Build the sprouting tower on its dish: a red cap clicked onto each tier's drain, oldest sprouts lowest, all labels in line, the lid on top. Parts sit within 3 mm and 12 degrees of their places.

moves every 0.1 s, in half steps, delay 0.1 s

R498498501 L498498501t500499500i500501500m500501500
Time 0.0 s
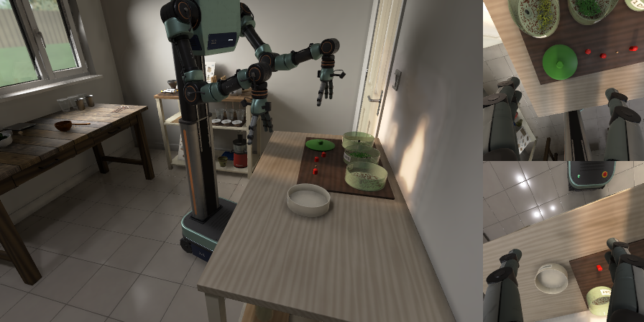C527 R512597495500600500554500584126t500425646i512574647m488574647e448563536 L594584569500600500446500416126t500575645i512426647m488426647e533544617

L501500515500504500500t500491500i500509500m500509500
L504500536499512498500t500488500i500512500m500512500
L508504562499522498500t500489500i500511500m500511500
L510506578497528495500t500491500i500511500m500511500
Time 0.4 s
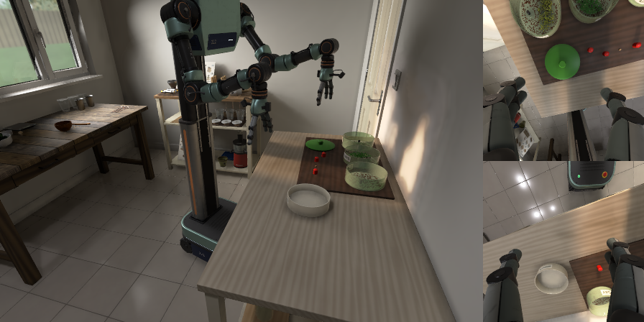C527 R511597495500600500554500584126t500425646i512574647m488574647e448563536 L595584573501600500441500419113t500566646i512436647m488436647e533546619

L514506588497530495500t500493500i500511500m500511500
L514506588499532496500t500494500i500511500m500511500
L511506577499528496500t500494500i500511500m500511500
L507504559499522496500t500494500i500511500m500511500
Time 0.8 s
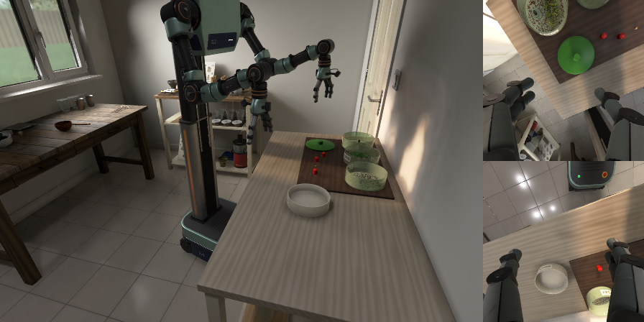C527 R511597495500600500554500584126t500425646i512574647m488574647e448563536 L598586591504600498425501434092t500557646i512448647m488448647e532553631

L504502534500512498500t500493500i500511500m500511500
L501500515t500492500i500511500m500511500
Lt500491500i500512500m500512500
Lt500491500i500512500m500512500
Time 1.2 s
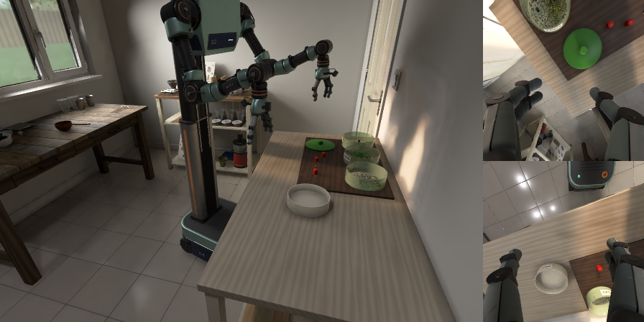C527 R512597495500600500554500584126t500425646i512574647m488574647e448563536 L599586597505600497420502440071t500549646i512461647m488461647e533556639

R500498502 Lt500491500i500512500m500512500
Lt500491500i500512500m500512500
Lt500489500i500506500m500506500
L497496503t500488500i500505500m500505500
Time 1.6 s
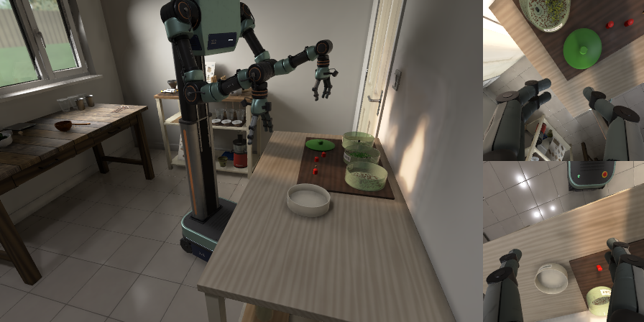C527 R512597495500600500554500584126t500425646i512574647m488574647e448563536 L599586597505600498420502440046t500538646i512475647m488475647e533556638

R498498501 Lt500487500
Lt500496499i500505499m500505499
L498498501t500486495i500512496m500512496
Lt500497500i500500499m500500499
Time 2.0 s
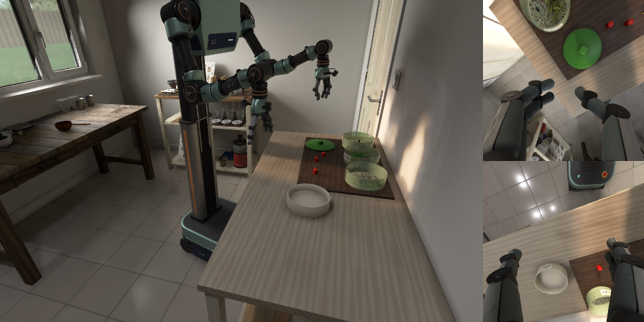C527 R512597495500600500554500584126t500425646i512574647m488574647e448563536 L598586597505600498420502440030t500526646i512479647m488479647e533556639

Li500497501m500497501 B500500498
Lt500503502 B500501488
B500502471
B500502453
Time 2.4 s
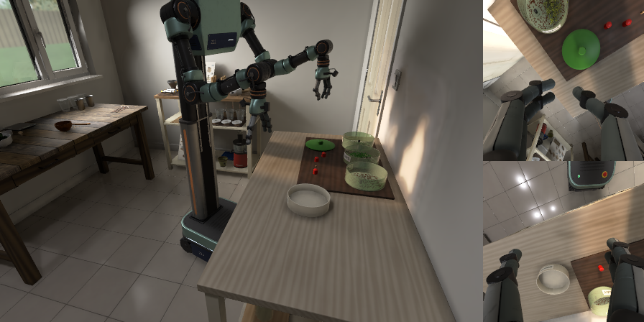C527 R509597494500600500556500583126t500425646i512574647m488574647e447563536 L598586594504600497419502441027t500523646i512479647m488479647e533556638

B501502441
B501503438
B501503444
B500502456
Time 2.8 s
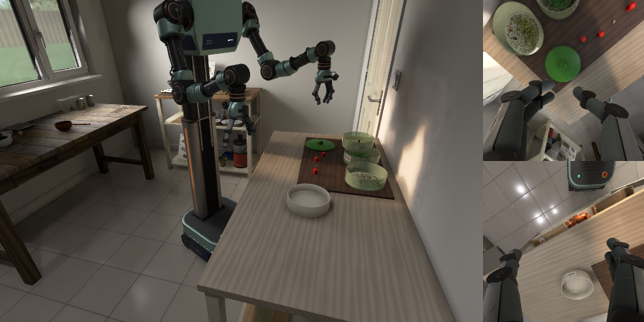C527 R489597486500600500569500573126t500425646i512574647m488574647e435563538 L592586570504600497411502455028t500523646i512478647m488478647e536556625

B500501476
B500501487
B500501481
B500502462
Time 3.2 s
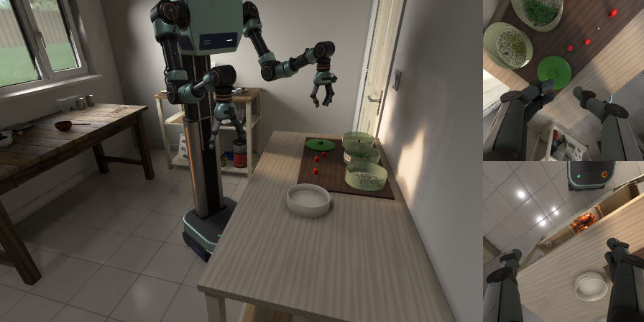C527 R479597484500600500574500568126t500425646i512574647m488574647e428563540 L589586561504600497408502462028t500523646i512478647m488478647e536556618

B499503445
B500503438
B500503440
B500502450
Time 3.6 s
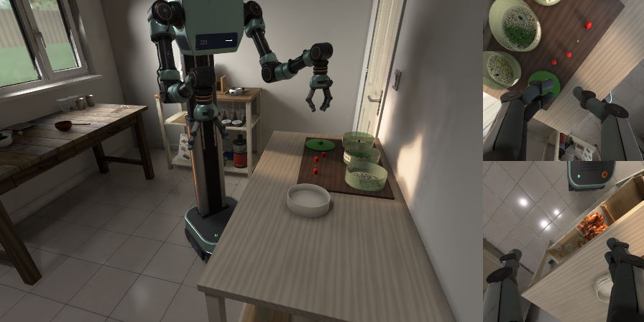C527 R456597482500600500584500554126t500425646i512574647m488574647e415563545 L577586538503600496402502478028t500523646i512478647m488478647e535556603

B499501467
B500501483
B500501486
B500502472
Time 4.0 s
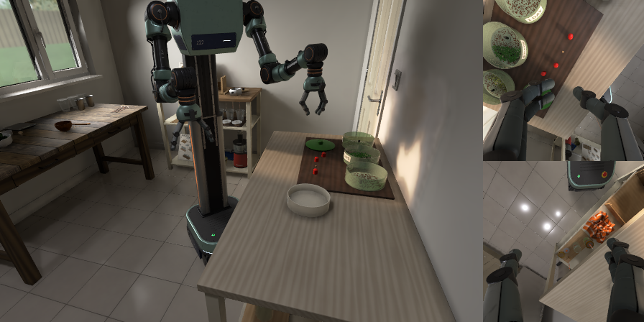C527 R447597482500600500588500548126t500425646i512574647m488574647e410563548 L572586530503600496401502485028t500523646i512478647m488478647e534556598

B499502453
B499503441
B499503439
B499502443
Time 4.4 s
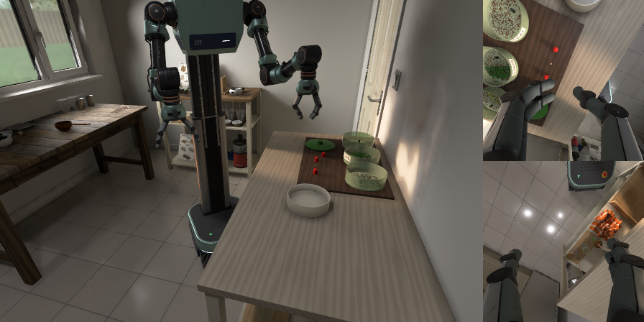C527 R429597484500600500593500536126t500425646i512574647m488574647e403563554 L559586515502600495400502498028t500523646i512478647m488478647e531556590

B499502457
B500501476
hold
hold
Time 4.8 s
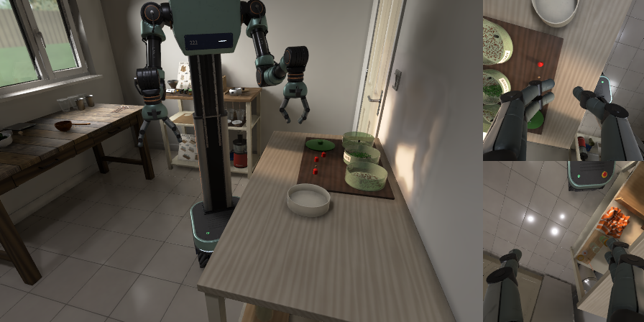C527 R415597488500600500597500526126t500425646i512574647m488574647e395563561 L547586505502600495400502509028t500523646i512478647m488478647e527556580

hold
hold
hold
hold
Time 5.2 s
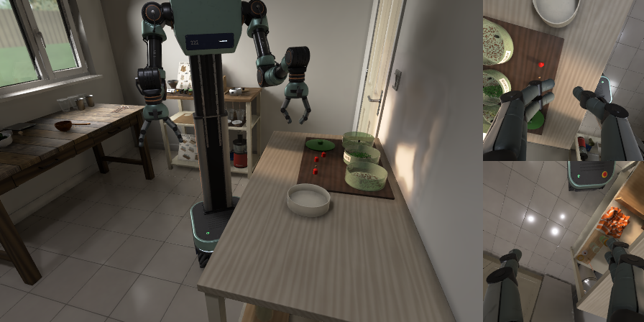C527 R416597487500600500597500526126t500425646i512574647m488574647e395563561 L548586505502600495400502508028t500523646i512478647m488478647e527556580

hold
hold
hold
R500502502 L500502502
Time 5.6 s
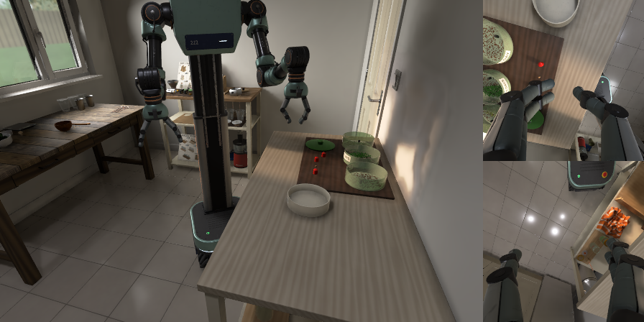C527 R415597488500600500597500526126t500425646i512574647m488574647e395563561 L548586505502600495400502508028t500523646i512478647m488478647e527556580

R500510502e501512496 L500510502e500510498
R499524504e501526496 L499524504e501524496
R500536502e503540497 L499536504e501538496
R500546502e502544499 L500546502e500542498
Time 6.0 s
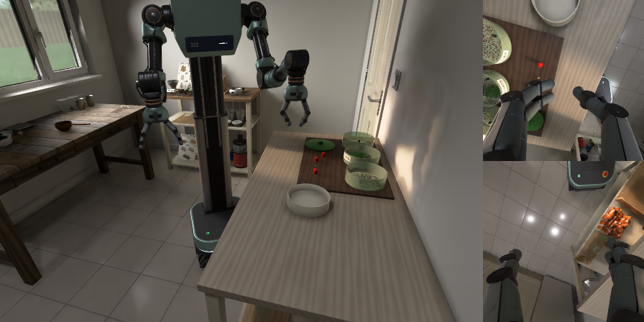C527 R415601488500600500597500526126t500425646i512574647m488574647e395565561 L548590505502600495400502508028t500523646i512478647m488478647e527558580

R500552502e502544500 L500552502e500544500
R500548502e502544500 L500548502e500542500
R500542502e502542499 L499542504e500542498
R500540502e503542497 L500540502e500542498
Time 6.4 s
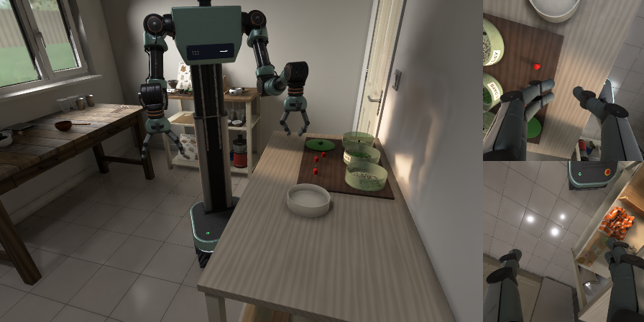C527 R415611487500600500597500526126t500425646i512574647m488574647e395574561 L548600505502600495400502508028t500523646i512478647m488478647e527567580

R500540502e502542499 L500540502e500540498
R500542502e502542499 L500542502e500540498
R500538502e500542498 L500540502e500540498
R499538504e500542498 L500540502e500542498
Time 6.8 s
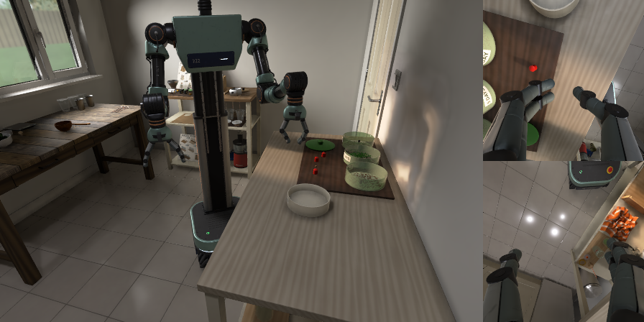C527 R415620487500600500597500526126t500425646i512574647m488574647e395583561 L548609505502600495400502508028t500523646i512478647m488478647e527576580

R500540502e502542499 L500540502e500542498
R500542502e502542499 L499540504e500542498
R500540502e503542497 L500540502e500542498
R500540502e502542499 L500542502e500542498
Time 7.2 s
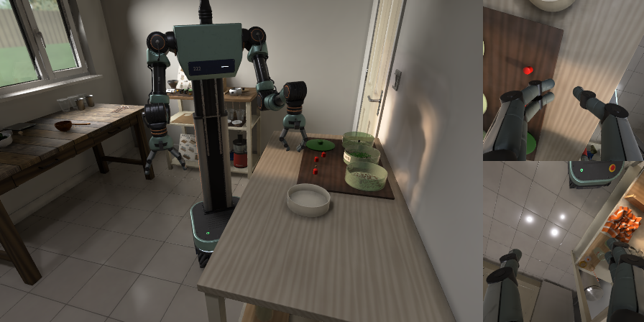C527 R415629488500600500597500526126t500425646i512574647m488574647e395592561 L548618505502600495400502508028t500523646i512478647m488478647e527585580

R500540502e502542499 L500540502e500542498
R500536502e501542496 L500536502e501540496
R500526502e501538494 L500524502e501536494
R500514502e501524494 L500514502e501524494
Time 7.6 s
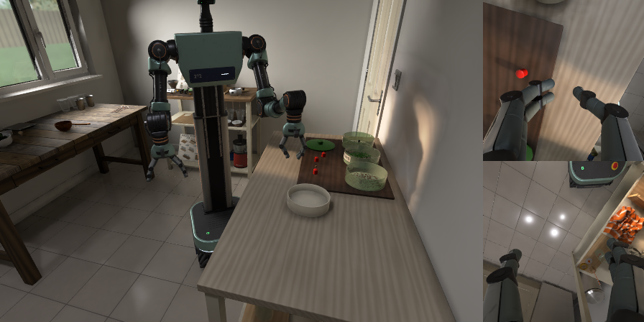C527 R415637488500600500597500526126t500425646i512574647m488574647e395601561 L548626505502600495400502508028t500523646i512478647m488478647e527594580

hold
hold
hold
hold
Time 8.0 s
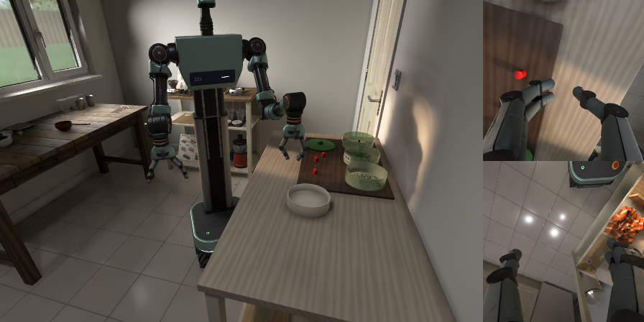C527 R415638488500600500597500526126t500425646i512574647m488574647e395604561 L548627505502600495400502508028t500523646i512478647m488478647e527597580

L503500505
L517502514495508503500
L534504529493518504500
L557506544495528503500
L571508556500534502500
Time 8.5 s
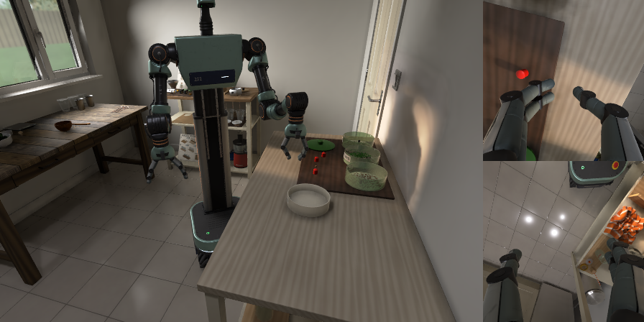C527 R415638487500600500597500526126t500425646i512574647m488574647e395604561 L551628507500600493401501514028t500523646i512478647m488478647e531598583

L576510559504536499500
L578510560507538497500
L573508554509538496500
L570508554509536496500
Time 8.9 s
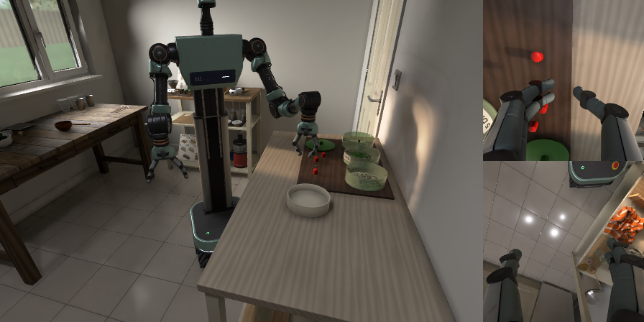C527 R416638488500600500597500526126t500425646i512574647m488574647e395604561 L566630518498600495407501538028t500523646i512478647m488478647e546598594

L555506544507528497500
L543504535504520499500
L524502520502512499500
hold
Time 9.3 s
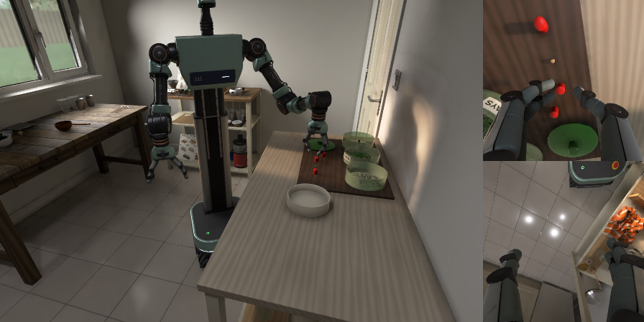C527 R416638488500600500597500526126t500425646i512574647m488574647e395604561 L578631527500600500418500557028t500523646i512478647m488478647e556595601

hold
hold
hold
hold
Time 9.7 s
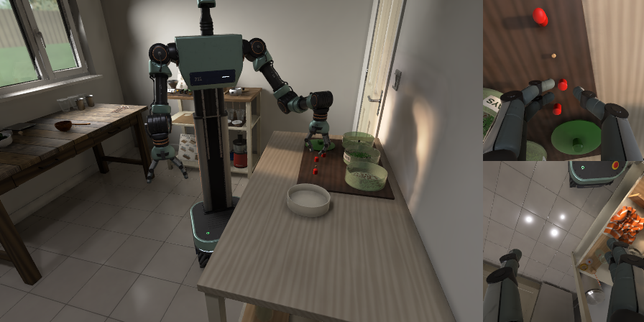C527 R415638488500600500597500526126t500425646i512574647m488574647e395604561 L579632528500600500419500558028t500523646i512478647m488478647e557594602

L498498501
hold
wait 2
L502520509
L507542514
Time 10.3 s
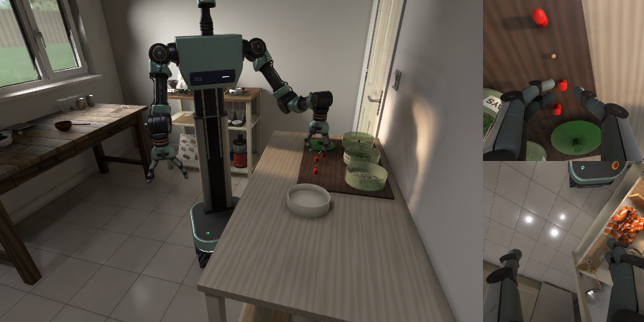C527 R416638488500600500597500526126t500425646i512574647m488574647e395604561 L579632528500600500419500558028t500523646i512478647m488478647e557594602

L507552514
L503544507
L499528504498502501500
L498508501
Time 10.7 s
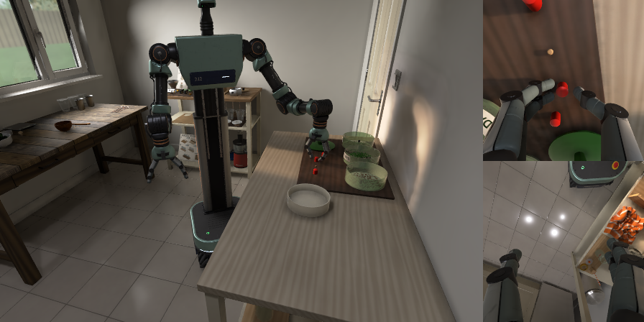C527 R416638488500600500597500526126t500425646i512574647m488574647e395604561 L580642530500600500419500558028t500523646i512478647m488478647e555596604

hold
hold
hold
Lt500495500i500505500m500505500
hold
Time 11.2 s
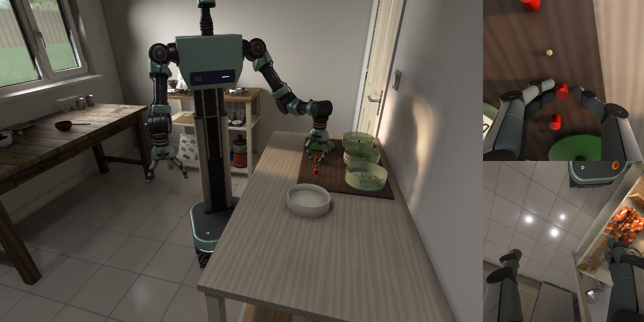C527 R416638488500600500597500526126t500425646i512574647m488574647e395604561 L580642530499600499419500559028t500523646i512478647m488478647e555596605

Lt500495500i500506500m500506500
Lt500495500i500506500m500506500
Lt500495500i500506500m500506500
Lt500495500i500506500m500506500
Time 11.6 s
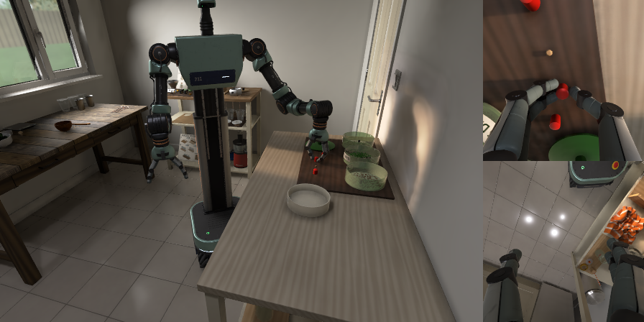C527 R416638488500600500597500526126t500425646i512574647m488574647e395604561 L580642530499600499419500559015t500517646i512485647m488485647e555596605

Lt500499500i500506500m500501500
Li500506499
Lt500495498i500503498m500505498
Lt500490496i500504497m500508497
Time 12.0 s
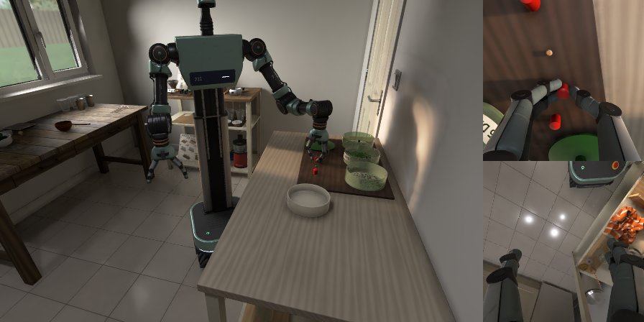C527 R415638488500600500597500526126t500425646i512574647m488574647e395604561 L580642530499600499419500559012t500516646i512490647m488486647e555596605

L501496504m500508497
L510476509i500505498
L524456518
L551446535500500498500
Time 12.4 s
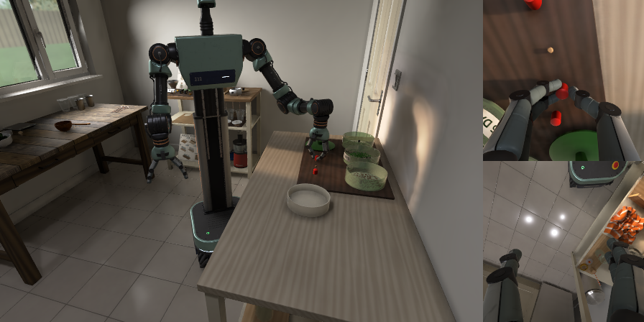C527 R415638488500600500597500526126t500425646i512574647m488574647e395604561 L582639531499600500419500559009t500514645i512489646m488487647e556595606

L576452553
L592460563
L594468563
L594472563
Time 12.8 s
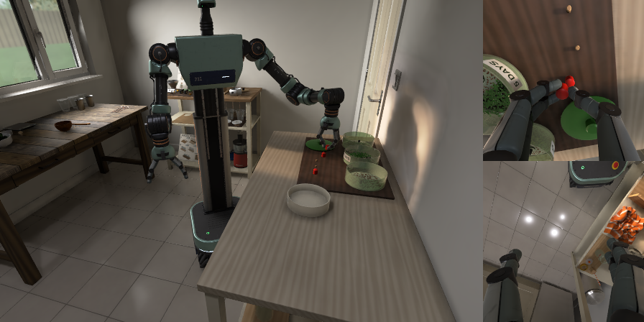C527 R416638488500600500597500526126t500425646i512574647m488574647e395604561 L598631541500600500419500559009t500514645i512489646m488487647e570586614

L594472563
L598472564
L594476563
L595484566
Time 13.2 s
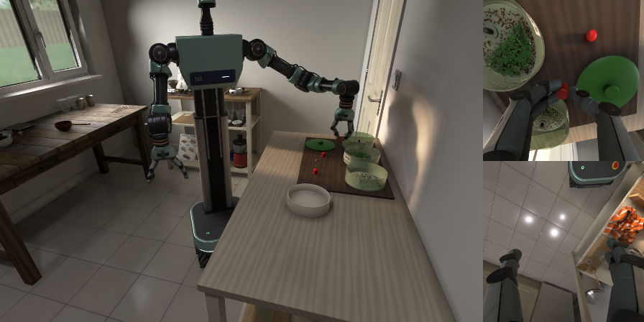C527 R416638488500600500597500526126t500425646i512574647m488574647e395604561 L617626554500600500419500559009t500514645i512489646m488487647e581572625

L593494565500502498500
L597498566
L592498563
L576498553
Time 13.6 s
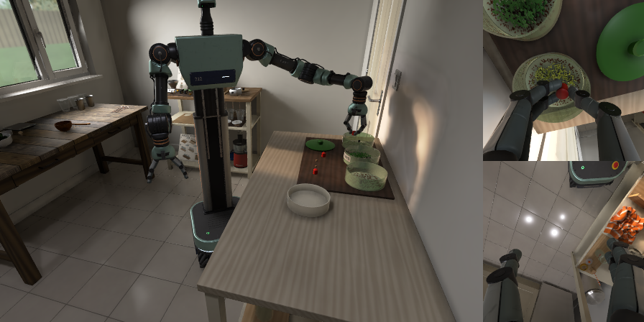C527 R416638488500600500597500526126t500425646i512574647m488574647e395604561 L637625567500600500420500560009t500514645i512489646m488487647e586562629

L556498540t500491497i500506498m500509497
L529498523i500505498m500508497
Lt500492497
hold
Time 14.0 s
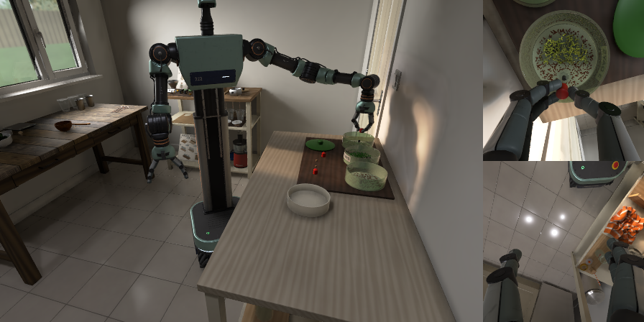C527 R416638488500600500597500526126t500425646i512574647m488574647e395604560 L648625574500600500420500560009t500514646i512489646m488487647e587561626

hold
hold
L495516503
L491536502500502500500
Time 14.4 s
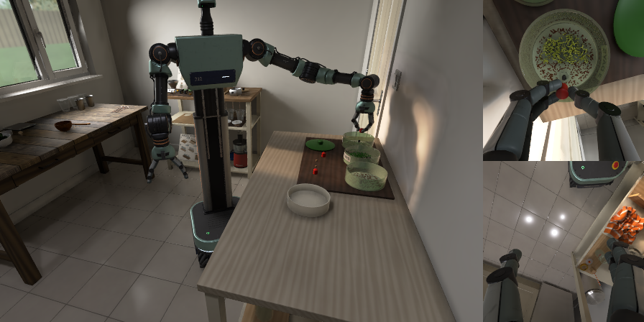C527 R416638488500600500597500526126t500425646i512574647m488574647e395604560 L648625574500600500420500560009t500514646i512489646m488487647e587561626

L491548502
L495544503
L496534501498500500500
L496526501
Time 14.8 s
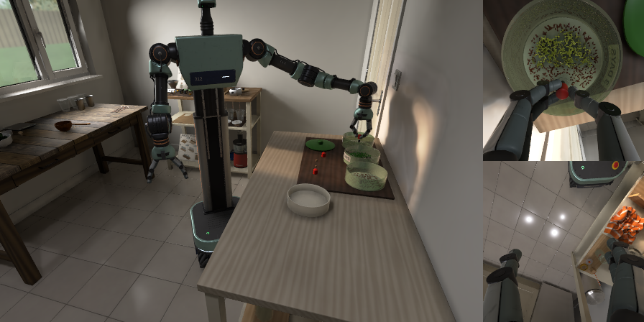C527 R416638488500600500597500526126t500425646i512574647m488574647e395604561 L647635574500600500420500560009t500514646i512489646m488487647e585566624

L498518501
L498514501
L498508501
L498502501
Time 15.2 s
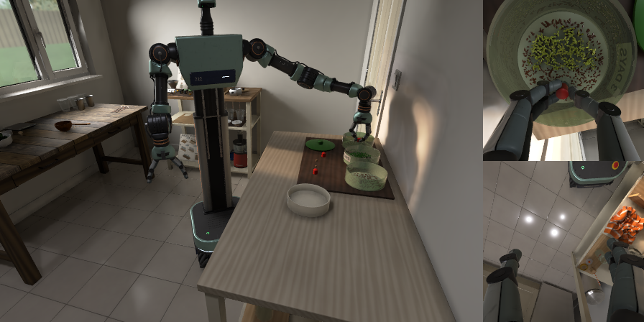C527 R416638488500600500597500526126t500425646i512574647m488574647e395604561 L647639574500600499420500560009t500514645i512489646m488487647e584567622

hold
hold
Lt500496499i500502500m500504499
Lt500501500i500501500m500501500
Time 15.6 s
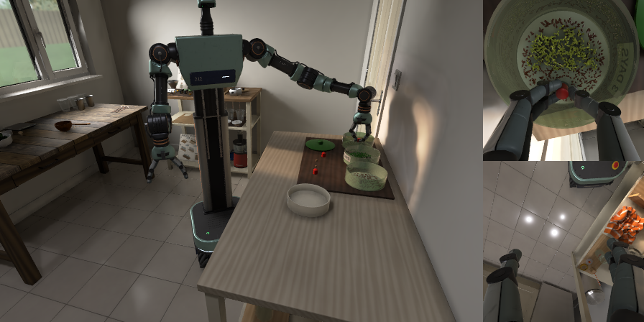C527 R416638488500600500597500526126t500425646i512574647m488574647e395604561 L647639574500600499420501560009t500514645i512489646m488487647e584567622

Lt500502500i500499500m500498500
Lt500503500i500497500m500497500
Lt500503500i500496500m500496500
Li500496500
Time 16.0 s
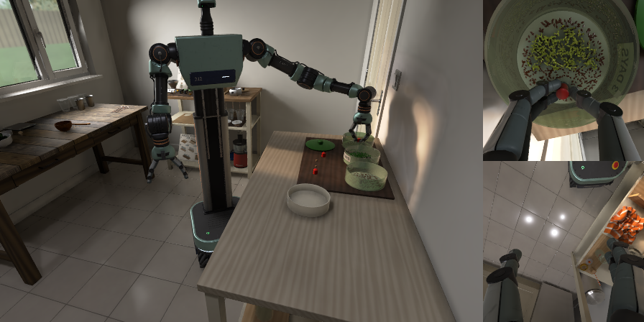C527 R416638488500600500597500526126t500425646i512574647m488574647e395604561 L647639574500600499420501560014t500517646i512487647m488485647e584567622

Li500496500
hold
L498490501
L498478501
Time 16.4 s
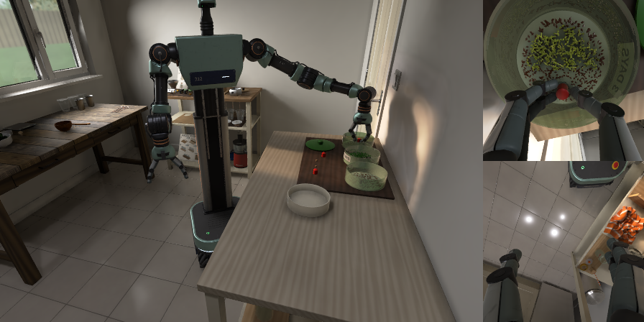C527 R416638488500600500597500526126t500425646i512574647m488574647e395604561 L647639574500600499420500560019t500519646i512483647m488483647e584567622

L500468502502500500500
L500468502
L500476502
L498486501
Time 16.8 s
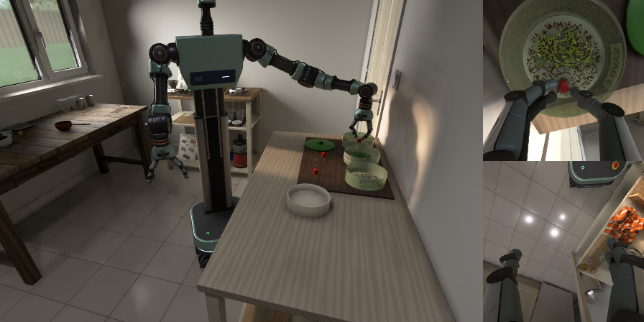C527 R416638488500600500597500526126t500425646i512574647m488574647e395604561 L647634574500600500420500560019t500519646i512483647m488483647e585566623

hold
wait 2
Lt500494500i500505500m500507500
hold
Lt500494500i500505500
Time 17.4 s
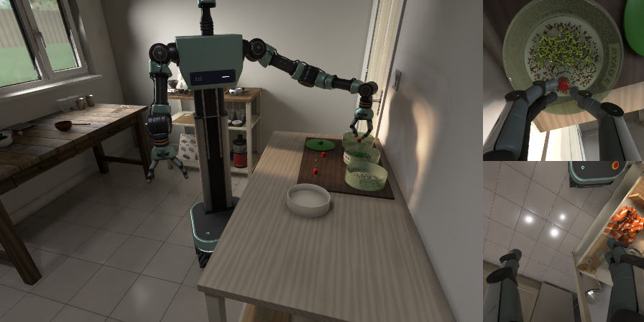C527 R416638488500600500597500526126t500425646i512574647m488574647e395604561 L647633574500600500420500560015t500517646i512485647m488485647e585565623

Lt500496498i500503499m500504498
Lt500489495i500508497m500509496
Lt500496499i500503499m500504499
L496502501t500493498i500506498m500506498
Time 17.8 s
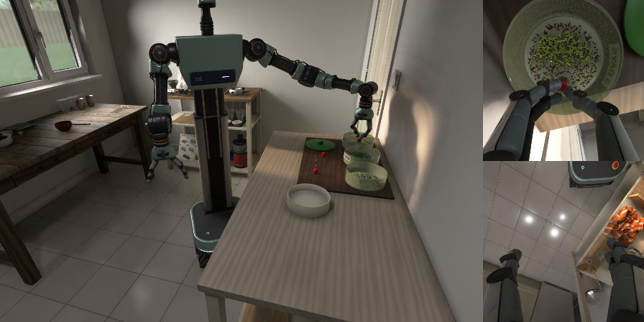C527 R416638488500600500597500526126t500425646i512574647m488574647e395604561 L647633574500600500420500560000t500508643i512491645m488493645e585565623

L496510501t500491496i500507497m500508497
L496520501t500504502i500498501m500496501
L496524501i500496502m500495502
L495528503
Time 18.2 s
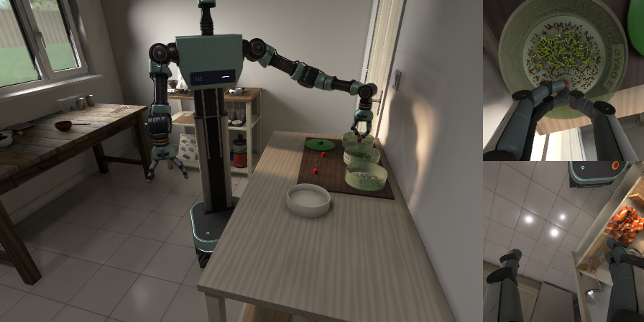C527 R415638488500600500597500526126t500425646i512574647m488574647e395604561 L647635574500600500420500560000t500504642i512493645m488496644e585566622

L495538503t500508504m500493503
L498542501t500510505m500492504
L497542503t500512506m500492505
Lt500513506m500491505
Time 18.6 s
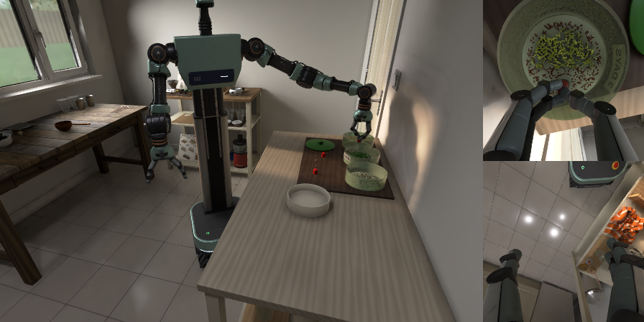C527 R414638488500600500597500526126t500425646i512574647m488574647e396604560 L647636574501600500420501560000t500504642i512490646m488495643e584567620

Lt500515507m500490506
Lt500516507m500488506
Lt500517508m500487507
Lt500518508m500486507
L497528503t500530507i500491500m500474506
L497502503t500537506i500488500m500467505
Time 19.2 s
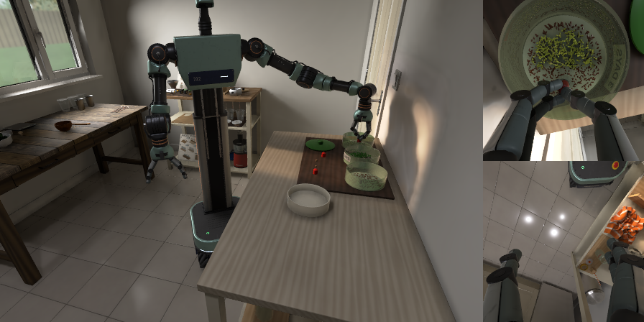C527 R414638488500600500597500526126t500425646i512574647m488574647e396604560 L647635574502600500420501561000t500505642i512490646m488496644e584567620

L494468501t500540505m500464504
L487430495t500507500m500466504
L462420485t500489497m500500499
L427454468500502500500t500484497m500513498
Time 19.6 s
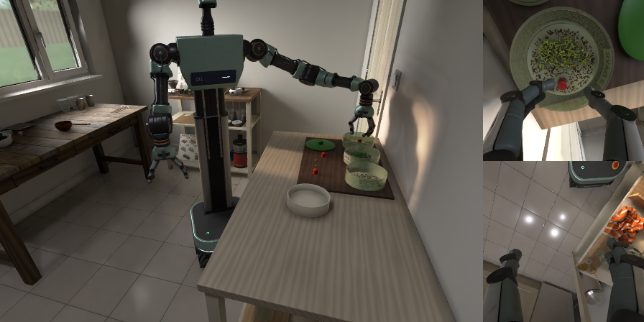C527 R416638487500600500597500526126t500425646i512574647m488574647e396604560 L646627572500600500420500560051t500537648i512479646m488461649e586563625

L406486453500504500500t500489498m500516498
L402502446
L404508446m500505499
L402510446500502500500m500502500
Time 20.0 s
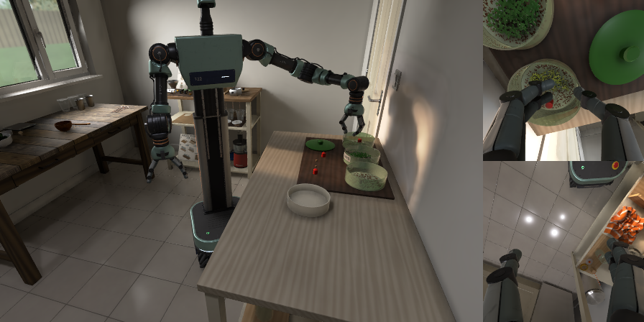C527 R415638488500600500597500526126t500425646i512574647m488574647e395604560 L628624563500600501421500562029t500524645i512479646m488476647e586562630

L401510448
L403512448498502501500
L403516448498502501500
L406520447500504500500
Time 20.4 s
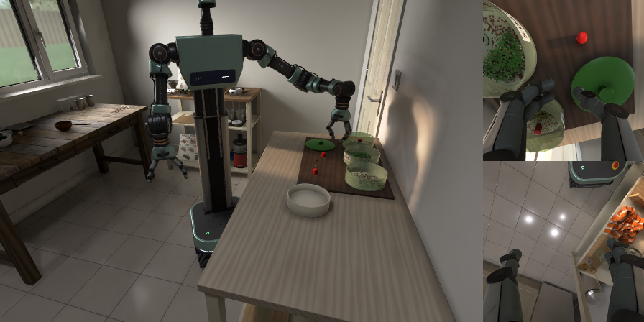C527 R416638488500600500597500526126t500425646i512574647m488574647e395604560 L608628552500600500422500563028t500523645i512478646m488478647e581572627

L417518453
L433514463
L456508477
L481502493
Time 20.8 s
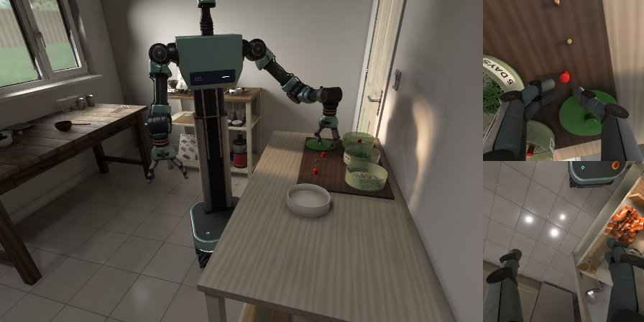C527 R416638487500600500597500526126t500425646i512574647m488574647e395604561 L593631542501600501423500564028t500523645i512478646m488478647e571585618

hold
hold
hold
L500522502500502502500
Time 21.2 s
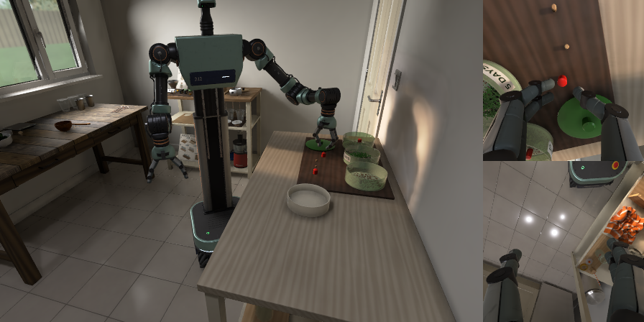C527 R416638488500600500597500526126t500425646i512574647m488574647e395604561 L592631542500600501423500564028t500523645i512478646m488478647e570587617

L500544502498502501500
L499556504
L499546504
L500526502
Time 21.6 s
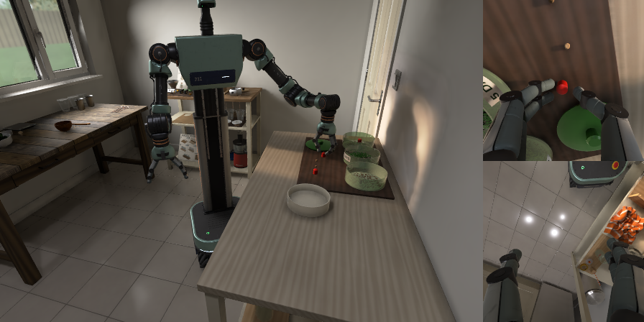C527 R416638488500600500597500526126t500425646i512574647m488574647e395604561 L592640542500600500424500565028t500523645i512478646m488478647e567589618

hold
hold
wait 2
Lt500496500i500503500m500504500
Lt500495500i500504500m500505500
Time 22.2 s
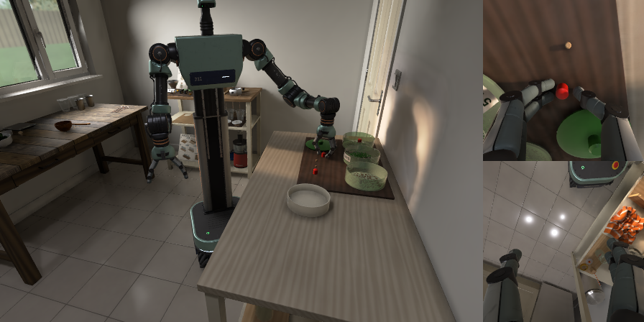C527 R416638488500600500597500526126t500425646i512574647m488574647e395604561 L592642542500600500424500565028t500523645i512479646m488478647e566590617

Lt500495500m500505500
Lt500495500i500504500m500505500
Lt500495500i500504500m500505500
Lt500495500i500504500m500505500
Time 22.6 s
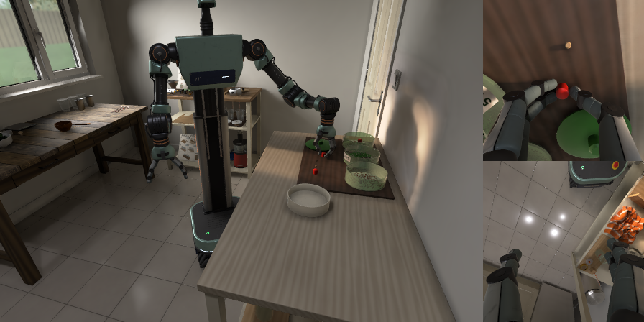C527 R416638488500600500597500526126t500425646i512574647m488574647e395604561 L592642542500600500424500565017t500517645i512483646m488483647e566590617

Lt500495500i500504500m500505500
Lt500499500i500504500m500506500
Lt500498499i500501500m500502499
Lt500494497i500503498m500505497
Lt500489495i500505497m500507496
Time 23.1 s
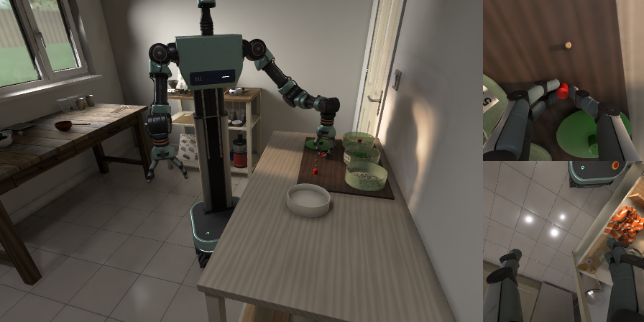C527 R416638488500600500597500526126t500425646i512574647m488574647e395604561 L592642542500600500424500565011t500515646i512486647m488487648e566590617

Lt500488495i500507497m500508497
L500494502
L506478501t500490496m500508497
L519456498
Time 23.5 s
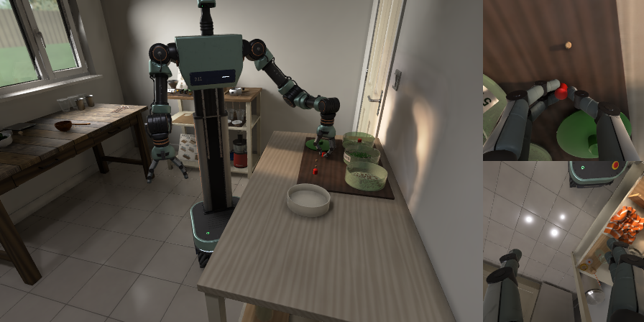C527 R416638488500600500597500526126t500425646i512574647m488574647e395604561 L592642542500600500424500565009t500512645i512486646m488487647e566590617

L545442494500502500500
L568436490500504500500
L581436486500504500500
L585442487500504500500
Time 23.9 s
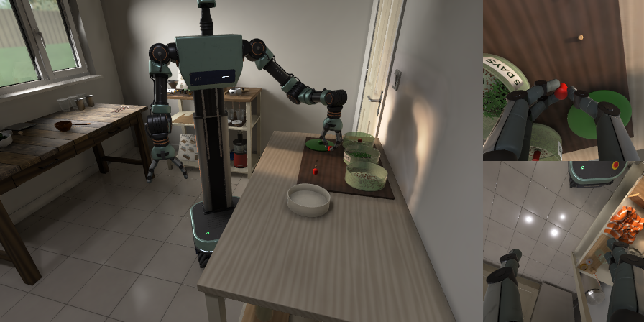C527 R416638488500600500597500526126t500425646i512574647m488574647e395604561 L601632541500600500425500566009t500512645i512486646m488487647e572584614

L592462487500506500500
L595482488500506498500
L581496488
L558498491500504498500
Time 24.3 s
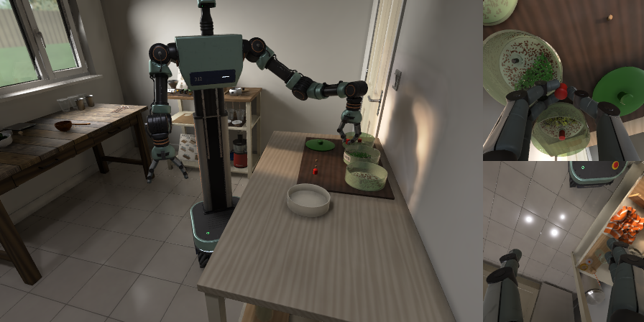C527 R416638488500600500597500526126t500425646i512574647m488574647e395604561 L620624538499600500427499568009t500512645i512486646m488487647e576576603

L528498496
hold
L498498501
hold
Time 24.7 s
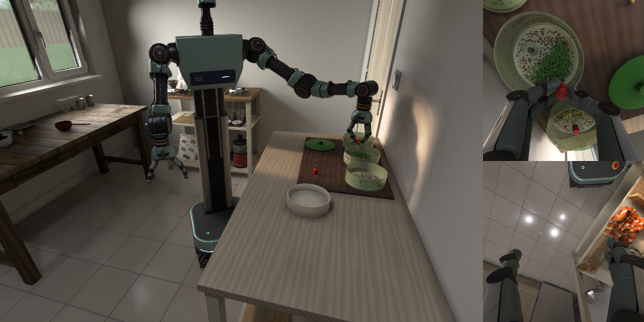C527 R416638488500600500597500526126t500425646i512574647m488574647e395604561 L628624536499600500428499570009t500512645i512486646m488487647e577572597

hold
B501500500
B506496500
B516490499
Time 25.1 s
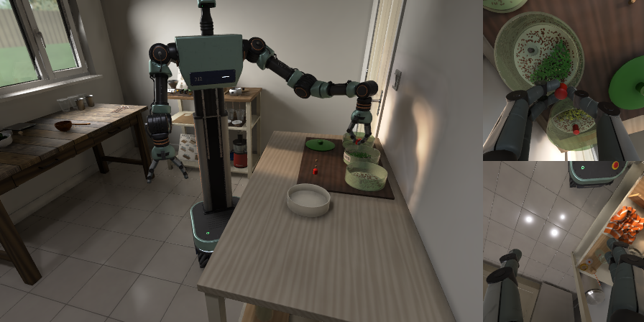C527 R416638488500600500597500526126t500425646i512574647m488574647e395604561 L628624536500600500428500570009t500512645i512486646m488487647e576572597

B528483499
B538477499
B547471498
B554467498
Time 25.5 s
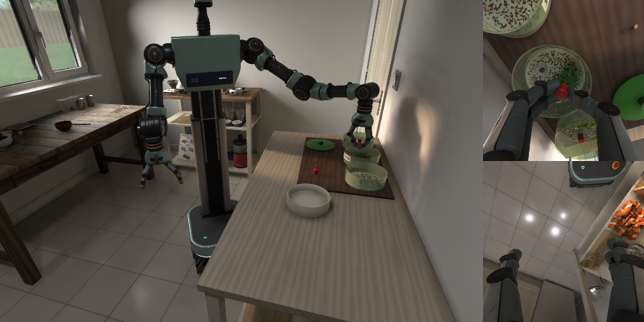C527 R410638471500600500597500526126t500425646i512574647m488574647e390604544 L623624519500600500428500570009t500512645i512486646m488487647e571573579

B557466498
B556466498
B554467498
B548470498
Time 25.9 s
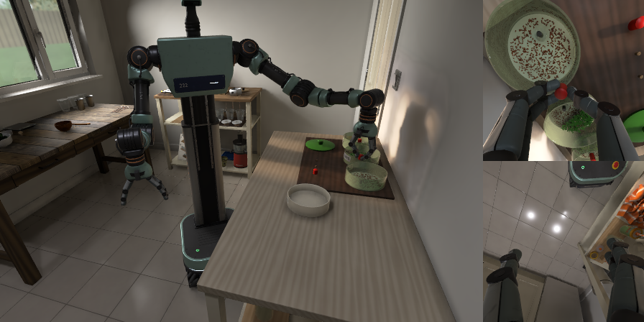C527 R403638448500600501597500525126t500425646i512574647m488574647e384604524 L615625494500600500429499570009t500512645i512486646m488487647e565572559

B543473498
B534479498
B523486499
B511494500
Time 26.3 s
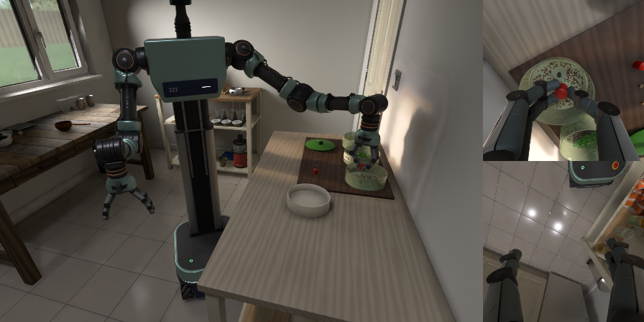C527 R395639428500600501597500525126t500425646i512574647m488574647e377604503 L608624474500600501429500571009t500512645i512486646m488487647e558573536

hold
hold
Lt500492497m500510496
hold
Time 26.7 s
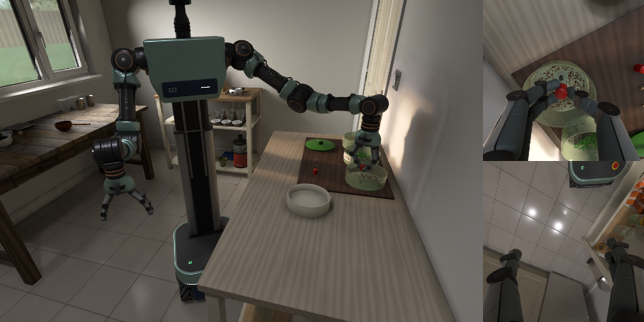C527 R396638429500600500597500525126t500425646i512574647m488574647e376604502 L609624475500600500429500570009t500512645i512486646m488487647e558573536

hold
hold
hold
hold
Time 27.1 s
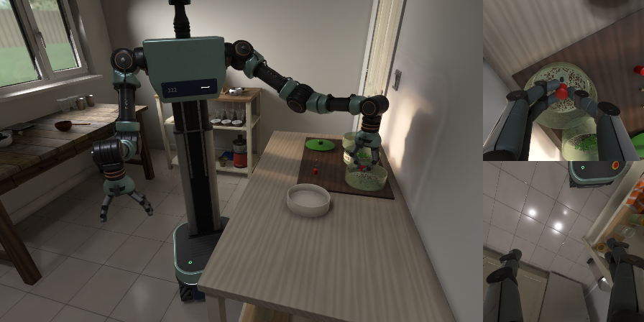C527 R396638428500600501597500525126t500425646i512574647m488574647e377604502 L609625474500600500429500571009t500513645i512487646m488487646e558572535

hold
hold
L500516502499498498500
L501536502497496497500
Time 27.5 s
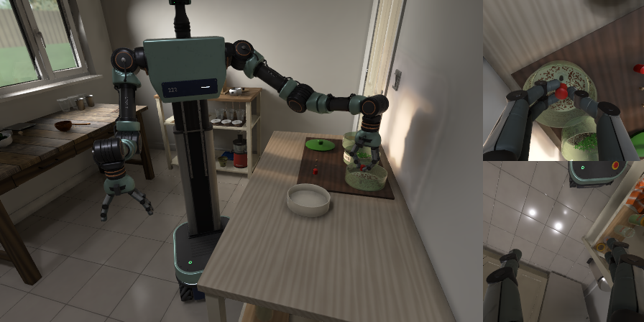C527 R396638429500600500597500525126t500425646i512574647m488574647e377604502 L609625474500600500429500570009t500513645i512487646m488487646e558572535

L501550504
L501548504498498500500
L499536504
L498526501
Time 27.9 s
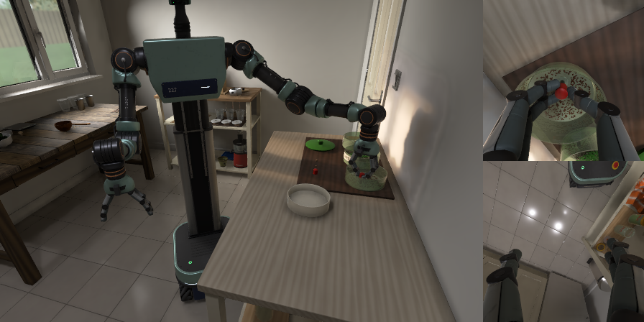C527 R396638428500600500597500525126t500425646i512574647m488574647e377604502 L610635475501600499427501569009t500513645i512487646m488487646e557575536

L496518501
L496516501
L497510503
hold
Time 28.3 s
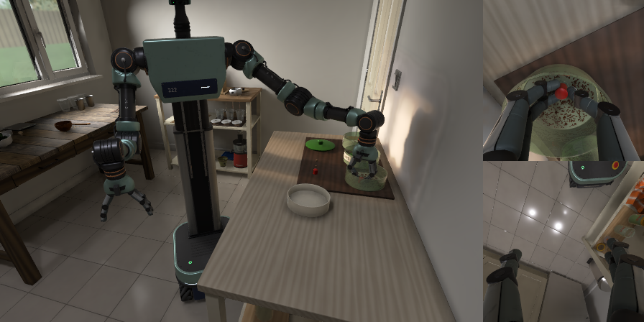C527 R396638428500600500597500525126t500425646i512574647m488574647e377604502 L610639475501600499428501569009t500513645i512487646m488487646e556576535

hold
Lt500493498i500505499m500506498
Lt500498499i500502499m500502499
Lt500501500i500499500m500499500
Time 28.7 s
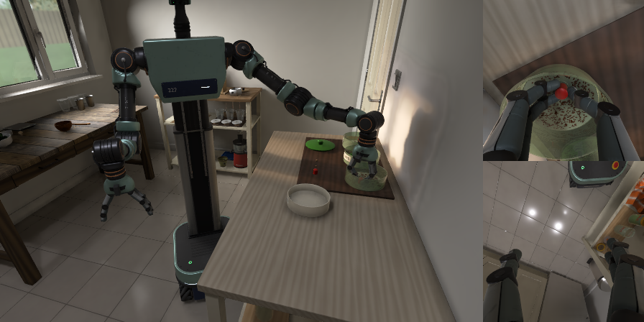C527 R396638428500600500597500525126t500425646i512574647m488574647e377604502 L610639475501600499428502569009t500513645i512487646m488487646e556576535

Lt500502500i500498500m500498500
Lt500503500i500497500m500497500
hold
Li500498500
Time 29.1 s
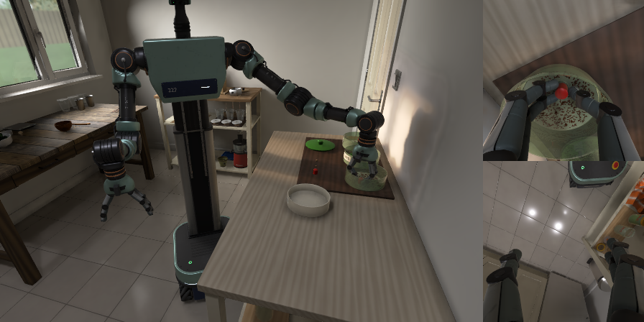C527 R396638428500600500597500525126t500425646i512574647m488574647e377604502 L610639475501600499428502569014t500516645i512484646m488485646e556576535

Lt500502500i500499500
L498494501m500499500
L500484500
L500472500502500500500t500501500m500499500
L500466500i500500501
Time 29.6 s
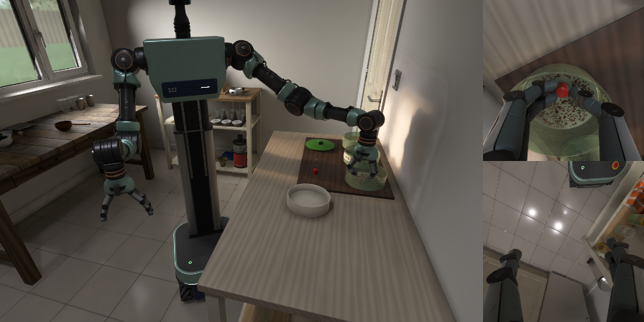C527 R396638428500600500597500525126t500425646i512574647m488574647e377604502 L610638474501600499428502569018t500518645i512483646m488483647e556575535

L500468500502500500500
L500478502
hold
hold
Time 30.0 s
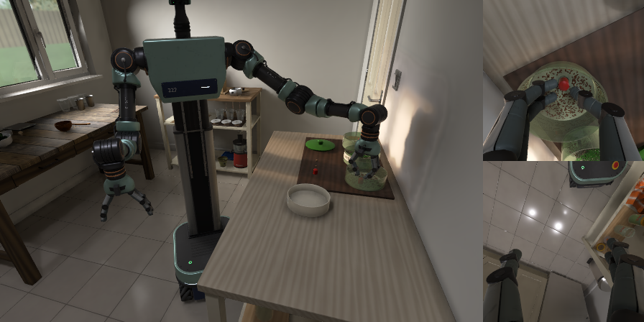C527 R396638428500600500597500525126t500425646i512574647m488574647e377604502 L610633474500600500428500569019t500518645i512483647m488483647e557574534

hold
Lt500495500i500506500m500505500
hold
Lt500495500i500506500m500505500
Li500501499m500502500
Lt500493497i500506497m500506498
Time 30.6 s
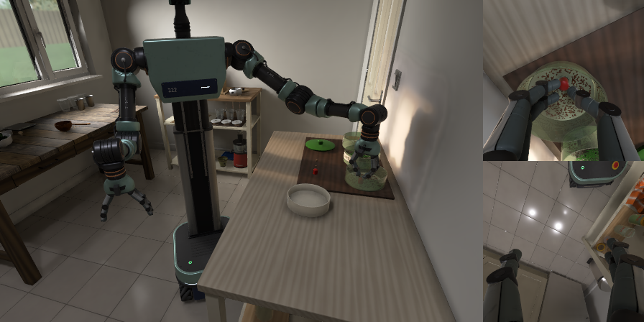C527 R396638428500600500597500525126t500425646i512574647m488574647e377604502 L610633474500600500428500569010t500514645i512488647m488487647e557574534

Lt500498500i500502500m500503500
Lt500494498i500505499m500505499
Lt500489495i500509497m500508497
L496502501t500502501i500499501m500499501
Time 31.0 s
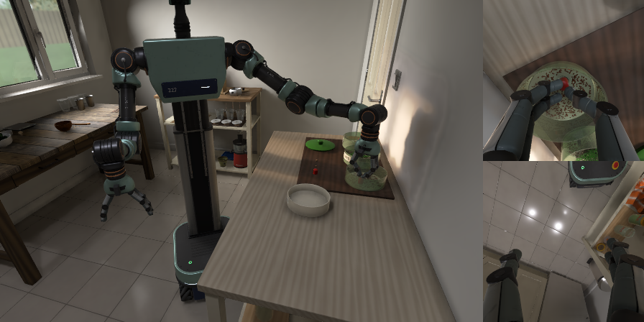C527 R396638428500600500597500525126t500425646i512574647m488574647e377604502 L610633474500600500428500569002t500510644i512491646m488491646e557574534

L494512501500498502500t500504502
L494520501t500506503m500496502
L498524501
L498526501i500499500
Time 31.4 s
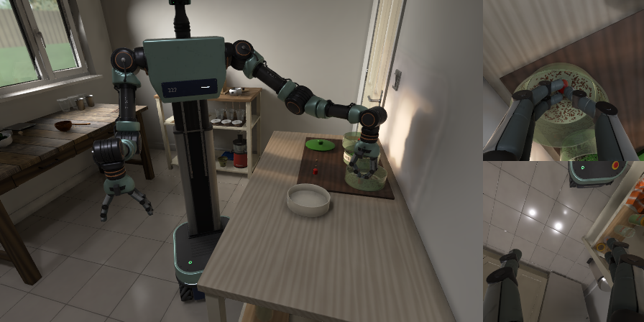C527 R396638428500600500597500525126t500425646i512574647m488574647e377604502 L610635474499600500427500568001t500509645i512491647m488491647e556574533

L498534501
L498536501502500500500t500503502
L498536501
Lt500501501i500502499m500502500
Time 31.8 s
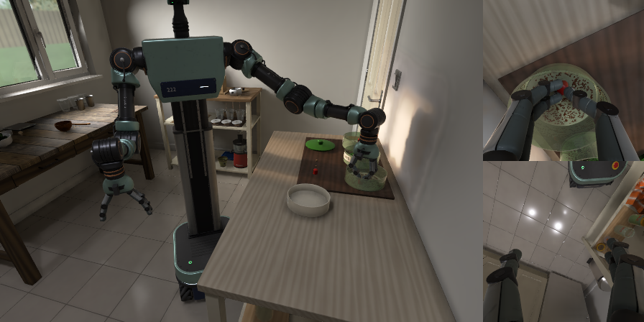C527 R395638429500600500597500525126t500425646i512574647m488574647e377604502 L610636474501600499427501568002t500509644i512490646m488490646e556573532

Lt500498500i500504499m500504499
hold
hold
L498504501t500499500i500502499m500502499
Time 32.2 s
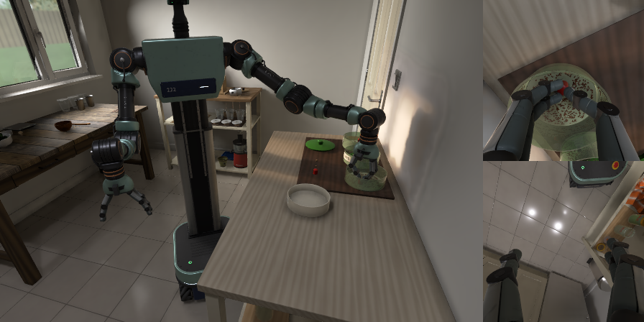C527 R395638429500600500597500525126t500425646i512574647m488574647e377604501 L610637474501600500427501568001t500509643i512491646m488491646e556573531

L497474503t500501500i500499500m500500501
L490440508501494502500t500502500i500498500m500499500
L479416518500486500500t500505500i500494500m500495500
L457436535498476500500t500512501i500488500m500488500
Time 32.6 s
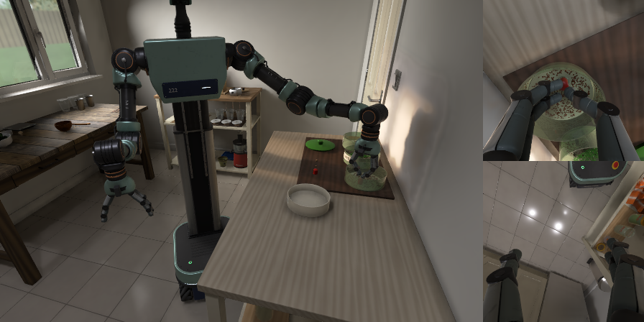C527 R397638428500600500597500525126t500425646i512574647m488574647e377604501 L609628475500600501424499565004t500511643i512489646m488489646e558574537

L440474545498466500500t500511502i500489500
L435500548500462500500t500509502
L437506547500460502500
L438510545500460502500
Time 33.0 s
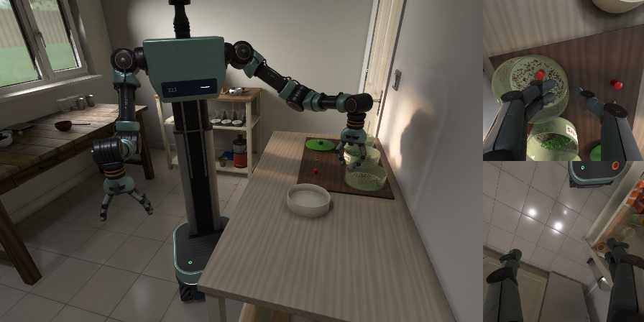C527 R396638429500600500597500525126t500425646i512574647m488574647e377604502 L598625483501600500412501547025t500521645i512479646m488479646e560576551

L438512545500460502500
L436512546500460502500
L435514548500460502500
L435516548500460502500
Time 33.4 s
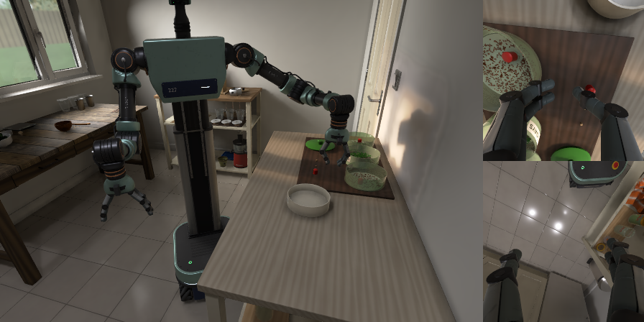C527 R396638428500600500597500525126t500425646i512574647m488574647e377604502 L585627492500600500402500521027t500523645i512479646m488479646e563573567

L438518545500460502500
L448516537501468502500
L459512527501476502500
L478504515500486500500
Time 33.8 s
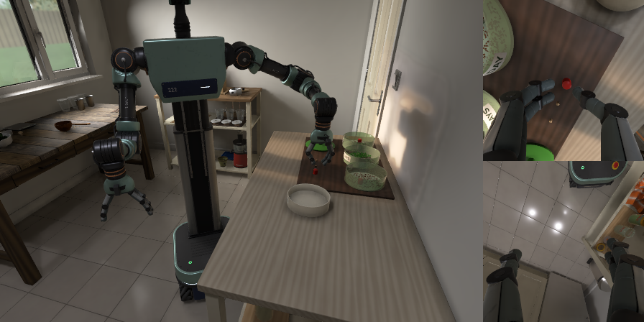C527 R396638429500600500597500525126t500425646i512574647m488574647e377604502 L574631500500600500400500496027t500523645i512479646m488479646e567563578

hold
hold
hold
hold
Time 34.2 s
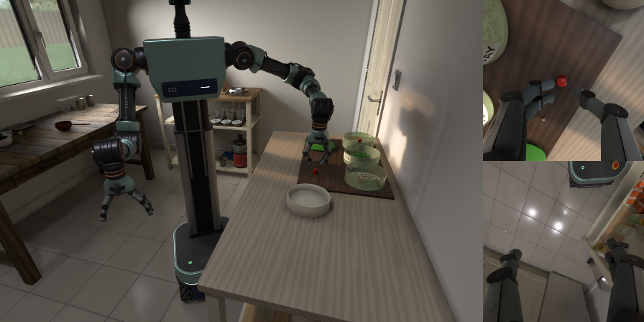C527 R396638428500600500597500525126t500425646i512574647m488574647e377604501 L572632501500600500400500492027t500523645i512479646m488479646e568560580

L501520502
L501542502
L500552502
L500542502
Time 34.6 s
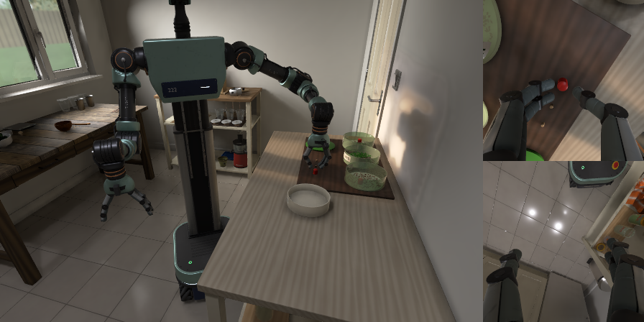C527 R396638428500600500597500525126t500425646i512574647m488574647e377604502 L572638501499600500400499492027t500523645i512479646m488479646e565566580

L498524501
hold
hold
hold
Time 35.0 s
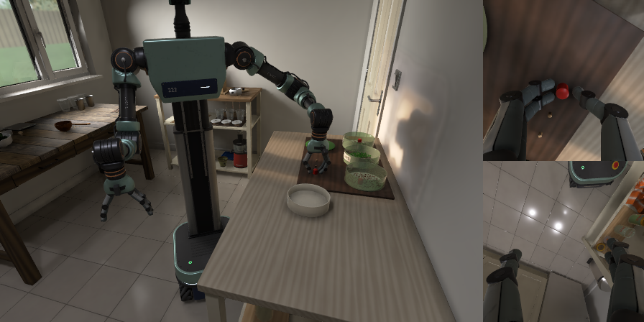C527 R396638428500600500597500525126t500425646i512574647m488574647e377604502 L572642501500600500400500492027t500523645i512479646m488479646e561573579

hold
Lt500496500i500503500m500504500
Lt500495500i500504500
Lt500495500i500504500m500504500
Lt500495500i500504500m500504500
Lt500495500i500504500m500504500
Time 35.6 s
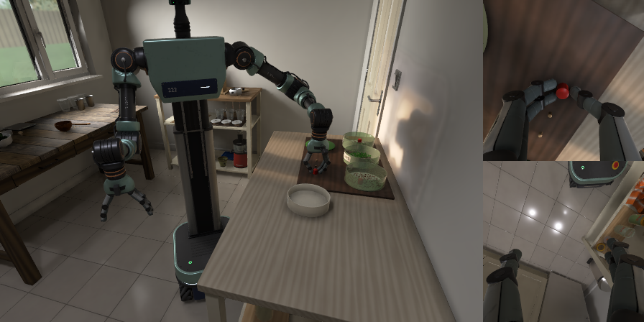C527 R396638428500600500597500525126t500425646i512574647m488574647e377604502 L572642501500600500400500492018t500517645i512483646m488483646e561573579

Lt500495500i500504500m500504500
Lt500495500i500504500m500504500
Lt500501500i500504500m500505500
Lt500498499i500501500m500501500
Lt500493497i500504498m500504498
Lt500488495i500505497m500506497
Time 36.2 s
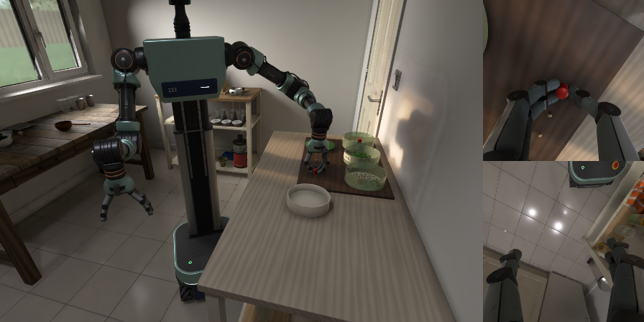C527 R396638428500600500597500525126t500425646i512574647m488574647e377604502 L572642501500600500400500492012t500515646i512486647m488486647e561573579

Lt500488495i500507497m500507497
L501496502m500508497
L509480504
L525464508
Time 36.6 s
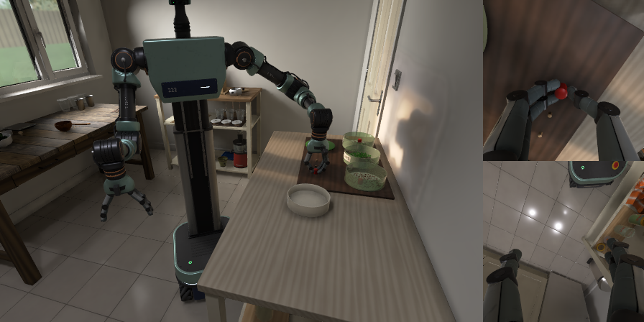C527 R396638428500600500597500525126t500425646i512574647m488574647e377604502 L572642501500600500400500492009t500512645i512487646m488486646e561572579

L556456515505500497500
L579458521509498498500
L593458522511496505500
L597458523512496509500
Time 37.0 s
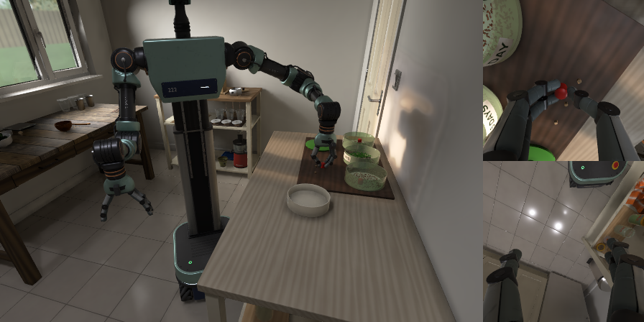C527 R396638428500600500597500525126t500425646i512574647m488574647e377604502 L582635503501600503400501492009t500512645i512487646m488487646e567562579

L593460522510496511500
L591462524
L595468525500498498500
L598478527497498493500
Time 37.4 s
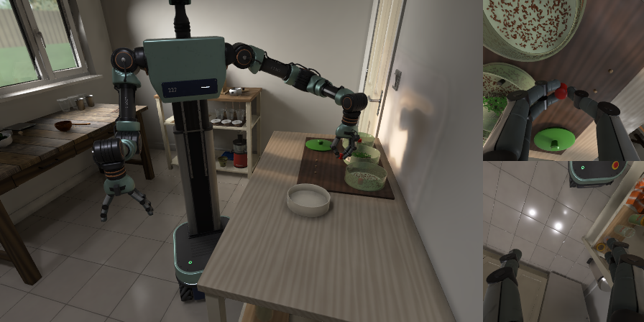C527 R396638428500600500597500525126t500425646i512574647m488574647e377604502 L602627508494599509401495489009t500512645i512487646m488487646e569560573

L598488527493496494500
L593494524489496495500
L575498520489498495500
L556500517490498491500
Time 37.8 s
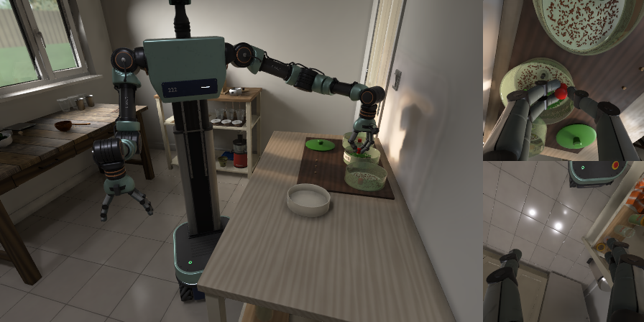C527 R396638428500600500597500525126t500425646i512574647m488574647e377604502 L622624513496600504401497487009t500512645i512487646m488487646e570560568

L528498511
L509496506
L498496501500500498500
hold
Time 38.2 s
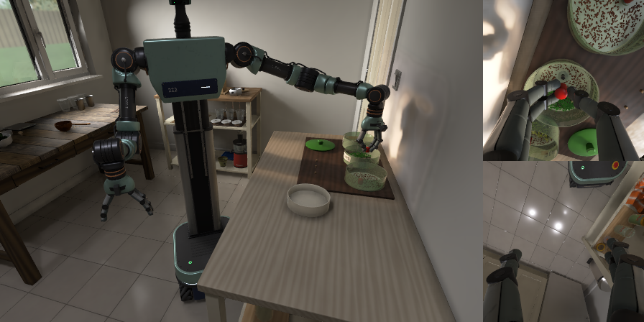C527 R396638429500600500597500525126t500425646i512574647m488574647e377604502 L631625515499600500401499486009t500512645i512487646m488487646e570559566

L496500499
L494516499500500498500
L493534496501498496500
L495546497
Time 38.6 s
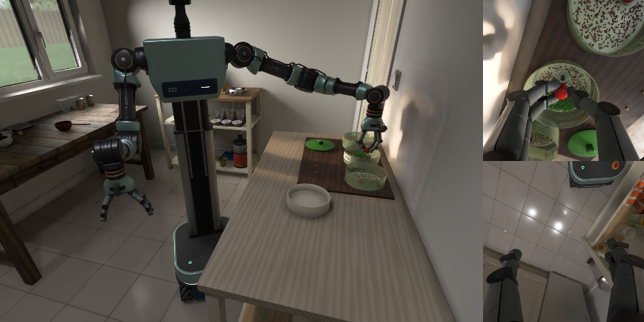C527 R396638428500600500597500525126t500425646i512574647m488574647e377604502 L630626514500600500401500486009t500512645i512487646m488487646e570560566

L497546497
L496536501
L497524503
L497518503
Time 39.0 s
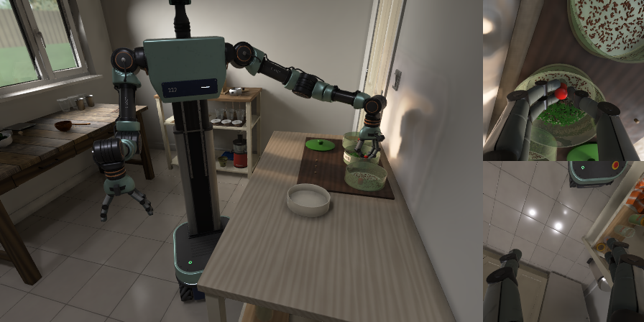C527 R396638428500600500597500525126t500425646i512574647m488574647e377604502 L630635514501600501401501485009t500512645i512487646m488487646e567565563

L498514501
L496512501
L498502500
hold
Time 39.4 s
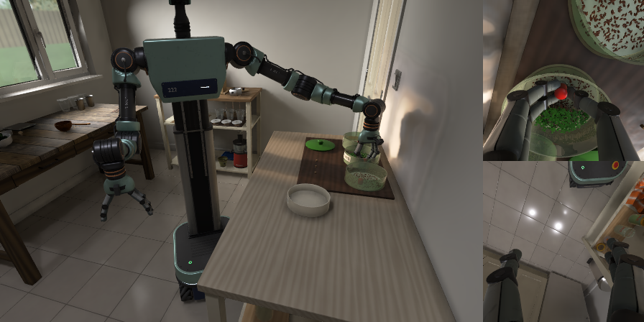C527 R396638428500600500597500525126t500425646i512574647m488574647e377604502 L630639514501600501401501485008t500512645i512487646m488487646e566567561

hold
hold
hold
Lt500495498i500503499m500504498
Lt500500501i500501500m500501500
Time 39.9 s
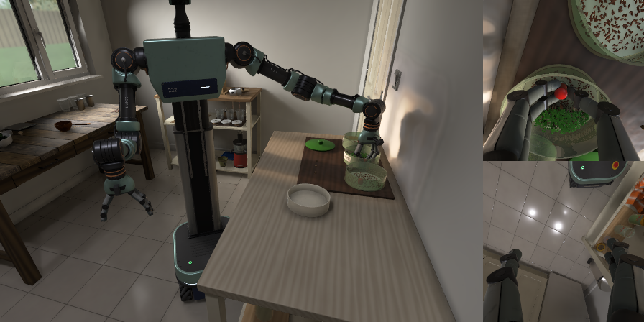C527 R396638428500600500597500525126t500425646i512574647m488574647e377604502 L630639514501600501401501485008t500512645i512487646m488487646e566567561

Lt500502500i500499500m500499500
Lt500503500i500497500m500497500
hold
hold
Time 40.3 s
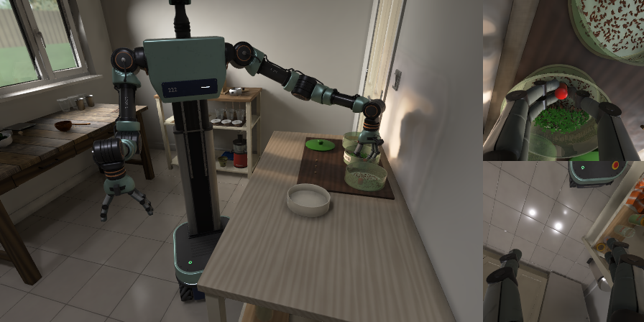C527 R396638428500600500597500525126t500425646i512574647m488574647e377604502 L630639514501600501401501485013t500515645i512485646m488484646e566567561

Li500498500
Lt500501500i500499500
L497490503t500502500
L499478504
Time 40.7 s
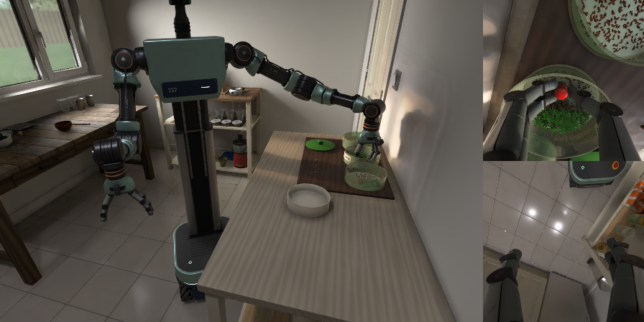C527 R396638428500600500597500525126t500425646i512574647m488574647e377604502 L630639514501600501401501485016t500516645i512483646m488483646e566567561

L501468504500500502500t500502500
L501466502
L501476502
L500486502
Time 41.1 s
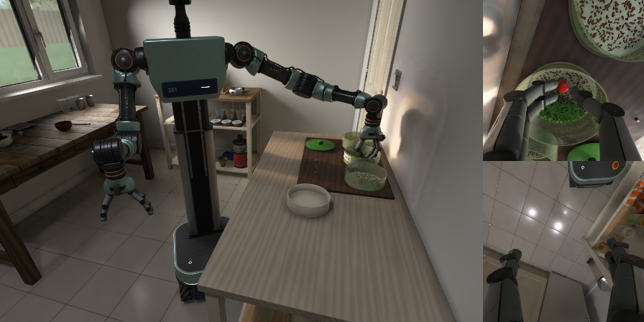C527 R396638428500600500597500525126t500425646i512574647m488574647e377604502 L630634514500600500401500485018t500518645i512483646m488483646e568565562

hold
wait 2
Lt500496500i500504500m500504500
hold
Lt500496500m500504500
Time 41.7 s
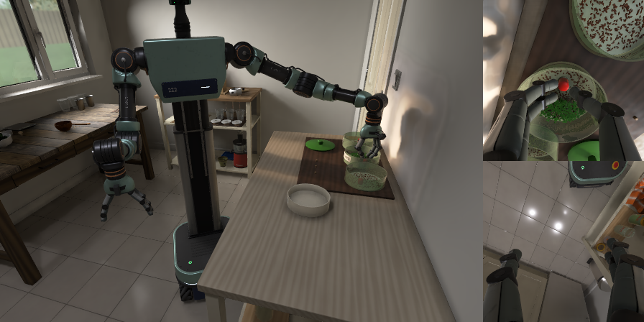C527 R396638428500600500597500525126t500425646i512574647m488574647e377604502 L631633514500600501401500485015t500517645i512485646m488484646e568564562

Lt500496500i500504500m500504500
Lt500496500m500504500
Lt500496499m500503500
Lt500488495i500509497m500509497
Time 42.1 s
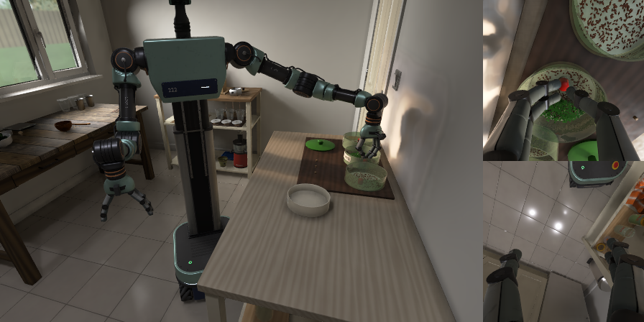C527 R396638428500600500597500525126t500425646i512574647m488574647e377604502 L631633514500600501401500485006t500512645i512489646m488489646e568564562

Lt500497499i500501499m500502499
L498502501t500492497i500506498m500507498
L497512503498500500500t500506503i500497502m500497502
L495520503
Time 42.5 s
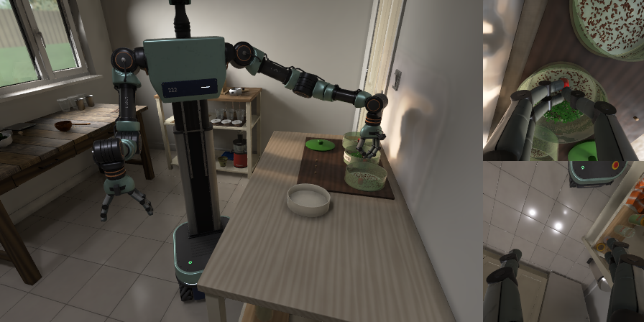C527 R396638428500600500597500525126t500425646i512574647m488574647e377604502 L631634514500600501401500485000t500505643i512493644m488494645e568564562

L495524503
L496532501
L498540501t500506503
L500542502501500502500t500508505
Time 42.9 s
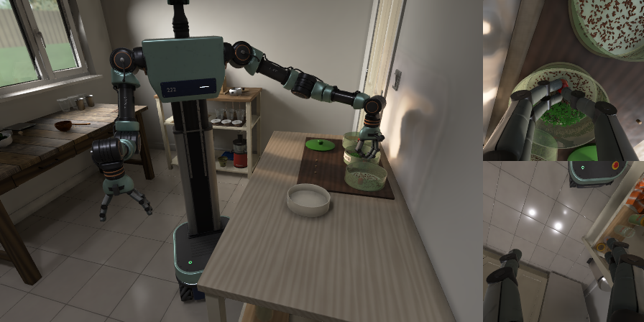C527 R395638429500600500597500525126t500425646i512574647m488574647e377604502 L630636514501600499401501485000t500504641i512489647m488491647e567565561

Lt500511507
L501540502t500508505i500503499m500503499
Lt500504503i500506498m500506498
Lt500501502i500508497m500508497
Lt500500502i500509497
Lt500498501i500510496m500509496
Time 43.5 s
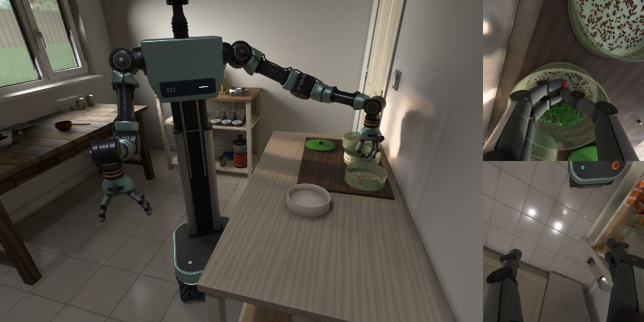C527 R395638429500600500597500525126t500425646i512574647m488574647e377604501 L630636514501600500401501485000t500504640i512489647m488491647e567566559

R508492500 L500534502t500497500i500511495m500511495
R508480500e500482500 L500522502e493496494
R508462500e500464500 L500502502t500496500i500512495e493476494
R504448499e498452500 L498478501m500511495e495462497
R500444502e499454498 L495456503i500509496m500508496e500456502
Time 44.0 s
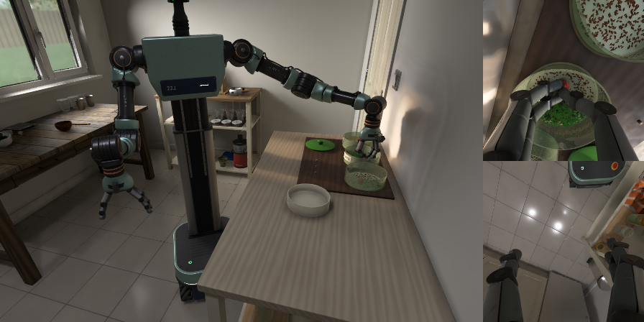C527 R396635428500600500597500525126t500425646i512574647m488574647e377601501 L631636514500600500401500485000t500502640i512491646m488493646e566564559

R493446504e500454498 L495442505t500509505i500496502m500495502e501452504
R493458504e500454500 L493450504i500495502e499456498
R495476503e501462502 L496470501e496468489
L498490500
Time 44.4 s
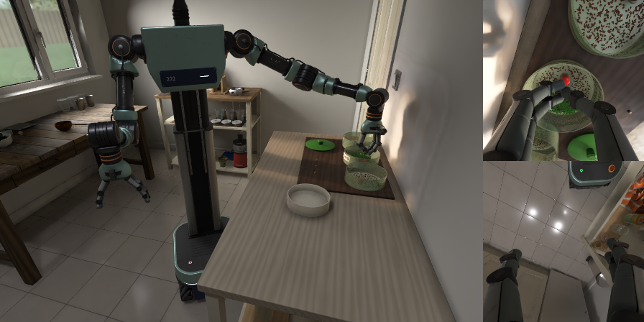C527 R396624428500600500597500525126t500425646i512574647m488574647e377592501 L630627514500600500401500485000t500507644i512493646m488493646e567554560

hold
Lm500499500
hold
hold
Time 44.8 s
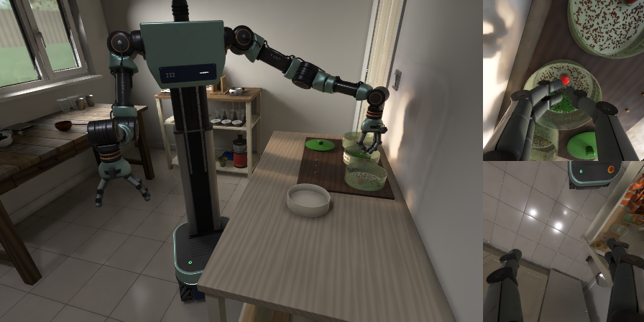C527 R396623428500600500597500525126t500425646i512574647m488574647e377589502 L631626514500600500401500485003t500511645i512491646m488491647e566553559

L497484522t500508500i500491500m500491500
L497478538500498500500t500517500i500483500m500483500
L497482549t500524500i500476500m500476500
L493492546498498500500t500527500i500473500m500473500
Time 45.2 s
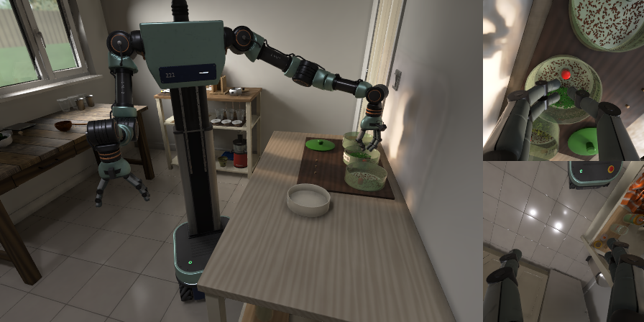C527 R396623428500600500597500525126t500425646i512574647m488574647e377589502 L631624517500600500401500485016t500517646i512484646m488484647e567551564

L493496529t500528500i500471500m500472500
L495496511t500528500i500471500m500471500
Lt500528500i500471500m500473500
Lt500524500i500478501m500475500
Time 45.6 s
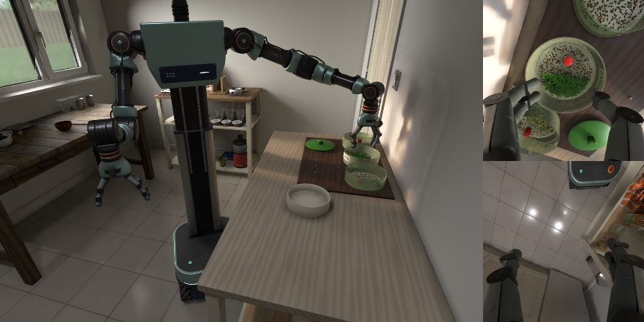C527 R396623429500600500597500525126t500425646i512574647m488574647e377589502 L630623524500600499401500484082t500550646i512451647m488452647e569546572

Lt500514500i500486500m500483499
Lt500508499i500492499
L495496505t500504499
Lt500502499
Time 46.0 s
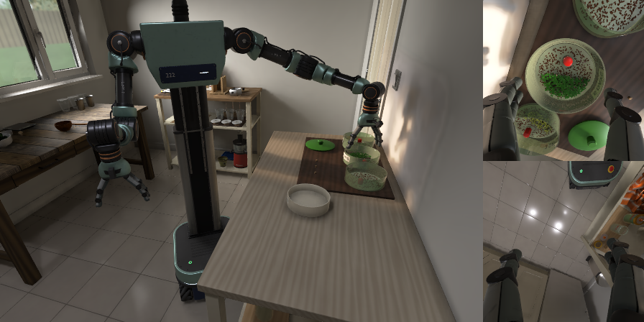C527 R396623428500600500597500525126t500425646i512574647m488574647e377589501 L630624523500600499401500484126t500573646i512429647m488427647e569546571

hold
hold
Lt500502499i500498499m500498499
Lt500509495i500490495m500490495
Lt500518488i500480489m500481489
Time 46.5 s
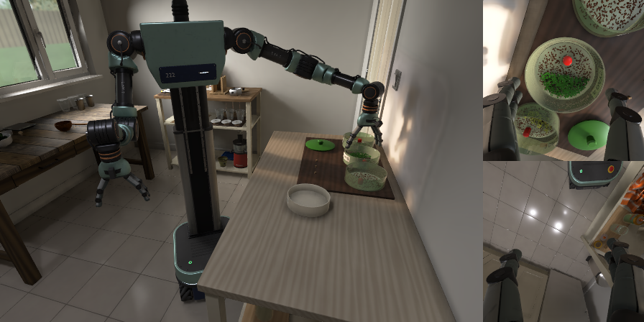C527 R396623428500600500597500525126t500425646i512574647m488574647e377589502 L630623524500600499401500484126t500575645i512426646m488426647e569546572

Lt500523483i500475485m500475485
R498498501 Lt500519485i500479486m500479486
Lt500512490
Lt500505495
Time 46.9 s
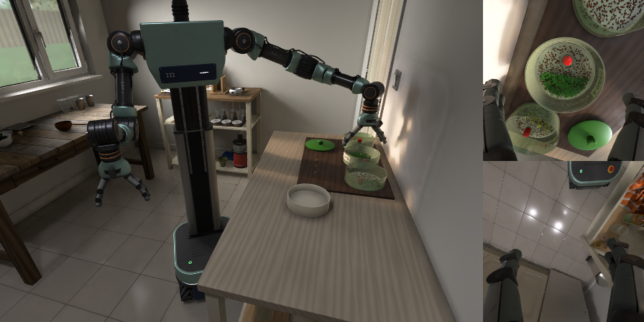C527 R396623428500600500597500525126t500425646i512574647m488574647e377589502 L630623524500600499401500484126t500597630i512403633m488402633e569546572

hold
hold
L496514499502500500500t500495504i500506503m500506503
L497532497
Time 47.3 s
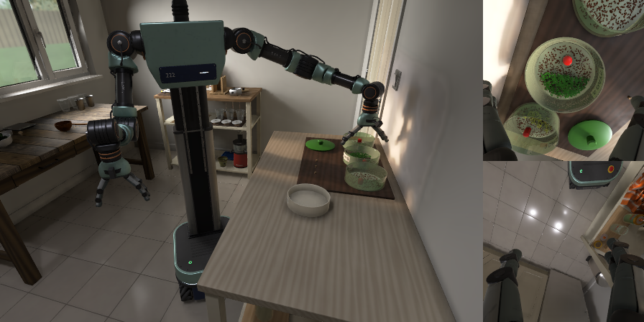C527 R396623428500600500597500525126t500425646i512574647m488574647e377589501 L630623524500600499401500484126t500602626i512398629m488398629e569546572

L495544495t500495504
L497540497t500496504i500505503m500505502
L496538499i500504502m500504502
L496532501t500497503
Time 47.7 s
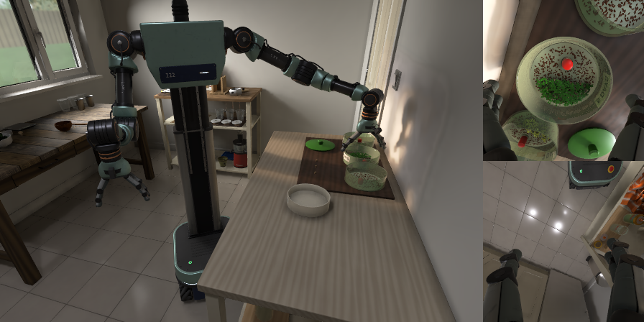C527 R396623428500600500597500525126t500425646i512574647m488574647e377589501 L630631523499600500401500484126t500596630i512405633m488405633e566552566

L498516501t500498501i500503501m500503501
Lt500493504i500506504m500506504
L498496501t500499501i500499500m500500501
Li500499499m500498499
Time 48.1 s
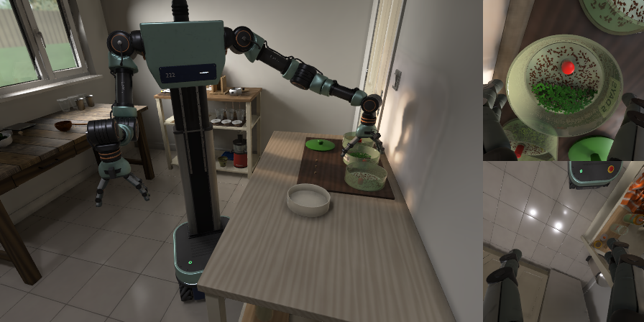C527 R396623428500600500597500525126t500425646i512574647m488574647e377589502 L630636523500600500401500484126t500593633i512409635m488410635e565555563

Lt500500501i500503502m500502502
Lt500497503i500505504m500506504
Lt500496503i500504503m500505504
Lt500495504i500504503m500505504
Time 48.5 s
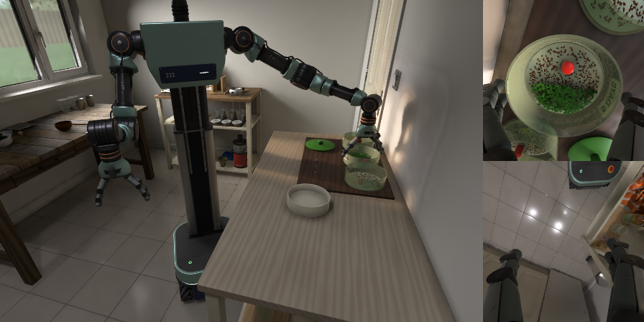C527 R396623428500600500597500525126t500425646i512574647m488574647e377589502 L630636523500600500401500484126t500591635i512412637m488411637e565555564

Lt500494504i500505503m500505503
Lm500506504
Lt500499501i500504503m500506504
Li500504503m500501500
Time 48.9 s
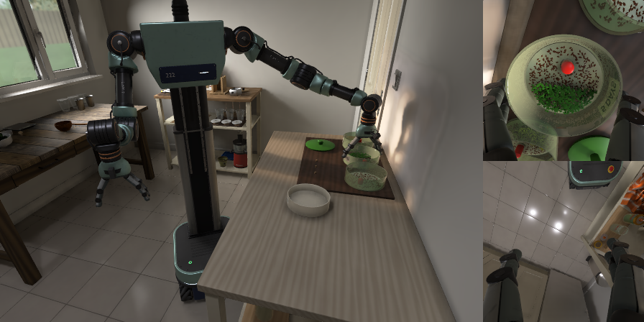C527 R396623428500600500597500525126t500425646i512574647m488574647e377589502 L630636523500600500401500484126t500586639i512417641m488416641e565555564

Lt500495503i500501501m500504502
Lt500489505i500504501m500507502
L498494501t500484507i500508503m500510504
L496470499t500486506
L493442494i500509504m500511505
L481416485500502498500m500512505
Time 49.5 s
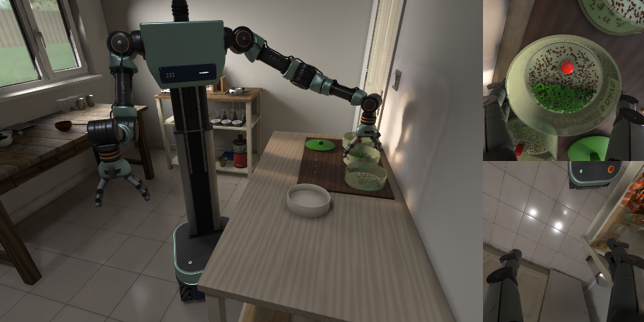C527 R396623428500600500597500525126t500425646i512574647m488574647e377589502 L629634522500600500401500484126t500583640i512418641m488418641e565554565

L466406471500506500500
L442434449500508500500
L425470427500510502500
L415494416500512502500
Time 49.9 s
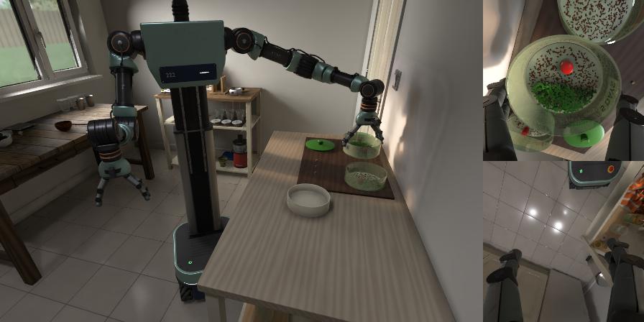C527 R396623429500600500597500525126t500425646i512574647m488574647e377589502 L624619516500600501401501487126t500583640i512418641m488418641e569545572

L418496413500514500500
L416496414498514500500
L413496416498514500500
L415496418500512500500
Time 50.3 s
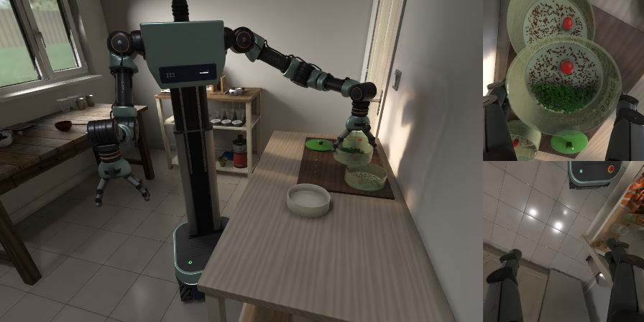C527 R396623428500600500597500525126t500425646i512574647m488574647e377589501 L607619498500600500400500496126t500583640i512418641m488418641e565555566

L415496416500512502500
L416496414500512502500
L417498417500514500500
L417504417500514500500
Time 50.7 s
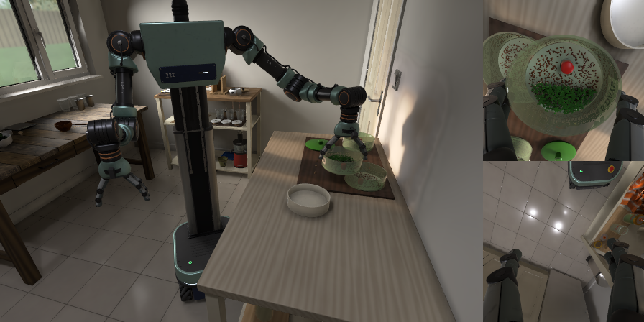C527 R396623428500600500597500525126t500425646i512574647m488574647e377589502 L590618481500600500400500505126t500583640i512418641m488418641e556567553

L422510422500512500500
L433516435498510500500
L451518454498508500500
L475512477
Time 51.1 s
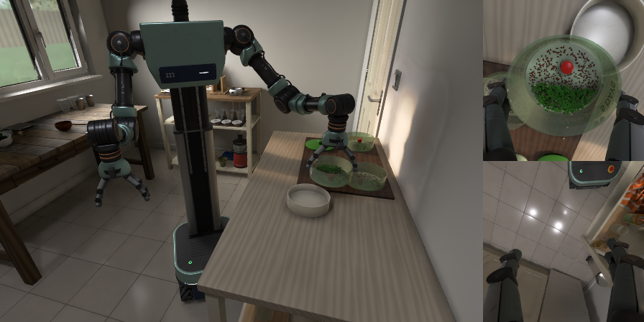C527 R396623428500600500597500525126t500425646i512574647m488574647e377589502 L575621465500600500401500514126t500583640i512418641m488418641e544574537

L489502493
hold
hold
hold
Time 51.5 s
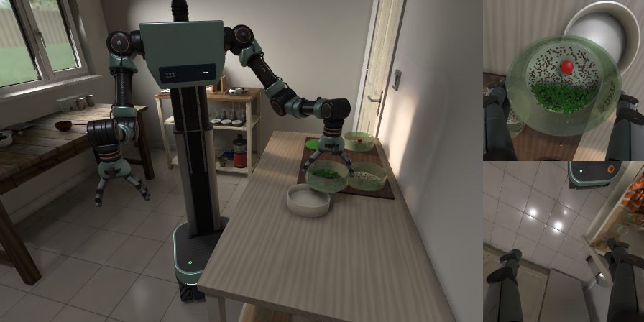C527 R396623428500600500597500525126t500425646i512574647m488574647e377589502 L572623461500600500401500516126t500583640i512418641m488418641e541575534

hold
L500498502
hold
Lt500490505m500513506
L500496502500500498500
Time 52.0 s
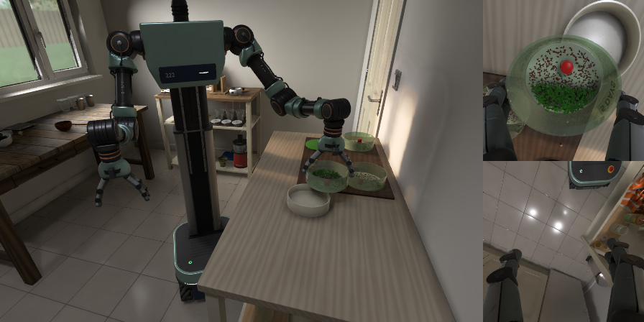C527 R396623428500600500597500525126t500425646i512574647m488574647e377589502 L572623461500600500401500516126t500583640i512418641m488418641e541575534

hold
hold
L477496486
L454496470
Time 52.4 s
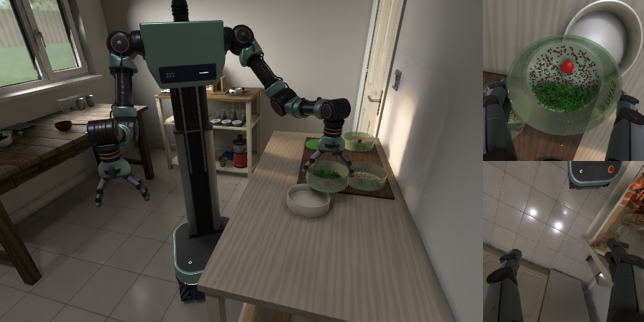C527 R396623428500600500597500525126t500425646i512574647m488574647e377589502 L572623462500600500401500516126t500584640i512419642m488419642e541576534

L436496460502500500500
L430496457502500500500
L430502457
L441508463
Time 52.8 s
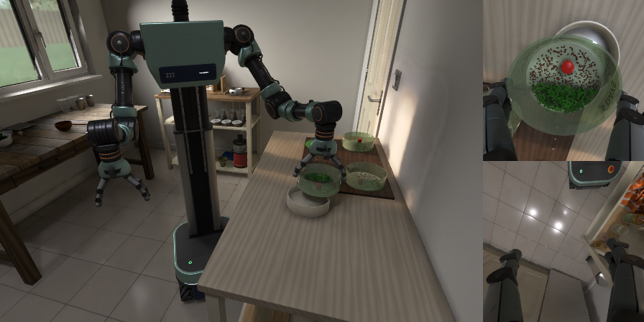C527 R396623428500600500597500525126t500425646i512574647m488574647e377589502 L561623454500600501401500516126t500584640i512419642m488419642e533577527

L464516479i500507503m500511505
L485522492500500502500
L500520502
L499516504
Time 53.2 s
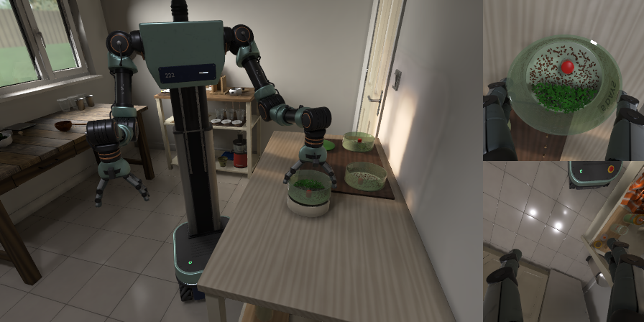C527 R396623428500600500597500525126t500425646i512574647m488574647e377589502 L553626449500600501401500516126t500584640i512419642m488418642e526578523

L500508502
hold
hold
hold
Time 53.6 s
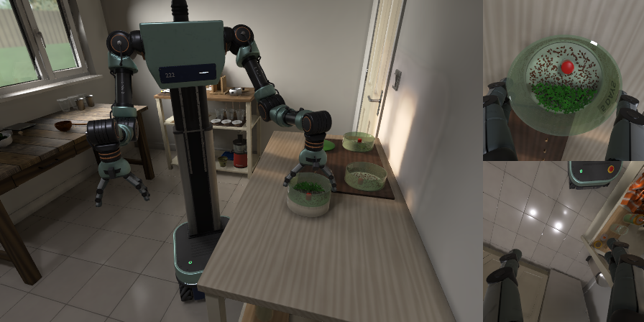C527 R396623428500600500597500525126t500425646i512574647m488574647e377589502 L553629449500600501401499516126t500584640i512419642m488418642e526578523

L501498504
hold
hold
hold
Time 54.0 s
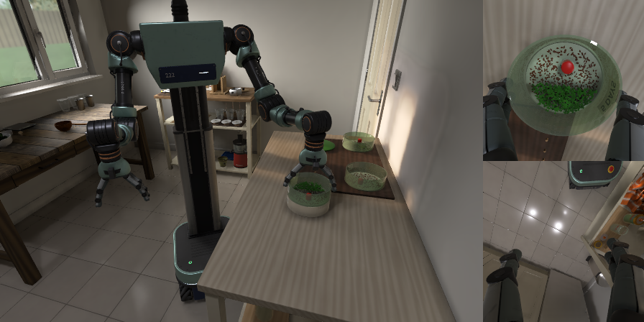C527 R396623428500600500597500525126t500425646i512574647m488574647e377589502 L553629449500600501401499516126t500585640i512419642m488418642e526578523

L501500502t500494503i500503502m500506503
Lt500501500i500500501m500500501
Lt500501499i500499499m500499499
Lt500502498i500498498m500498498
Lt500503497i500497497m500497497
Lt500507495i500492494m500491493
Lt500507495m500492494
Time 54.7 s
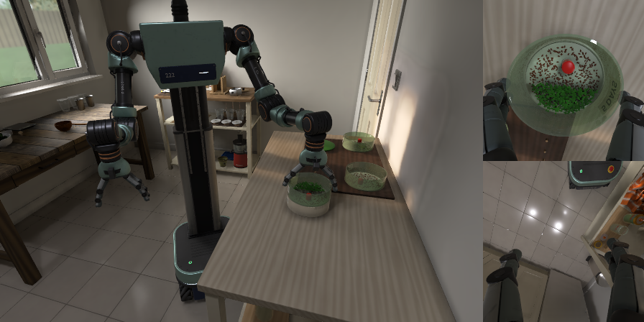C527 R396623428500600500597500525126t500425646i512574647m488574647e377589502 L554629449499600501401499516126t500588637i512415640m488415640e526578523

Lt500504497i500494496
Lt500501499
hold
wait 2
L500470502
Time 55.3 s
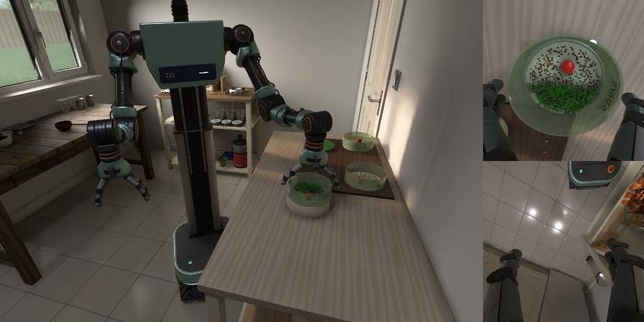C527 R396623428500600500597500525126t500425646i512574647m488574647e377589502 L554629449499600501401499516126t500593633i512409635m488408634e526578523

L503444507
L526444529
L553466556500502500500
L571486572
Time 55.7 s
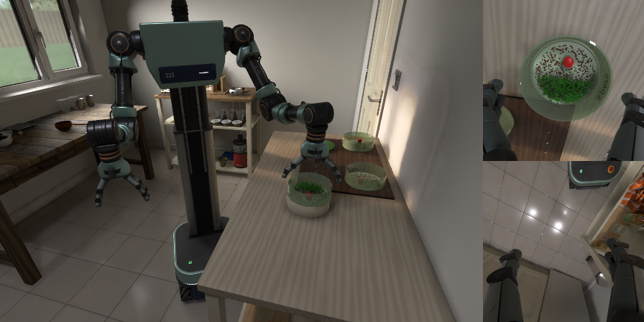C527 R396623428500600500597500525126t500425646i512574647m488574647e377589502 L557620452500600501401499516126t500593633i512409635m488408634e532578527

L578498578
L580504581
L578504580
L578502580
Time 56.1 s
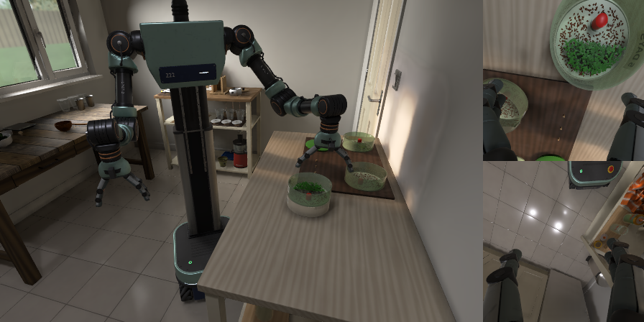C527 R396623429500600500597500525126t500425646i512574647m488574647e377589502 L573620468499600501401499517126t500593633i512409635m488408634e546575542

L578502580500502498500
L578502578
L576504578
L576504578498500500500
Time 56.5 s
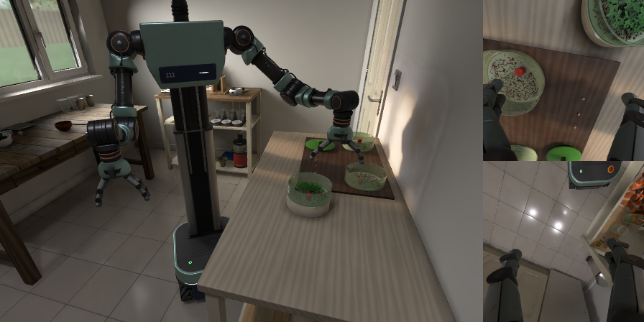C527 R396623428500600500597500525126t500425646i512574647m488574647e377589502 L587621482500600501402500518126t500593633i512409635m488408634e555568554

L574502577
L576502580
L578502580500502500500
L576502578
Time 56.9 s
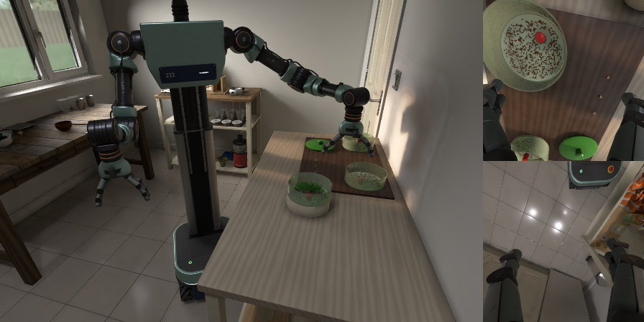C527 R396623428500600500597500525126t500425646i512574647m488574647e377589502 L603622498500600500402500518126t500593633i512409635m488408634e563557566

L578502578
L574502577
L572502577
L559500563500502498500
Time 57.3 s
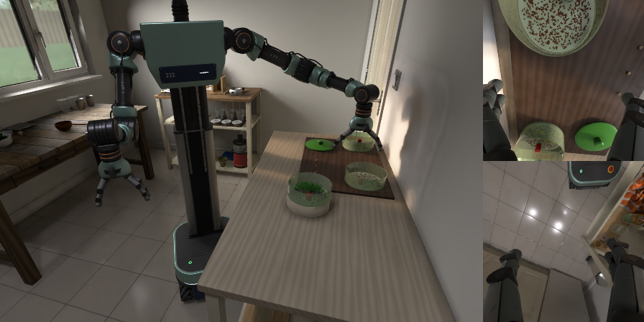C527 R396623428500600500597500525126t500425646i512574647m488574647e377589501 L619623513499600500402499518126t500593633i512409635m488408634e567549572

L542500547
L523498526
L505498512
hold
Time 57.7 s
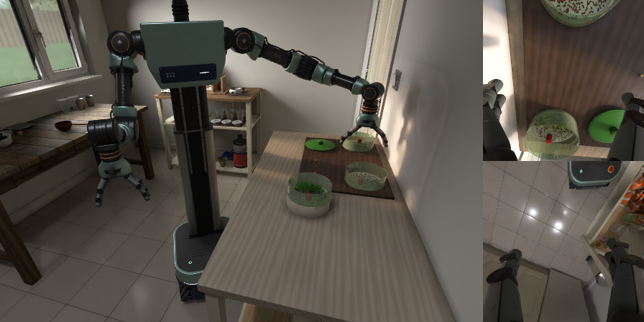C527 R396623428500600500597500525126t500425646i512574647m488574647e377589501 L629624523500600500402500519126t500593633i512409635m488408634e568546571

hold
hold
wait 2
L496496499
hold
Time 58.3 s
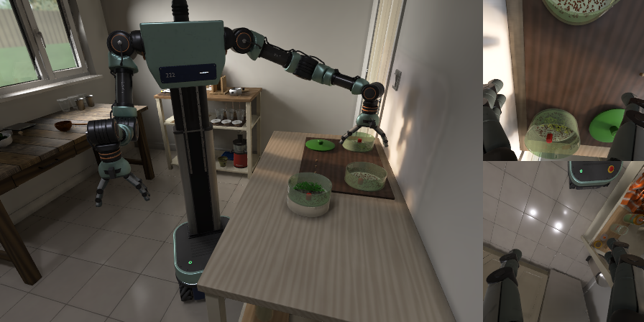C527 R396623428500600500597500525126t500425646i512574647m488574647e377589501 L629624523500600500402500519126t500593633i512409635m488408634e568546571

hold
hold
B497502500
B488508500
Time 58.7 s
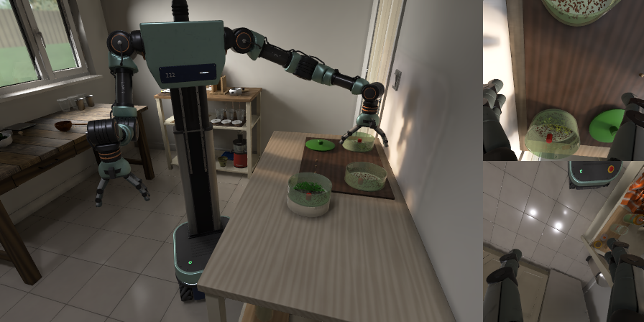C527 R396623428500600500597500525126t500425646i512574647m488574647e377589501 L629624523500600500402500519126t500593633i512409635m488408634e568546571

B475516500
B463524500
B453530500
B449533501
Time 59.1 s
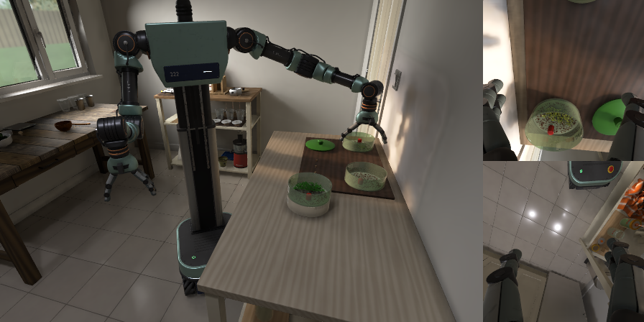C527 R400624440500600501597500525126t500425646i512574647m488574647e380589512 L633624535500600501402500519126t500593633i512409635m488408634e572546582

B447534501
B452531501
B459526500
B471518500
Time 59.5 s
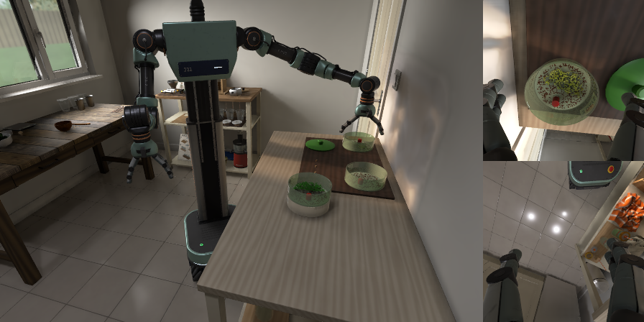C527 R409623465500600500597500525126t500425646i512574647m488574647e388589535 L642624560500600500402500519126t500593633i512409635m488408634e580546605

B483510500
hold
hold
hold
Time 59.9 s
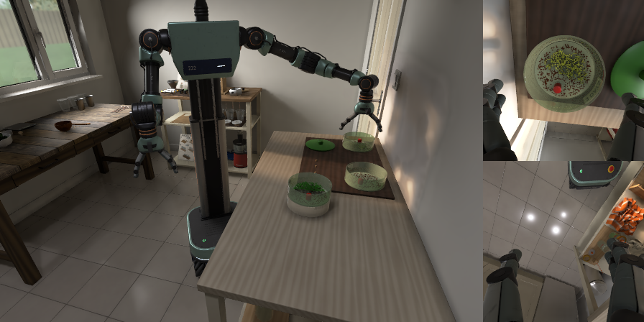C527 R410623472500600500597500525126t500425646i512574647m488574647e391589544 L643624567500600500402500519126t500593633i512409635m488408634e583546615

hold
hold
hold
hold
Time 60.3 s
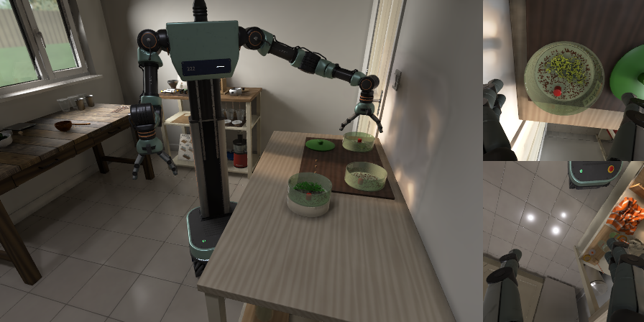C527 R410623471500600500597500525126t500425646i512574647m488574647e391589544 L643624566500600500402500519126t500593633i512409635m488408634e582546614

hold
hold
hold
L496514501
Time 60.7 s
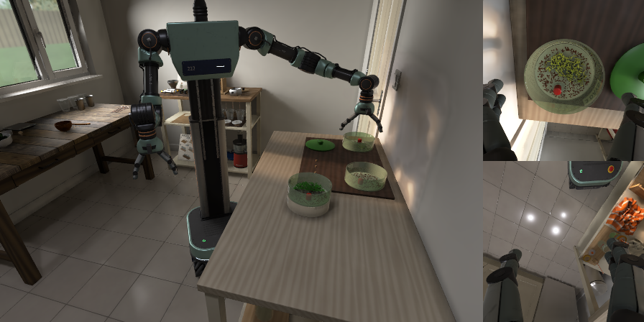C527 R410623471500600500597500525126t500425646i512574647m488574647e391589544 L643624566500600501402500519126t500593633i512409635m488408634e582546614

L496532501
L496542501
L496538499498498500500
L496534499
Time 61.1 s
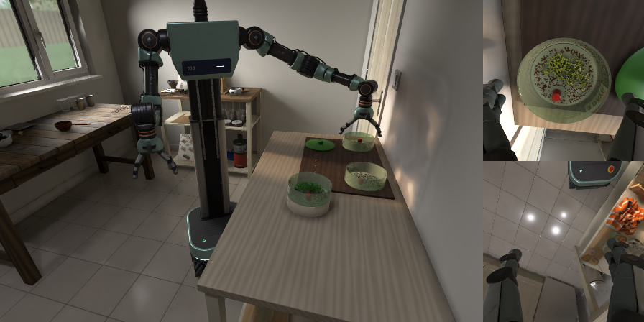C527 R410623471500600500597500525126t500425646i512574647m488574647e391589544 L643631566500600500402500519126t500593633i512409635m488408634e581551611

L498528501
L498518501
hold
hold
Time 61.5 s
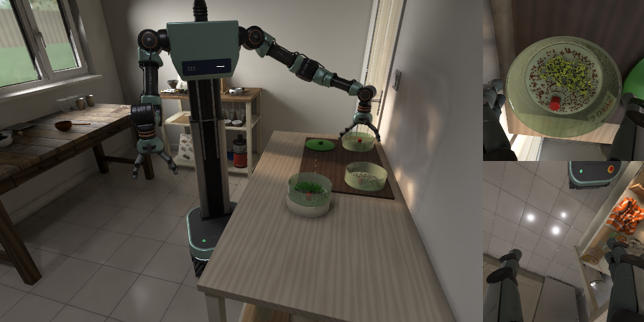C527 R410623471500600500597500525126t500425646i512574647m488574647e391589544 L643636565500600500402500518126t500593633i512409635m488408634e579554608

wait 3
L497496503
hold
hold
L498496501
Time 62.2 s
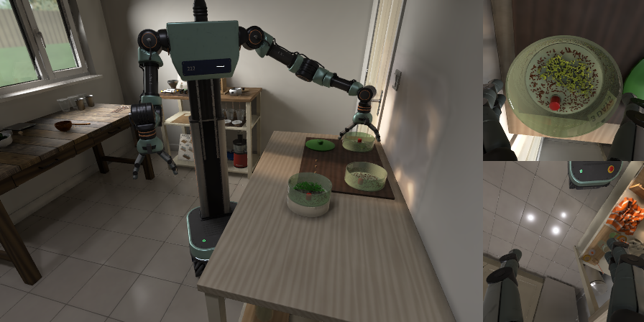C527 R410623471500600500597500525126t500425646i512574647m488574647e391589544 L643636566500600500402500518126t500593633i512409635m488408634e579554608

hold
Lt500496503i500504503m500505504
hold
Lt500496504i500504504m500505504
Lt500496503i500504503m500505504
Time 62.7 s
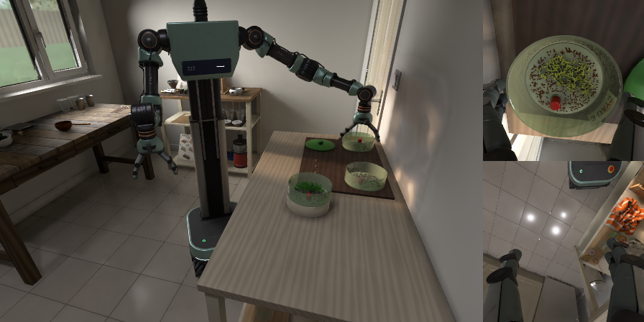C527 R410623471500600500597500525126t500425646i512574647m488574647e391589544 L643636566500600500402500518126t500590636i512412637m488411637e579554608

Lt500495504i500505504m500505504
Lt500493504i500506504m500506504
Li500506504m500507504
Lt500499501i500502501m500503502
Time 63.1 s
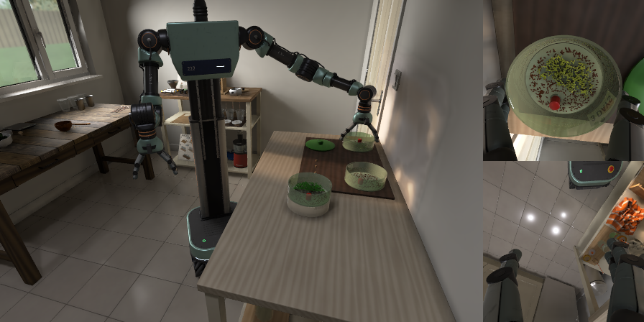C527 R410623471500600500597500525126t500425646i512574647m488574647e391589544 L643636566500600500402500518126t500586639i512416641m488416641e579554608

Lt500495503i500505502m500506503
Lt500489505i500508503m500509504
L496494501t500485507i500510504m500512505
L487480495500498500500
L470462487500494500500i500509504
L441452474500488500500
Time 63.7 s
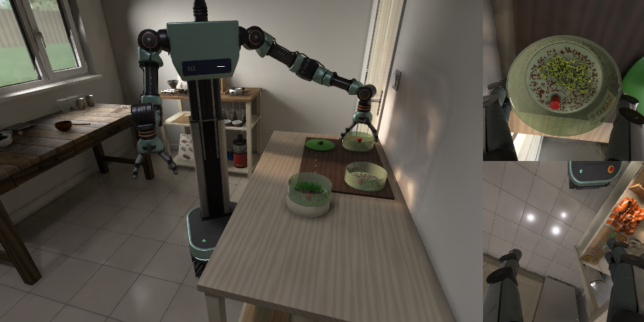C527 R410623471500600500597500525126t500425646i512574647m488574647e391589544 L642634565500600500401500517126t500584640i512418642m488418642e579554609

L414454463502482500500
L398458455503480503500
L399460451505480503500
L399460449504478501500
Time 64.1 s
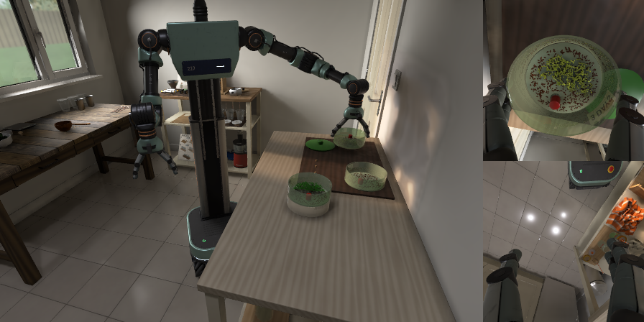C527 R410623471500600500597500525126t500425646i512574647m488574647e391589544 L625626557500600502400499505126t500584640i512418642m488418642e582546619

L401458450502478500500
L401458456498480500500
L405460457496480499500
L418466464496482499500
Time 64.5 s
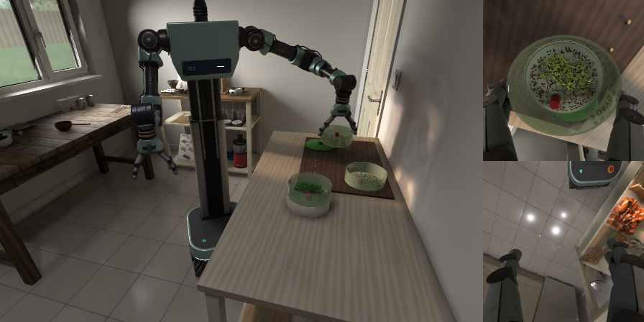C527 R410623471500600500597500525126t500425646i512574647m488574647e391589544 L605618546500600503400500491126t500584640i512418642m488418642e582544620

L441474472496486501500
L468486486
hold
hold
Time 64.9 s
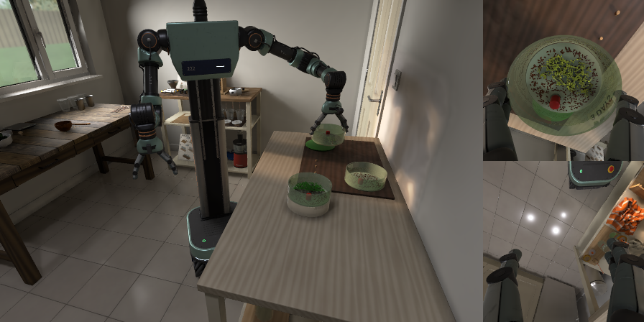C527 R410623471500600500597500525126t500425646i512574647m488574647e391589544 L595614541500600501401500483126t500584640i512418642m488418642e581547619

hold
hold
hold
R498496501 L496492501
R498486501e500486498 L498482501e500486500
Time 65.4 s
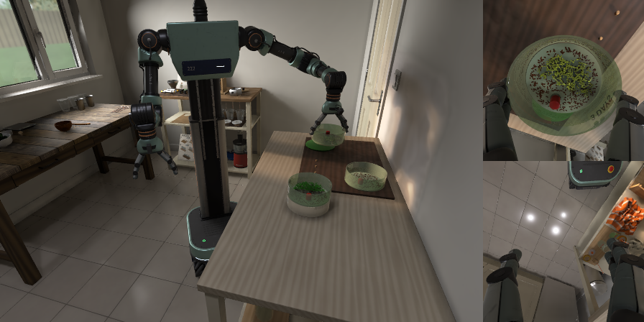C527 R410623471500600500597500525126t500425646i512574647m488574647e391589544 L595614541500600501401500483126t500584640i512418642m488418642e581547619

R498474501e500474498 L498472501e500476500
R498476501e500474500 L497474503e498478500
hold
hold
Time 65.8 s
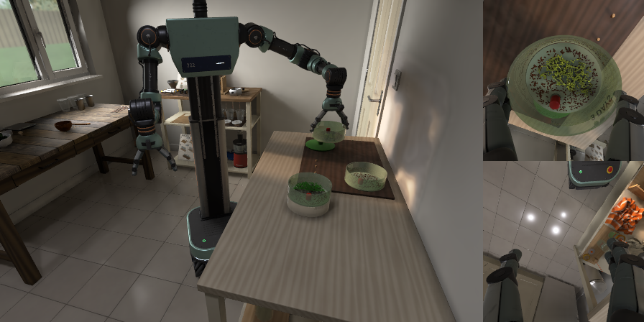C527 R410619471500600500597500525126t500425646i512574647m488574647e391586544 L595610541500600500401500483126t500584640i512418642m488418642e581543619

R498498501
hold
hold
B501499500
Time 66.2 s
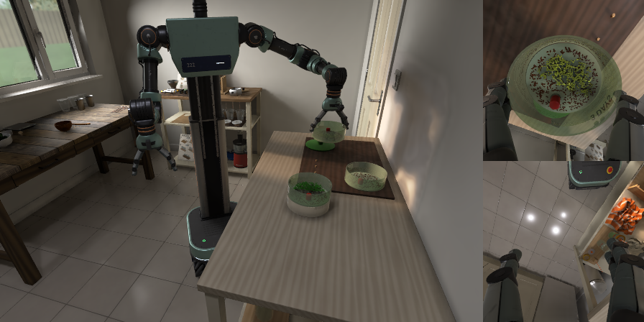C527 R410619471500600500597500525126t500425646i512574647m488574647e391585544 L595610541500600501401500483126t500584640i512418642m488418642e581543619

B506496500
B515491500
B526484500
R496504493 B536478500
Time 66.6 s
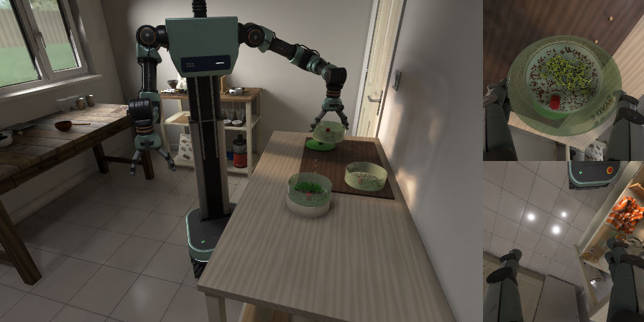C527 R409619468500600500597500525126t500425646i512574647m488574647e390585541 L594610539499600500401499483126t500584640i512418642m488418642e580543616

B544473500
B551469500
B555465500
B558463501
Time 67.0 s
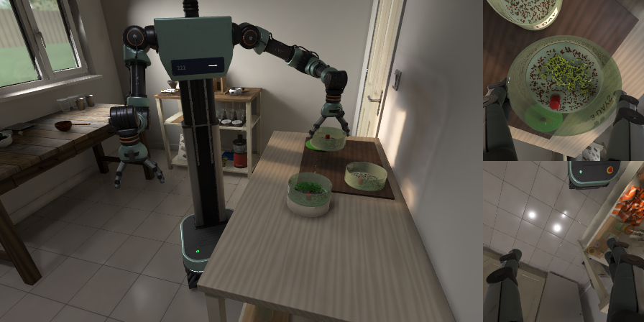C527 R402619446500600500597500525126t500425646i512574647m488574647e384585522 L587610516500600501401500483126t500584640i512418642m488418642e574544597

B559463501
B559464500
B557465500
B554466500
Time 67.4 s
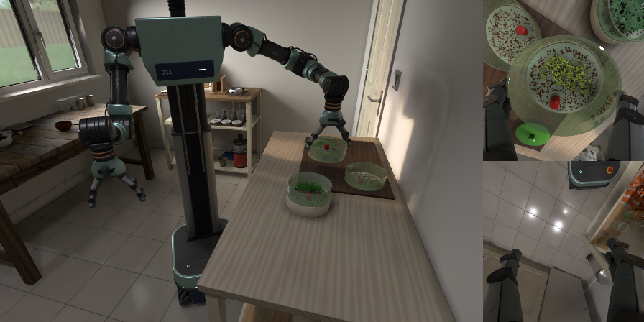C527 R394619419500600500597500525126t500425646i512574647m488574647e376585495 L579610490500600501401500483126t500584640i512418642m488418642e566543571

L499496504 B549470500
B540475500
B531480500
B522486500
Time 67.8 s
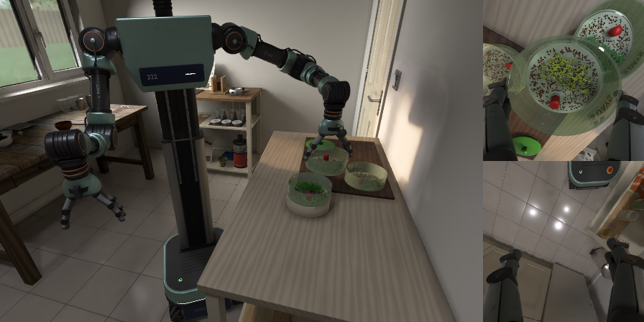C527 R387620397500600501597500525126t500425646i512574647m488574647e369586473 L572610467500600501401500483126t500584640i512418642m488418642e559543548

B512493500
hold
hold
hold
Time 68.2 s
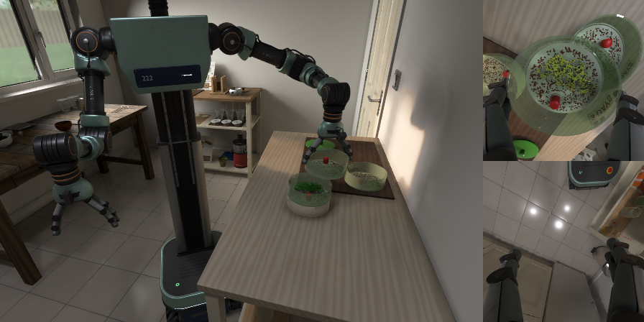C527 R386619393500600500597500525126t500425646i512574647m488574647e366586466 L570610463500600501401500483126t500584640i512418642m488418642e557542541

hold
hold
hold
hold
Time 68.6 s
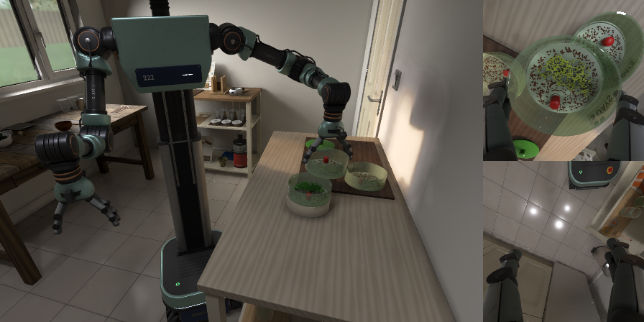C527 R386619393500600500597500525126t500425646i512574647m488574647e367585466 L571610464500600501401500483126t500584640i512418642m488418642e557543541

hold
hold
hold
L477496486
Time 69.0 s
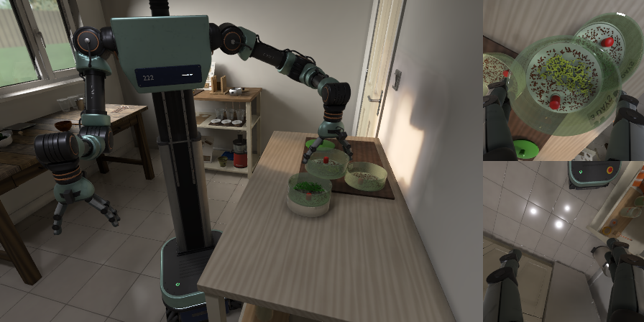C527 R386619393500600500597500525126t500425646i512574647m488574647e367585466 L571610464500600501401500483126t500584640i512418642m488418642e557543541

L456496467
L439496453
L436498450500498500500
L437502452
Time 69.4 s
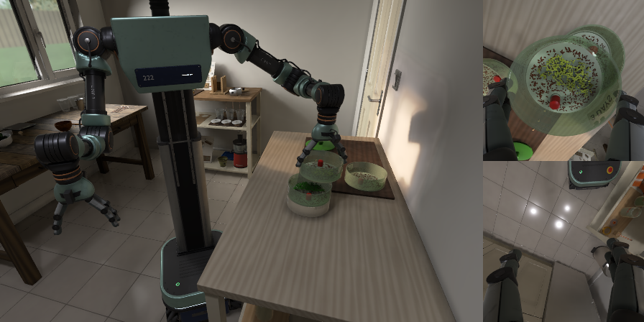C527 R386619393500600500597500525126t500425646i512574647m488574647e367585466 L562610456499600501402500483126t500584640i512418642m488418642e551555536

L444506458
L463514475
L483522492
L500522502
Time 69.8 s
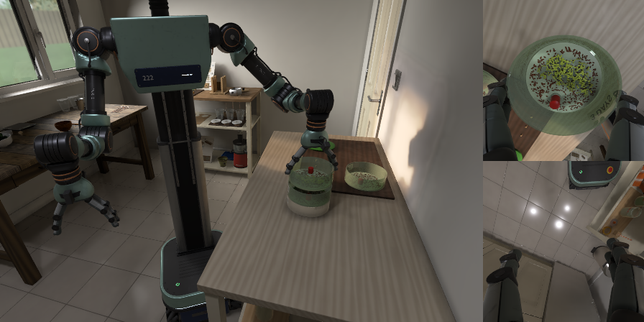C527 R386619392500600500597500525126t500425646i512574647m488574647e367585466 L553613449499600501402500482126t500584640i512418642m488418642e540569526

L501518504498500500500
L500508502
hold
hold
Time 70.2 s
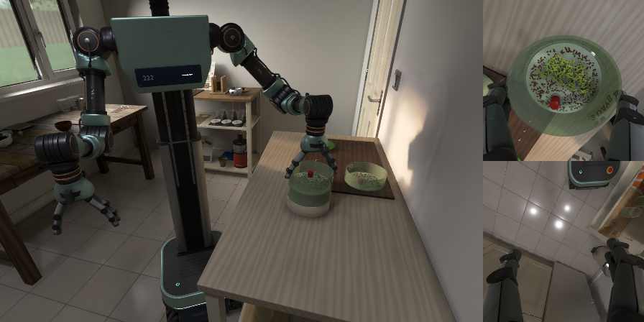C527 R386619393500600500597500525126t500425646i512574647m488574647e367585466 L553616449500600500402500482126t500584640i512418642m488418642e539571526

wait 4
L500500502
hold
hold
hold
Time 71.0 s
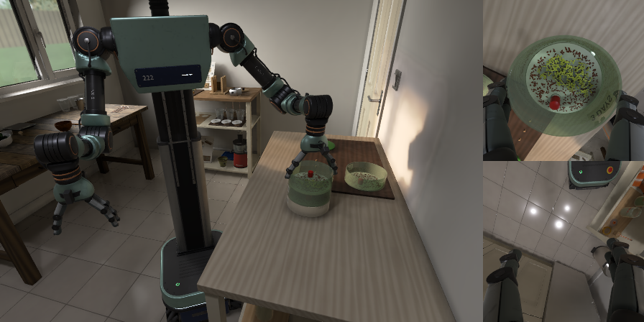C527 R386619393500600500597500525126t500425646i512574647m488574647e367585466 L553616449500600500402500482126t500584640i512418642m488418642e539571526

Lt500490505i500506503m500507503
Lt500497502i500502501m500502501
Lt500501500i500499500m500499500
Lt500502499i500498499m500498499
Lt500503498i500497498m500497498
Lt500503497i500496497m500497497
Lt500507494i500493494m500492494
Lt500505495i500494495
Lt500503497m500495496
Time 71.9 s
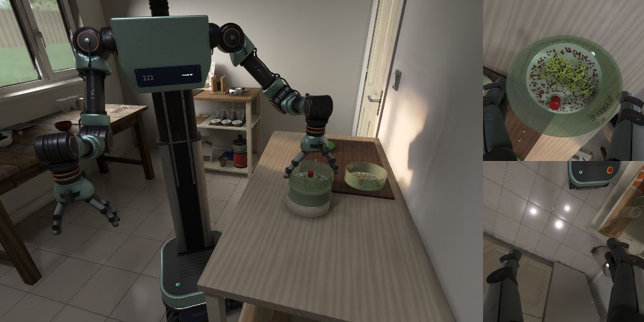C527 R386619393500600500597500525126t500425646i512574647m488574647e367585466 L554616449500600500402500482126t500590636i512413638m488413638e539571526

hold
hold
Li500499500
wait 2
L498468501
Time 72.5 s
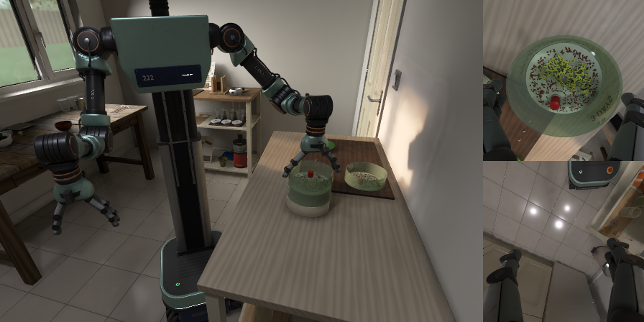C527 R386619393500600500597500525126t500425646i512574647m488574647e367585466 L554616449500600500402500482126t500593633i512408635m488408634e539571526

L505444505
L536446521
L571466539
L595486551
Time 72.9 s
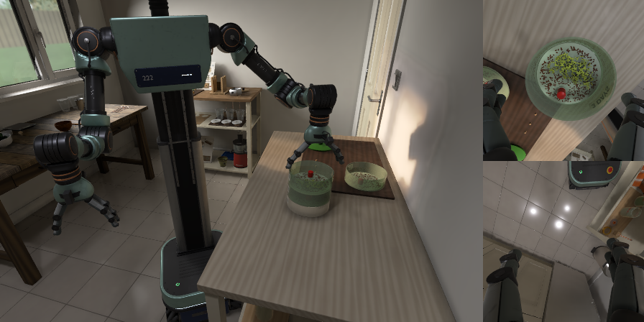C527 R386619392500600500597500525126t500425646i512574647m488574647e367585466 L558608451500600500402500482126t500593633i512408635m488408634e544565528

L602498555
L602504555501502502500
L601504553503502503500
L601504553503500505500
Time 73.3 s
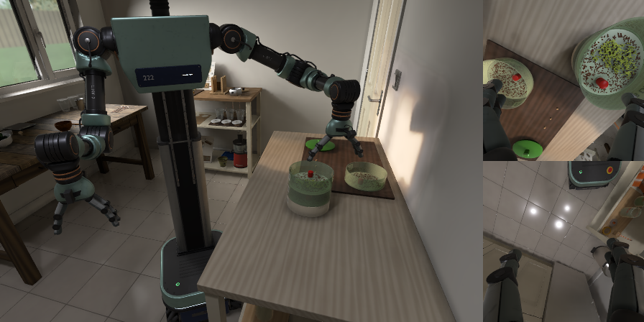C527 R386619393500600500597500525126t500425646i512574647m488574647e366585466 L579608462498600501402499483126t500593633i512408635m488408634e556547537

L597508552503500505500
L593524551500502500500
L587542547497502493500
L583552547496500491500
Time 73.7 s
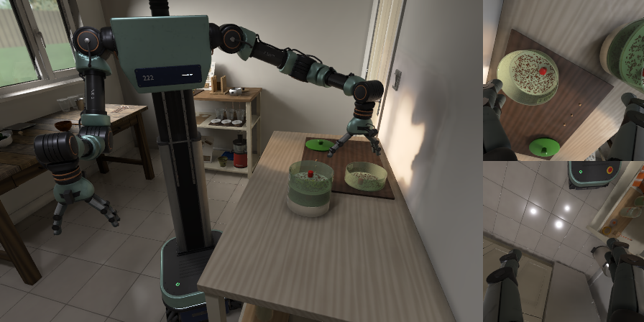C527 R386619393500600500597500525126t500425646i512574647m488574647e367585466 L599612472496600502401496483126t500593633i512408635m488408634e558542537

L580552544
L565544536
L545532525
L523516514
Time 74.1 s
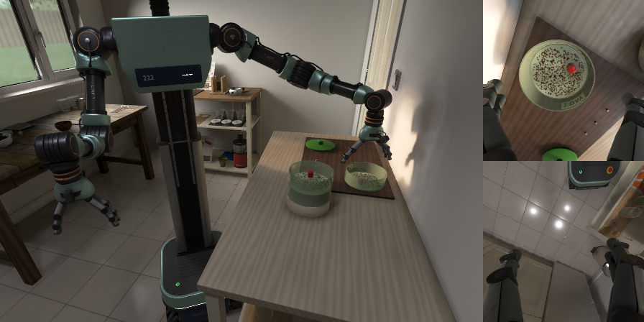C527 R386619393500600500597500525126t500425646i512574647m488574647e366585466 L616623481499600500401499483126t500593633i512408635m488408634e556548530

hold
hold
L497496503
L498500501
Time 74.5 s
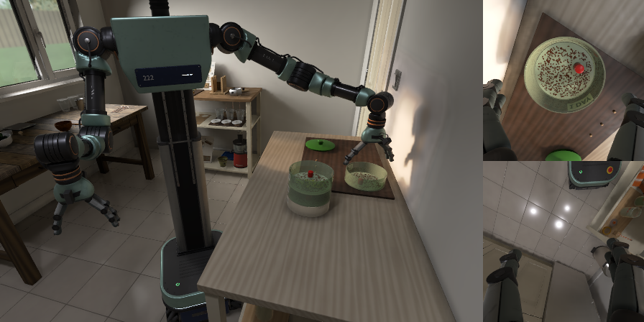C527 R386619393500600500597500525126t500425646i512574647m488574647e366585466 L617624481499600500401499483126t500593633i512408635m488408634e556549529

L497514497500502498500
L495530495
L495538497
L496538499
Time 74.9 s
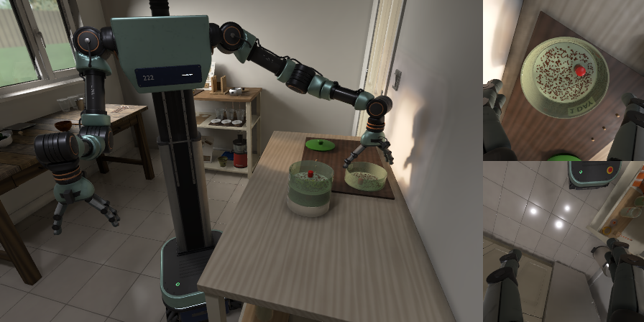C527 R386619393500600500597500525126t500425646i512574647m488574647e366585466 L617628480500600500401500484126t500593633i512408635m488408634e555551527

L496536501
L496530501
L498516501
hold
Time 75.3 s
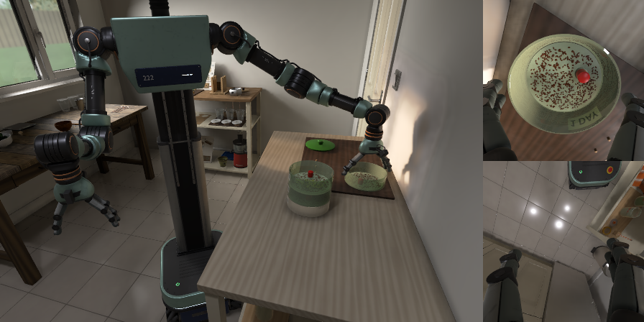C527 R386619393500600500597500525126t500425646i512574647m488574647e367585466 L617636480500600501401500484126t500593633i512408635m488408634e553554522

hold
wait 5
Lt500497503i500504503m500505504
hold
Lt500497503i500505504m500505504
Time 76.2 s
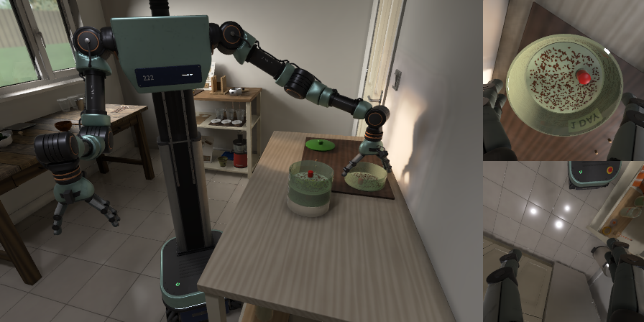C527 R386619393500600500597500525126t500425646i512574647m488574647e366585466 L617636480500600501401500484126t500592634i512409636m488409636e552554521

Lt500495504i500506504m500505504
Lt500495504i500506504m500506504
Lt500494504i500506504m500506504
Lt500498501i500505504m500506504
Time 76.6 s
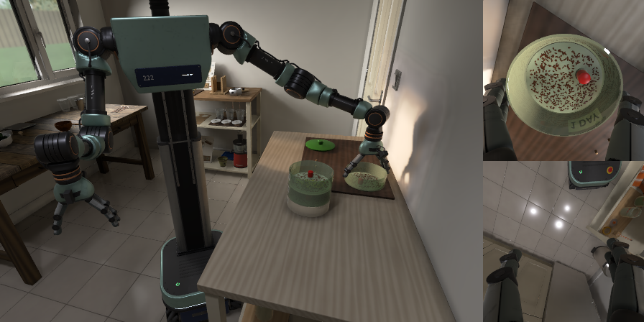C527 R386619393500600500597500525126t500425646i512574647m488574647e367585466 L617636480500600501401500484126t500587639i512416640m488416641e552554521

L496496501t500497502i500502501m500502501
Lt500492504i500505502m500505502
L496498501498500500500t500487506i500509503m500509503
L498490501t500485507i500510504m500510504
L497476503i500510504m500510504
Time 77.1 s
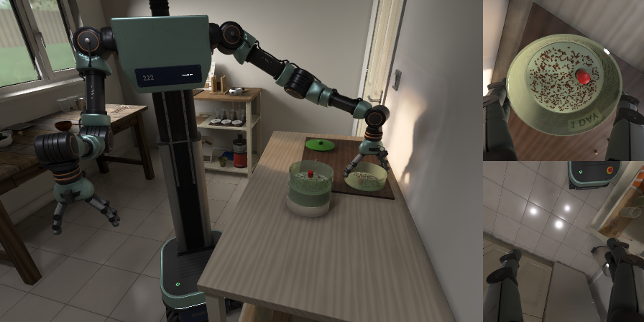C527 R386619393500600500597500525126t500425646i512574647m488574647e367585466 L617636480500600500401500484126t500585640i512418642m488418642e552554522

L498472501
hold
L498490501
hold
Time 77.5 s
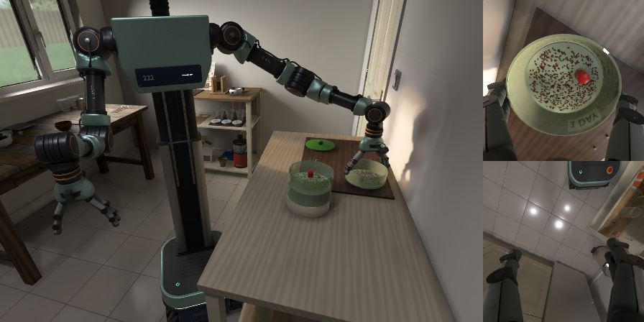C527 R386619393500600500597500525126t500425646i512574647m488574647e367585466 L617632480500600500401500484126t500584640i512418642m488419642e553553525

L498496501
R498494501 L496494501
R498482501e502484499 L496480501e499486496
R498466501e502466499 L497462503e499468496
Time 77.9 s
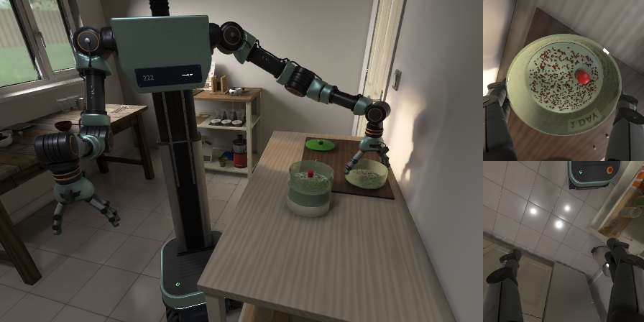C527 R386619393500600500597500525126t500425646i512574647m488574647e366585466 L617632480500600500401500484126t500584640i512418642m488419642e553553525

R498452501e500454498 L497448503e501454496
R495444503e501452496 L495442503e502452500
R498444501e501452496 L498442501e502452500
R498454501e503456497 L498450501e501456496
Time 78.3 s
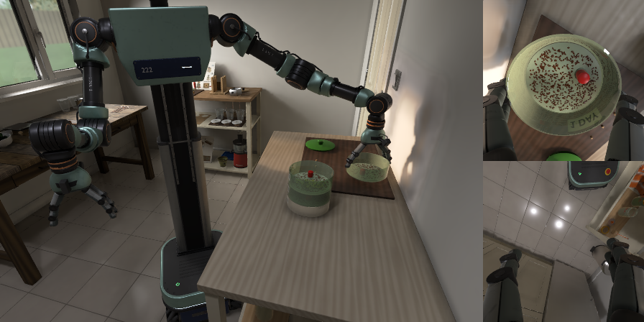C527 R386610393500600500597500525126t500425646i512574647m488574647e366577465 L617623480500600500401500484126t500584640i512418642m488419642e554545526

R498458501e502456499 L498454501e499458496
R498456501e500456498 L496452501e499458496
R498462501e502456500 L495460503e497460493
R497476503e501466502 L495474503e496470489
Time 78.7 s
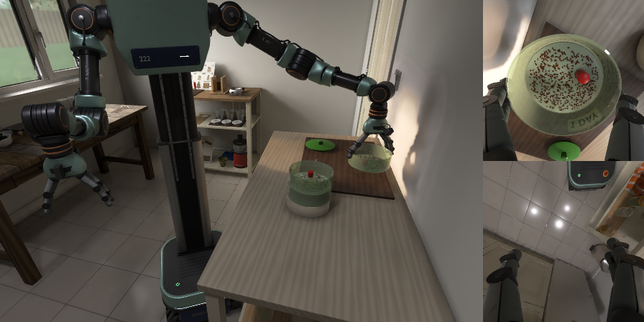C527 R386601393500600500597500525126t500425646i512574647m488574647e366568465 L617614480500600500401500484126t500584640i512418642m488419642e554535526

hold
hold
hold
hold
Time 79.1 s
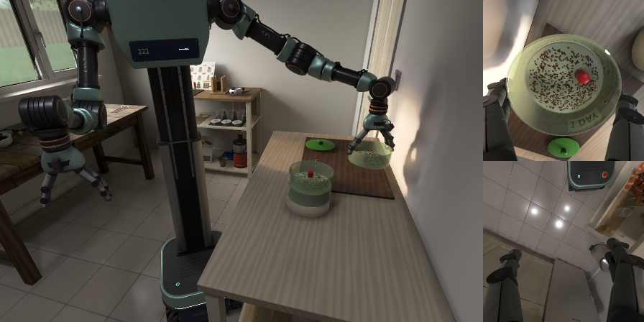C527 R386598393500600500597500525126t500425646i512574647m488574647e367564466 L616611480500600500401500484126t500584640i512418642m488419642e553532525

hold
R496498501 L474484498500490500500
L447474491500480500500
L419464485500470500500
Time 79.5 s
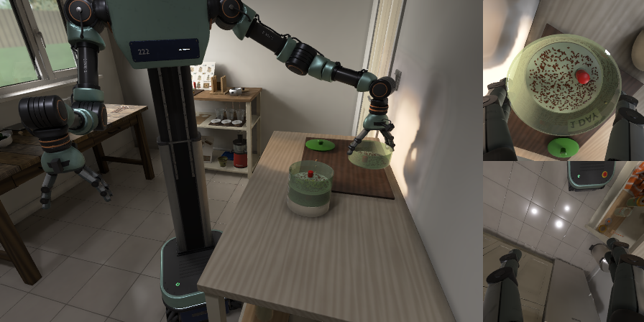C527 R386598393500600500597500525126t500425646i512574647m488574647e366564466 L614610479500600500402500479126t500584640i512418642m488419642e554531531

L406460482500466500500
L398460480500462500500
L396462479502462500500
L398468478502460500500
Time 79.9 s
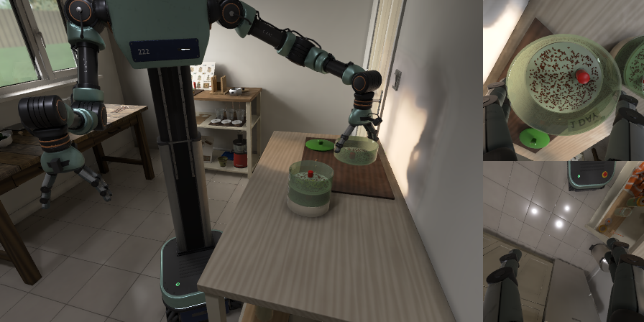C527 R386598393500600500597500525126t500425646i512574647m488574647e366564466 L598603476501600500408501460126t500584640i512418642m488419642e555525541

L400474478502462500500
L400480478500462500500
L404484481498464501500
L419490487497468503500t500488505m500510504
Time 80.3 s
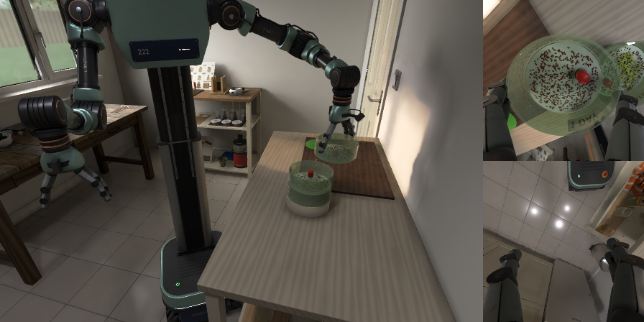C527 R386598392500600500597500525126t500425646i512574647m488574647e366564466 L578599471502600502423503437126t500584640i512418642m488419642e557520545

L441492490497476503500
L468494495498488501500
hold
hold
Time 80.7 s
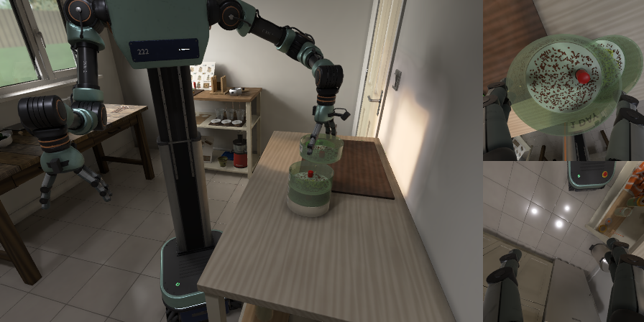C527 R386598393500600500597500525126t500425646i512574647m488574647e366564466 L565597468500600501435501424126t500584640i512418642m488419642e555522545

hold
hold
L484496482500504500500
L471496458500508500500
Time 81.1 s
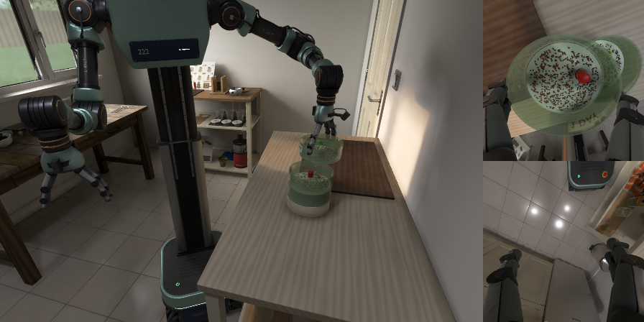C527 R386598393500600500597500525126t500425646i512574647m488574647e367564466 L565598468500600501434500425126t500584640i512418642m488419642e554525545

L459496439498510500500
L455498432498512500500
L454502434500512500500
L462508446500512500500
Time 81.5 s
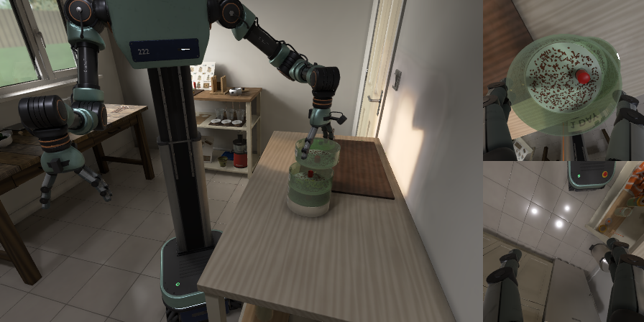C527 R386598393500600500597500525126t500425646i512574647m488574647e367564466 L558598457500600500430500429126t500584640i512418642m488419642e545542536

L476516470
L490522491
L498522501
L501516504
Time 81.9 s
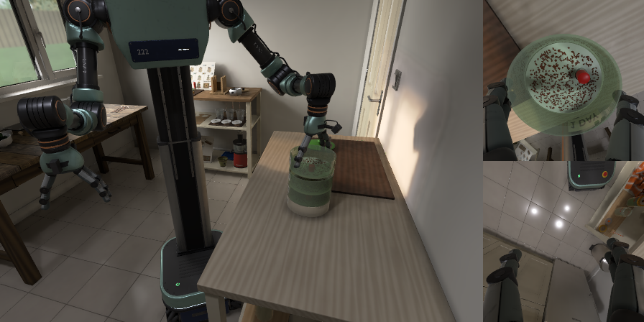C527 R386598392500600500597500525126t500425646i512574647m488574647e366564466 L553602449500600500426500433126t500584640i512418642m488419642e536552527

L499508504
L498502501
hold
hold
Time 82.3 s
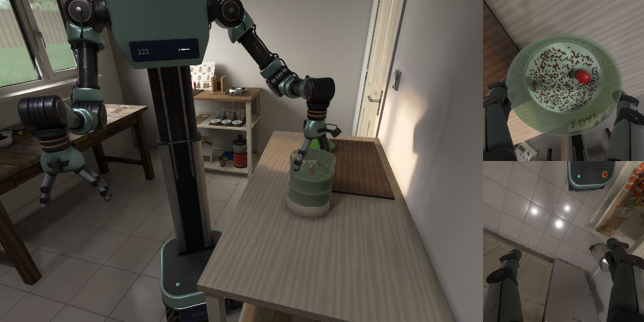C527 R386598393500600500597500525126t500425646i512574647m488574647e366564466 L553604449500600500426500433126t500584640i512419642m488419642e535552527

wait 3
L500500502
hold
hold
R500498502 Lt500492504i500507504m500508504
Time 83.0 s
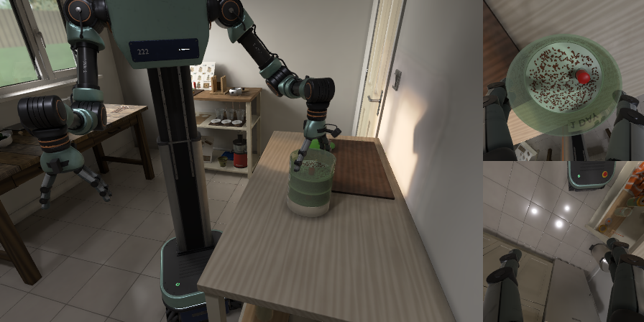C527 R386598393500600500597500525126t500425646i512574647m488574647e366564466 L553604449500600500426500433126t500584640i512418642m488419642e535552527

Lt500497501i500502501m500503501
Lt500501500i500499500m500499500
Lt500502499i500498499m500498499
Lt500503498i500497498m500497498
Lt500503497i500496497m500496497
Lt500507494i500493494m500493494
Lt500505496i500494495
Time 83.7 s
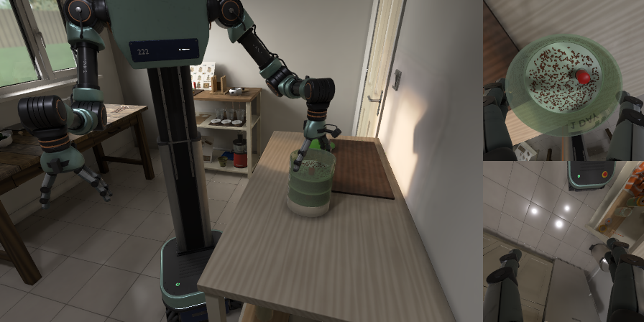C527 R386598393500600500597500525126t500425646i512574647m488574647e367564466 L553604449500600500426500433126t500588637i512414639m488414639e535552527

Lm500495497
hold
L498494501t500501500
L497476503
L498456501
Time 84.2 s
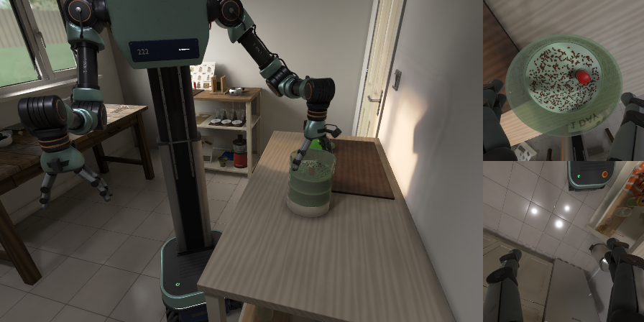C527 R386598393500600500597500525126t500425646i512574647m488574647e367564466 L553604449500600500426500433126t500593634i512409635m488408635e535552527

L500446502
L500452502
L499470504
L498486501
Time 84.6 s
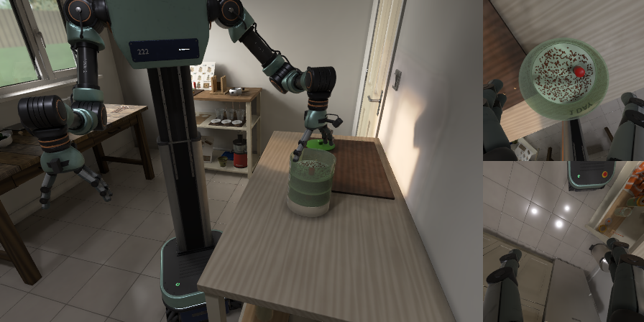C527 R386598393500600500597500525126t500425646i512574647m488574647e367564466 L554594449500600500426500433126t500593634i512409635m488408635e540548527

hold
hold
L514498528500506500500t500495504i500504503m500505504
L532498557502512500500t500487509i500511509m500513509
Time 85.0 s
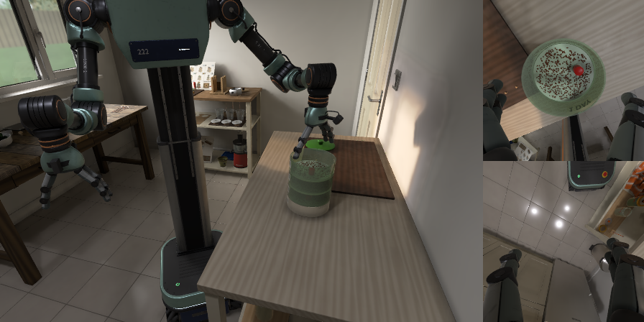C527 R386598393500600500597500525126t500425646i512574647m488574647e367564466 L553594449500600500426500433126t500593634i512409635m488408635e540548527

L548500583504516501500t500487509i500511508m500513509
L552500594506518501500t500487508i500512508m500513508
L553498595513518505500t500488505i500514506m500513505
L551498588522518509500t500490503i500513504m500513503
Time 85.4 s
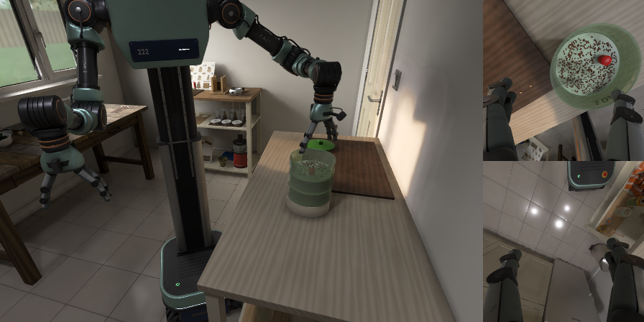C527 R386598393500600500597500525126t500425646i512574647m488574647e366564466 L562594464499600502419501441126t500580643i512419643m488421644e552531541

L547504579526516519500t500492501i500511502m500511501
L544514572523514526500t500497500i500512501m500512500
L546530577518514529500t500498500i500512500m500511500
L548544585510514525500t500494500i500512500m500511500
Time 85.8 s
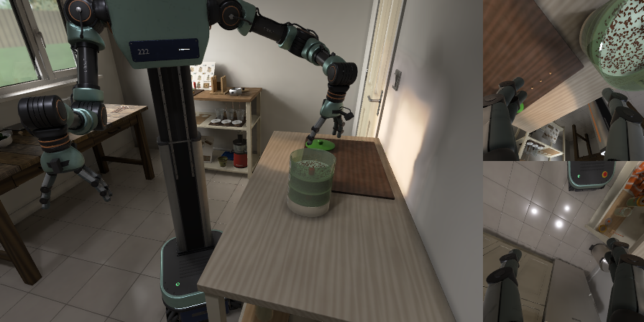C527 R386598393500600500597500525126t500425646i512574647m488574647e367564466 L572595480488598518413499450118t500569646i512434647m488436647e557519544

L550556592506516518500t500490500i500511500m500512500
L550558594499516512500t500490500i500512500m500512500
L547556589493516511500t500491500i500512500m500512500
L550556592489516510500t500492500i500512500m500512500
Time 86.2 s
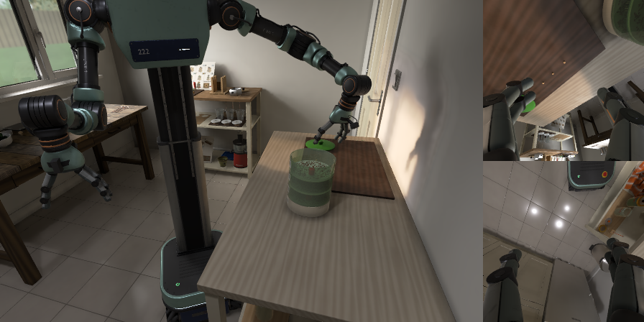C527 R386598393500600500597500525126t500425646i512574647m488574647e367564466 L582606498477594524409488459095t500561646i512448647m488450647e556520546

L549556590482516506500t500491500i500512500m500512500
L549556590477516501500t500491500i500512500m500512500
L548556592478516491500t500490500i500511500m500505500
L545554587477516482500t500490500i500505500m500505500
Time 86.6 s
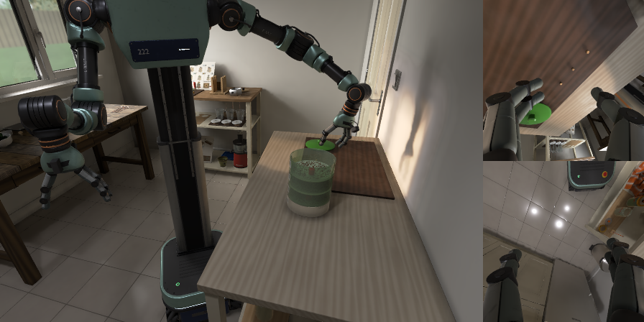C527 R386598393500600500597500525126t500425646i512574647m488574647e367564466 L592618516474595516407479471071t500551646i512462647m488464647e555521549

L535540570482514479500t500490500i500504500m500504500
L521526548486508482500t500490500
L510512525493504488500i500501500m500501500
Lt500497499i500505499m500504499
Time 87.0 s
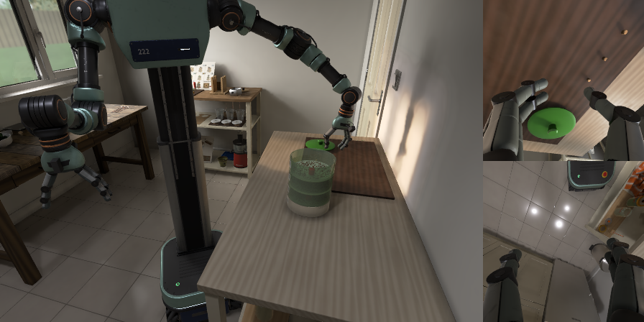C527 R386598393500600500597500525126t500425646i512574647m488574647e366564466 L601628530486599505402487482053t500539646i512469647m488469647e553519555

Lt500497500i500501500m500501500
Lt500496499i500502499m500503499
Lt500491498i500505499m500505499
Lt500499500i500499500m500499500
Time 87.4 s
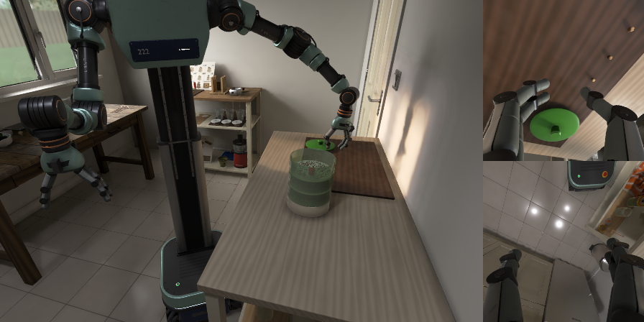C527 R386598392500600500597500525126t500425646i512574647m488574647e367564465 L601628531488599504402489483046t500534646i512471646m488471646e553519556

Lt500499501
L494496501
hold
hold
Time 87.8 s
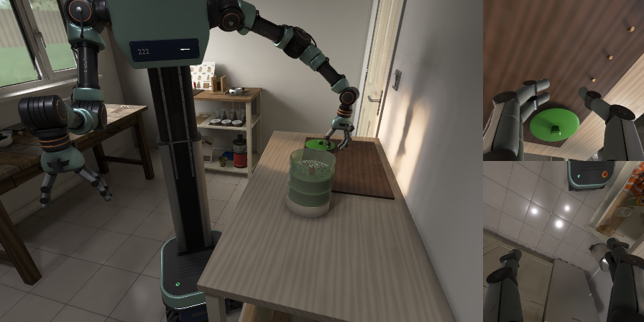C527 R386598393500600500597500525126t500425646i512574647m488574647e367564466 L601628531488599504402489483044t500531646i512471646m488471646e554519556

hold
L498498501 B497500500
B487502500
B472503500
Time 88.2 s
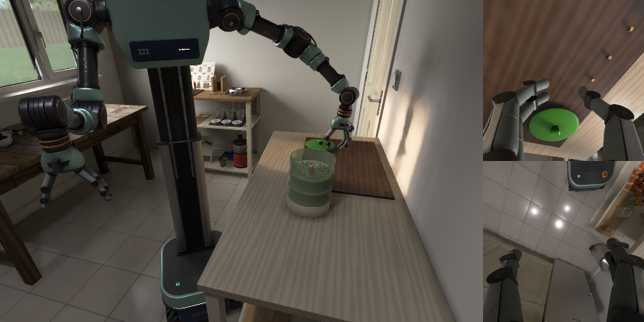C527 R386598393500600500597500525126t500425646i512574647m488574647e366564466 L601628531488599505402489483044t500531646i512470646m488470646e553518556

L498496510498500500500 B457505501
L497496514 B445506501
B439507501
B440507501
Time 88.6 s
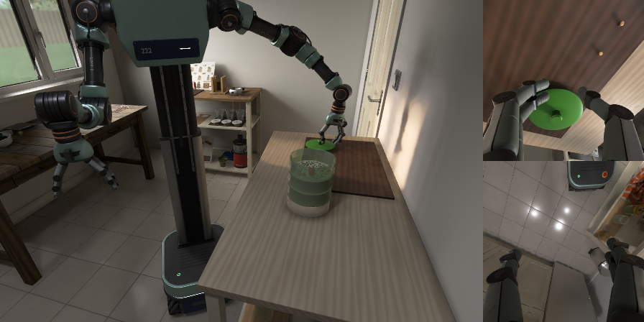C527 R384598411500600500597500525126t500425646i512574647m488574647e364564482 L598628550488599504402489483044t500531646i512470646m488470646e551518572

B446506501
B457505501
B471503500
B486502500
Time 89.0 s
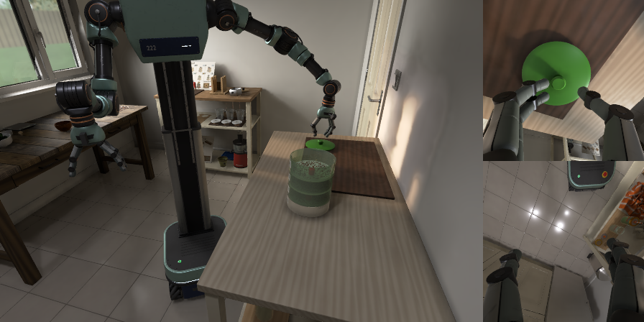C527 R381597434500600500597500526126t500425646i512574647m488574647e361564503 L595628572488599503402489482044t500531646i512470646m488470646e548519594

hold
hold
hold
hold
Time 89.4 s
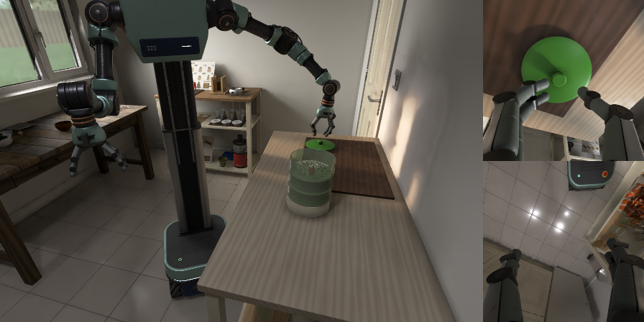C527 R381598433500600500597500526126t500425646i512574647m488574647e361564507 L595628572488599504402489482044t500531646i512470646m488470646e548519598

hold
L496496509
hold
hold
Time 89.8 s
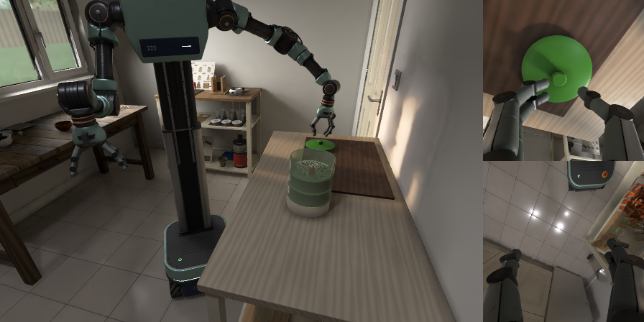C527 R381598434500600500597500526126t500425646i512574647m488574647e361564507 L595628573488599504402489482044t500531646i512470646m488470646e548518598

hold
hold
L498506500497500493500
L500516500495500486500
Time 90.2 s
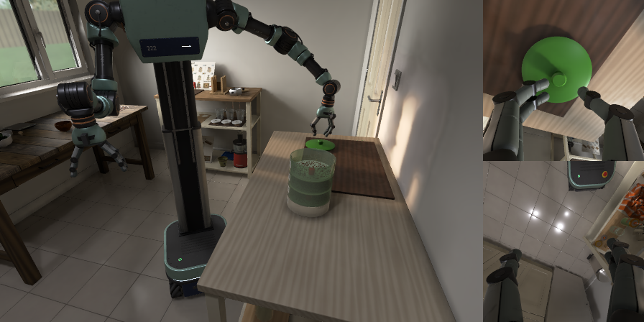C527 R381598434500600500597500526126t500425646i512574647m488574647e361564507 L595628573489599504402489482044t500531646i512470646m488470646e548518598

L499526498494500484500
L499532498494500484500
L499536498496500489500
L498534500
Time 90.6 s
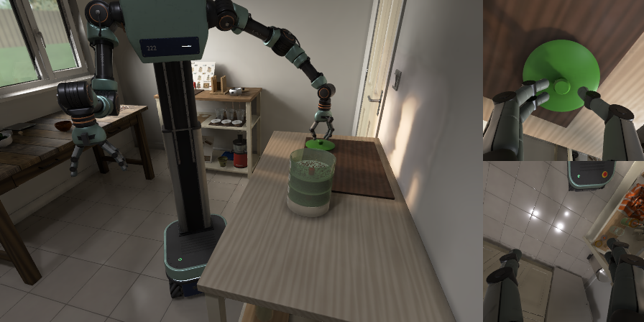C527 R381598434500600500597500526126t500425646i512574647m488574647e361564507 L596634572499600500402499483044t500531646i512470646m488470646e546521600

L498522500
hold
hold
hold
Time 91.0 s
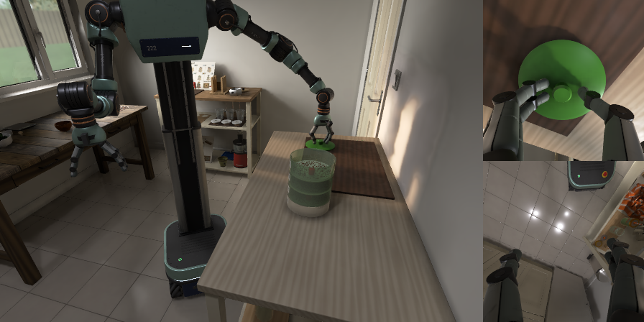C527 R381598434500600500597500526126t500425646i512574647m488574647e361564507 L596639572500600500402500483044t500531646i512470646m488470646e543527599

hold
Lt500495499i500504500m500504500
Lt500494499i500505500m500505500
Lt500494500
Lt500495500i500504500m500505500
Lt500496500i500504500m500505500
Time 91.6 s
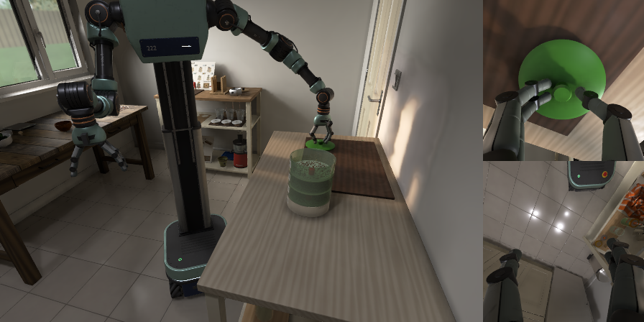C527 R381598434500600500597500526126t500425646i512574647m488574647e361564507 L596639572500600500402500483035t500526645i512474646m488474646e543527599

L498498501t500495500i500504500
Lt500495500i500504500m500504500
Lt500495500i500504500m500504500
Lt500495500i500504500m500504500
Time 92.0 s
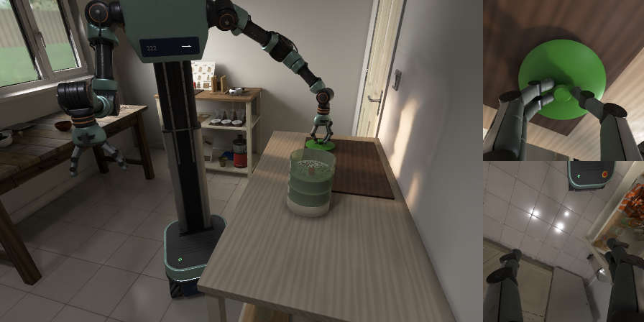C527 R381598434500600500597500526126t500425646i512574647m488574647e361564507 L596639572500600500402500483025t500520645i512478646m488479646e543527599

Lt500501500i500504500m500499500
Li500501500m500499500
Lt500493498i500504499m500505499
Lt500486495i500507497m500510497
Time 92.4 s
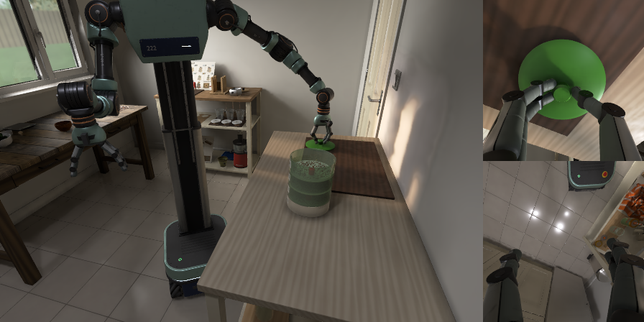C527 R381598434500600500597500526126t500425646i512574647m488574647e361564507 L596639572500600500402500483024t500520646i512481647m488479647e543527599

Lt500489496i500505498m500508498
L496494499t500489496i500507498m500509497
L495476488m500510497
L489456471501500502500t500489496i500508498
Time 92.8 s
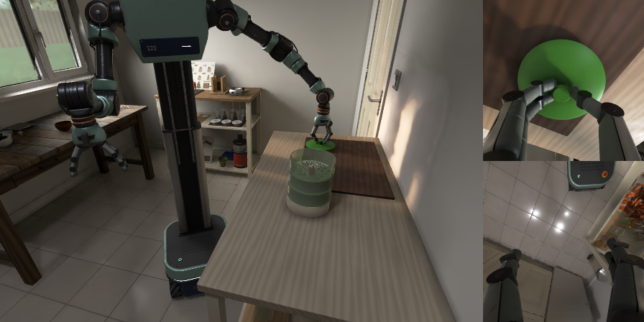C527 R381598434500600500597500526126t500425646i512574647m488574647e361564507 L596639572500600500402500483020t500517645i512481646m488480647e543527599

L479446442504500507500
L469444414506500510500i500508497
L466444399506500510500t500487495i500509497m500511496
L466446401506500510500t500486494i500510496m500513496
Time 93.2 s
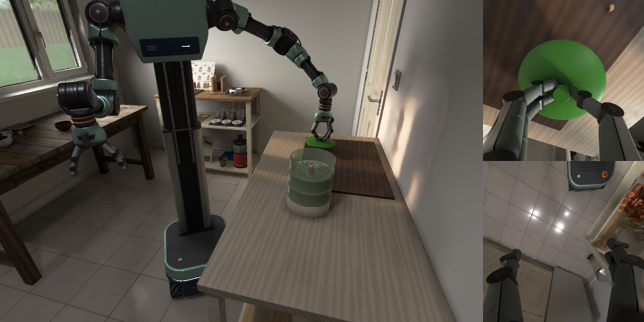C527 R381598434500600500597500526126t500425646i512574647m488574647e361564507 L592629561496600503402497483020t500517645i512482646m488480647e548519597

L466444401t500485493i500511496
R497498503 L464444401500500502500t500485494
L463446405497500495500
L463446403494500492500
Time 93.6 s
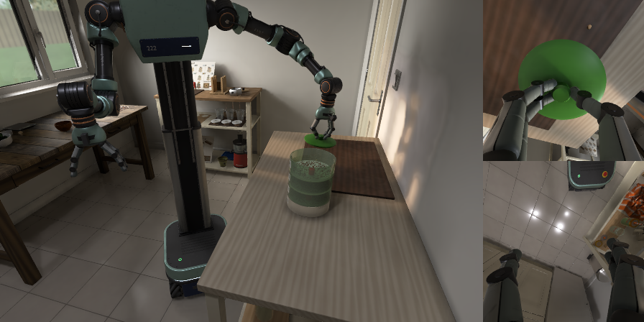C527 R381598434500600500597500526126t500425646i512574647m488574647e361564507 L586619540492600505402493483019t500517645i512482646m488480647e550519592

L463444403492500490500
L463446403492500490500
L464446401
L465446403
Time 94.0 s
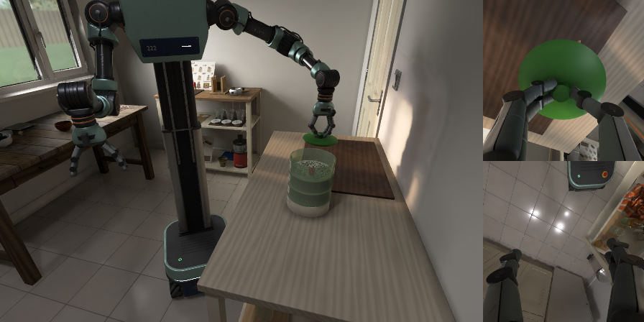C527 R381598434500600500597500526126t500425646i512574647m488574647e361564507 L579608520499600501401499483019t500517645i512482646m488480647e549523588

L464446401
L464446401
L462448399
L464452401
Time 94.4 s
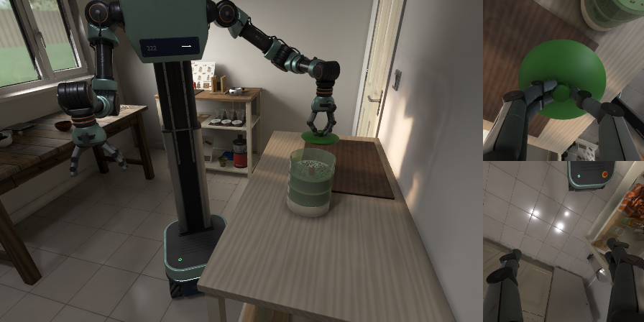C527 R381598434500600500597500526126t500425646i512574647m488574647e361564507 L572597499499600500401499483019t500517645i512482646m488480647e543537573

L462462399
L463470397
L467480414
L476488437
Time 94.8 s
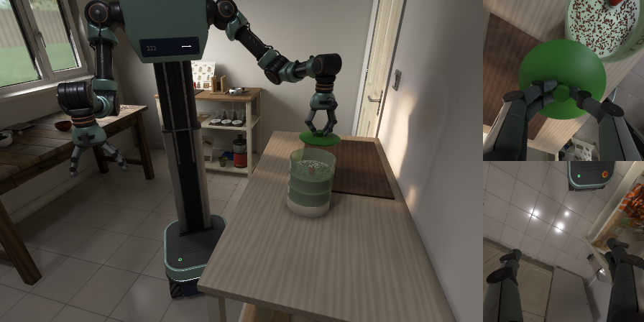C527 R381598434500600500597500526126t500425646i512574647m488574647e361564507 L565590478499600500401499483019t500517645i512482646m488480647e534545550

L487494468
L494496490499500498500
hold
hold
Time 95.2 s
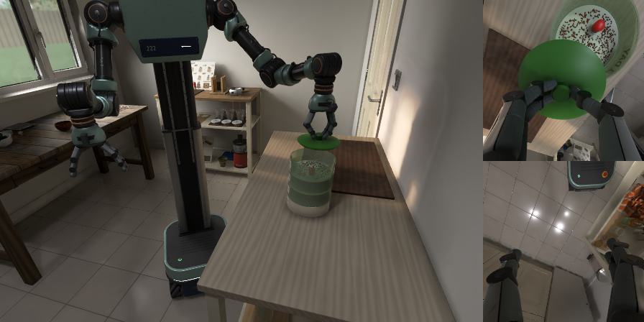C527 R381598434500600500597500526126t500425646i512574647m488574647e361564507 L562589469500600500401500483019t500517645i512482646m488480647e529546540

hold
Lm500514495
L500498502
L501498502
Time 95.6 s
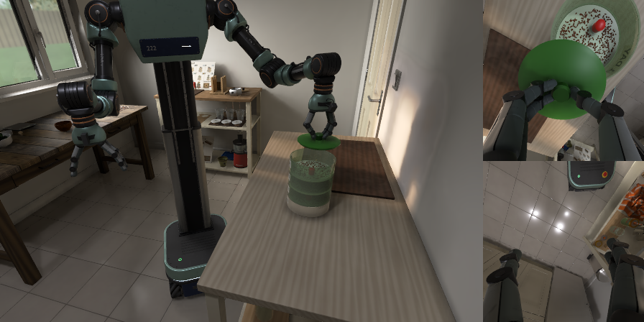C527 R381598434500600500597500526126t500425646i512574647m488574647e361564507 L562589469500600500401500483019t500517645i512482646m488480647e529546540

hold
hold
hold
hold
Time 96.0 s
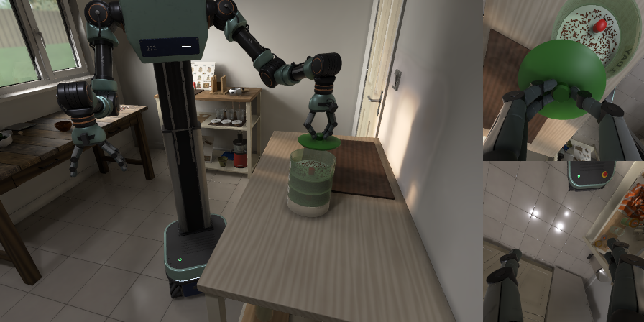C527 R381598434500600500597500526126t500425646i512574647m488574647e361564507 L563589469500600500401500483019t500517645i512482646m488480646e529546540

L487498478
L474498455
L462496435
L459496429502500499500
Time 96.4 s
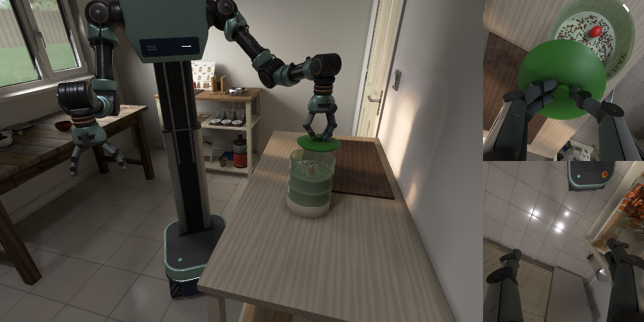C527 R381598434500600500597500526126t500425646i512574647m488574647e361564507 L561589465500600500401500483019t500517645i512482646m488480646e527546535

L461500429
L467506439
L479516466
L492522490
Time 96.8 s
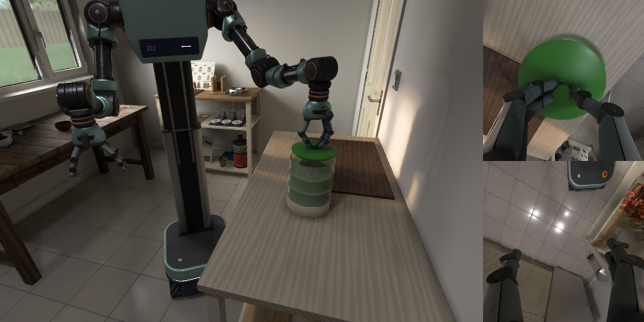C527 R381598434500600500597500526126t500425646i512574647m488574647e361564507 L554590450500600501401501483019t500517645i512482646m488480646e519542521

L499522504
L499516504
L500508502
hold
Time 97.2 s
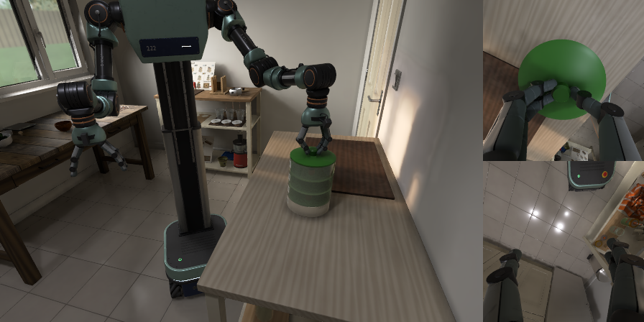C527 R381598434500600500597500526126t500425646i512574647m488574647e361564507 L553594449501600501401501483019t500517645i512482646m488480646e517542520

hold
L497498503
hold
hold
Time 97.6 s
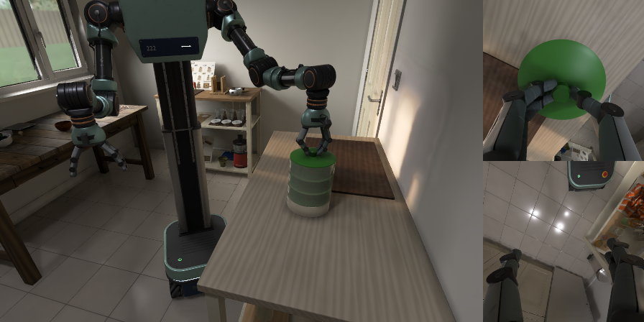C527 R381598434500600500597500526126t500425646i512574647m488574647e361564507 L553595448501600501401501483019t500517645i512482646m488480646e517541520

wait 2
Lt500493497i500505498m500507498
Lt500500499i500501500m500501500
Lt500501500i500499500m500499500
Lt500502500i500497500m500497500
Lt500503500i500496500m500496500
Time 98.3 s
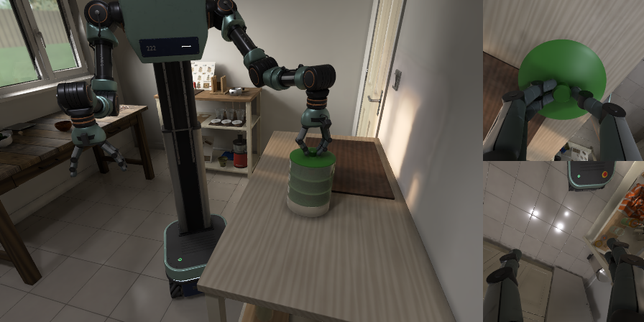C527 R381598434500600500597500526126t500425646i512574647m488574647e361564507 L553595449501600501401501483022t500519645i512481646m488479647e517542520

Lt500509500i500491500m500492500
Lt500514500i500487500m500488500
Lm500491500
Lm500495500
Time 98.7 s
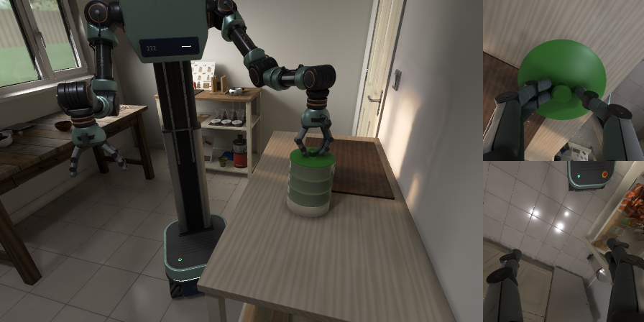C527 R381598434500600500597500526126t500425646i512574647m488574647e361564507 L553595449501600501401501483042t500529645i512471646m488470647e517542520

hold
L500486502
L500466502
L486454505498500500500
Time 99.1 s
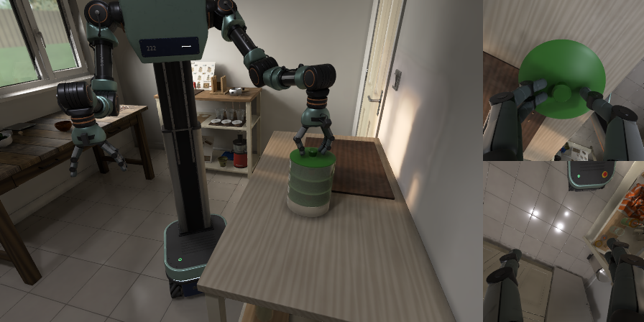C527 R381598434500600500597500526126t500425646i512574647m488574647e361564507 L553593449501600501401501483050t500534645i512467646m488467647e517542520

L466456514496500501500
L443466522496500501500
L428476524494500501500
L420488526493500503500
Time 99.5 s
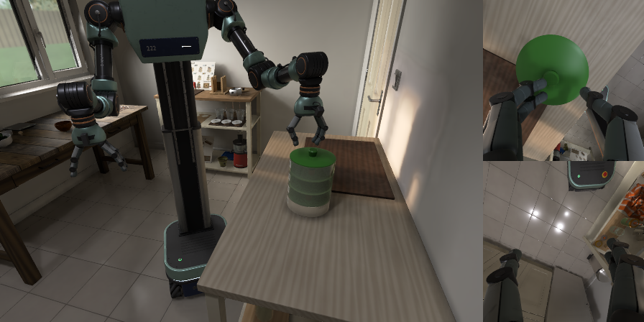C527 R381598434500600500597500526126t500425646i512574647m488574647e361564507 L545585451501600498401500483050t500534645i512467646m488467647e516545523

L419492528493500503500
L428492524493500503500
L442494519493500503500
L461496515
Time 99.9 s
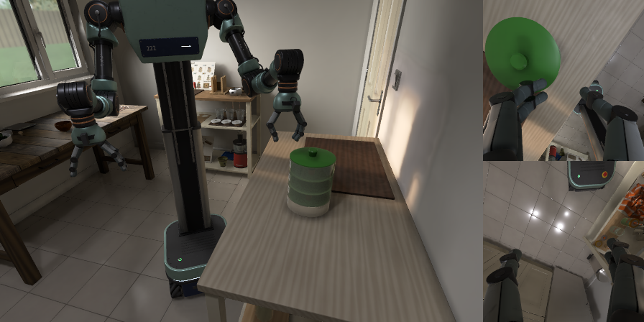C527 R381598434500600500597500526126t500425646i512574647m488574647e361564507 L530584456500600493401498483050t500534645i512467646m488467647e510554530

L482496508
hold
hold
hold
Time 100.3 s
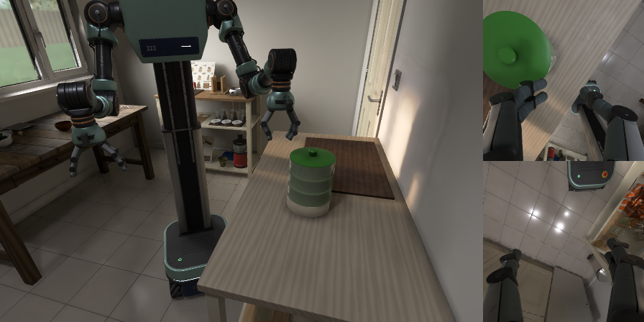C527 R381598434500600500597500526126t500425646i512574647m488574647e361564507 L526584457499600492402498483050t500534645i512467646m488467647e507556532

hold
hold
hold
hold
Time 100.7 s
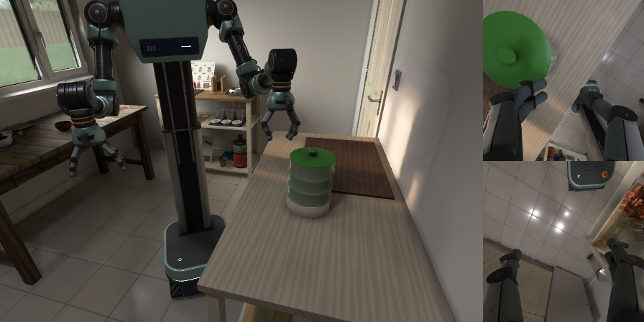C527 R381598434500600500597500526126t500425646i512574647m488574647e361564507 L526584457499600492402497483050t500534645i512467646m488467647e507556532

hold
hold
hold
hold
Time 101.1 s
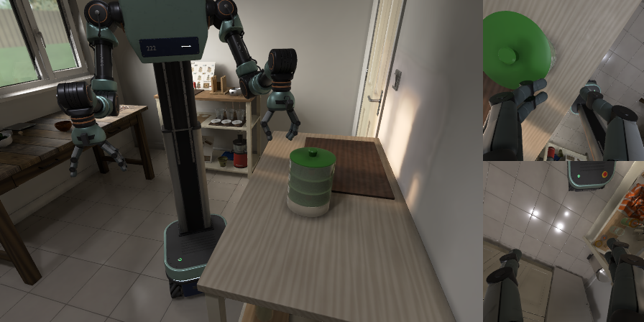C527 R381598434500600500597500526126t500425646i512574647m488574647e361564507 L526584457499600492402497483050t500534645i512467646m488467647e507556532

done
